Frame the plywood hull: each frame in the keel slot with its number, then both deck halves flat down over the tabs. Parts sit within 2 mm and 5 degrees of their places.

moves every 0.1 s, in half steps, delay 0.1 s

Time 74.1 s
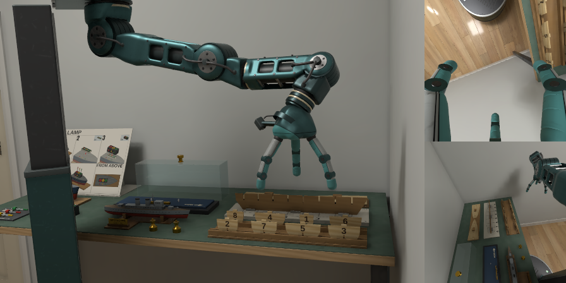C508 R546557490500600500595500531148t500416653i573542653m427542653e506491528

hold
R500494500e500496500
R500482500e500482500
R500466500e500468500
R500454500e499464502
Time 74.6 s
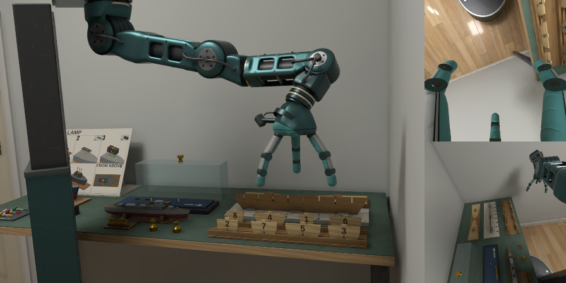C508 R546553490500600500595500531148t500416653i573542653m427542653e506487528

R499452502e500460500
R499452502e500454500
R499454502e500454500
R500456500e500456500
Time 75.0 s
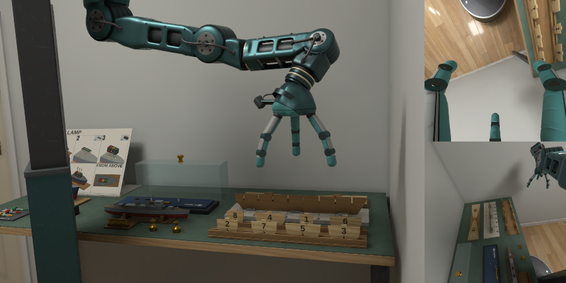C508 R546543490500600500595500531148t500416653i573542653m427542653e506477528

R498462499e500462500
R498470499e500458500
R499486502
hold
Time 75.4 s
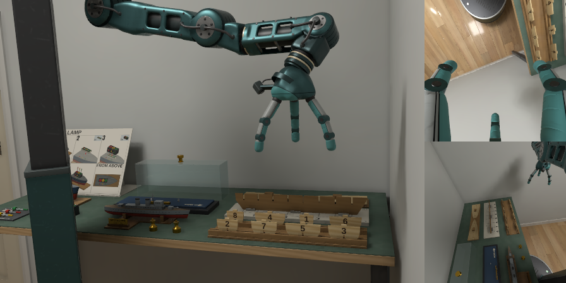C508 R546536490500600500595500531148t500416653i573542653m427542653e506471528

hold
hold
hold
R503500502501498498500t500502500i498499500m502499500
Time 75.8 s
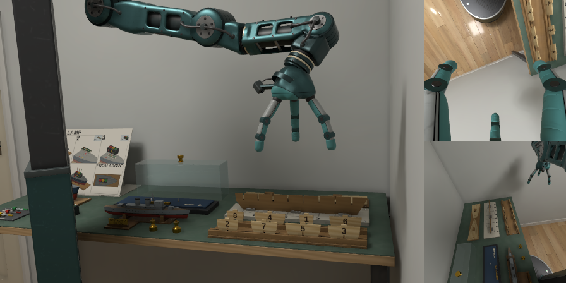C508 R546537490500600500595500531148t500416653i573542653m427542653e506470528

R508502505499494497500t500508500i493496500m507496500
R521512520501486494500t500512500i490494500m510494500
R536522537502478489500t500511500i491495500m510495500
R548532558502466485500t500508500i491495500m509495500
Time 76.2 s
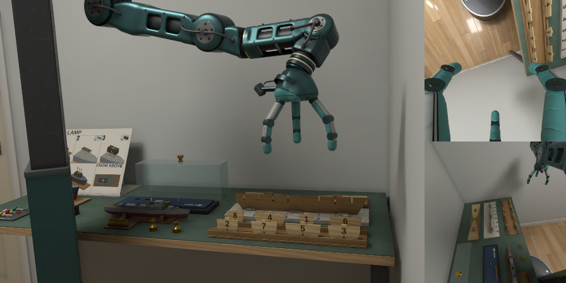C508 R550539494505600501591495540128t500428653i563536653m437536653e506476532

R555538579504456482500t500505500i491495500m509495500
R552540594504450482500t500505500i491495500m509495500
R544536603502448485500t500506500i491495500m509495500
R532536612501448487500t500507500i491495500m510495500
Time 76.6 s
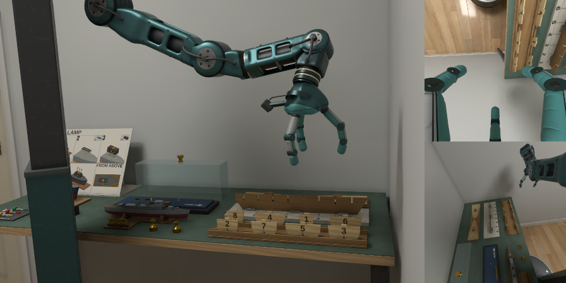C508 R562547514515599508570484570107t500435653i552530653m448530653e503492544

R522534613501448487500t500508500i490494500m510494500
R511532615502448489500t500508500i490494500m510494500
R504528615501450491500t500508500i490494500m510494500
R494526616501452491500t500508500i490494500m510494500
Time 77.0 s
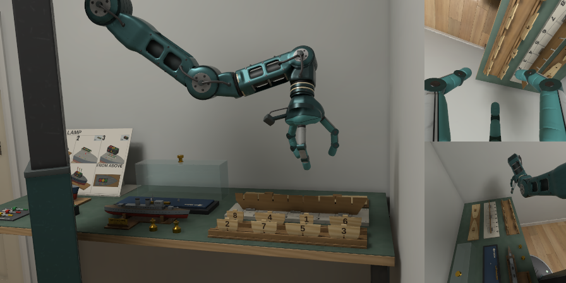C508 R565554539519597515536479591082t500445653i541523653m460523653e497506558

R485526618501450494500t500508500i489494500m511494500
R478524616500450496500t500510500i489494500m511494500
R470524613499450494500t500512500i489494500m511494500
R461522612499450494500t500512500i489493500m511494500
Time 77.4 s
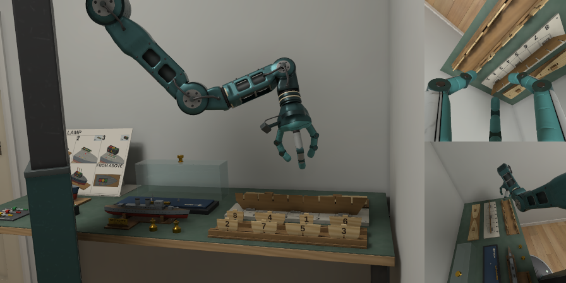C508 R561559562516596521504478598059t500455653i530517653m471517653e489514567

R453522610499452497500t500513499i495497499m505497499
R446520605499452497500t500513499i495497499m505497499
R439520601498450496500t500510500i499499500m501499500
R433518597497448498500t500504498i490494496m510494496
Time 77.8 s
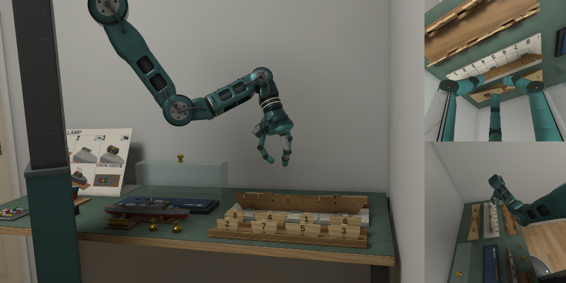C508 R548564588510597524463481591034t500473652i521512652m479512652e474524578

R426518593497448498500t500501500i499499500m501499500
R420516587497448498500t500501500i499499500m501499500
R415516584497448498500t500510497i492495496m508495496
R409516578496446500500t500500501i502501501m498501501
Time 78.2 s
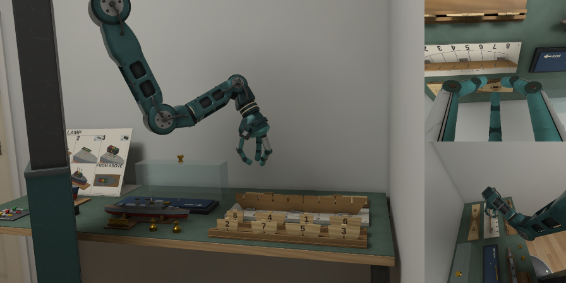C508 R533568606503597523433485573027t500475652i518510652m482510652e463528581

R403516569496446500500t500500501i500500501m500500501
R398514562494446499500t500498502i506504503m494504503
R396512553494444499500
R395510543494444499500
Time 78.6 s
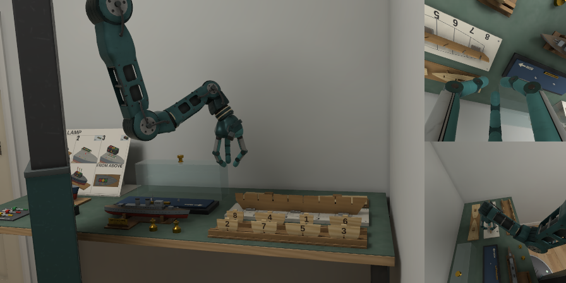C508 R511571620496598517409489541026t500477652i518510652m482510652e449532580

R395510536494444499500
R396508527495444497500
R398508519494444499500
R404508511494446499500
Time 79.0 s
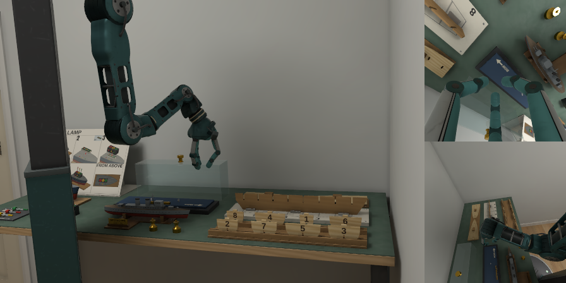C508 R485573627492599508400493494028t500477652i520511653m481511653e435534571

R412506502495450497500
R428504498495458497500
R448502496496468500500
R471502498497482501500
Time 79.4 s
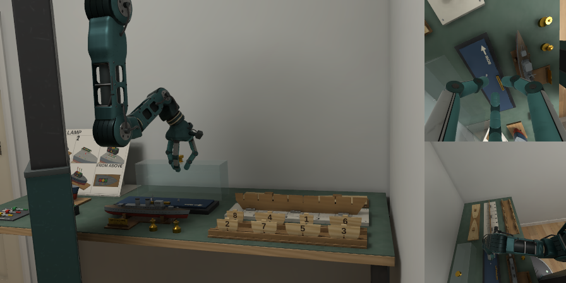C508 R470574627494600502406494465028t500477652i520511653m481511653e431533563

R487500499499492502500
R496500500
hold
hold
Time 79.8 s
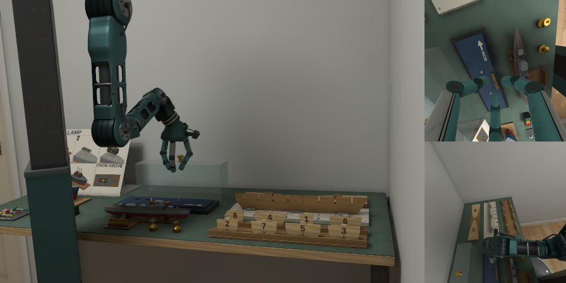C508 R467574627493600500409494459028t500477652i520511653m481511653e431533561

B496500496
B485500485
B470501469
R493498496501500498500 B456502455
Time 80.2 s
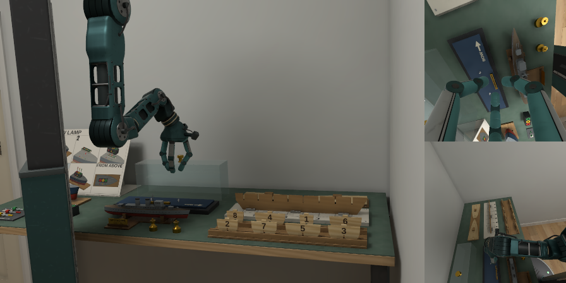C508 R466574625492600500408493462028t500477652i520511653m481511653e428533560

B448502448
R490496496 B445503446
B448503447
B456502456
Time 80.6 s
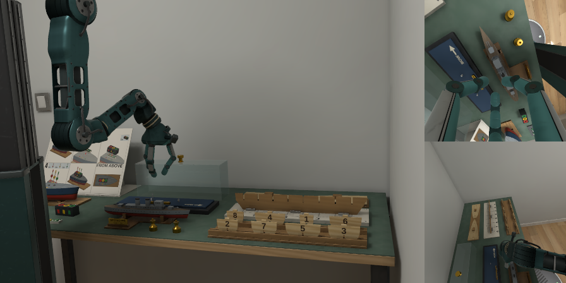C508 R450574608494600502402494479029t500477652i520511653m481511653e401533551

B469501470
B485500485
R506502501 B497500491
B501500482
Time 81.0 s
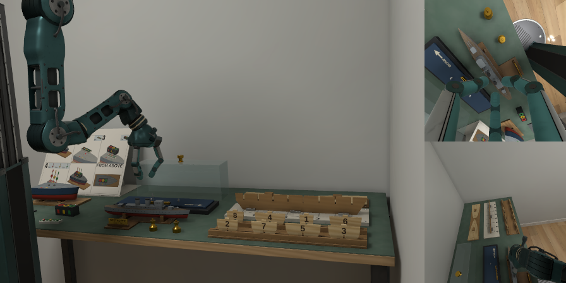C508 R444574604494600502401494485029t500477652i520511653m481511653e392533550

B501500465
R501500498 B501500450
B500500439
B499500433
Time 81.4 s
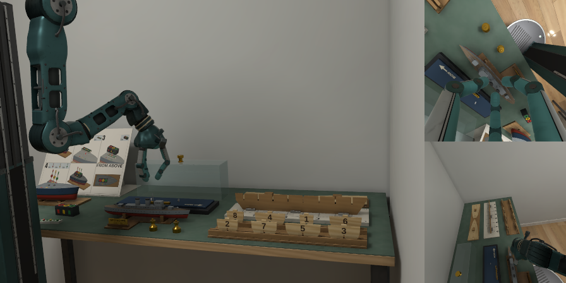C508 R451574596494600503400494497029t500477652i520511653m481511653e392533549

B499500432
B500500435
B501500442
B500500454
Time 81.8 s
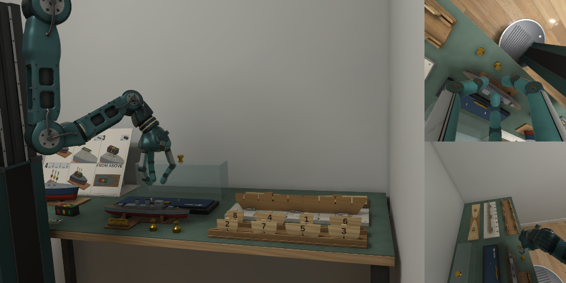C508 R457574581495600504402494517029t500477652i520511653m481511653e389533546

B500500470
B500500487
R498500503 B503500498
B510500501
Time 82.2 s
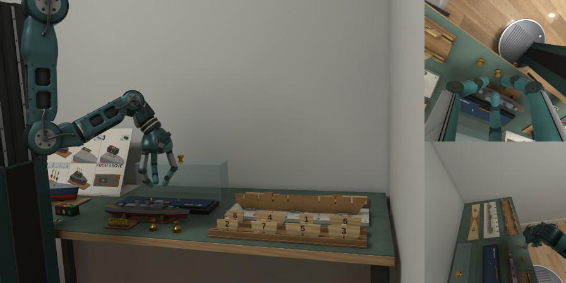C508 R458574574495600505403494524029t500477652i520511653m481511653e389533545

B518500501
B527500500
B535500499
B542500499
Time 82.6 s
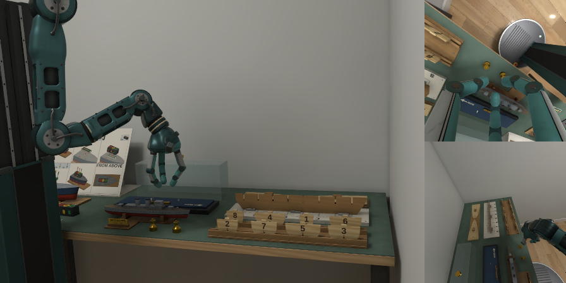C508 R466574572495600505403494524029t500477652i520511653m481511653e395533543

B547500499
B553500499
B559500499
B563500499
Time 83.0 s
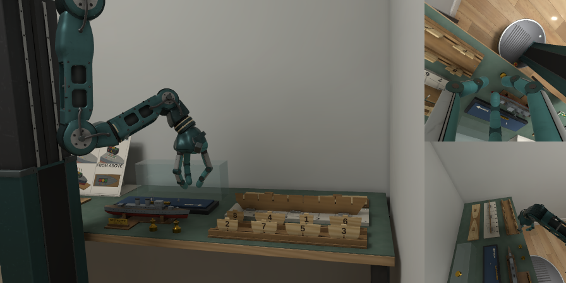C508 R487574564495600505403494524029t500477652i520511653m481511653e414533536

B566500499
B568500499
B570500499
B570500499
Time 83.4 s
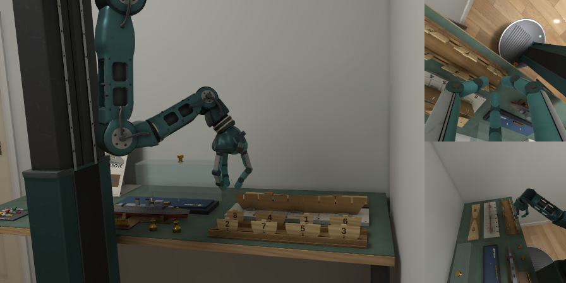C508 R515574554495600505403494525029t500477652i520511653m481511653e442533526

B570500499
B568500499
B566500499
B562500499
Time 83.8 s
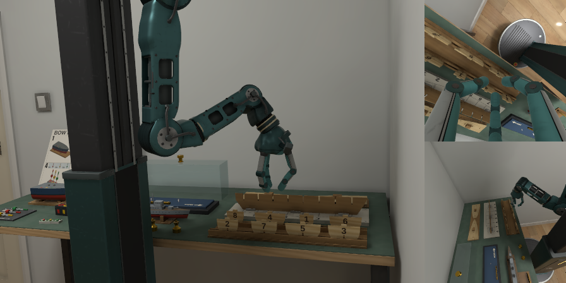C508 R547574542495600505403494525029t500477652i520511653m481511653e477533513

B557500499
B553500499
R497498501 B546500499
B539500500
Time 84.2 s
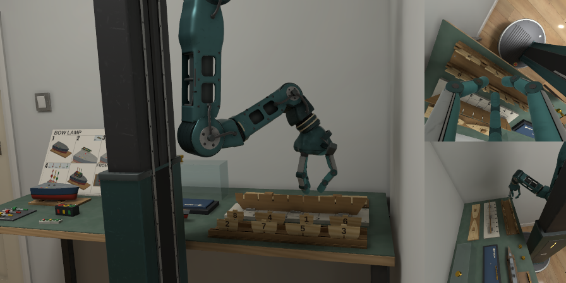C508 R567574534495600505403494525029t500477652i520511653m481511653e494533506

B532500500
B525500500
B517500500
B508500500
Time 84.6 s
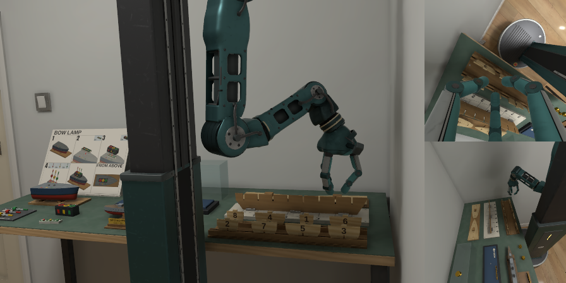C508 R580574529495600505403494525029t500477652i520511653m481511653e509533501

B502500505
B500500516
B499500532
B499500547
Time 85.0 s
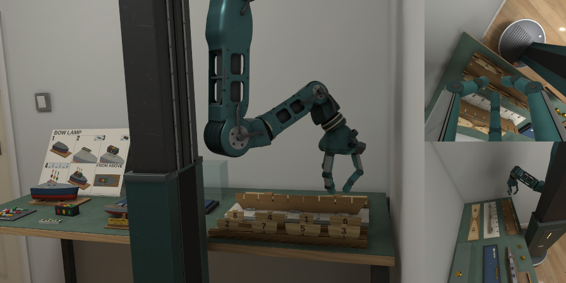C508 R579574533495600505402494521029t500477652i520511653m481511653e510533501

R502502501500498500500 B500500559
B501500567
B500500571
B500500570
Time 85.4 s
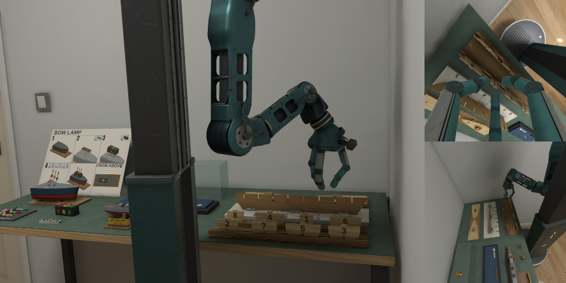C508 R574574546494600504400494503029t500477652i520511653m481511653e512533502

R497498501 B500500565
B500500559
B500500548
R503500499 B500500533
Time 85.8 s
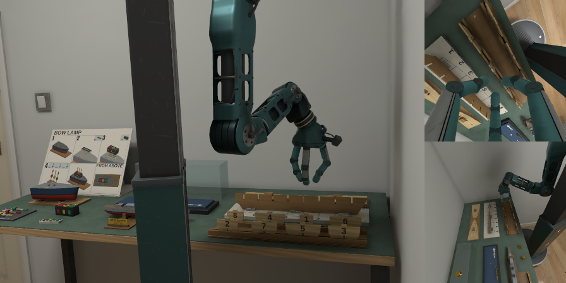C508 R565574561494600502402494483029t500477652i520511653m481511653e514533505

B500500518
hold
R499500497
hold
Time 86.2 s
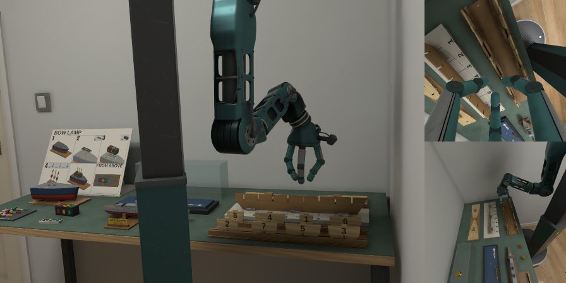C508 R564574563493600502402494480029t500477652i520511653m481511653e514533506

hold
hold
R508504503500502500500
R515512502
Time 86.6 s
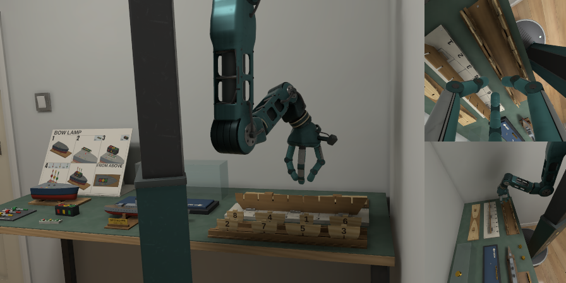C508 R565574563493600502402494480029t500477652i520511653m481511653e514533506

R512528503500502500500
R506542501
R503552499
R500558500
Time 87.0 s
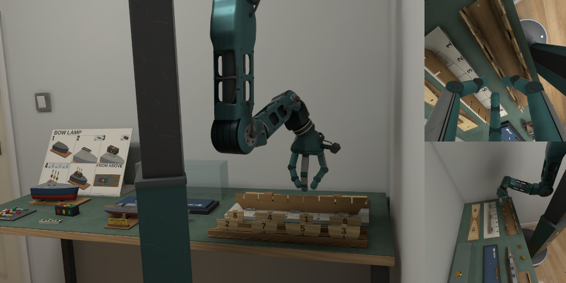C508 R567581563493600502402494481029t500477652i520511653m481511653e514533507

R500560500
R500560500
R500556500
R500548500
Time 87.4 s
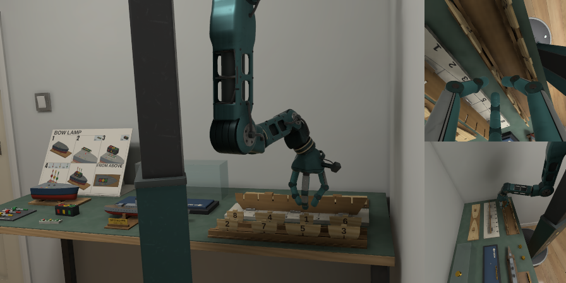C508 R567596563493600502402494481029t500477652i520511653m481511653e513533506

R500532500
R500516500
hold
hold
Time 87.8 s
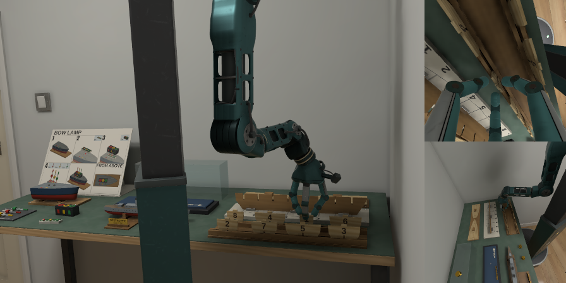C508 R567600563493600502402494481029t500477652i520511653m481511653e514533506

hold
Rt500505500i496497500m504497500
hold
Rt500505500i495497500m505497500
Rt500505500i495497500m505497500
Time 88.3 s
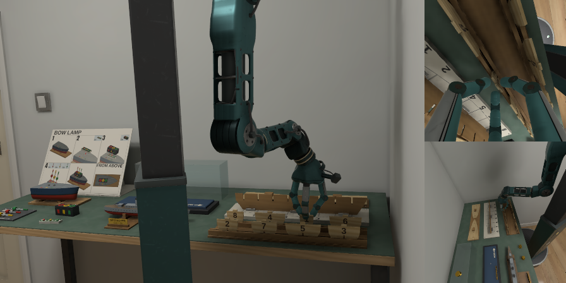C508 R567600563493600502402494481019t500482652i516509653m484509653e514533506

Rt500505500i495497500m505497500
Rt500505500i495497500m505497500
Rt500505500i495497500m505497500
Rt500505500i495497500m505497500
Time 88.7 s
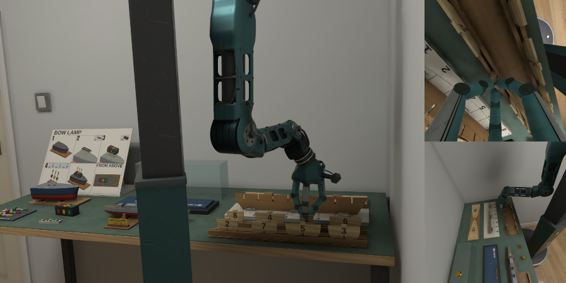C508 R567600563493600502402494481009t500487653i511506653m489506653e514533506

Rt500500499i499500499m506497499
Rt500502499i496498498m503498498
R500502500t500510495i484491491m514492491
Rt500520489i473485481m523486481
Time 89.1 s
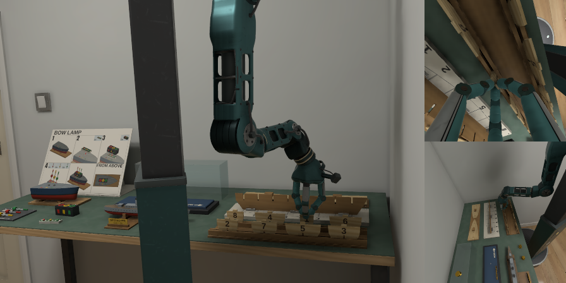C508 R567600563493600502402494481005t500490652i511506654m492504653e514533506

Rt500524484i467481472m530483474
Rt500521486i467481473m527484476
R500494500
R500484500
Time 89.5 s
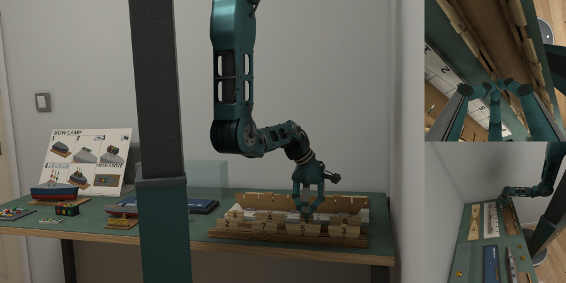C508 R567600563493600502402494481000t500494650i510506653m495503651e514533506

R500462500
R502434501
R505420503500506500500
R510424506500512500500
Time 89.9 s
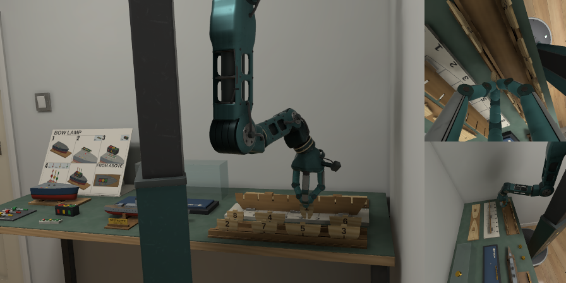C508 R567590563494600503402494482000t500494650i510506653m495503651e513533506

R521444511500522500500
R535472519500536500500
R545492526499548502500
R550500529499556502500
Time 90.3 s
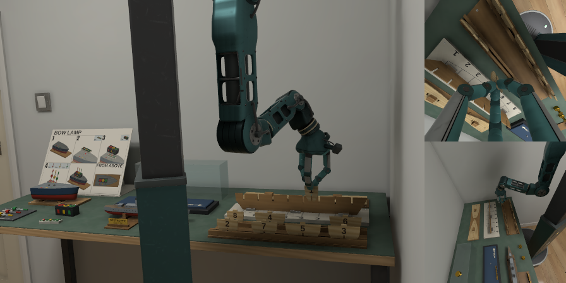C508 R574580567494600504401494508000t500494650i510506653m495503651e520534514

R554500531500560500500
R554500531500558500500
R554498531500558500500
R554498531500558500500
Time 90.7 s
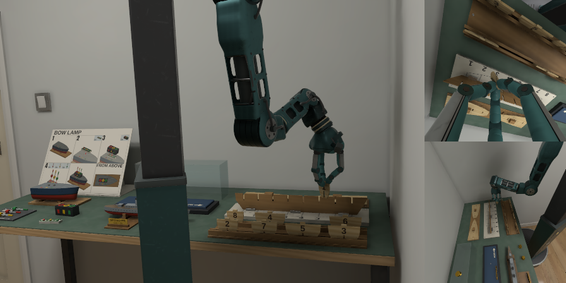C508 R584580573496600507411493546000t500494650i510506653m495503651e528532525

R554500531498558499500
R554500531498558499500
R554500531500558500500
R554498531500560500500
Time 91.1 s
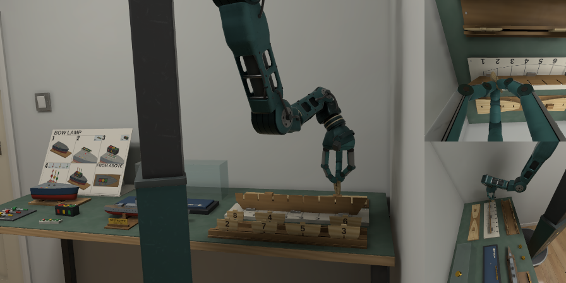C508 R597580581499600507444494583000t500494650i510506653m495503651e544525542

R551498527500556500500
R545500523500548500500
R533504518500536500500
R519508512500522500500
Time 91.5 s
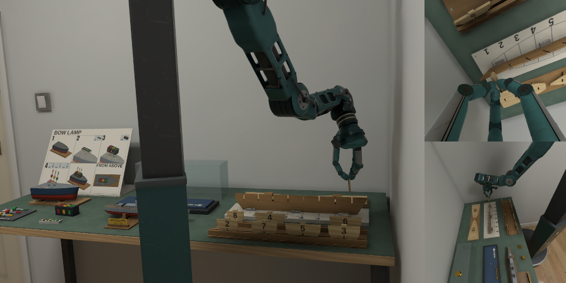C508 R607580585502600507475494597000t500494650i510506653m495503651e554518550

R508512505501512498500
R502516501
R500514500
hold
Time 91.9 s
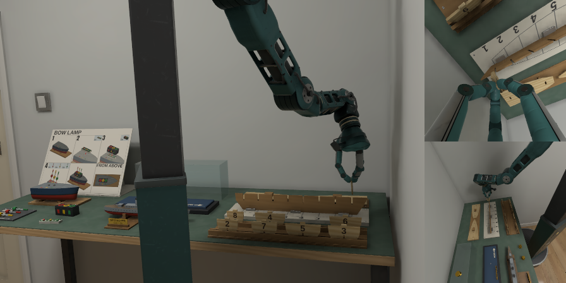C508 R608583587503600507482494598000t500494650i510506653m495503651e558514553

hold
hold
hold
R500502500500502507500
R503506499500506512500
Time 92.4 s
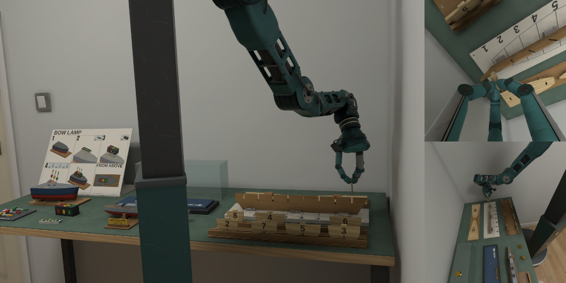C508 R608584587501600507483493598000t500494650i510506653m495503651e559513554

R503510499499506509500
R500516500
R500520500
R500526500
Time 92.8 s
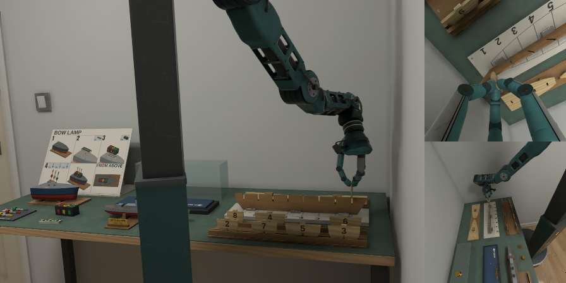C508 R609587586497600506486493599000t500494650i510506653m495503651e562509556

R500530500
R500530500
R500524500
R500516500
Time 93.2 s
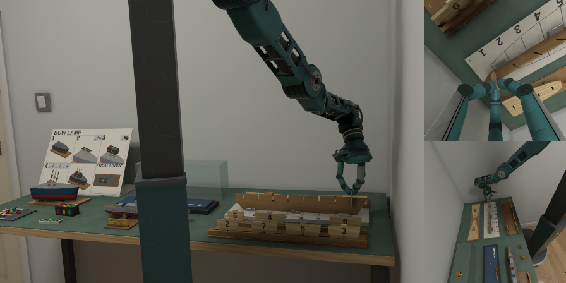C508 R608593586497600507486493599000t500494650i510506653m495503651e565505559

hold
hold
hold
R500502500t500517488i471483476m524486479
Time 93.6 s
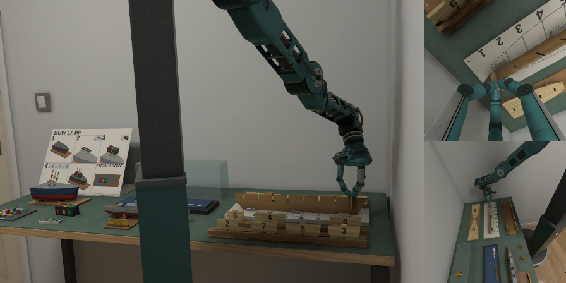C508 R608594587497600507486493599000t500494650i510506653m495503651e566504560

R500504500t500504495i485491488m510494491
Rt500489501i503502498m492504500
Rt500484503i510506500m486508502
Rt500484503i510506500m484509503
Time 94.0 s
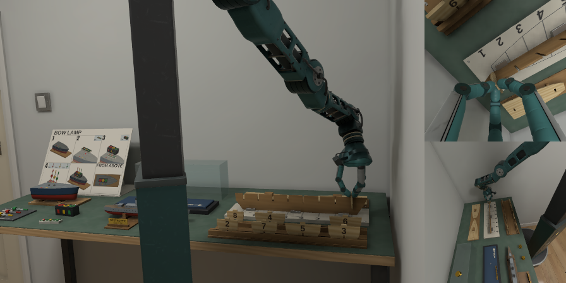C508 R608595587497600507486493599006t500489650i512507652m493504649e567503560

R500498500t500491502i508505501
R500488500i503502501m496502501
R500476500t500500501
R497474498500496500500t500501500i499500500
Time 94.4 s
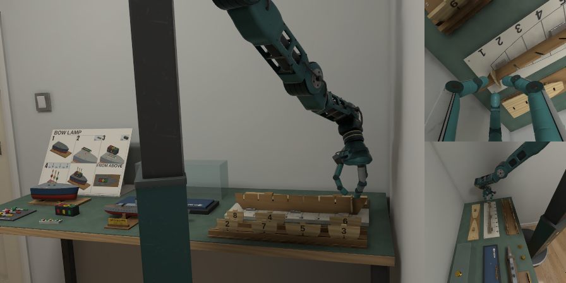C508 R609593587497600507486493599031t500476653i521512653m480512652e566504559

R490480496500492500500
R474490493500482500500
R457496490501468498500
R440500484501456498500
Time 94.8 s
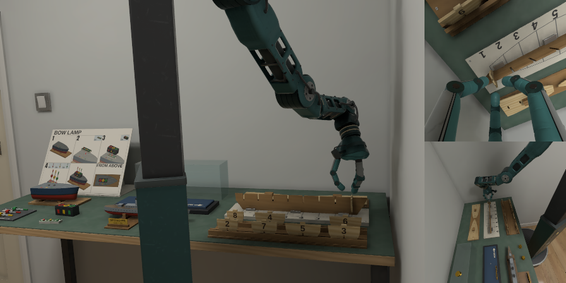C508 R603589585497600506472493596029t500477653i520512653m480512653e556516552

R427500481499446497500
R423500480499442497500
R423500480501440498500
R423500480501440498500
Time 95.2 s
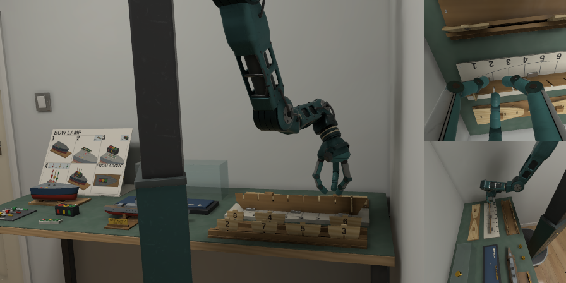C508 R587589581496600505434494575029t500477653i520512653m480512653e538528539

R424500481501442498500
R423500480501442498500
R421500479501440498500
R421500479501440498500
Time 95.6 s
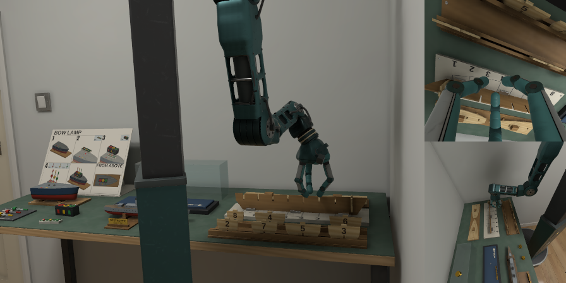C508 R570589576496600503408495539029t500477653i520512653m480512653e525533523

R423500480501440498500
R422500482501440498500
R422502482500442500500
R423502480500442500500
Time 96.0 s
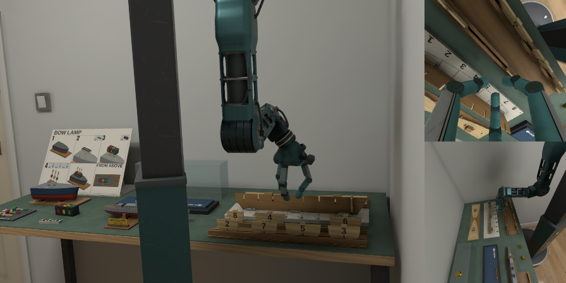C508 R555589573497600502400497500029t500477653i520512653m480512653e519533511

R423500480501442498500
R423500480501442498500
R421500479502440501500
R421500479502440501500
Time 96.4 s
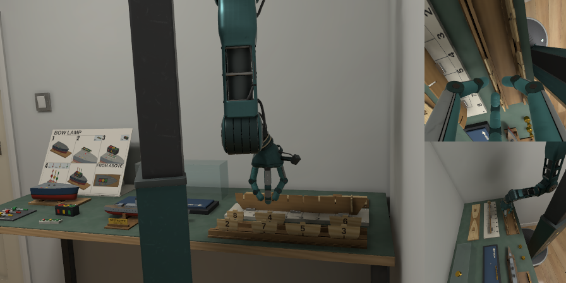C508 R538589568499600501410499457029t500477653i520512652m480512653e518532496

R423502480500442500500
R422502482500442500500
R422500482500442500500
R429500482500446500500
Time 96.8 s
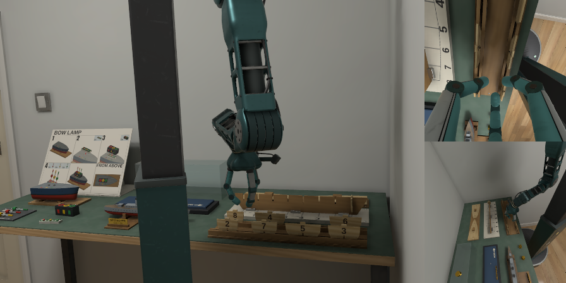C508 R518589563500600500442500418029t500477653i520512652m480512653e529528486

R438504485500454500500
R457516490500468500500
R474528493499482502500
R488542497499492502500
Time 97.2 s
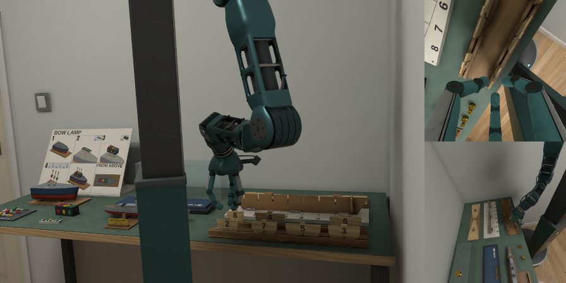C508 R509591561501600500464500407029t500477653i520512652m480512653e535528487

R496548500
R500538500
R502520501
R502508501
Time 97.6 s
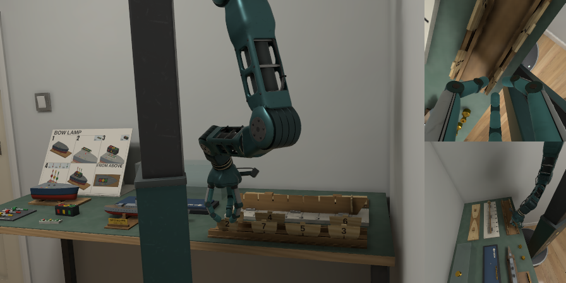C508 R508600560500600500466500406029t500477653i520512652m480512653e535528488

R500502500
hold
hold
Rt500503500i498499500m503498500
R499502497t500506500i496497500m505497500
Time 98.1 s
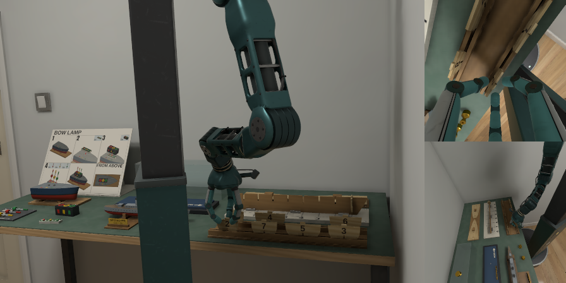C508 R508600560500600500466500406029t500477653i520512652m480512653e535528488

hold
Rt500506500i496497500m505497500
Rt500506500i495497500m505497500
Rt500506500m505497500
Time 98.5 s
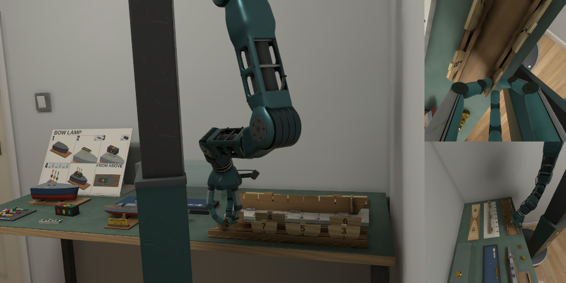C508 R508601560500600500466500406017t500485653i515509653m486508653e535528488

Rt500506500i495497500m505497500
Ri495497500m505497500
Rt500500499i495497499m501500499
Ri494497499
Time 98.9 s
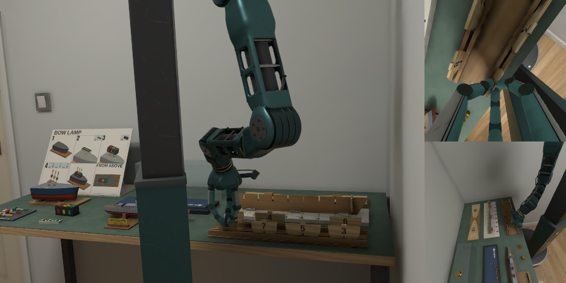C508 R508601560500600500466500406007t500488654i511506653m490506654e535528488

Ri494496499
R500498500t500509497i494496496m509495496
R500490500t500519491i483490488m520488488
R500476500t500527484i474485477m528484478
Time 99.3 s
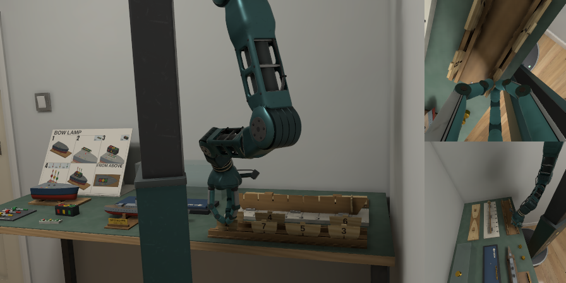C508 R508600560500600500466500406001t500488653i506504652m494504651e535528488

R500448500t500528482i474484477m526485479
R504424500500502500500t500529481i476485479
R516420505500508500500t500527482i474485477m526485477
R531432510500516500500
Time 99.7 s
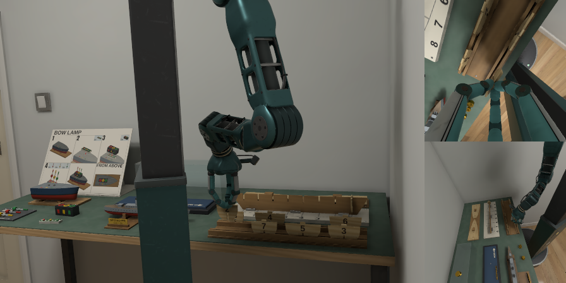C508 R510586561500600500464500407000t500488653i505503651m495503650e535527486

R556460520500530500500
R580482531500542500500t500527483i474485477
R599496538498552499500
R611500541498558499500
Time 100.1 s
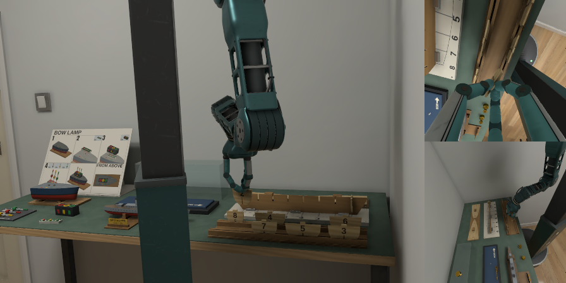C508 R526580567499600500438499422000t500489653i505503651m495503650e523529488

R615502543499558497500
R613502542501558498500
R614500540501560498500
R616500541499560497500
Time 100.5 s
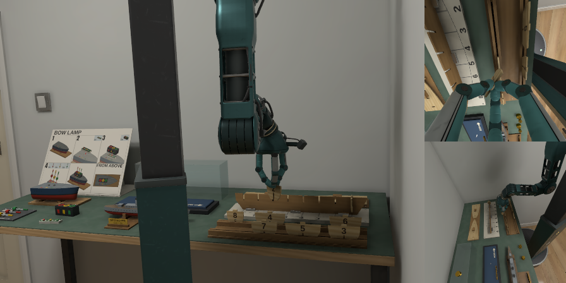C508 R550580575499600501410499456000t500489653i505503651m495503650e517533505

R615500543499560497500
R614500545499560497500
R614500545499560497500
R611500541499558497500
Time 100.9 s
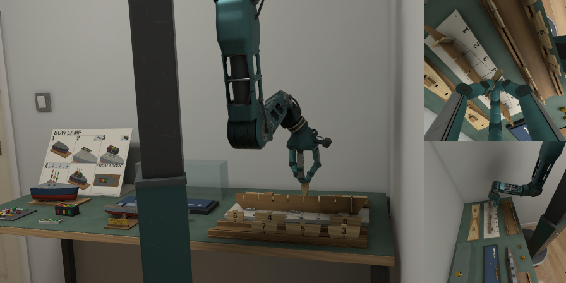C508 R575580585499600500400499499000t500489653i505503651m495503650e527532527

R600500536499552497500
R584500531500544500500
R556504520500530500500
R529510511499516497500
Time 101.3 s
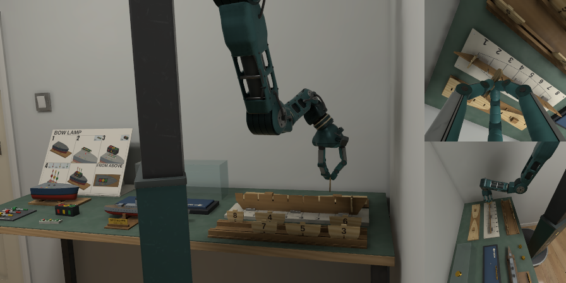C508 R592580591499600500404499530000t500489653i505503651m495503650e537528540

R511514505
R502516501501502498500
hold
hold
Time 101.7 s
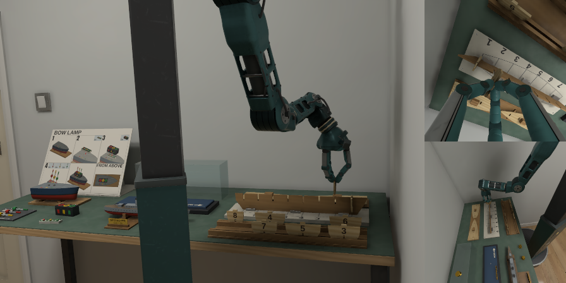C508 R594583592500600500406500534000t500489653i505503651m495503650e540526544

hold
R500504500502498497500
R500506500503496492500
R498510499
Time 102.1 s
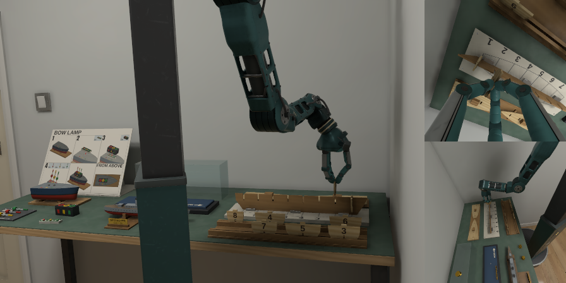C508 R595584592502600501406501533000t500489653i505503651m495503650e540526543

R498514499
R500522500
R500528500
R500530500
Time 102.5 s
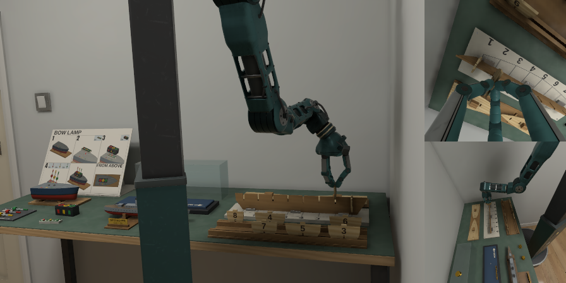C508 R595589592503600501405503533000t500489653i505503651m495503650e539527542

R500530500
R500524500
R500516500
hold
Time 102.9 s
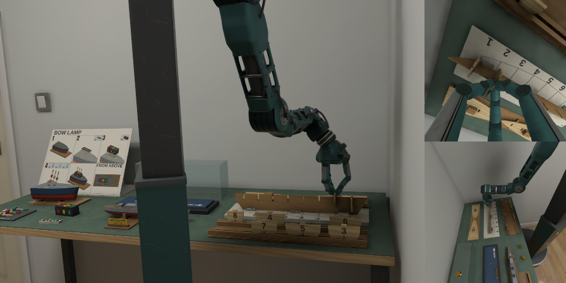C508 R595594592503600501405503533000t500489653i505503651m495503650e539526543

R500502500
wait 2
R500502500t500521488i479488484m521488484
Rt500507497i492496496m508496496
Rt500499500i501500500m499500500
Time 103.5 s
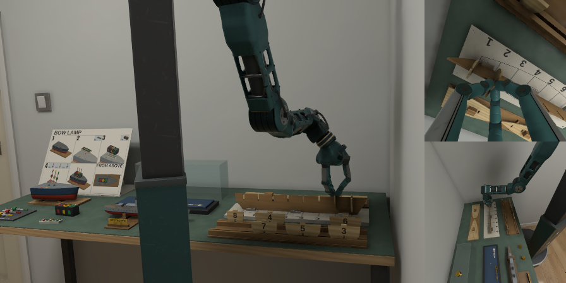C508 R595594592504600501405503533000t500488653i505503651m495503651e539526543

Rt500499500
Rt500499499i502501499m498501499
Rt500498500i502501500m498501500
Rt500495499i506503500m494503500
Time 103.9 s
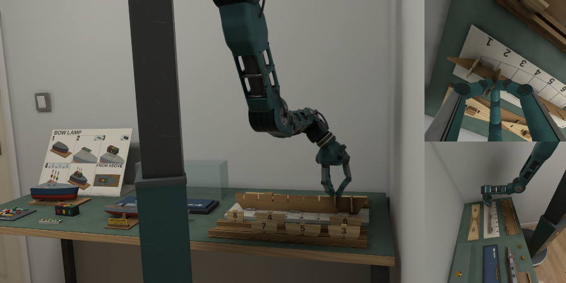C508 R594594592504600501405503533004t500486653i507504651m493504651e539526543

Rt500489499i512507501m487507501
R501490498t500488499i512507501m488507501
R501478498t500493500i508504501m492504501
R499474497t500500501m497502501
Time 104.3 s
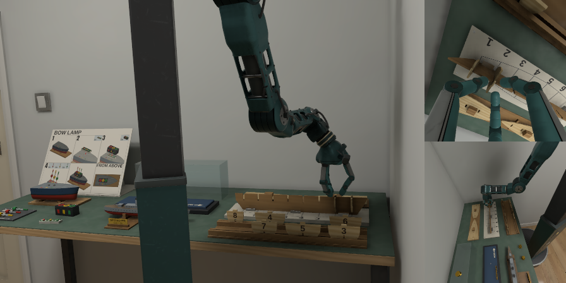C508 R595592592504600502405503533030t500474652i519511652m481511652e539526542

R497478489500504500500
R494486468502510501500t500503500
R489496442501516503500
R486500413499522502500
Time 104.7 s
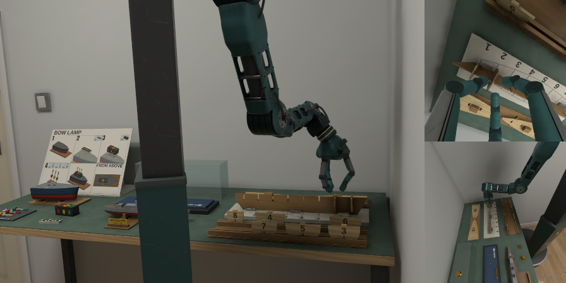C508 R593589585503600502408502539029t500477653i519511652m480512652e536529537

R482500392499528502500
R479500383499530502500
R478500380498532503500
R480502381498532503500
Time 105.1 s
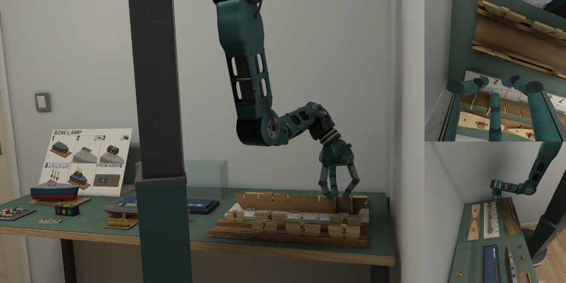C508 R590589563502600501417501556029t500477652i520511652m480512652e530532526

R482502385499530502500
R482502397499526502500
R485504415499522502500
R490516444497516501500
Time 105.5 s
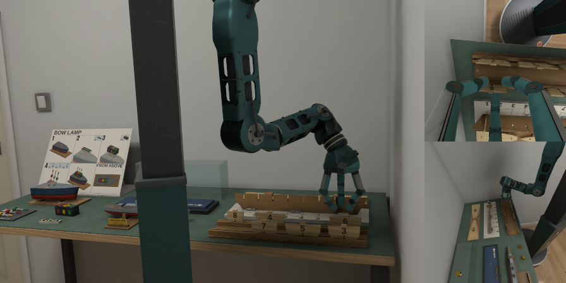C508 R585589537500600501432499574029t500477652i520511652m480512652e518534513

R496530469497508501500
R498542487
R499546497
R500536500
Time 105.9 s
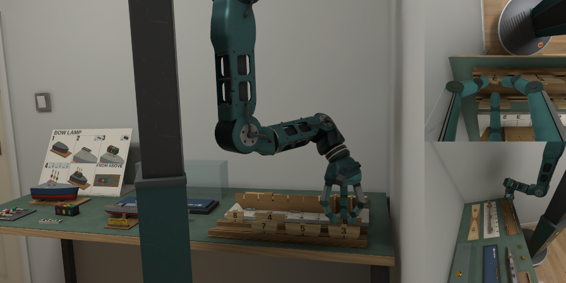C508 R584597533500600500435500576029t500477652i520511652m480512652e517533512

R502520501500502500500
hold
hold
hold
R498500499t500505500i497498500m504498500
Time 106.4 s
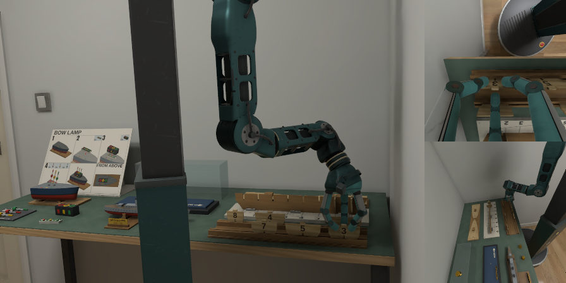C508 R585600533500600500436500577029t500477652i520511652m480512652e517534513

R499500497
Rt500505500i497498500m504498500
Rt500505500i497498500m504498500
Rt500505500i497498500m504498500
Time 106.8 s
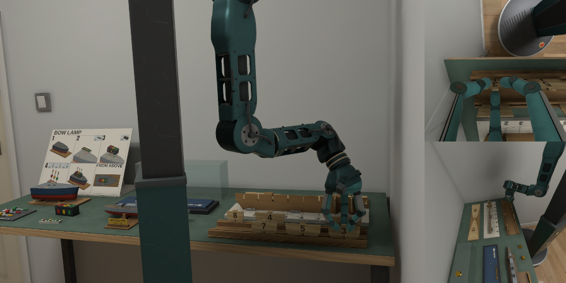C508 R584600533500600500436500577020t500483652i517510652m484509652e517534513

Rt500505500i496498500m504498500
Rt500505500i496498500m504498500
Rt500505500i496498500m504498500
Rt500505500i496498500m504498500
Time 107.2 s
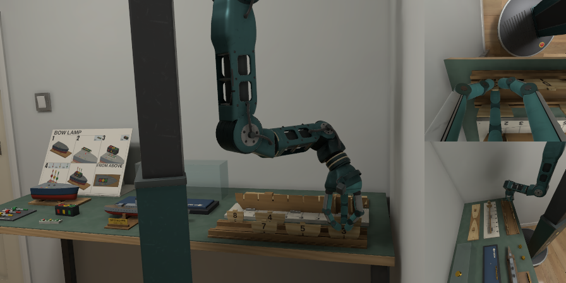C508 R584600533500600500436500577008t500490653i512507652m488507653e517534513

Rt500500499i496498500m501500500
Rt500499499i496498500
Ri496498500m500500499
R500492500i496497500
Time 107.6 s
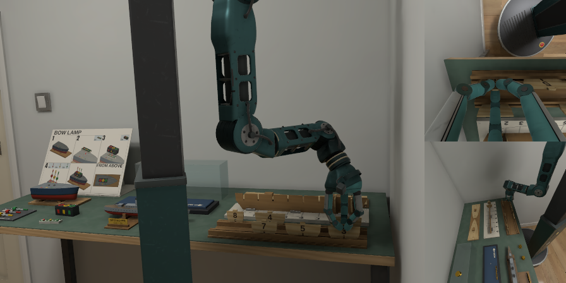C508 R584600533500600500436500577006t500490652i508505653m488507653e517534513

R500476500i499499499m502499499
R500448500t500509496i488493492m514492493
R501424503500498500500t500518489i478487482m525486483
R501422510500492500500t500523485i472484475m531482475
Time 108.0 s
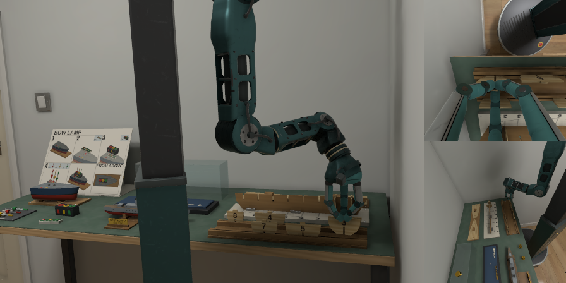C508 R585590533500600500435500576000t500494650i505503651m489506652e517533512

R501432522500484500500
R500458542500470500500i474485477
R500484561500456500500
R501496574500448500500
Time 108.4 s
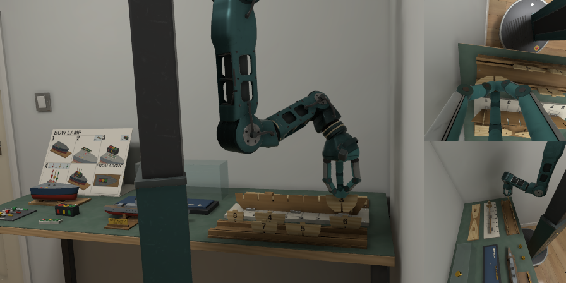C508 R584580542500600500420500560000t500494650i505503651m490506652e518534513

R501500578500444500500
R501500581500442500500
R501500581500440500500
R501500581502440501500
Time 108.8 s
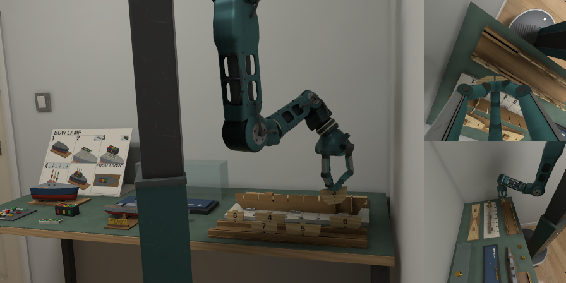C508 R585580559500600499402500521000t500494650i505503651m490506652e522533517

R501500581502442501500
R501500581502442501500
R500500580502442501500
R500500580503442499500
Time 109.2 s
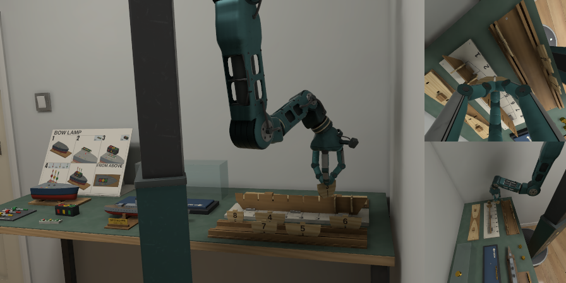C508 R585580577499600499403499476000t500494650i505503651m490506652e527533523

R501500578503442499500
R501498571502448501500
R501500559502458501500
R502506539501472498500
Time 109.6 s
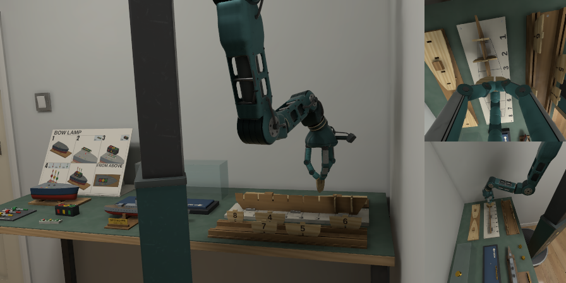C508 R585580593500600500419499441000t500494650i505503651m490506652e532531530

R499512521501484498500
R499514509
R500514500502498501500
R501510498
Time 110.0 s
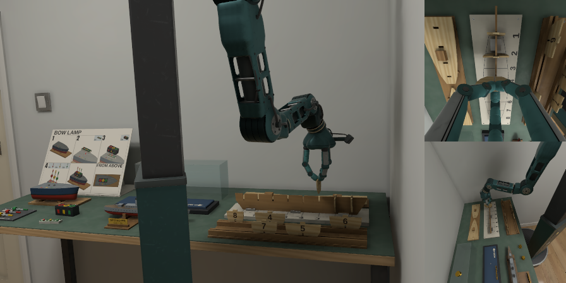C508 R585583595500600500424500435000t500494650i505503651m490506652e532531531

hold
R500500500
hold
hold
R499502497500494504500
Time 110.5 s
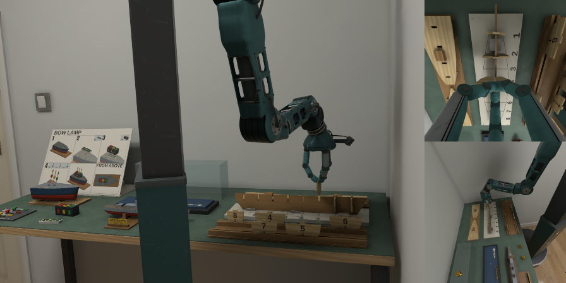C508 R585584595500600500424500435000t500494650i505503651m490506652e532531531

R500506496500490507500
R504510498500492504500
R501516498
R500522500
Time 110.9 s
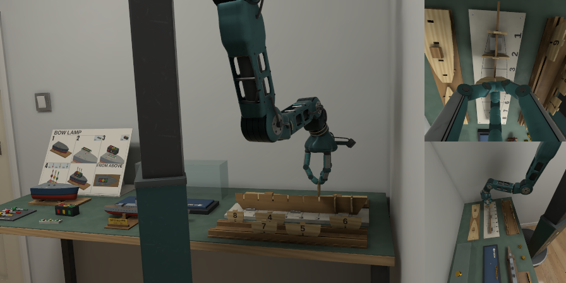C508 R585586595496600500427497431000t500494650i505503651m490506652e533531531

R498528499
R500530500
R500530500
R500524500
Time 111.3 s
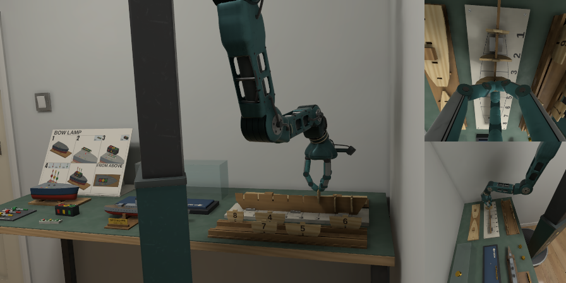C508 R585592595496600500427497431000t500494650i505503651m490506652e533531531

R500516500
hold
hold
hold
R500502500t500516489i477486480m527485479
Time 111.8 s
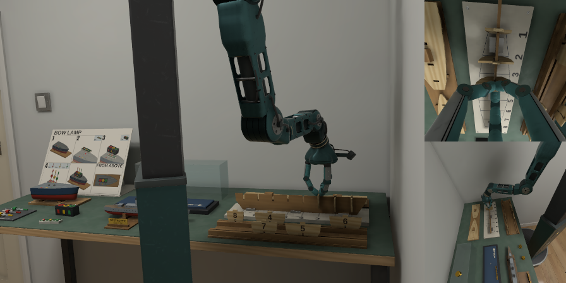C508 R585594595497600500427497431000t500494650i505503651m490506652e533531531

R500504500t500504496i491495492m513492490
Rt500489501i508505500m497502499
Rt500484503i514508502m491505501
Rt500485503i516509503m490506501
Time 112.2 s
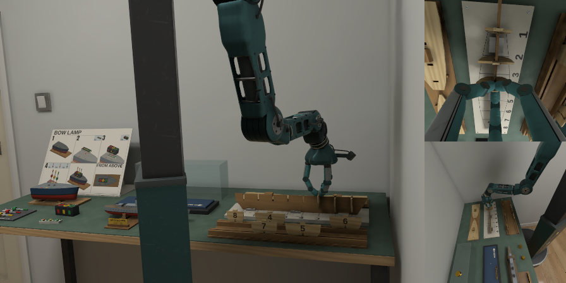C508 R585595595496600500427497431006t500488650i508504650m488507651e533531531

R500498500
R498488499i504502501
R498478499m499501500
R495474497
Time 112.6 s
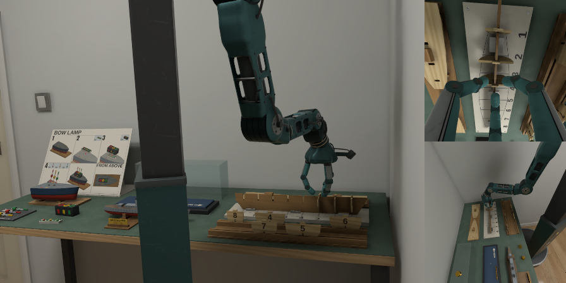C508 R585592595497600500427497431031t500477652i520512653m479512652e533531531

R488478493498498499500t500501500m501499500
R465488481498494496500
R439496469495492492500
R413500455493490489500
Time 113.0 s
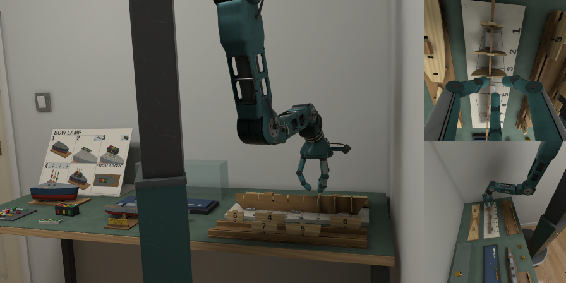C508 R580589592499600499429498429029t500478652i520512653m480512652e530532528

R396500444491488488500
R389500440491474488500
R389500440492460486500
R400502445491454488500
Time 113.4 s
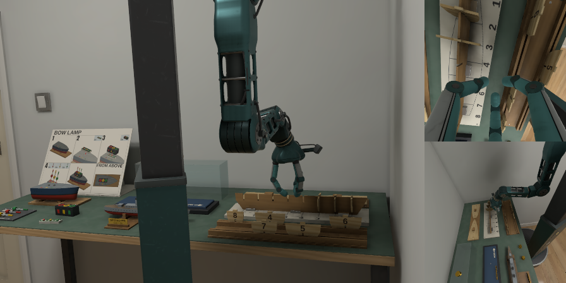C508 R554589578512599493445501417029t500478652i520512653m480511652e517533505

R414504453492456490500
R440516467494470494500
R466530483498484496500
R484544495
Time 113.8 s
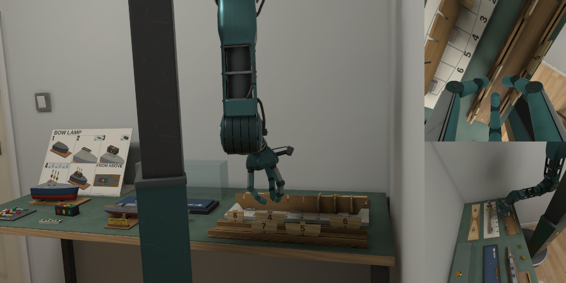C508 R541592570520598493466500406029t500478652i520512653m480511652e518531492

R496548500
R499538502
R500522500
hold
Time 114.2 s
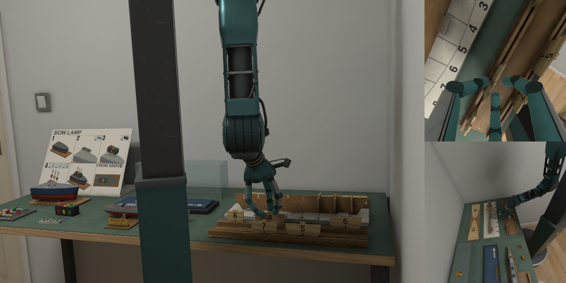C508 R540600570520598493466500406029t500478652i520512653m480511652e518531493

R500502500
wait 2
R500500500t500502500i497498500m502499500
R499500497t500504500i495497500m504498500
Rt500504500
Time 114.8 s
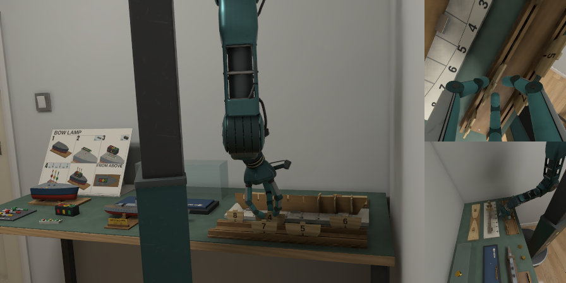C508 R540600570520598493466500406027t500479652i519511653m481511652e518531493

R501500498t500504500i495497499m504498500
Rt500504500i495497499m504498500
Rt500504500i495497500m504498500
Rt500504500m504498500
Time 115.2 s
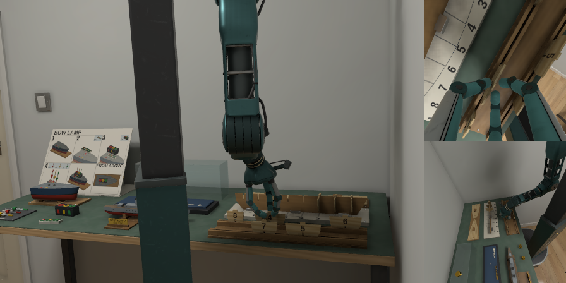C508 R540600570520598493466500406015t500484652i513507652m486508652e518531493

Rt500504500i496498500m504498500
Rt500504500i496497500m504498500
Ri495497500m504498500
Rt500499500i500500499m505497500
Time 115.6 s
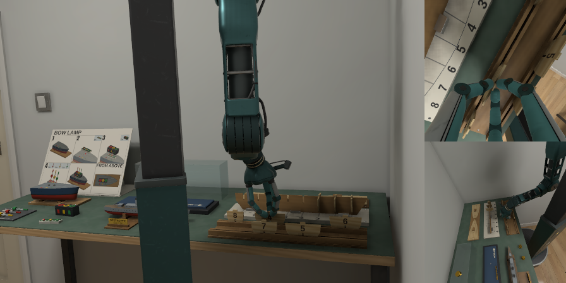C508 R540600570520598493466500406008t500488653i510506653m489506653e518531493

Ri501500499
R500490500m506497499
R500476500t500512495i487492493m511494493
R500450500t500522488i475486483m521488483
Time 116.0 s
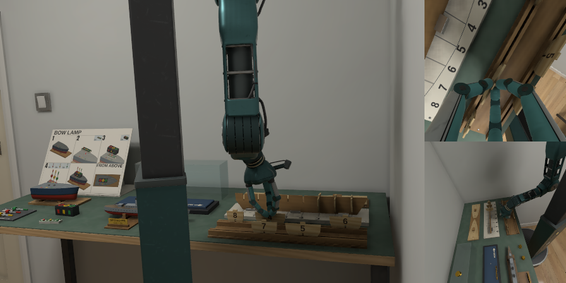C508 R540600570520598493466500406006t500486653i509505652m493504653e518531493

R502424501t500528483i469482475m527484475
R506420506499506502500i473484477m526485477
R511432512499516502500t500526484i473484477m526485477
R521458523500530500500m527485476
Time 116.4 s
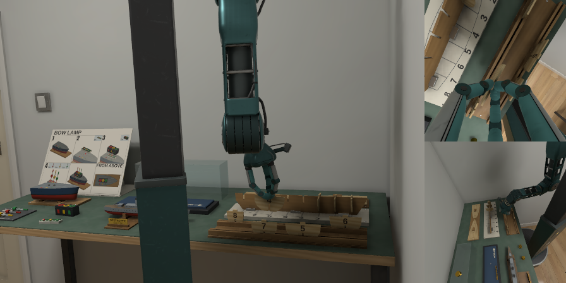C508 R541584571519598493463500407000t500488652i505503651m495503651e518531494

R530484531498544499500
R536496537498554499500t500525484
R538500540500556500500
R542500543500558500500
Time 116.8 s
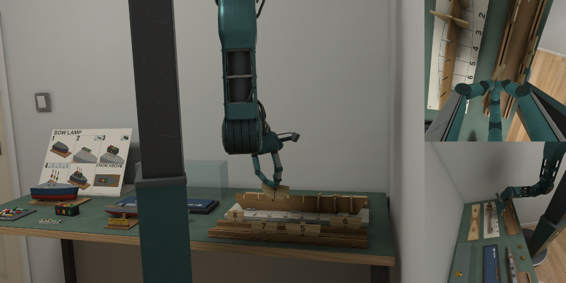C508 R546580576516598487438500422000t500488652i505503651m495503651e519533505

R543500541498558499500
R541500540498558499500
R541500540501558498500
R541498540501558498500
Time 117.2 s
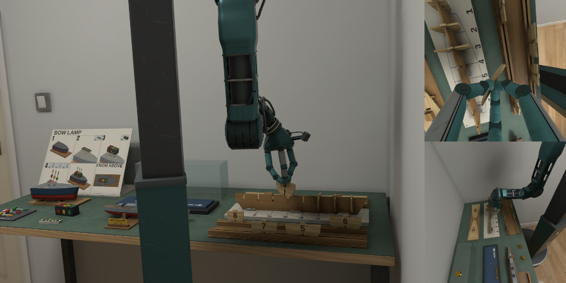C508 R555580585508598481410499456000t500488652i505503651m495503651e522533524

R541498540500558500500
R541500540500558500500
R540500539498558499500
R535498534498552499500
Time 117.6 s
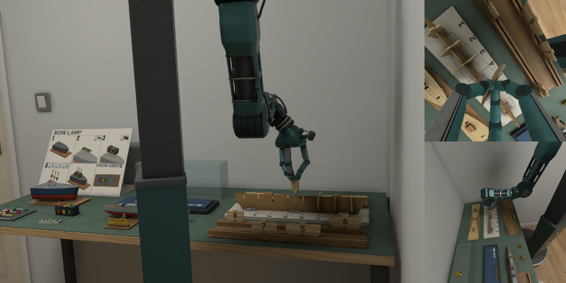C508 R564580594500598479400499499000t500488652i505503651m495503651e528528542

R531500529501544498500
R521506520501528498500
R511510509500516500500
R502514504
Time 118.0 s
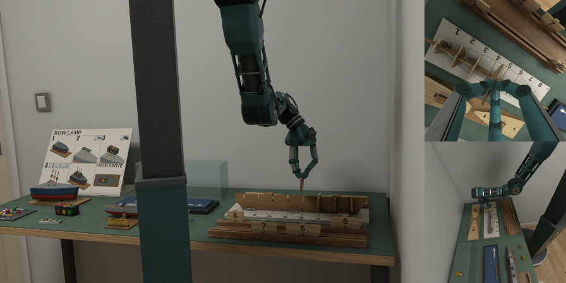C508 R571581600493598480405500532000t500488652i505503651m495503651e535521556

R500516500
R500510500
hold
hold
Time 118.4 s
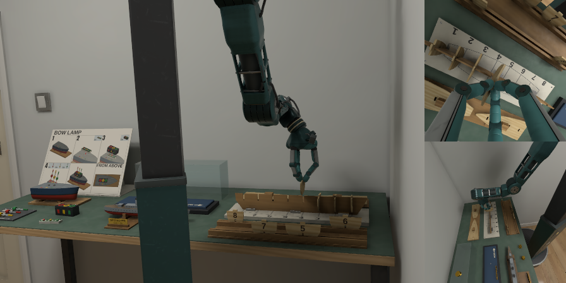C508 R571584601493598480406500534000t500488652i505503651m495503651e536521556

R500504500497500498500
R498506499492500497500
R498510499494498499500
R500514500
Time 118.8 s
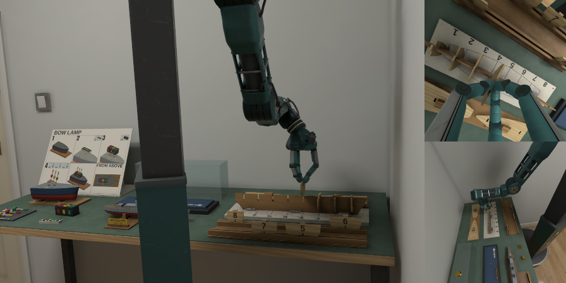C508 R571584600494597477406502534000t500488652i505503651m495503651e536520558

R500522500498500499500
R500528500
R500530500
R500530500
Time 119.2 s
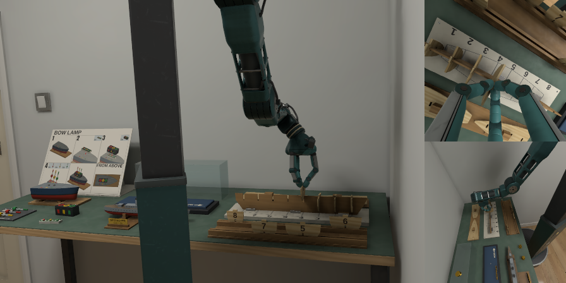C508 R571589600495597476406503533000t500488652i505503651m495503651e536519560

R500524500
R500516500
hold
hold
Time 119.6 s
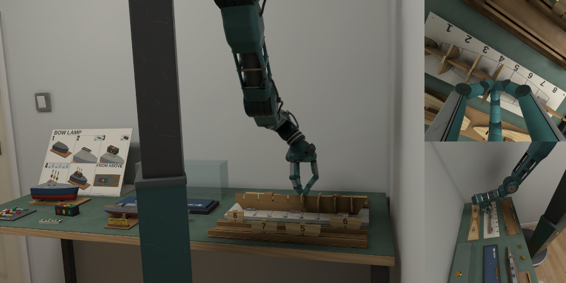C508 R571594600495597476406503533000t500488652i505503651m495503651e536517561

hold
R500502500t500519489i478487483m521488483
R500504500t500507497i492495495m508495495
Rt500499500i501500500m499500500
Rt500499500
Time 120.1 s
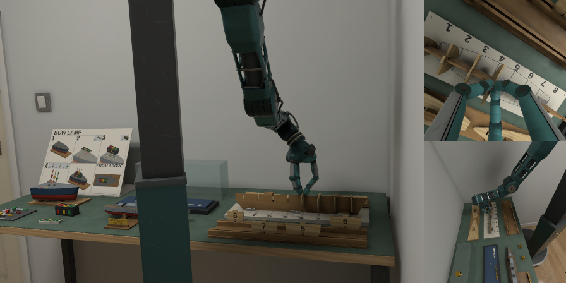C508 R571594600495597476406503533001t500488653i506503651m494503652e537517562

Rt500498500i501501500m499501500
Rt500498500i502501500m498501500
Rt500494500i506504500m494504500
R501500498t500488500i513507500m487507500
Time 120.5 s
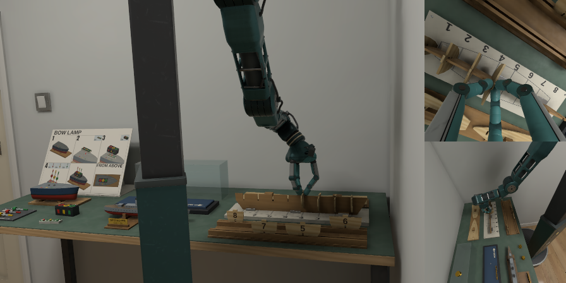C508 R571594601495597476406503533005t500486652i508504652m492505652e537517562

R501490498t500486500i513507500m488507500
R501480498i508504501m493504501
R500474496t500500501
R497476486502504501500t500504500i500500501
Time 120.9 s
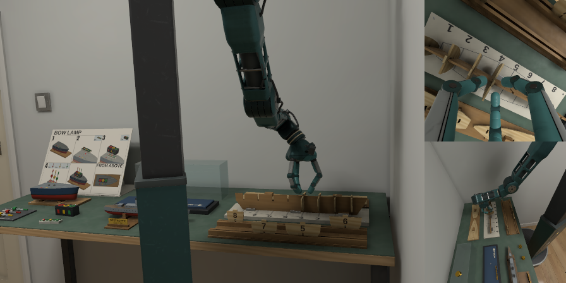C508 R571592600495597476406503533032t500473652i520511652m481511652e536518561

R492486464504510500500t500505500
R488496440507514497500
R483500414509522496500
R478500392510528495500
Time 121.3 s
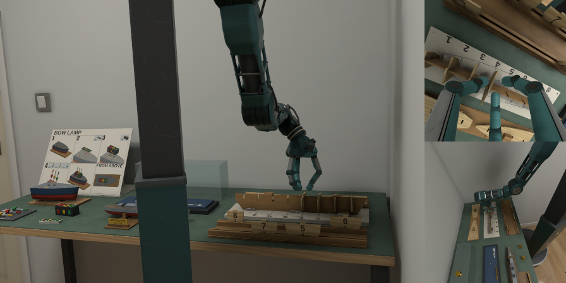C508 R569589591494598481409503541029t500477652i520511652m480511653e532527545

R475500381512530496500
R474500378512532496500
R475500381512530496500
R475500385512530496500
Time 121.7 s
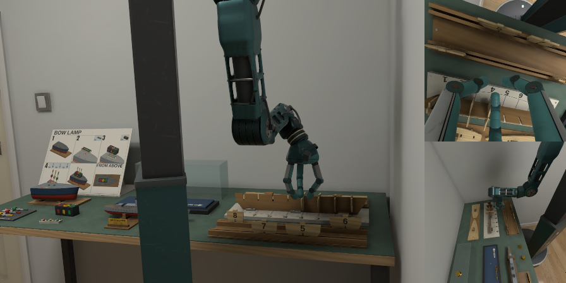C508 R564589565494599492421500561029t500477652i520511652m480511653e522533519

R479500397510528495500
R482504416508522495500
R488518443504514498500
R493530470503508499500
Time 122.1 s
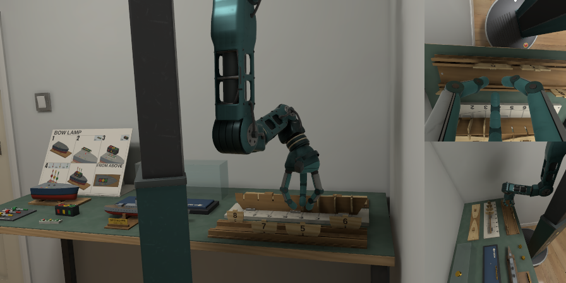C508 R559590545496600501434497575029t500477652i520511652m480511653e512532503

R497542489
R501548498
R502536501
R500518500
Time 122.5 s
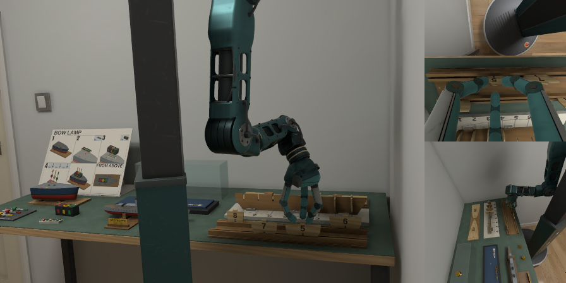C508 R559599542496600501435497576029t500477652i520511652m480511653e511532502

R500506500
R500502500
hold
hold
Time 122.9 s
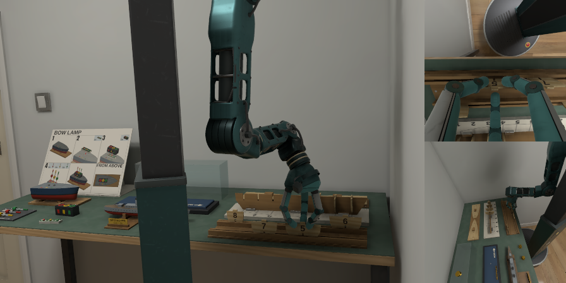C508 R559600542497600502435497576029t500477652i520511652m480511653e511532502

R501500498t500505500i496498500m505497500
hold
Rt500505500i496497500m505497500
R501500498t500505500i495497500m505497500
Rt500505500m505497500
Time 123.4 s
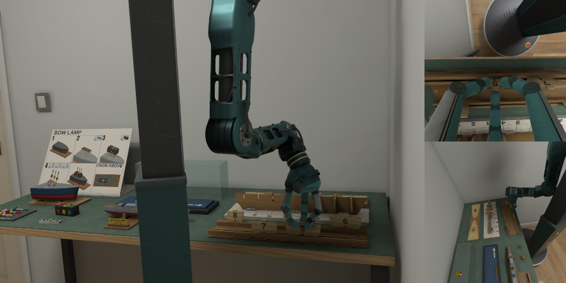C508 R559600542497600502435497576018t500483652i516509653m485509653e511532502

Rt500505500i495497500m505497500
Rt500505500i495497500m505497500
Rt500505500i495497500m505497499
Rt500499500i495497500m501499499
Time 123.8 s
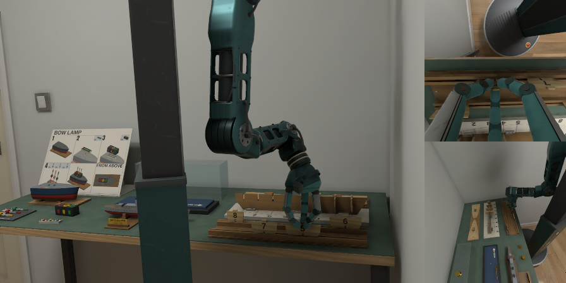C508 R559600542497600501435497576007t500489653i511506653m489506654e511532502

Ri494497499
Rt500506497i493496496m509495495
R500500500t500517492i482490487m521488487
R500490500t500524486i473485477m531482477
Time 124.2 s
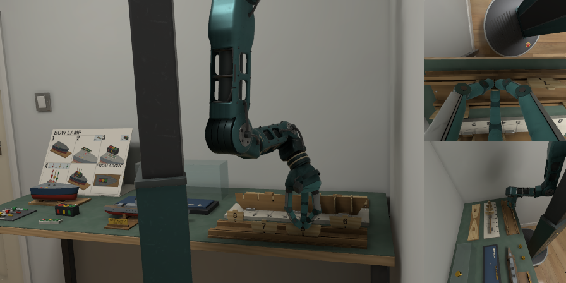C508 R559600542497600501435497576003t500491652i507504653m489506653e511532502

R500476500t500523485i472484475m533481473
R498448499t500520486
R499424502
R501422510500492500500
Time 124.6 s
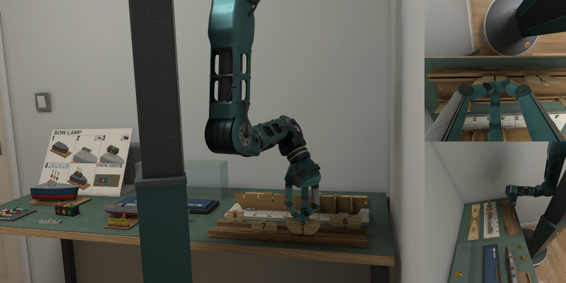C508 R559594542497600502435497576000t500495650i505503651m490506653e510532502

R501432522499484502500
R502458542499470502500t500521486
R502484560500456500500
R502496572500448500500
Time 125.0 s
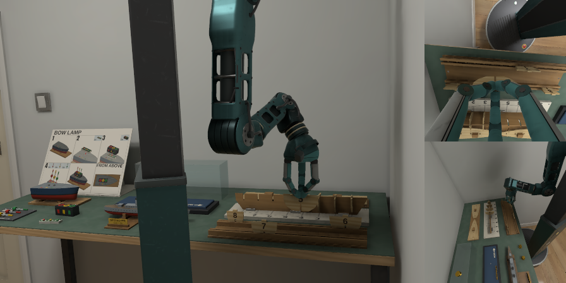C508 R560580549496600501423497564000t500494651i505503651m490506653e514533505

R503498579500444500500
R503500582500442500500
R504500580502442501500
R503500579502442501500
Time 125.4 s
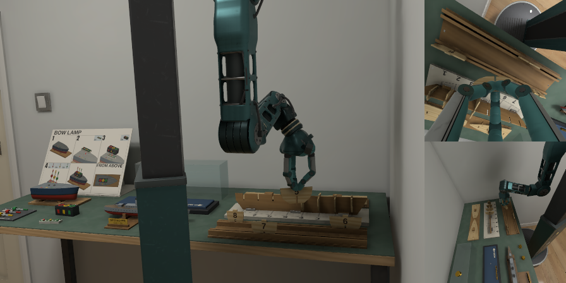C508 R560580566496600498404497526000t500494651i505503651m490506653e519534513

R503500579503442499500
R503500579503440499500
R503500579502442501500
R503500582500442500500
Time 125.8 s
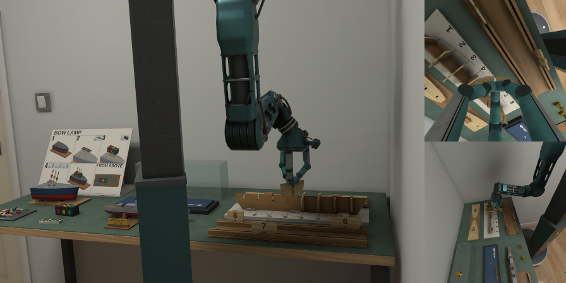C508 R560580581497600497401497487000t500494651i505503651m490506653e522533519

R503498579501442498500
R503498570503448499500
R502500558502458501500
R502506539502472501500
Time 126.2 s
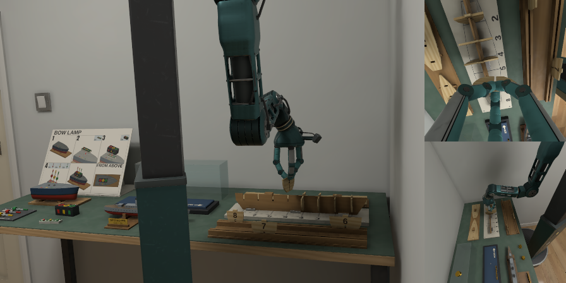C508 R561580600499600496417497444000t500494651i505503651m490506653e526532531

R502512520502484501500
R500516507
R499514502
R498510499
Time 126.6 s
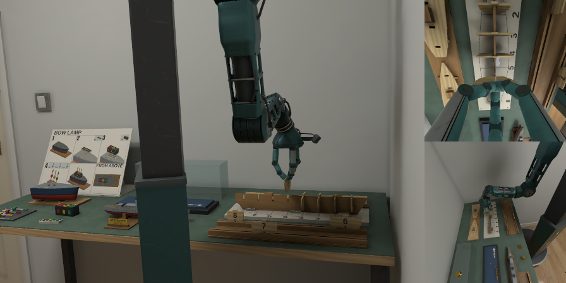C508 R561582604498600496424496436000t500494651i505503651m490506653e526531533

hold
hold
hold
R504502498505494503500
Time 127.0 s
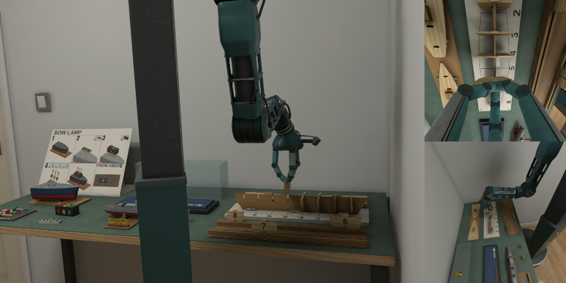C508 R561584604498600497423497436000t500494651i505503651m490506653e526531533

R505506496510492506500
R503510495
R501514498503498502500
R500522500
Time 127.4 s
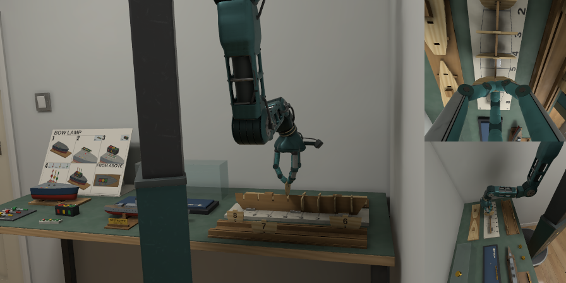C508 R562585603495600501426497433000t500494651i505503651m490506653e526532530

R500526500
R500530500
R500530500
R500522500
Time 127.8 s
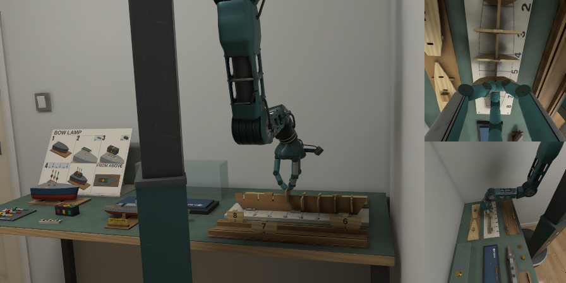C508 R562591603495600501426497432000t500494651i505503651m490506653e526532530

R501514498
R500508500
hold
hold
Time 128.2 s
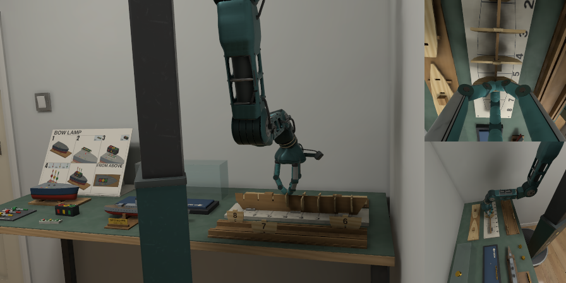C508 R562594603495600501426497432000t500494651i505503651m490506653e526532530

hold
R500500500t500518488i476486480m530483477
R500502500t500505495i490494491m515491488
Rt500489501i508504500m497502498
Rt500484502i514508502m490506500
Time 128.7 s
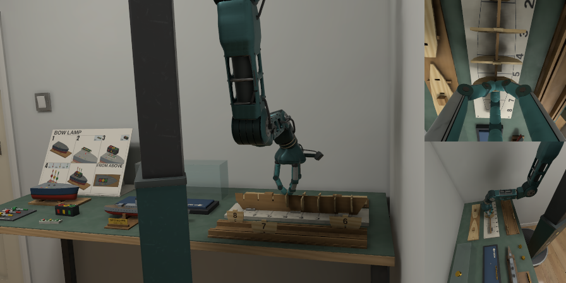C508 R562594603495600501426497432001t500492649i506503650m489506652e526532530

Rt500483503i516509503m490506500
R501498498
R501488498t500497500i504502500m497502500
R500478500t500501500
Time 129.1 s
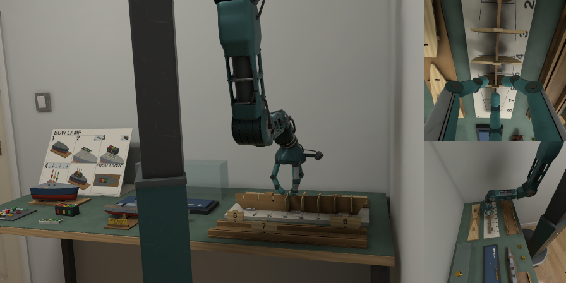C508 R562593603495600502426498432031t500476652i520512652m480512652e526532530

R501476498500502500500m501500500
R504478493498506499500
R510488480498516499500
R516496470500526500500
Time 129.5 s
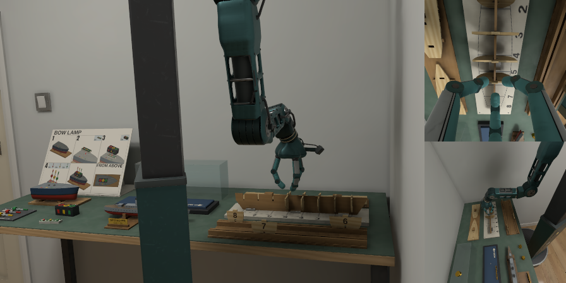C508 R563589601496600501422498437029t500477652i520512652m480512652e526532529

R525500456498540499500
R532500445498550499500
R535500437498554499500
R535500437498556499500
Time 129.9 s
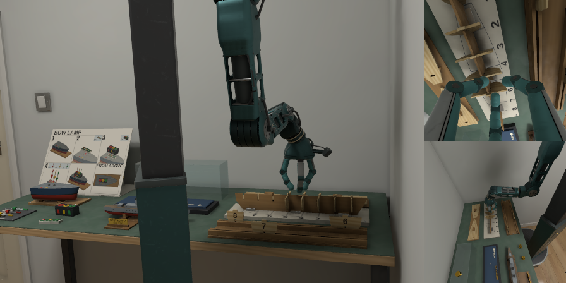C508 R569589590497600502406498467029t500478652i520512652m480511652e525533524

R536500438497558498500
R536502438496558500500
R536500438497556501500
R536500438498556499500
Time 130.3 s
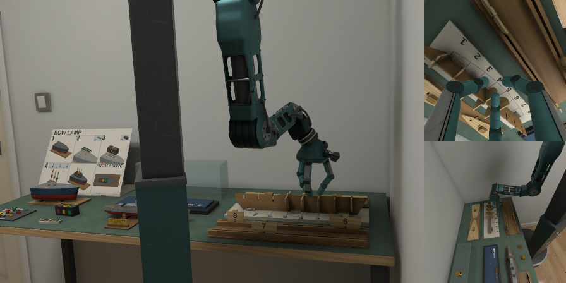C508 R576589578497600502400497505029t500478652i520512652m480511652e525533522

R537500436497556498500
R535500437497556498500
R534500438497556498500
R535500439496554500500
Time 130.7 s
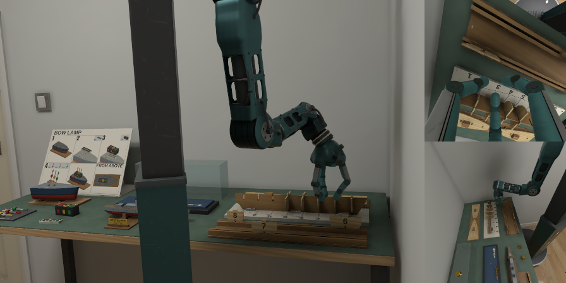C508 R585589563500600502414499551029t500478652i520512652m480511652e526533521

R531500446497548501500
R525504456498540499500
R516516470498528499500
R510530485498516499500
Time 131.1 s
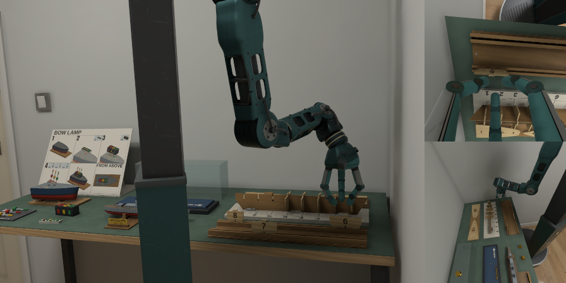C508 R591591553500600501433499575029t500478652i520512652m480511652e529533522

R504542493
R501546498
R500534500
R499518502500500500500
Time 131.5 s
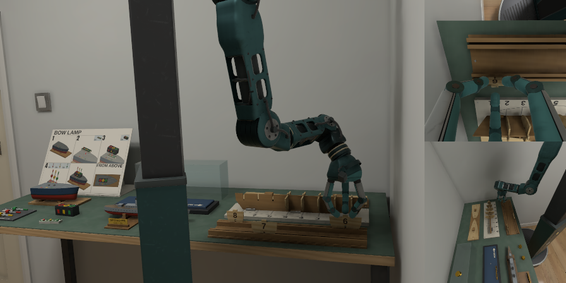C508 R591599552500600500435500576029t500478652i520512652m480511652e530533523

R500508500
hold
R500500500
hold
Rt500502500i498499500m502499500
Rt500505500i496498500m503498500
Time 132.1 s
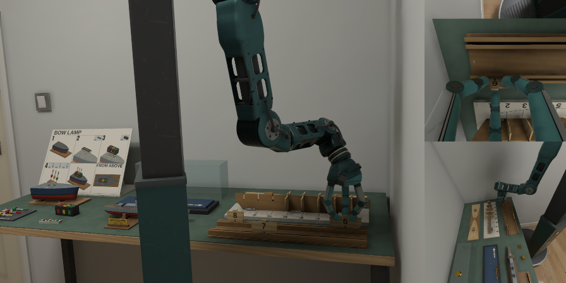C508 R591600552500600500435500576028t500478652i520511652m480511652e530532523

R501500498m503498500
Rt500505500i496498500m504498500
Rt500505500i496498500m504498500
Rt500505500i496498500m504498500
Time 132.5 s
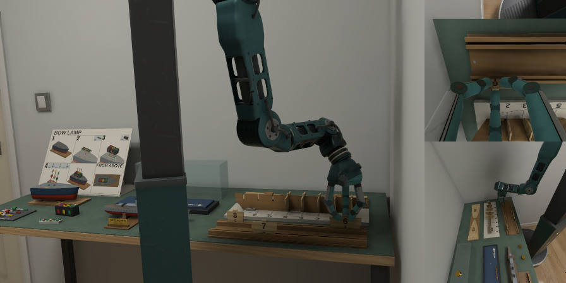C508 R591600552500600500435500576017t500484652i515509652m485509652e530532523

Rt500505500i496498500m504498500
Rt500505500i496498500m504498500
Rt500505500i496498500m504498500
Rt500505500i496498500m504498500
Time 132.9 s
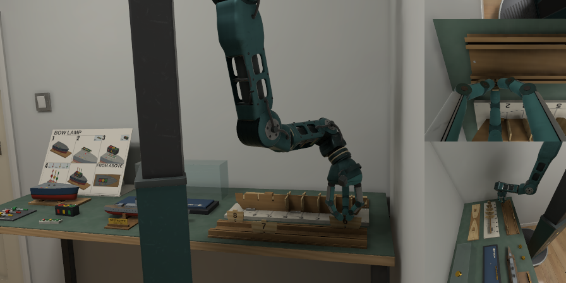C508 R591600552500600500435500576008t500490653i512507652m488507652e530532523

Rt500499500i496498500m499500500
Ri496497500
Ri495497500m500500499
Rt500505498i495497497m507496497
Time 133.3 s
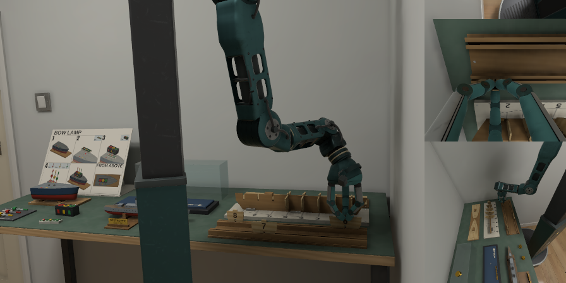C508 R591600552500600500435500576006t500489653i507504653m487507653e530532523

Rt500515492i484491488m519489489
Rt500523486i475485478m528484479
R500498500t500523484i472484475m530482475
R498490499t500522485i473485476m530483476
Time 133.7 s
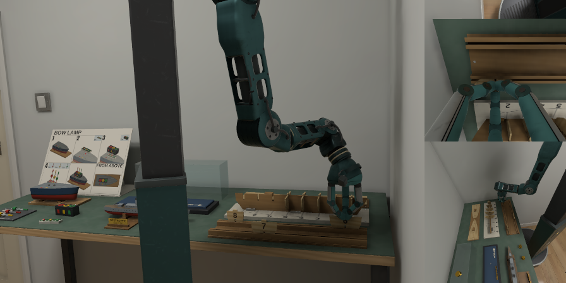C508 R591600552500600500435500576000t500494651i505503651m490506652e530532523

R498476499
R500450500
R499426502500498500500
R494420510500492500500
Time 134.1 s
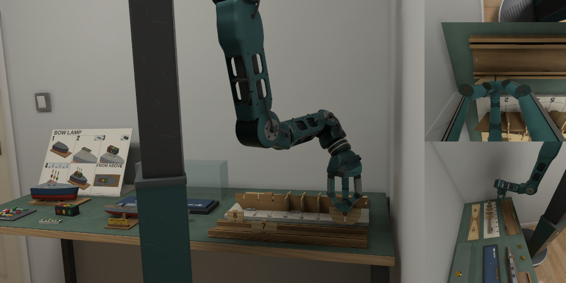C508 R591590552500600500435500576000t500494651i505503651m490506652e529533522

R486432519500484500500
R472458537499470502500
R462484554499458502500
R452496566500448500500
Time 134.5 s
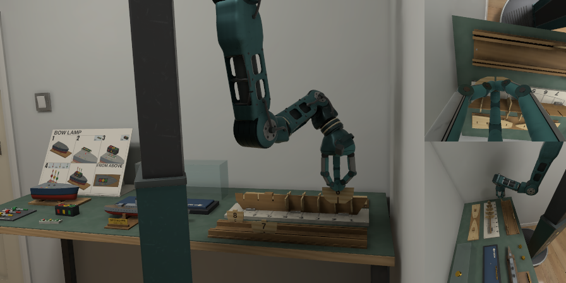C508 R587580558500600500423500564000t500494651i505503651m490506652e528533522

R447500571500442500500
R446502572502442501500
R447500573502442501500
R447500573502442501500
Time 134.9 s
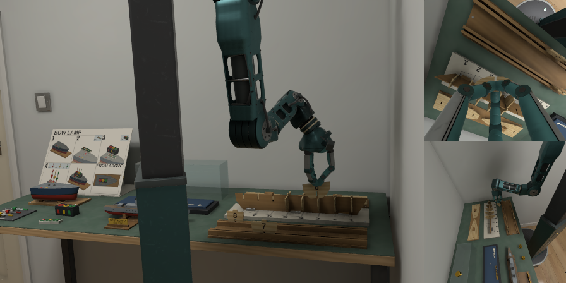C508 R575580573500600500404500527000t500494651i505503651m490506652e525533522

R446500575502442501500
R446500572502442501500
R446500572502440501500
R446500572502442501500
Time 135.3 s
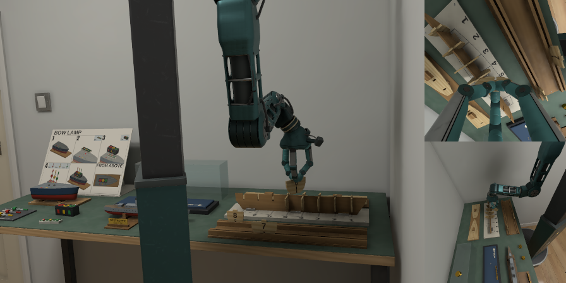C508 R563580589500600500402500482000t500494651i505503651m490506652e524533525

R448500572502444501500
R454500563502448501500
R461500551502458501500
R475504536502472501500
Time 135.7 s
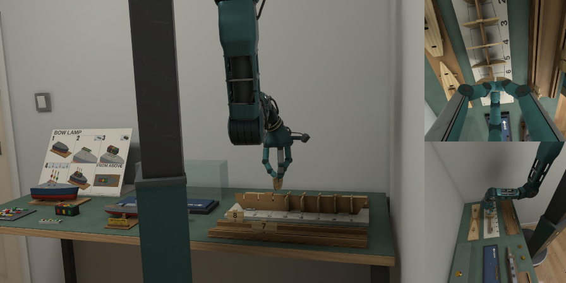C508 R551580605500600500419500441000t500494651i505503651m490506652e523532531

R486512519500484500500
R495514508
R499516502502498501500
hold
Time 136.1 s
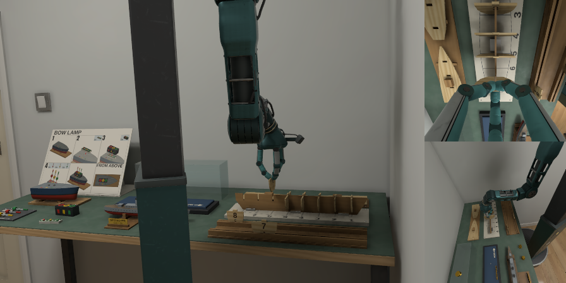C508 R550583608500600500424500435000t500494651i505503651m490506652e523532532

hold
R500500500
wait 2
R502504497503496507500
R503506495505494510500
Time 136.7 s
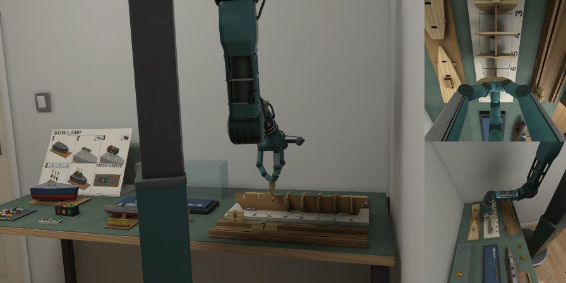C508 R549584608499600501424500435000t500494651i505503651m490506652e523532531

R502510497
R499516497
R500524500
R500528500
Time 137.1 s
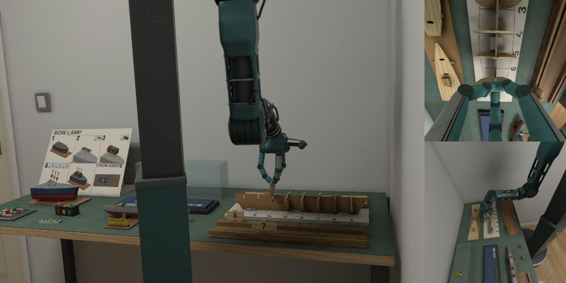C508 R550587607495600503425498433000t500494651i505503651m490506652e524532530

R500532500
R500532500
R500524500
R500516500
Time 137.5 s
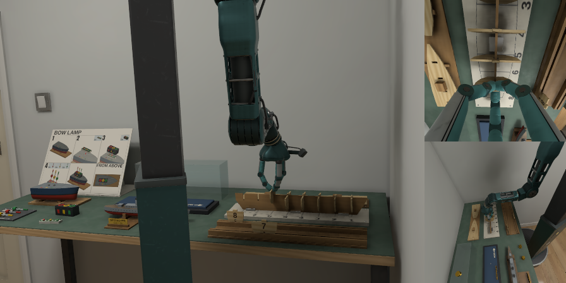C508 R550593607495600502425498433000t500494651i505503651m490506652e524532530

hold
R500502500
hold
hold
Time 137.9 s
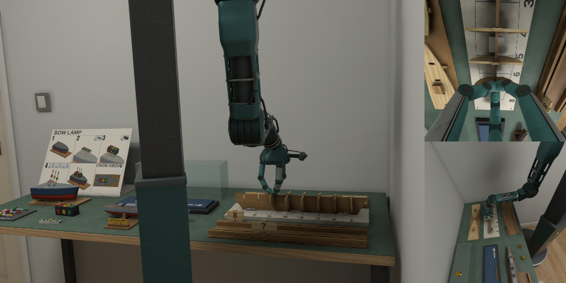C508 R550595607495600503425498433000t500494651i505503651m490506652e524532530

R500502500t500518488i476486480m526485480
R500504500t500505495i490494491m513492491
Rt500489501i508505500m497502499
Rt500484502i514508502m491505501
Rt500483503i516509503m490506502
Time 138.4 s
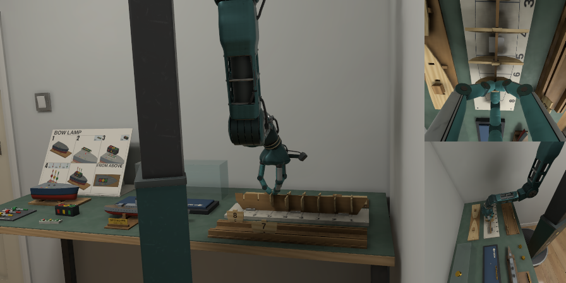C508 R550595607495600503425498433006t500489650i508505650m488507651e524532530

R500500500m489506502
R498490499t500498500i504502500m490506502
R498480499m492505502
R499472497m499501501
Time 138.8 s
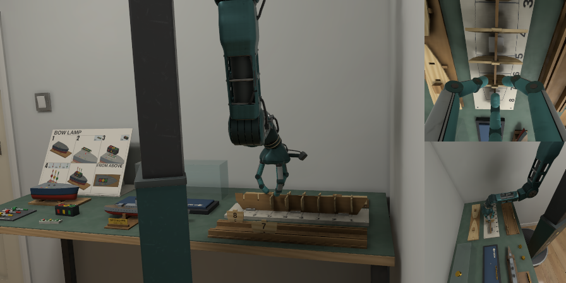C508 R550593607495600503425498433032t500477653i520512652m477513653e524532530

R497472489500496500500m503498500
R491482469499490497500
R484494446498486496500
R475500416496480495500
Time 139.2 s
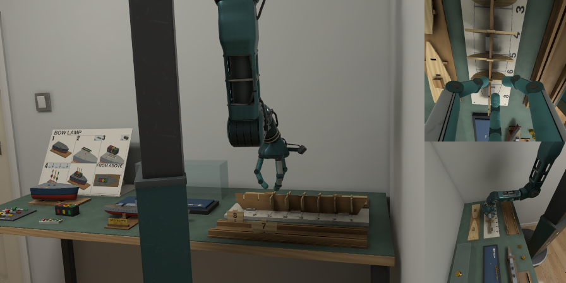C508 R548589603497600502429499430030t500477652i520512652m479512653e523533526

R469500398495474492500
R466500387496472491500
R466500385495470492500
R466502385495470492500
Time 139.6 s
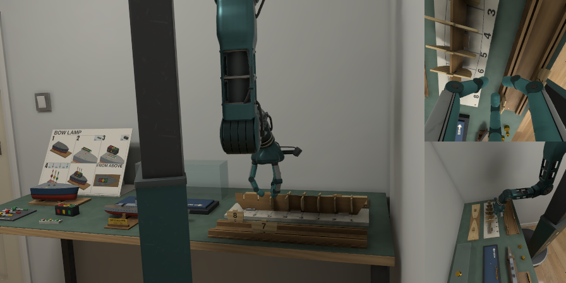C508 R541589577503600499446501416030t500477652i520512652m480512653e516532498

R465502389495472492500
R469502403494476494500
R477504420496480495500
R484518446498486496500
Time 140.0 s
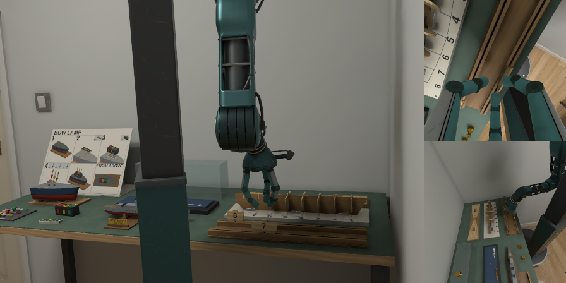C508 R535589557508600497461500408030t500477652i520512652m480512653e515526480

R492532471498492499500
R495544490
R498546499
R499534502
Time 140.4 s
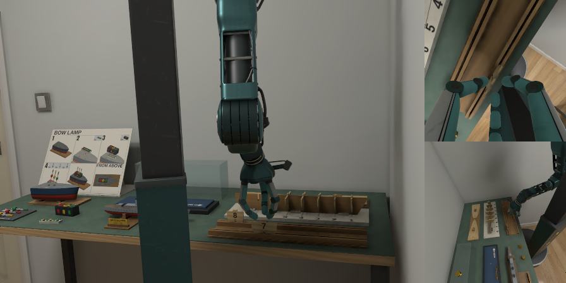C508 R533598551510599496466500406030t500477652i520512652m480512653e516523473

R500520500
hold
hold
hold
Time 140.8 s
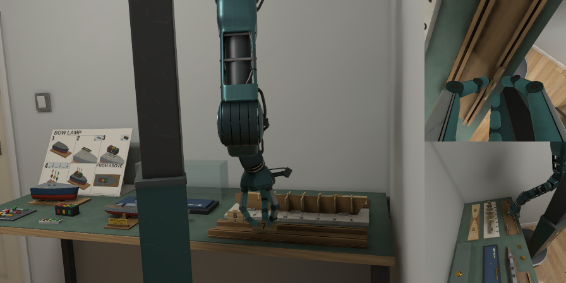C508 R533600551510599496466500406030t500477652i520512652m480512653e516524474

R501500498t500505500i496498500m505497500
R501502498
Rt500505500m505497500
Rt500505500i496498500m505497500
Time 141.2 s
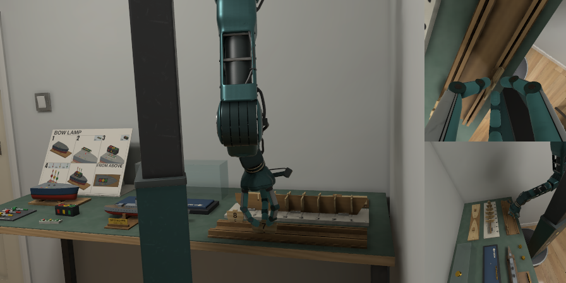C508 R534601551509599496466500406022t500481652i517510652m484509653e515523474

Rt500505500i496498500m505497500
Rt500505500i496498500m505497500
Rt500505500i496498500m505497499
Rt500505500i496498500m505497499
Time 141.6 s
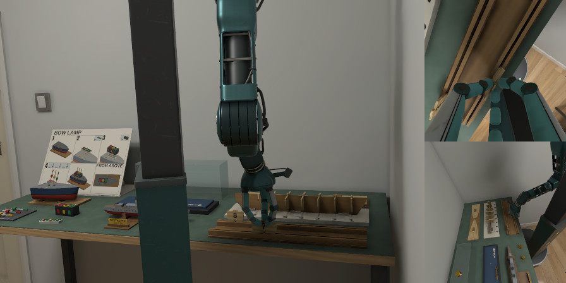C508 R534601551509599496466500406010t500488653i513507652m489506653e515523474

Rt500500499i496498501m501500500
Rt500499499i496498500
Ri495497499
R501498498t500501500i498499499m502499499
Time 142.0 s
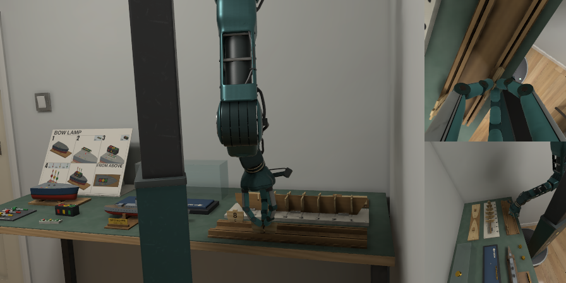C508 R534600551510599496466500406007t500487653i510505653m490506653e515523474

R500490500t500511495i488493493m514492492
R500476500t500521489i478487484m524486483
R500448500t500526483i472484476m528484476
R502426501t500526483i476486479m524486479
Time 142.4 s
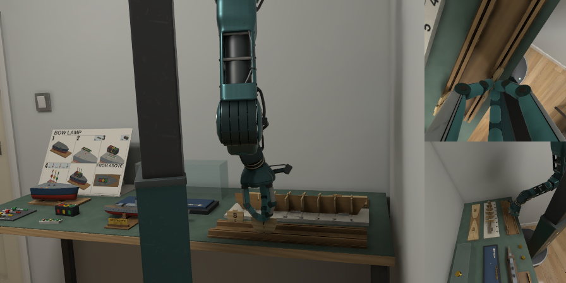C508 R534597551509599496466500406000t500488652i505503651m495503650e515523473

R501420510500506500500t500526483i474485477m526485477
R501432522500516500500t500525484
R501458543498530499500
R504484561498544499500
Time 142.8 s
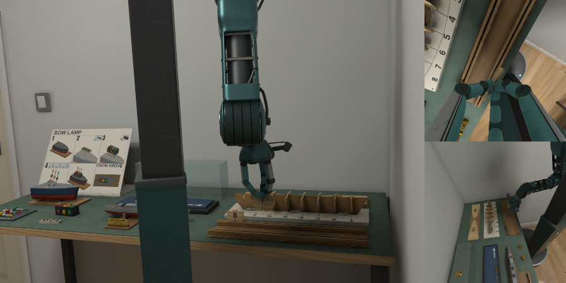C508 R534580556509599496455500411000t500488652i505503651m495503650e519525477

R503496575500552500500
R501498581500556500500
R503500582500560500500
R504500580500560500500
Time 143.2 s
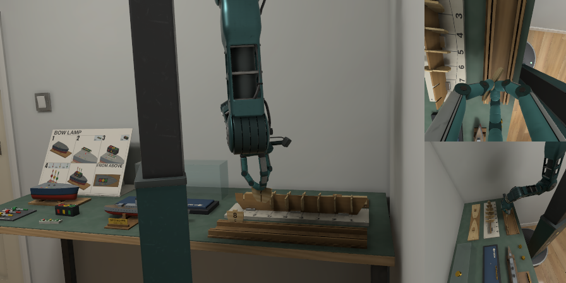C508 R534580570507600493426500433000t500488652i505503651m495503650e521531494

R504500580498558499500
R503500582498558499500
R503498582500558500500
R504498580500558500500
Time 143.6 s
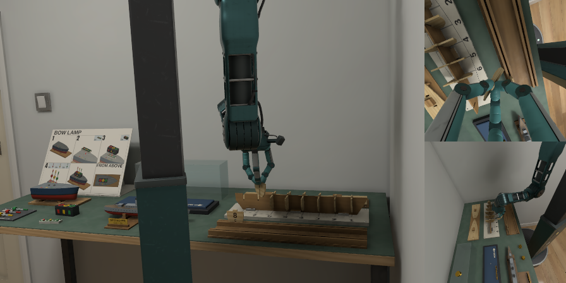C508 R535580590502599490403500477000t500488652i505503651m495503650e519533527

R504500580500558500500
R504500578500556500500
R502498569500552500500
R502500558500544500500
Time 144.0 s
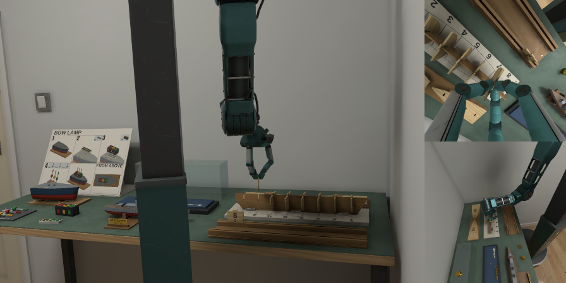C508 R536580605498599489401500515000t500488652i505503651m495503650e519528545

R502506539501530498500
R502512520501516498500
R500516507502506501500
R499516502
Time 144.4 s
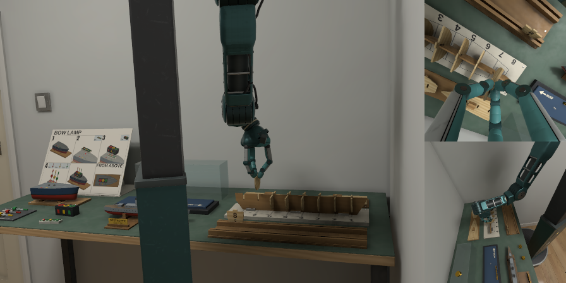C508 R536582613497599490406500534000t500488652i505503651m495503650e520521559

R500510500
R500502500500500500500
hold
hold
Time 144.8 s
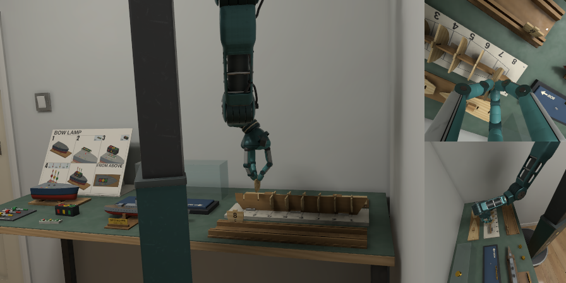C508 R536583613496599490406500534000t500488652i505503651m495503650e520521559

R499504497498498499500
R499508497497498498500
R499510497497498498500
R500514500
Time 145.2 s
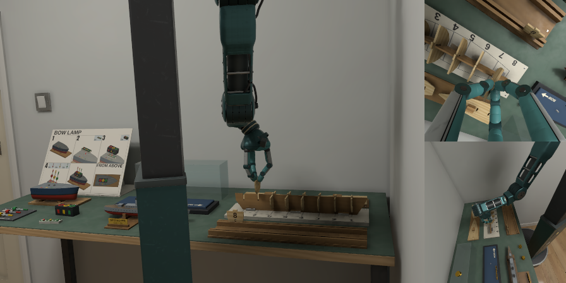C508 R536585613497599489406501533000t500488652i505503651m495503650e520521559

R500522500
R500526500
R500530500
R500530500
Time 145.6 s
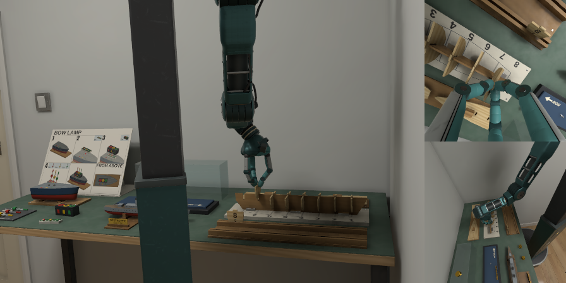C508 R536589613498599488405502533000t500488652i505503651m495503650e520520560

R500524500
R500516500
R500508500
hold
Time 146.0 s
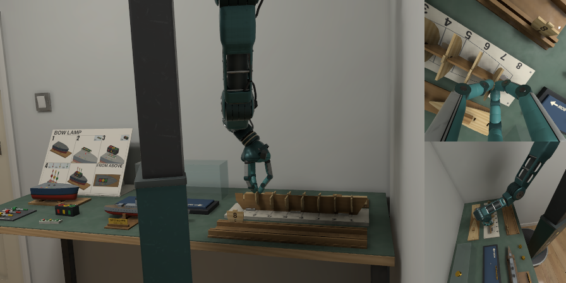C508 R536594613498599488406502533000t500488652i505503651m495503650e520519562

hold
R500502500t500519489i479488484m521488484
Rt500507497i492496496m508496496
Rt500499500i501500500m499500500
Rt500499500
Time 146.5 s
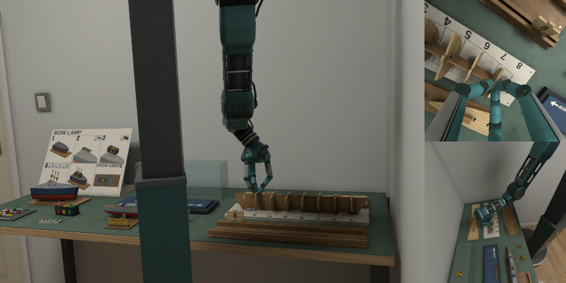C508 R536594613498599488406502533001t500488652i506503652m494503651e520519562

R501504498t500498499i502501499m498501499
Rt500498500m498501500
Rt500494500i507504500m493504500
R501500498t500488501i513508501m487507501
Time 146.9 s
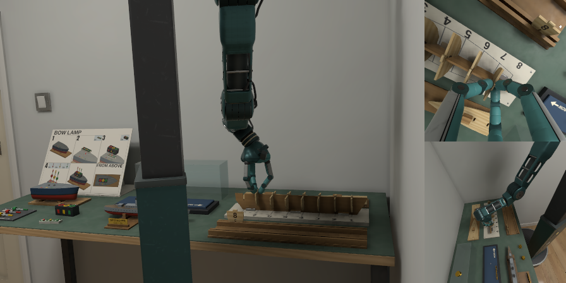C508 R536595613498599488405502533005t500486652i508505651m492505651e520519562

R501488498t500487500i513507501m487507501
R501476498t500489500i507504501m493504501
R498474499500498500500t500499500i502501501m498501501
R497478493500492500500t500504501m500500501
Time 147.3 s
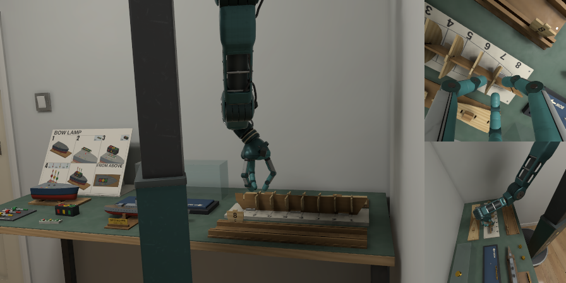C508 R536591613498599488405502533032t500472652i520511652m480511652e520520561

R490488482502480501500
R484496473505466503500
R477500465505454503500
R474500458507446504500
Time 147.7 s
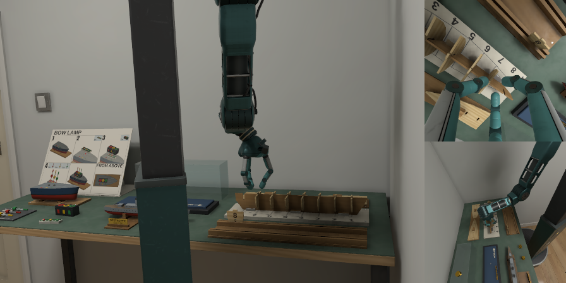C508 R532589607499600491400500509029t500477653i520511652m480511653e518526549

R472500454507442504500
R472500454507440504500
R472500454507438504500
R474500455507438504500
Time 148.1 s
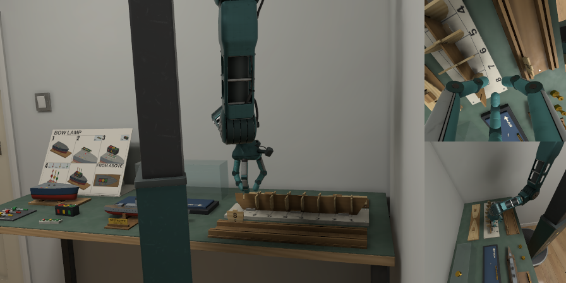C508 R526589598499600495407497464029t500477653i520511652m480511653e518532528

R474502455507440504500
R472502454508442505500
R473500453508440505500
R474500455507440504500
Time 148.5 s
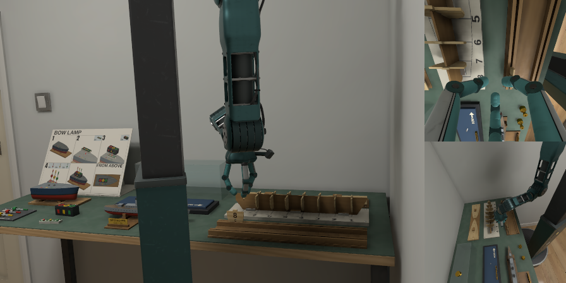C508 R520589588497600500432498426029t500477653i520511652m480511653e520533509

R476500459506446506500
R478504463504452505500
R485514474503466502500
R491526485503480502500
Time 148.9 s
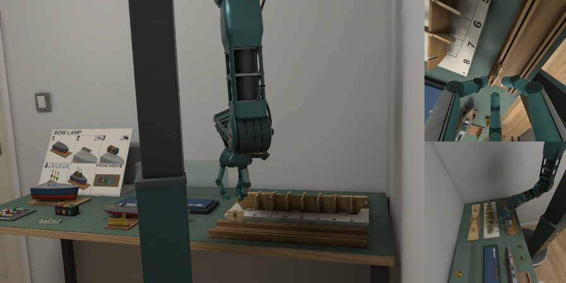C508 R516590580494600502460500408029t500477653i520511652m480511653e522532499

R495542492501490503500
R499550497
R500538500
R500522500
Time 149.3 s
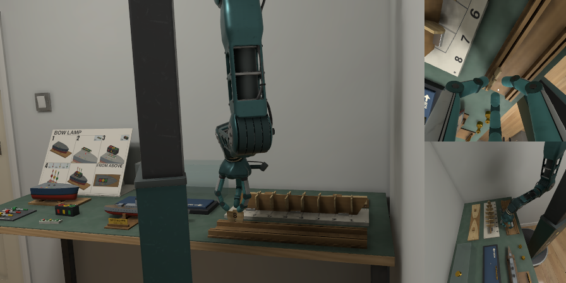C508 R515598579493600502467500406029t500477653i520511652m480511653e522532496

R500510500
hold
hold
Rt500503500i498499500m503498500
Rt500506500i496498500m505497500
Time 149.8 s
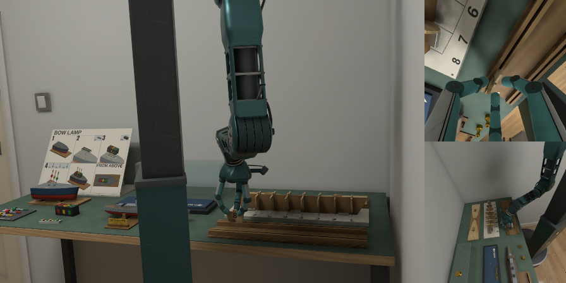C508 R515600579493600502466500406029t500477653i520511652m480511653e522532497

hold
R501502498t500506500i496498500m505497500
Rt500506500i496498500m505497500
R500500500t500506500i496498500m505497500
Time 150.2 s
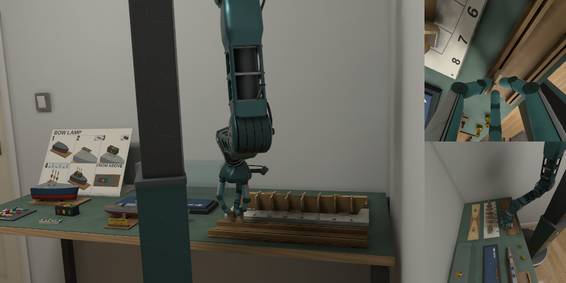C508 R515601579493600502466500406017t500484653i515509652m486508653e522532497

Rt500506500i496498500m505497500
Rt500506500i496497500m505497500
Rt500501499i495497500m501500499
Ri495497500
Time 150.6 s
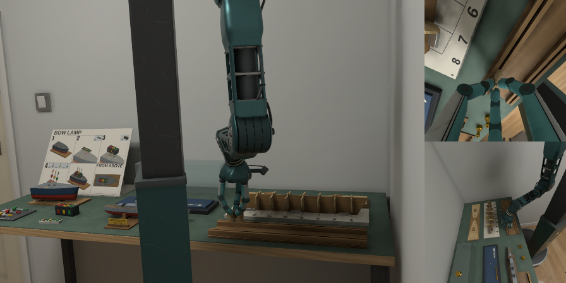C508 R515600579493600502466500406008t500489654i511507653m490506654e522532497

Ri494497499
Rt500507497i494497496m506496497
Rt500517492i484491489m518489489
Rt500525485i475485479m527484479
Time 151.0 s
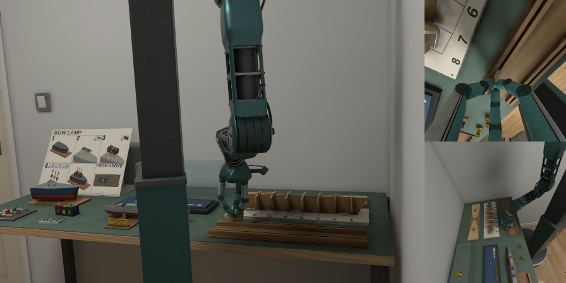C508 R515600579493600502466500406002t500489653i507504652m493504651e522532497

R500498500t500527482i473484476m527484477
R500490500m525485478
R501476498t500527483i474485478
R500448500
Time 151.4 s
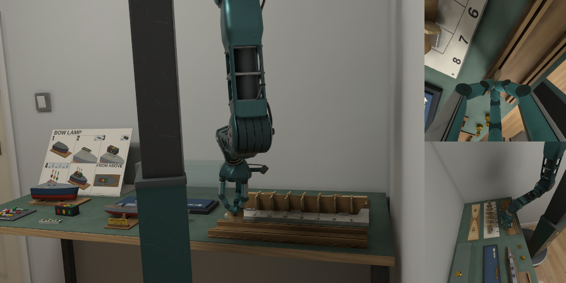C508 R515599579493600502466500406000t500488653i505503650m495503650e522532497

R500426500500502500500
R501422506500508500500
R503432514500516500500
R506458528500530500500
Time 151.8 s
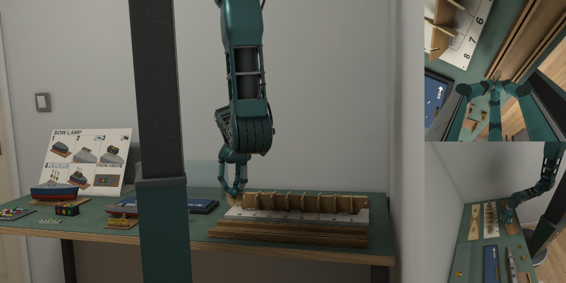C508 R516582580493600503460500408000t500489653i505503651m495503650e522532497

R507482538498542499500
R510496544498550499500
R510500549500556500500
R512502550500560500500
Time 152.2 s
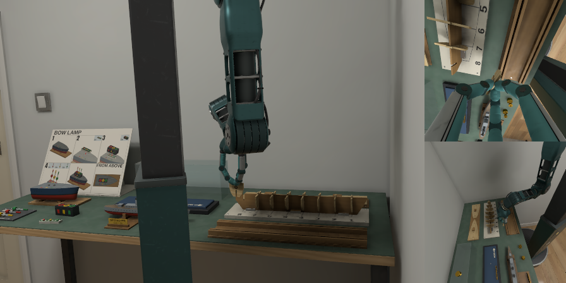C508 R518580589495600505430500429000t500489653i505503651m495503650e520533510

R512500550500560500500
R512498550500558500500
R510500549498558499500
R510500549498558499500
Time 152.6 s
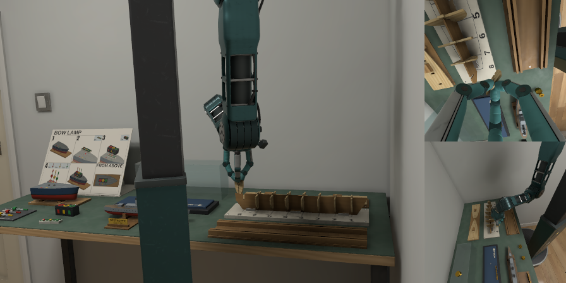C508 R520580600497600506406500466000t500489653i505503651m495503650e517533527

R512500550501558498500
R512500550500558500500
R510498549500558500500
R509498543500552500500
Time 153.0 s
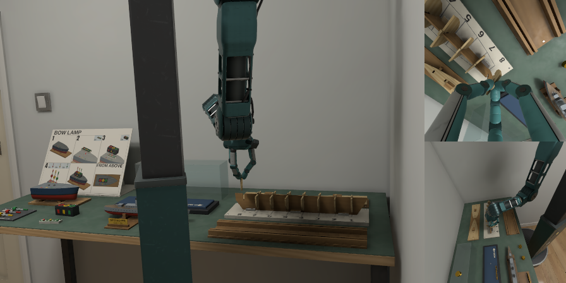C508 R523580611501600507400500510000t500489653i505503651m495503650e515528544

R508500536500544500500
R506506525500528500500
R504510512500516500500
R502514504
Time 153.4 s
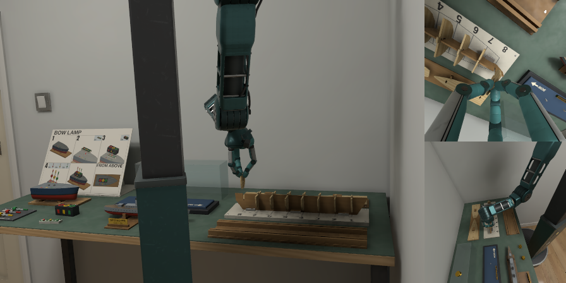C508 R524581617502600506405500532000t500489653i505503651m495503650e515524552

R500516500
hold
hold
R500500500
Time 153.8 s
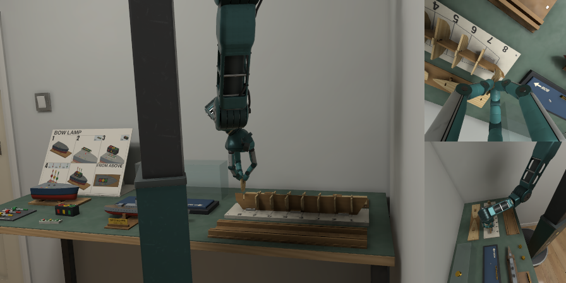C508 R524583617502600507406500534000t500489653i505503651m495503650e515524554

hold
R500502500
R498504499500500496500
R498506499500498493500
R498510499
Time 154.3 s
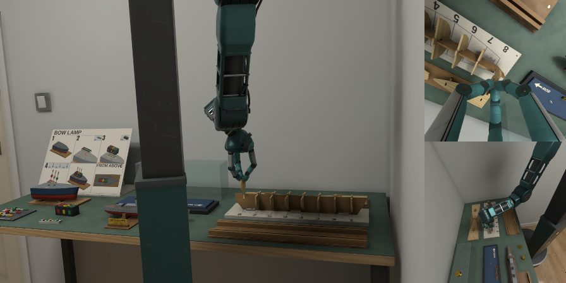C508 R524584617504600507406502534000t500489653i505503651m495503650e514524554

R500514500
R500520500
R501526498
R500530500
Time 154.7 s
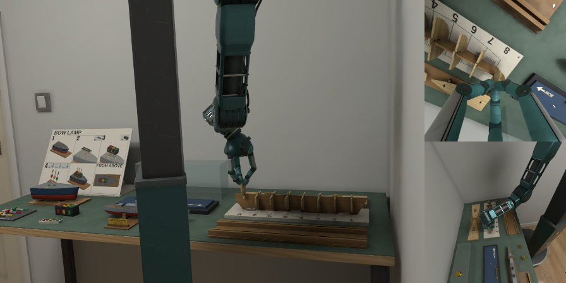C508 R524588617505600506406503533000t500489653i505503651m495503650e514524554

R500530500
R500524500
R500516500
hold
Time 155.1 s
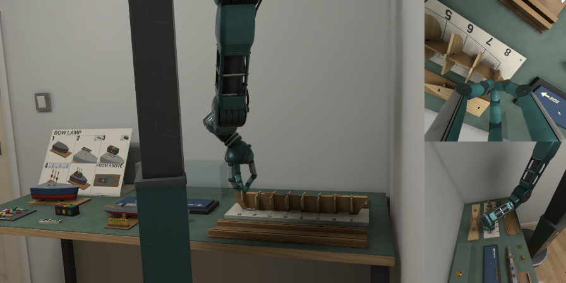C508 R524594617505600506406503533000t500489653i505503651m495503650e514523555

R500502500
hold
hold
Rt500521488i479488484m520488485
R500502500t500507497i492496496m507496496
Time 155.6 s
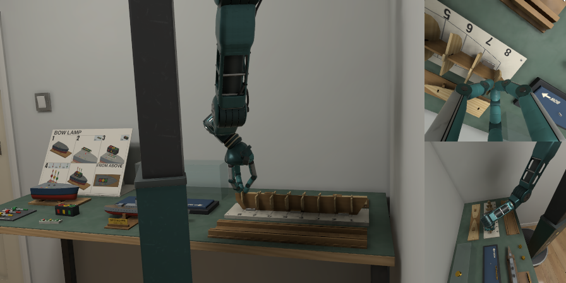C508 R524594617505600506406503533000t500489653i505503651m495503650e514523555

Rt500499500i501500500m499500500
Rt500499500
Rt500499499i501501499m499501499
Rt500498500i502501500m498501500
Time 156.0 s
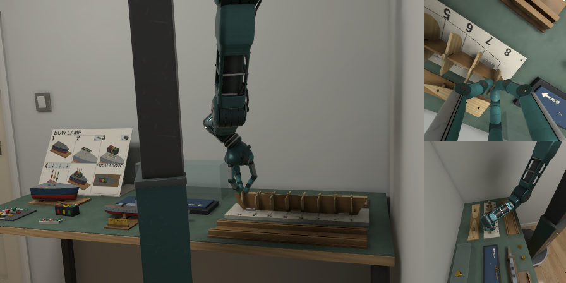C508 R524594617505600506406503533003t500486653i507504651m493504651e514523555

Rt500495499i506504500m495503500
Rt500488500i513507501m487507501
R501496498t500482499i517510501m483510501
R500484500t500481499i514508501m486508502
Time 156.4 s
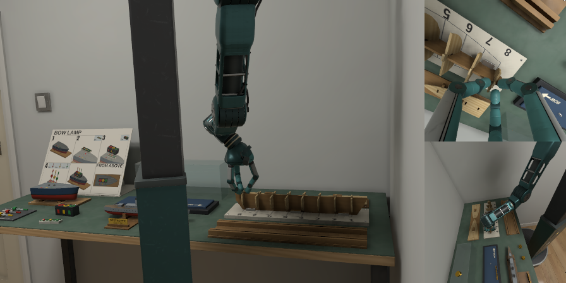C508 R524594617505600506406503533021t500478652i515509651m485509651e514523555

R500460500t500492500
R502438504t500500501
R510424514500498500500t500504500
R520416524502496501500t500503500
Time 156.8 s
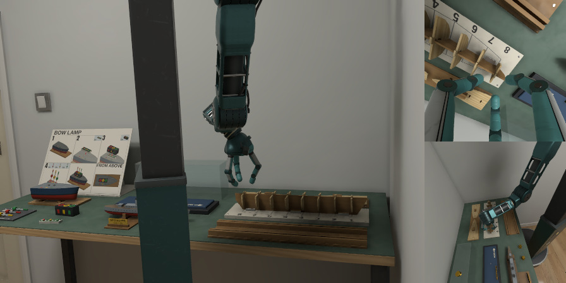C508 R525582618505600507405503532044t500468652i526515652m475515652e514523554

R536414544502490501500
R551418562503484499500
R561428576504484500500
R567442582504490500500
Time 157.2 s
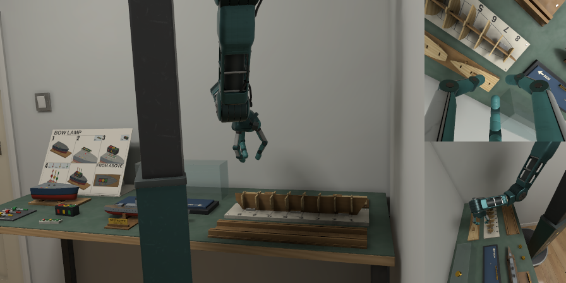C508 R535564630504599509403501523044t500469652i526515652m474515652e518518564

R565464581504506500500
R561482576506518499500
R551494562506518499500
R537498547504512500500
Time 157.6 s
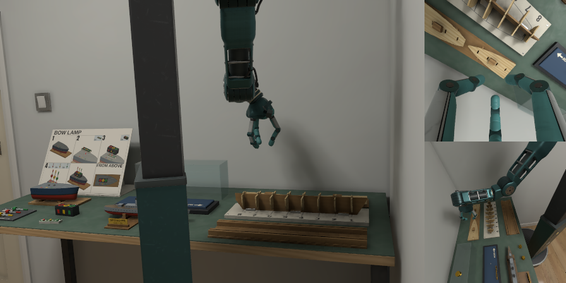C508 R547559645504599512405501530044t500469652i526515652m474515652e523507576

R521500527
R511500512503502499500
hold
hold
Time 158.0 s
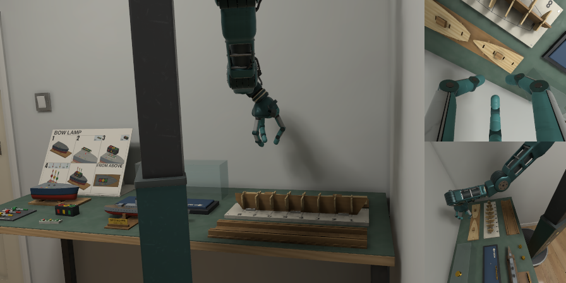C508 R551559651505599513406500533044t500469652i526515652m474515652e526498583

hold
hold
hold
R500506500e501504503
R500516500e501514503
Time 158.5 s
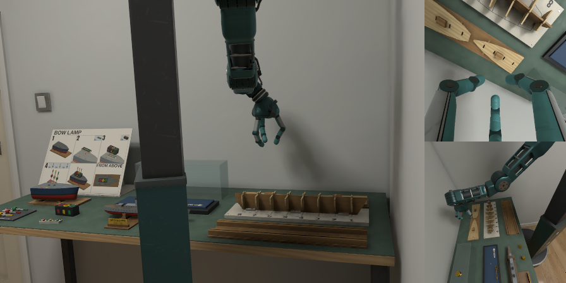C508 R551559651505599513406500533044t500469652i526515652m474515652e526498583

R500528500e499528502
R500540500e499536502
R500548500e501536503
R500544500e501536503
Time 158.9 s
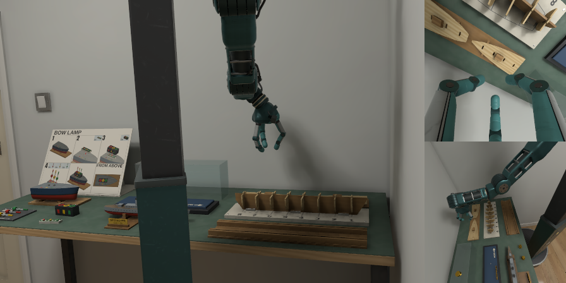C508 R551567651505599513406500534044t500469652i526515652m474515652e526505583

R500540500e499536502
R500536500e500538500
R500536500e500538500
R501536498e500538500
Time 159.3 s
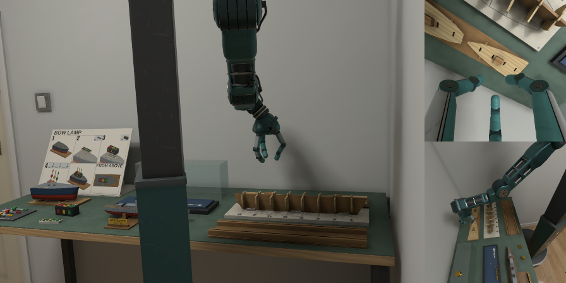C508 R551576651505599514406500533044t500469652i526515652m474515652e526513584

R501534498e500536500
R500534500e500536500
R500534500e499538502
R498536499e499538502
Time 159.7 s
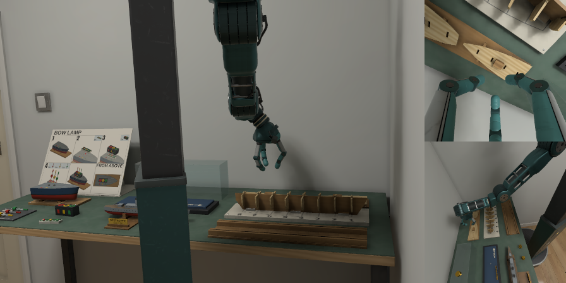C508 R551584651505599513406500533044t500469652i526515652m474515652e526521583

R498536499e500536500
R500536500e499534502
R500536500e501536503
R500536500e502538501
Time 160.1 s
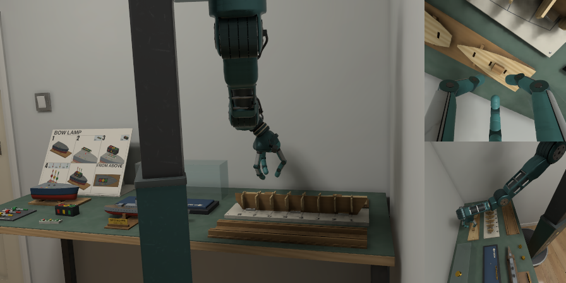C508 R551592651505599513406500533044t500469652i526515652m474515652e526529584

R500536500e500538500
R501536498e500538500
R501532498e500536500
R500522500e500536500
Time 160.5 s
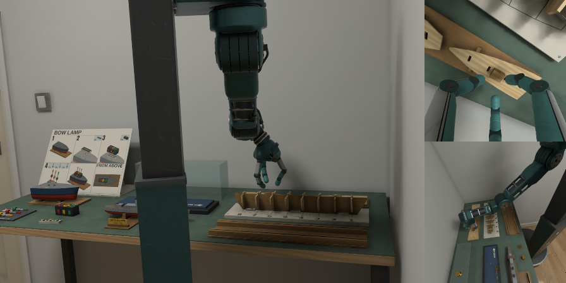C508 R551600651505599513406500533044t500469652i526515652m474515652e526537583

R500510500e500524500
R500502500e500508500
Re501498503
hold
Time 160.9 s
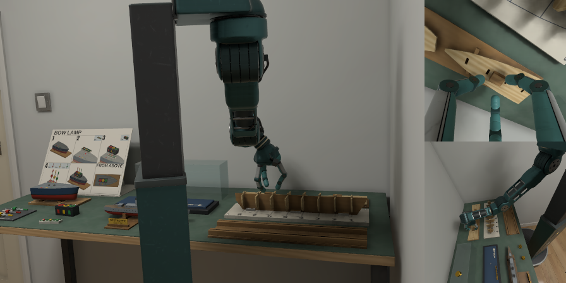C508 R551602651505599513406500533044t500469652i526515652m474515652e526541583

hold
R501506498
R501512498
R501520498497502501500
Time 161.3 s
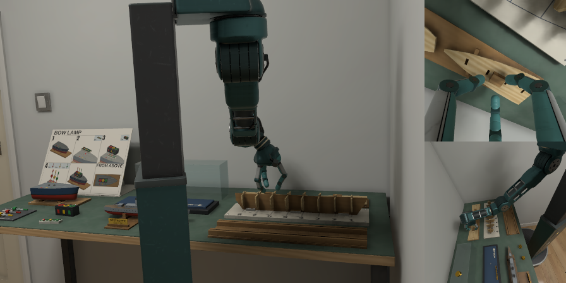C508 R551603651505599513406500533044t500469652i526515652m474515652e526541583

R500526500
R500522500500500500500
R500514500
hold
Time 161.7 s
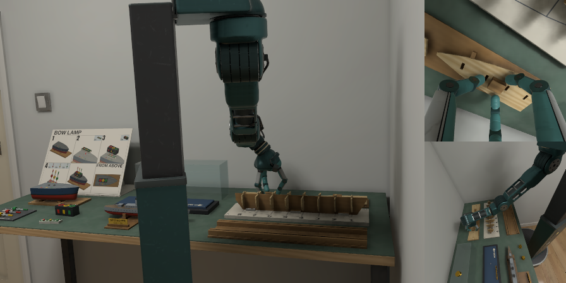C508 R551607650505599512406500534043t500469652i526515652m474515652e526539584

R500506500
Ri501501501
Ri501501502
Rt500502500i500500501m502499500
Rt500505500i498499501m504497500
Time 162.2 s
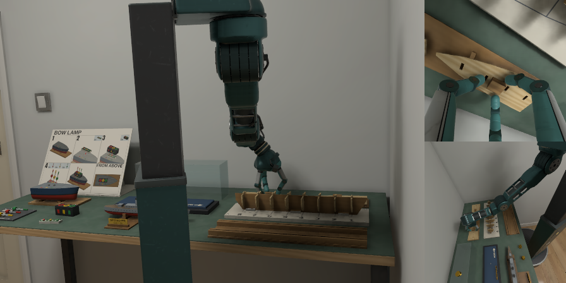C508 R551607650504599512406500534043t500469652i526515652m474515652e526538585

Ri497498501
Rt500505500m504497500
Rt500505500i497498501m504497500
Rt500505500i497498500m504497500
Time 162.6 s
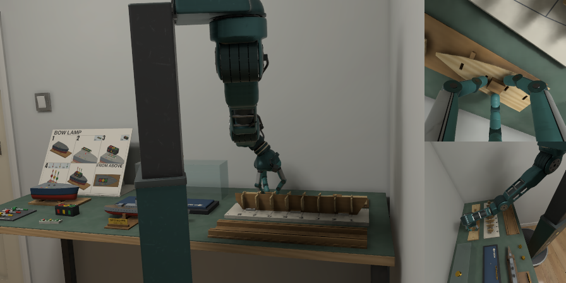C508 R551607650504599512406500534034t500475652i523513652m479512653e526538585

Rt500505500i496498500m501500500
Rt500505500
Rt500505500i497498500
Rt500501500i501501501m502499500
Rt500507497i493496497m511494495
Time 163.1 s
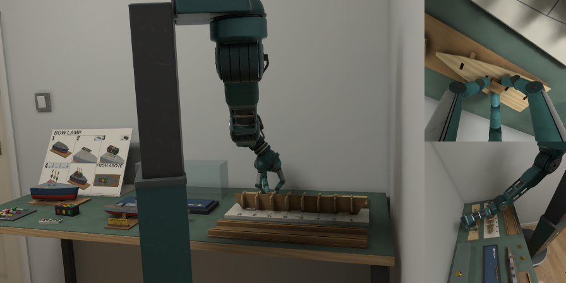C508 R551607651505599513406500534026t500481653i519511652m480512653e526538585

Rt500514493i484491492m520489490
R500502500t500519490i477487487m525486485
R500492500
R498476499t500516491
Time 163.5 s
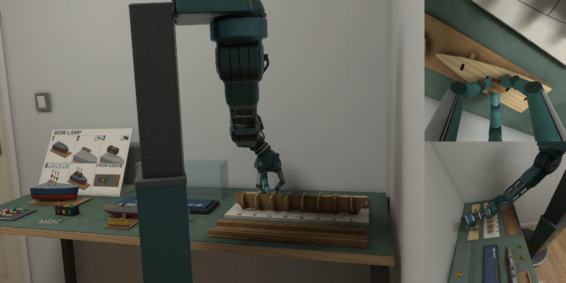C508 R551607651504599512406500534020t500485651i518510651m483510652e526539584

R501446498t500514492
R504420493t500513493i478488487
R516418477
R529432457
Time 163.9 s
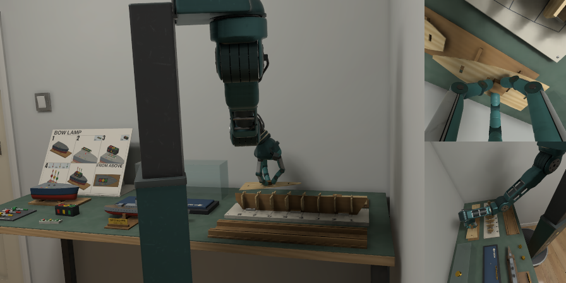C508 R552594650505599513406500534019t500486650i517510651m483510652e526541583

R544458433
R558484414t500512494i478488487m524487485
R565498406i478489487m524488485
R566500405i478489487m524488485
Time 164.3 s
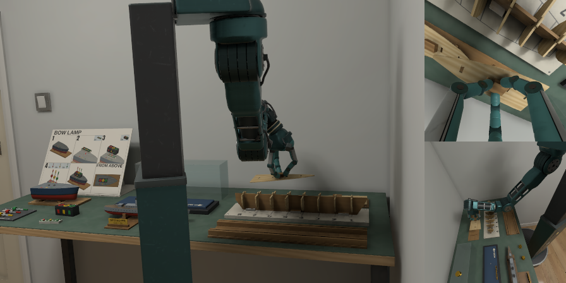C508 R564587631505599513406500534019t500486650i517510651m483510652e532554570

R566500405i477489487m524488485
R565500406i477489487m524488486
R565500406i477489487m524488486
R564500405i477489487m525489486
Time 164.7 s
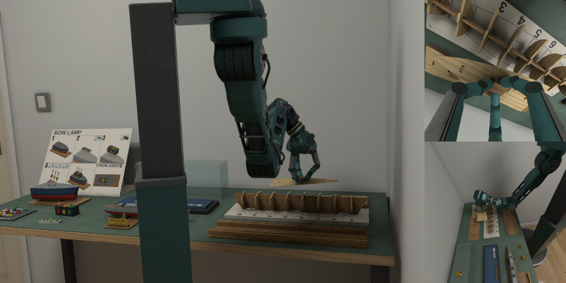C508 R577587613504599513406500534019t500486650i517510651m483510652e536561560

R559500412i477489487m525489485
R552500424t500511494i477489486m525489485
R535504447i477489486m525489485
R521510470i477490486m525489485
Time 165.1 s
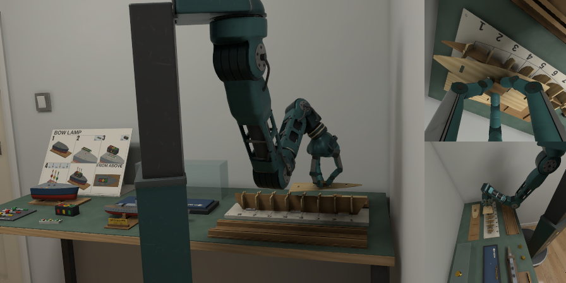C508 R590587594504599513406500534019t500486650i517510651m483510652e541567547

R509516489i477490486m525489485
R501516498i476490486m525490485
R499510502i476490486m525490485
Ri476490486m526490485
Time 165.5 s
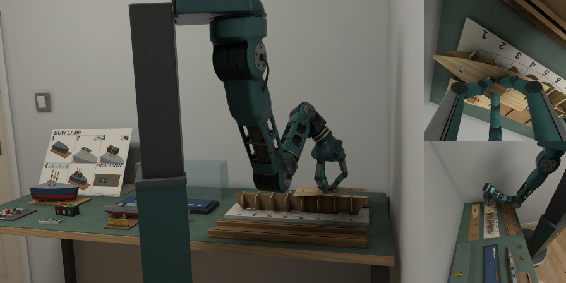C508 R591590593504599513406500534019t500486650i517510651m483510652e541567545

Ri476490486m526490485
Ri476490486m526490485
Ri476491486m526490485
R501500498500500504500i476491486m526491485
R502502497496500510500i476491486m526491485
R504502498495500511500i476491486m526491485
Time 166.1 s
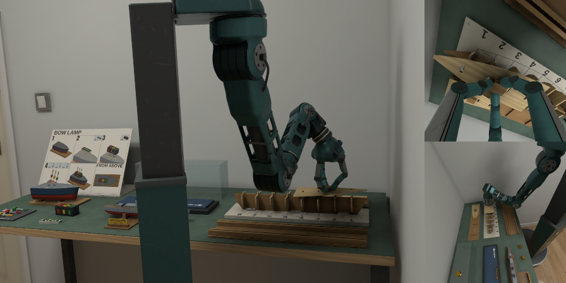C508 R591590593504599512406499534019t500486650i517510651m483510652e541567545

R503502499495500511500i475491486m526491485
R501504498t500510495i475491486m526491485
R500508500i475491486m527491485
R500510500i475491486m527491485
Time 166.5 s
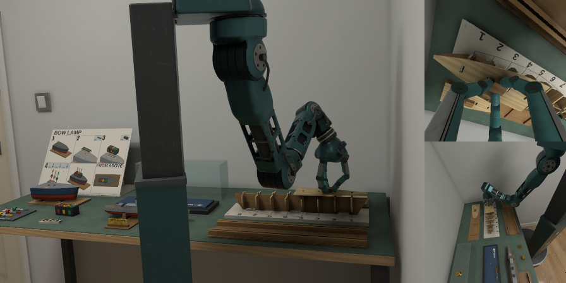C508 R591591592496599509406493534019t500486650i517510651m483510652e543566547

R500510500i475491486m527491485
R500508500i475491485m527491484
R500506500i475491485m527491484
Ri475491485m527491484
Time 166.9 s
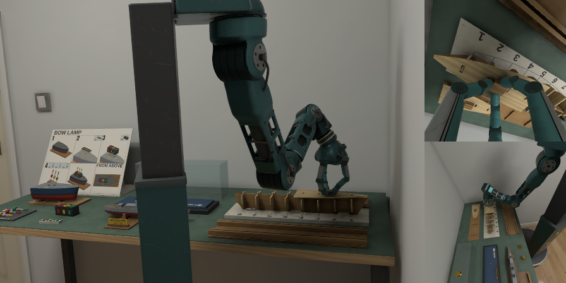C508 R591593592496599509406493534019t500486650i517510651m483510652e543566546

Ri475491485m527491484
Rt500509495i475491485m527491484
Ri475491485m527491484
Rt500507497i481493490m520492489
Rt500503499i493498497m507498497
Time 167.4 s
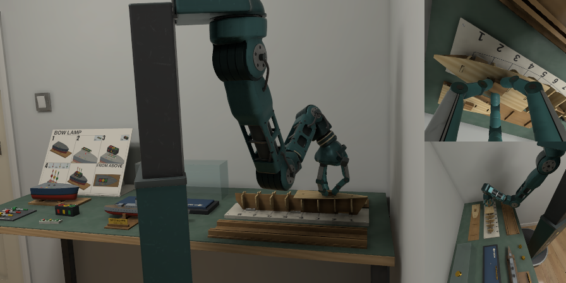C508 R591593592497599509406494534019t500486650i517510651m483510652e543566546

R500498500t500499500i501500500m499500500
Rt500499500
R500498500t500498500i501501500m499501500
Rt500498500i501501500m499501500
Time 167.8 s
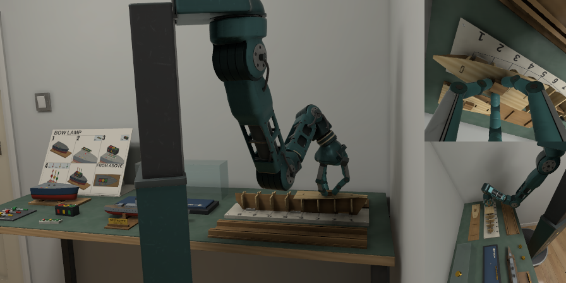C508 R591593592497599509406494534024t500484651i520511651m481511652e543566546

R500496500t500492500i505503500m496503500
R500486500t500488501i508505501m493504500
R500478500t500489501i507504501m494503500
R502480501500498500500i503502501
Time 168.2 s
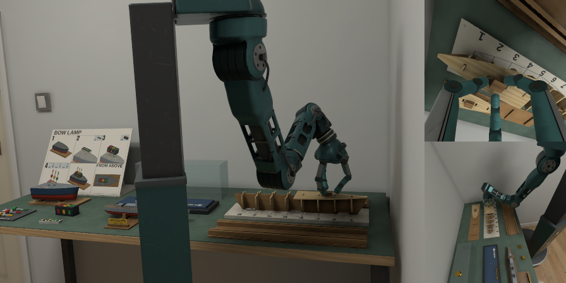C508 R591591592497599510406494534038t500475651i525514652m476514652e543566547

R501484506500494500500t500497501
R507490519498484499500
R516498536498474499500
R523500554497460498500
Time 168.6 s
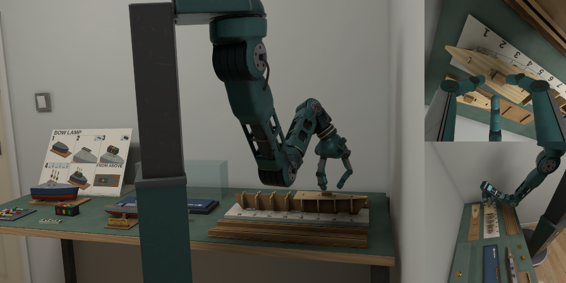C508 R593588596496600508403494523044t500470653i527516652m474515652e545564550

R527500566498448496500
R530500573499442494500
R532500574499440494500
R531498576497440493500
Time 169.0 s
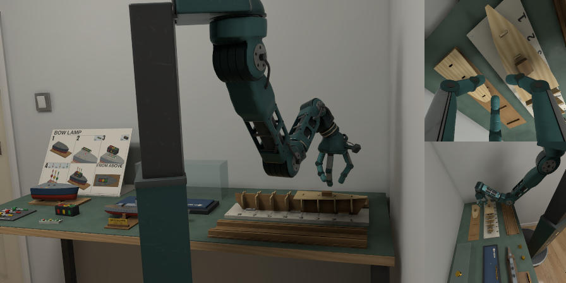C508 R599588612496600504402497482044t500470653i527516652m474515652e550558557

R531498576499442494500
R529502570499446494500
R527506562499452494500
R520522548500464496500
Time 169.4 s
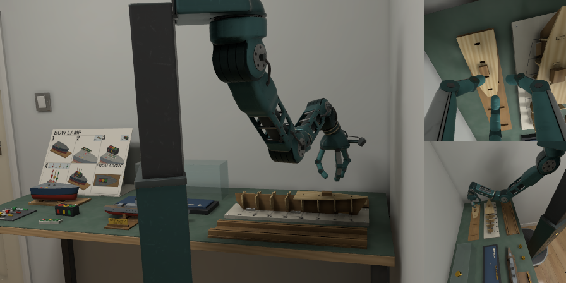C508 R605589625499600500415499448044t500470653i527515652m474515652e554551563

R513540529501476498500
R506552513
R502552504503496499500
R501540498
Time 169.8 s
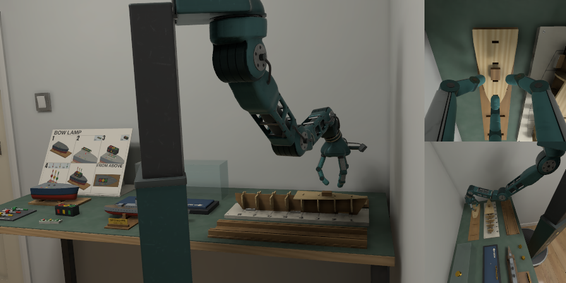C508 R607599631500600500424500435044t500470653i527515652m474515652e556548566

R499522497
R498508499
R500504500
hold
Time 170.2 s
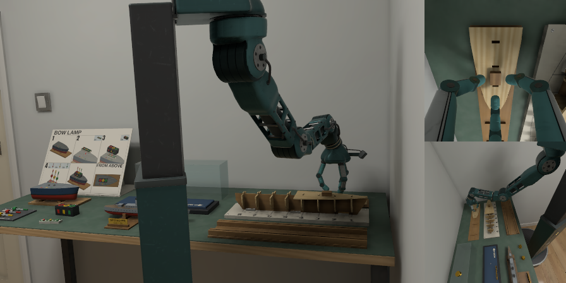C508 R607602631500600501424500435044t500470653i527515652m474515652e556549565

hold
R501510498498500499500
R502520497
R501524498
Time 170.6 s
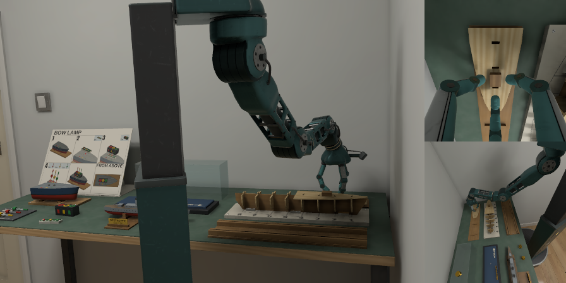C508 R608604631501600500424500435044t500470653i527515652m474515652e556549565

R500524500499502502500
R500514500
R500504500500500500500
hold
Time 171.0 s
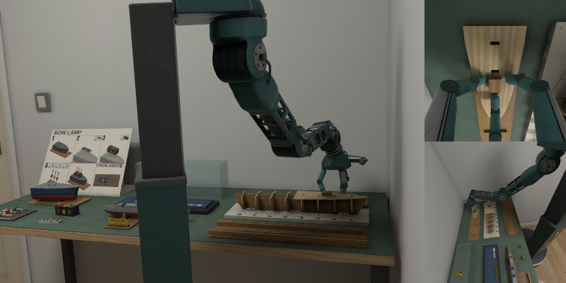C508 R608607631500600499424499436044t500470653i527515652m474515652e556548566

hold
Rt500503500i498499500m502499500
Rt500505500i496498500m504498500
Rt500505500i496498500
Rt500505500i496498500m504498500
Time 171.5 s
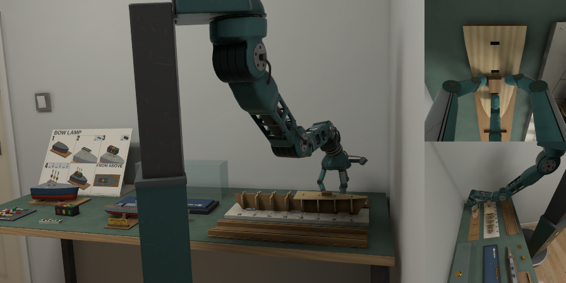C508 R608607631500600499424500436037t500474653i524514652m476514652e556548566

Rt500505500i496498500m504498500
Rt500505500i496498500m504498500
Rt500505500i496498500m504498500
Rt500501500i498499500m504498500
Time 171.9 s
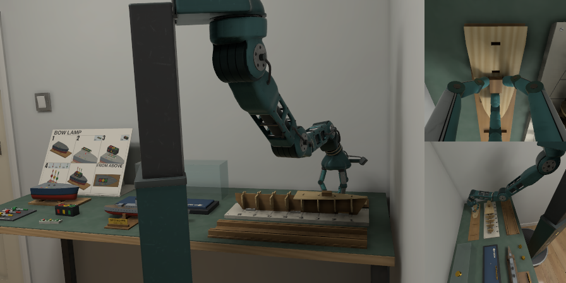C508 R608607630500600499424500436028t500480653i521512653m481511652e556548566

Ri500500499m504498500
Ri500500499m504497500
Rt500509497i490494496m508496496
Rt500516493i481489491m515492491
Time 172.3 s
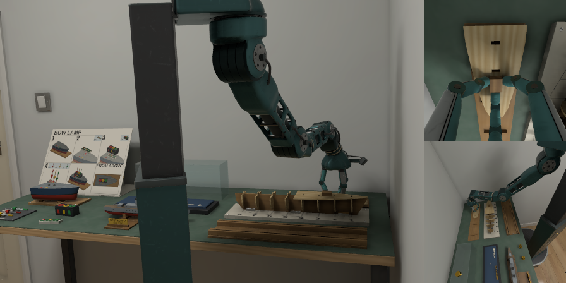C508 R608607631500600499424500436024t500480653i520512652m485509652e556548566

R500498500t500516493i481489491m514492491
R500488500
R500474500t500514493i483489491m512493493
R498446499i483489491
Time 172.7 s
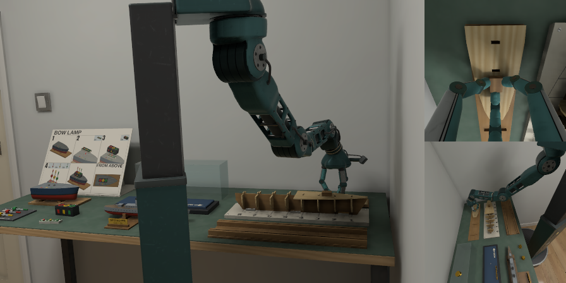C508 R608605631500600499424500436021t500482652i519511652m486508651e556548566

R494422499i483489491
R474418493t500515493i482488490m513493493
R452430487t500517491i479487488m515491491
R425460477t500519490i477485486m517490489
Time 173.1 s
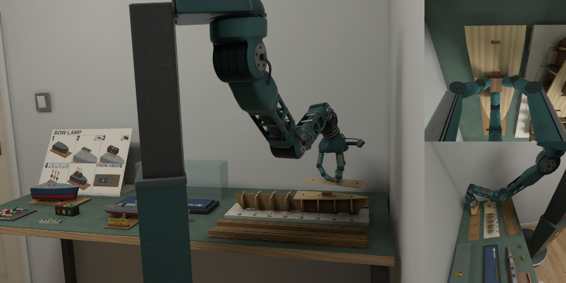C508 R604590629500600500423500436021t500482652i519511652m486508651e555549566

R403484470i476484486m518490489
R391498467i476484485
R388500468i477484485
R388502468i477484486
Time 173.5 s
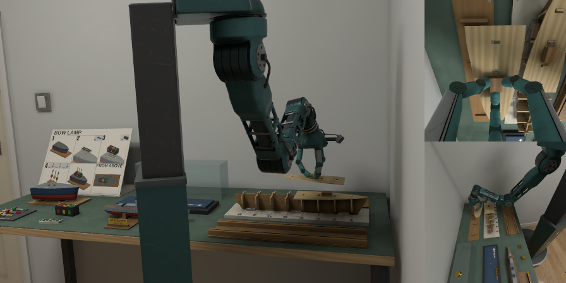C508 R583586623500600500424500436020t500482652i519511652m486508650e544558560

R388502468i477484486
R388502468i477484486
R389502466t501519490i477484486
R397502469500500500500i477483486
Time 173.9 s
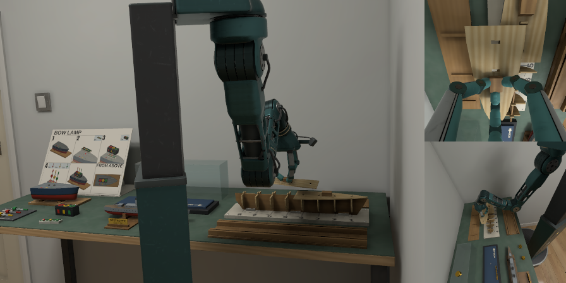C508 R556586615500600500424500436020t500482652i519511652m487508650e529567551

R410502475i477483486
R438508483i477483486
R466512491t501520490i477483485
R486514496t501517491i480484487m514492492
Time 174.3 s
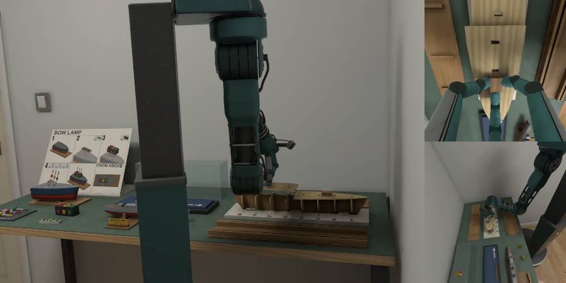C508 R542588611501600500423501436020t500482652i519511652m487508650e523569547

R496516500t501514493i484486490m510494495
R500512500t501514493i484486490
Rt501514493i484486490
Rt501514493i484486490
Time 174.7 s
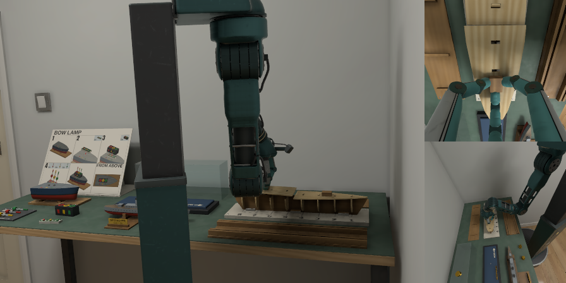C508 R541590611500600500424500436021t500482652i519511652m486508651e522570545

Rt501515493i484486490
Rt501515493i484486490
R502502501498500499500t501515493i484485490m510495495
R502504501495500497500t501515493i484485490
R502504501496502495500t501515493i484485490
R502504501496502495500t501515493i484485490
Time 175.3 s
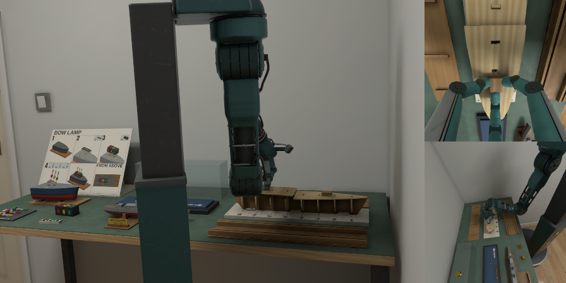C508 R542590611502600498423500436021t500482652i519511652m486508651e522570546

R500506500t501515493i484485490
R500508500t501515493i484485490
R500510500t501515493i484485490m509495496
R500510500t501515493i484485490
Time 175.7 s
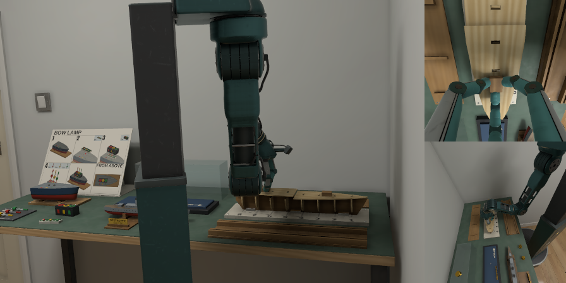C508 R542592611504600496423500436021t500482652i519511652m486508651e522570546

R500508500t501515493i484485490
R500506500t501516492i483484489m510495495
Rt501516492i483484489
Rt501516492i482483489m511494495
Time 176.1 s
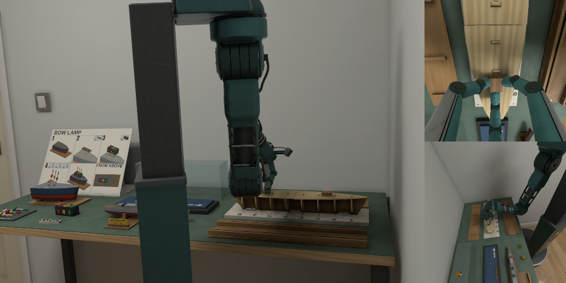C508 R542594611504600497423501436021t500482652i519511652m486508651e522570545

Rt501517492i482483488m511494494
Rt501517491i481483487
Rt501513494i485488492m509495496
Rt500505498i495495498m503498499
R501498498t500499500i501500500m499500500
Rt500499500m499501500
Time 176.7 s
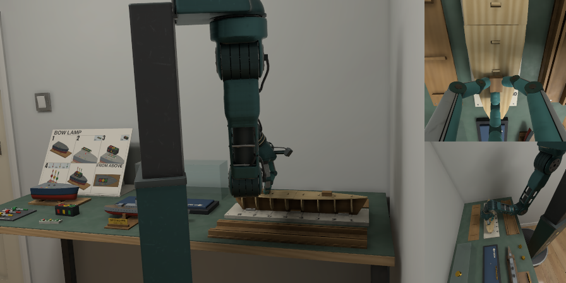C508 R542593611504600497423501436022t500481652i520511653m486508651e522570545

Rt500498500i501501500m498501500
Rt500498500i501501500m498501500
R500498500t500494499i504503499m493504500
R500490500t500491500i508504500m488507501
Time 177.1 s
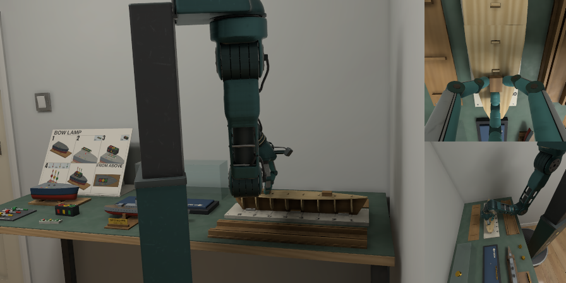C508 R542593611504600496423500436027t500478653i522512653m484509651e522570545

R500478500i506503500
R498460499i502501500m495503501
R497450493500496500500
R492458479500490500500
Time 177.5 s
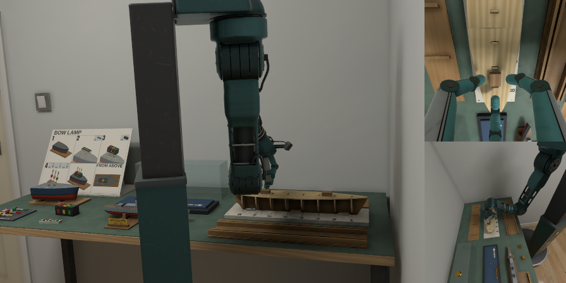C508 R542585610504600497424501435045t500470653i527516652m474515652e522569549

R484476457500482500500
R477492434498472499500
R471498421498466499500
R472500424499468502500
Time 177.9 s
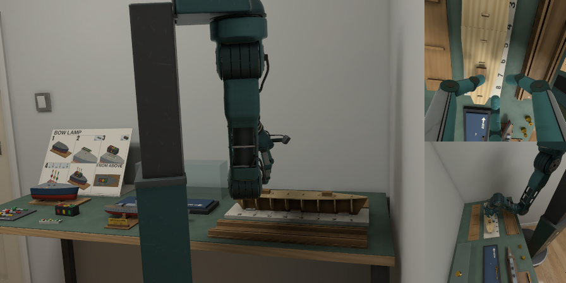C508 R538582600505600497435501424044t500470653i527515652m474515652e521571543

R477500434499474502500
R486500458499482502500
R491502480
R497502493498498499500
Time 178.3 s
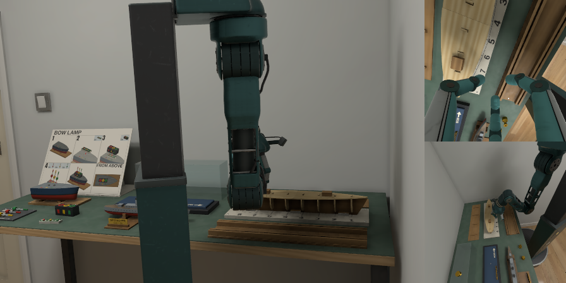C508 R534582588505600498449501414044t500470653i527515652m474515652e520574531

hold
hold
hold
hold
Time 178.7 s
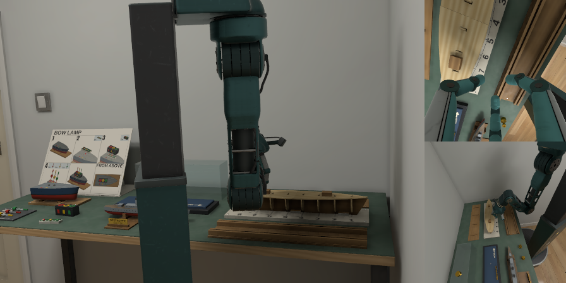C508 R533582587505600498449501414044t500470653i527515652m474515652e520574530

hold
hold
hold
hold
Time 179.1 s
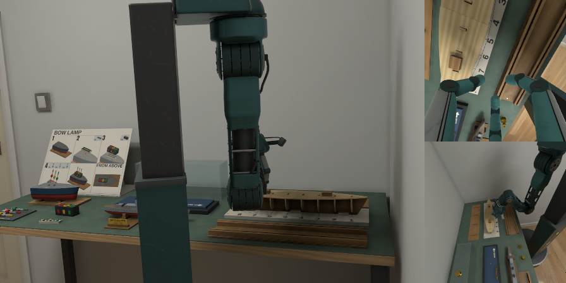C508 R533582587505600498449501414044t500470653i527515652m474515652e520574530

hold
hold
hold
hold
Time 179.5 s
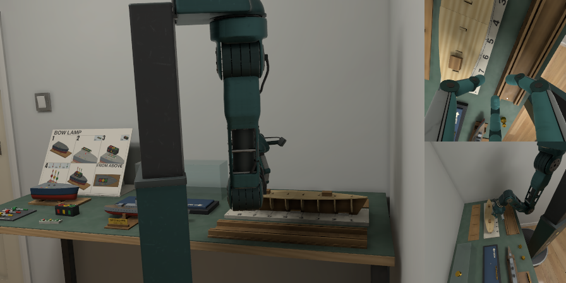C508 R533582587505600498449501414044t500470653i527515652m474515652e520574530

done
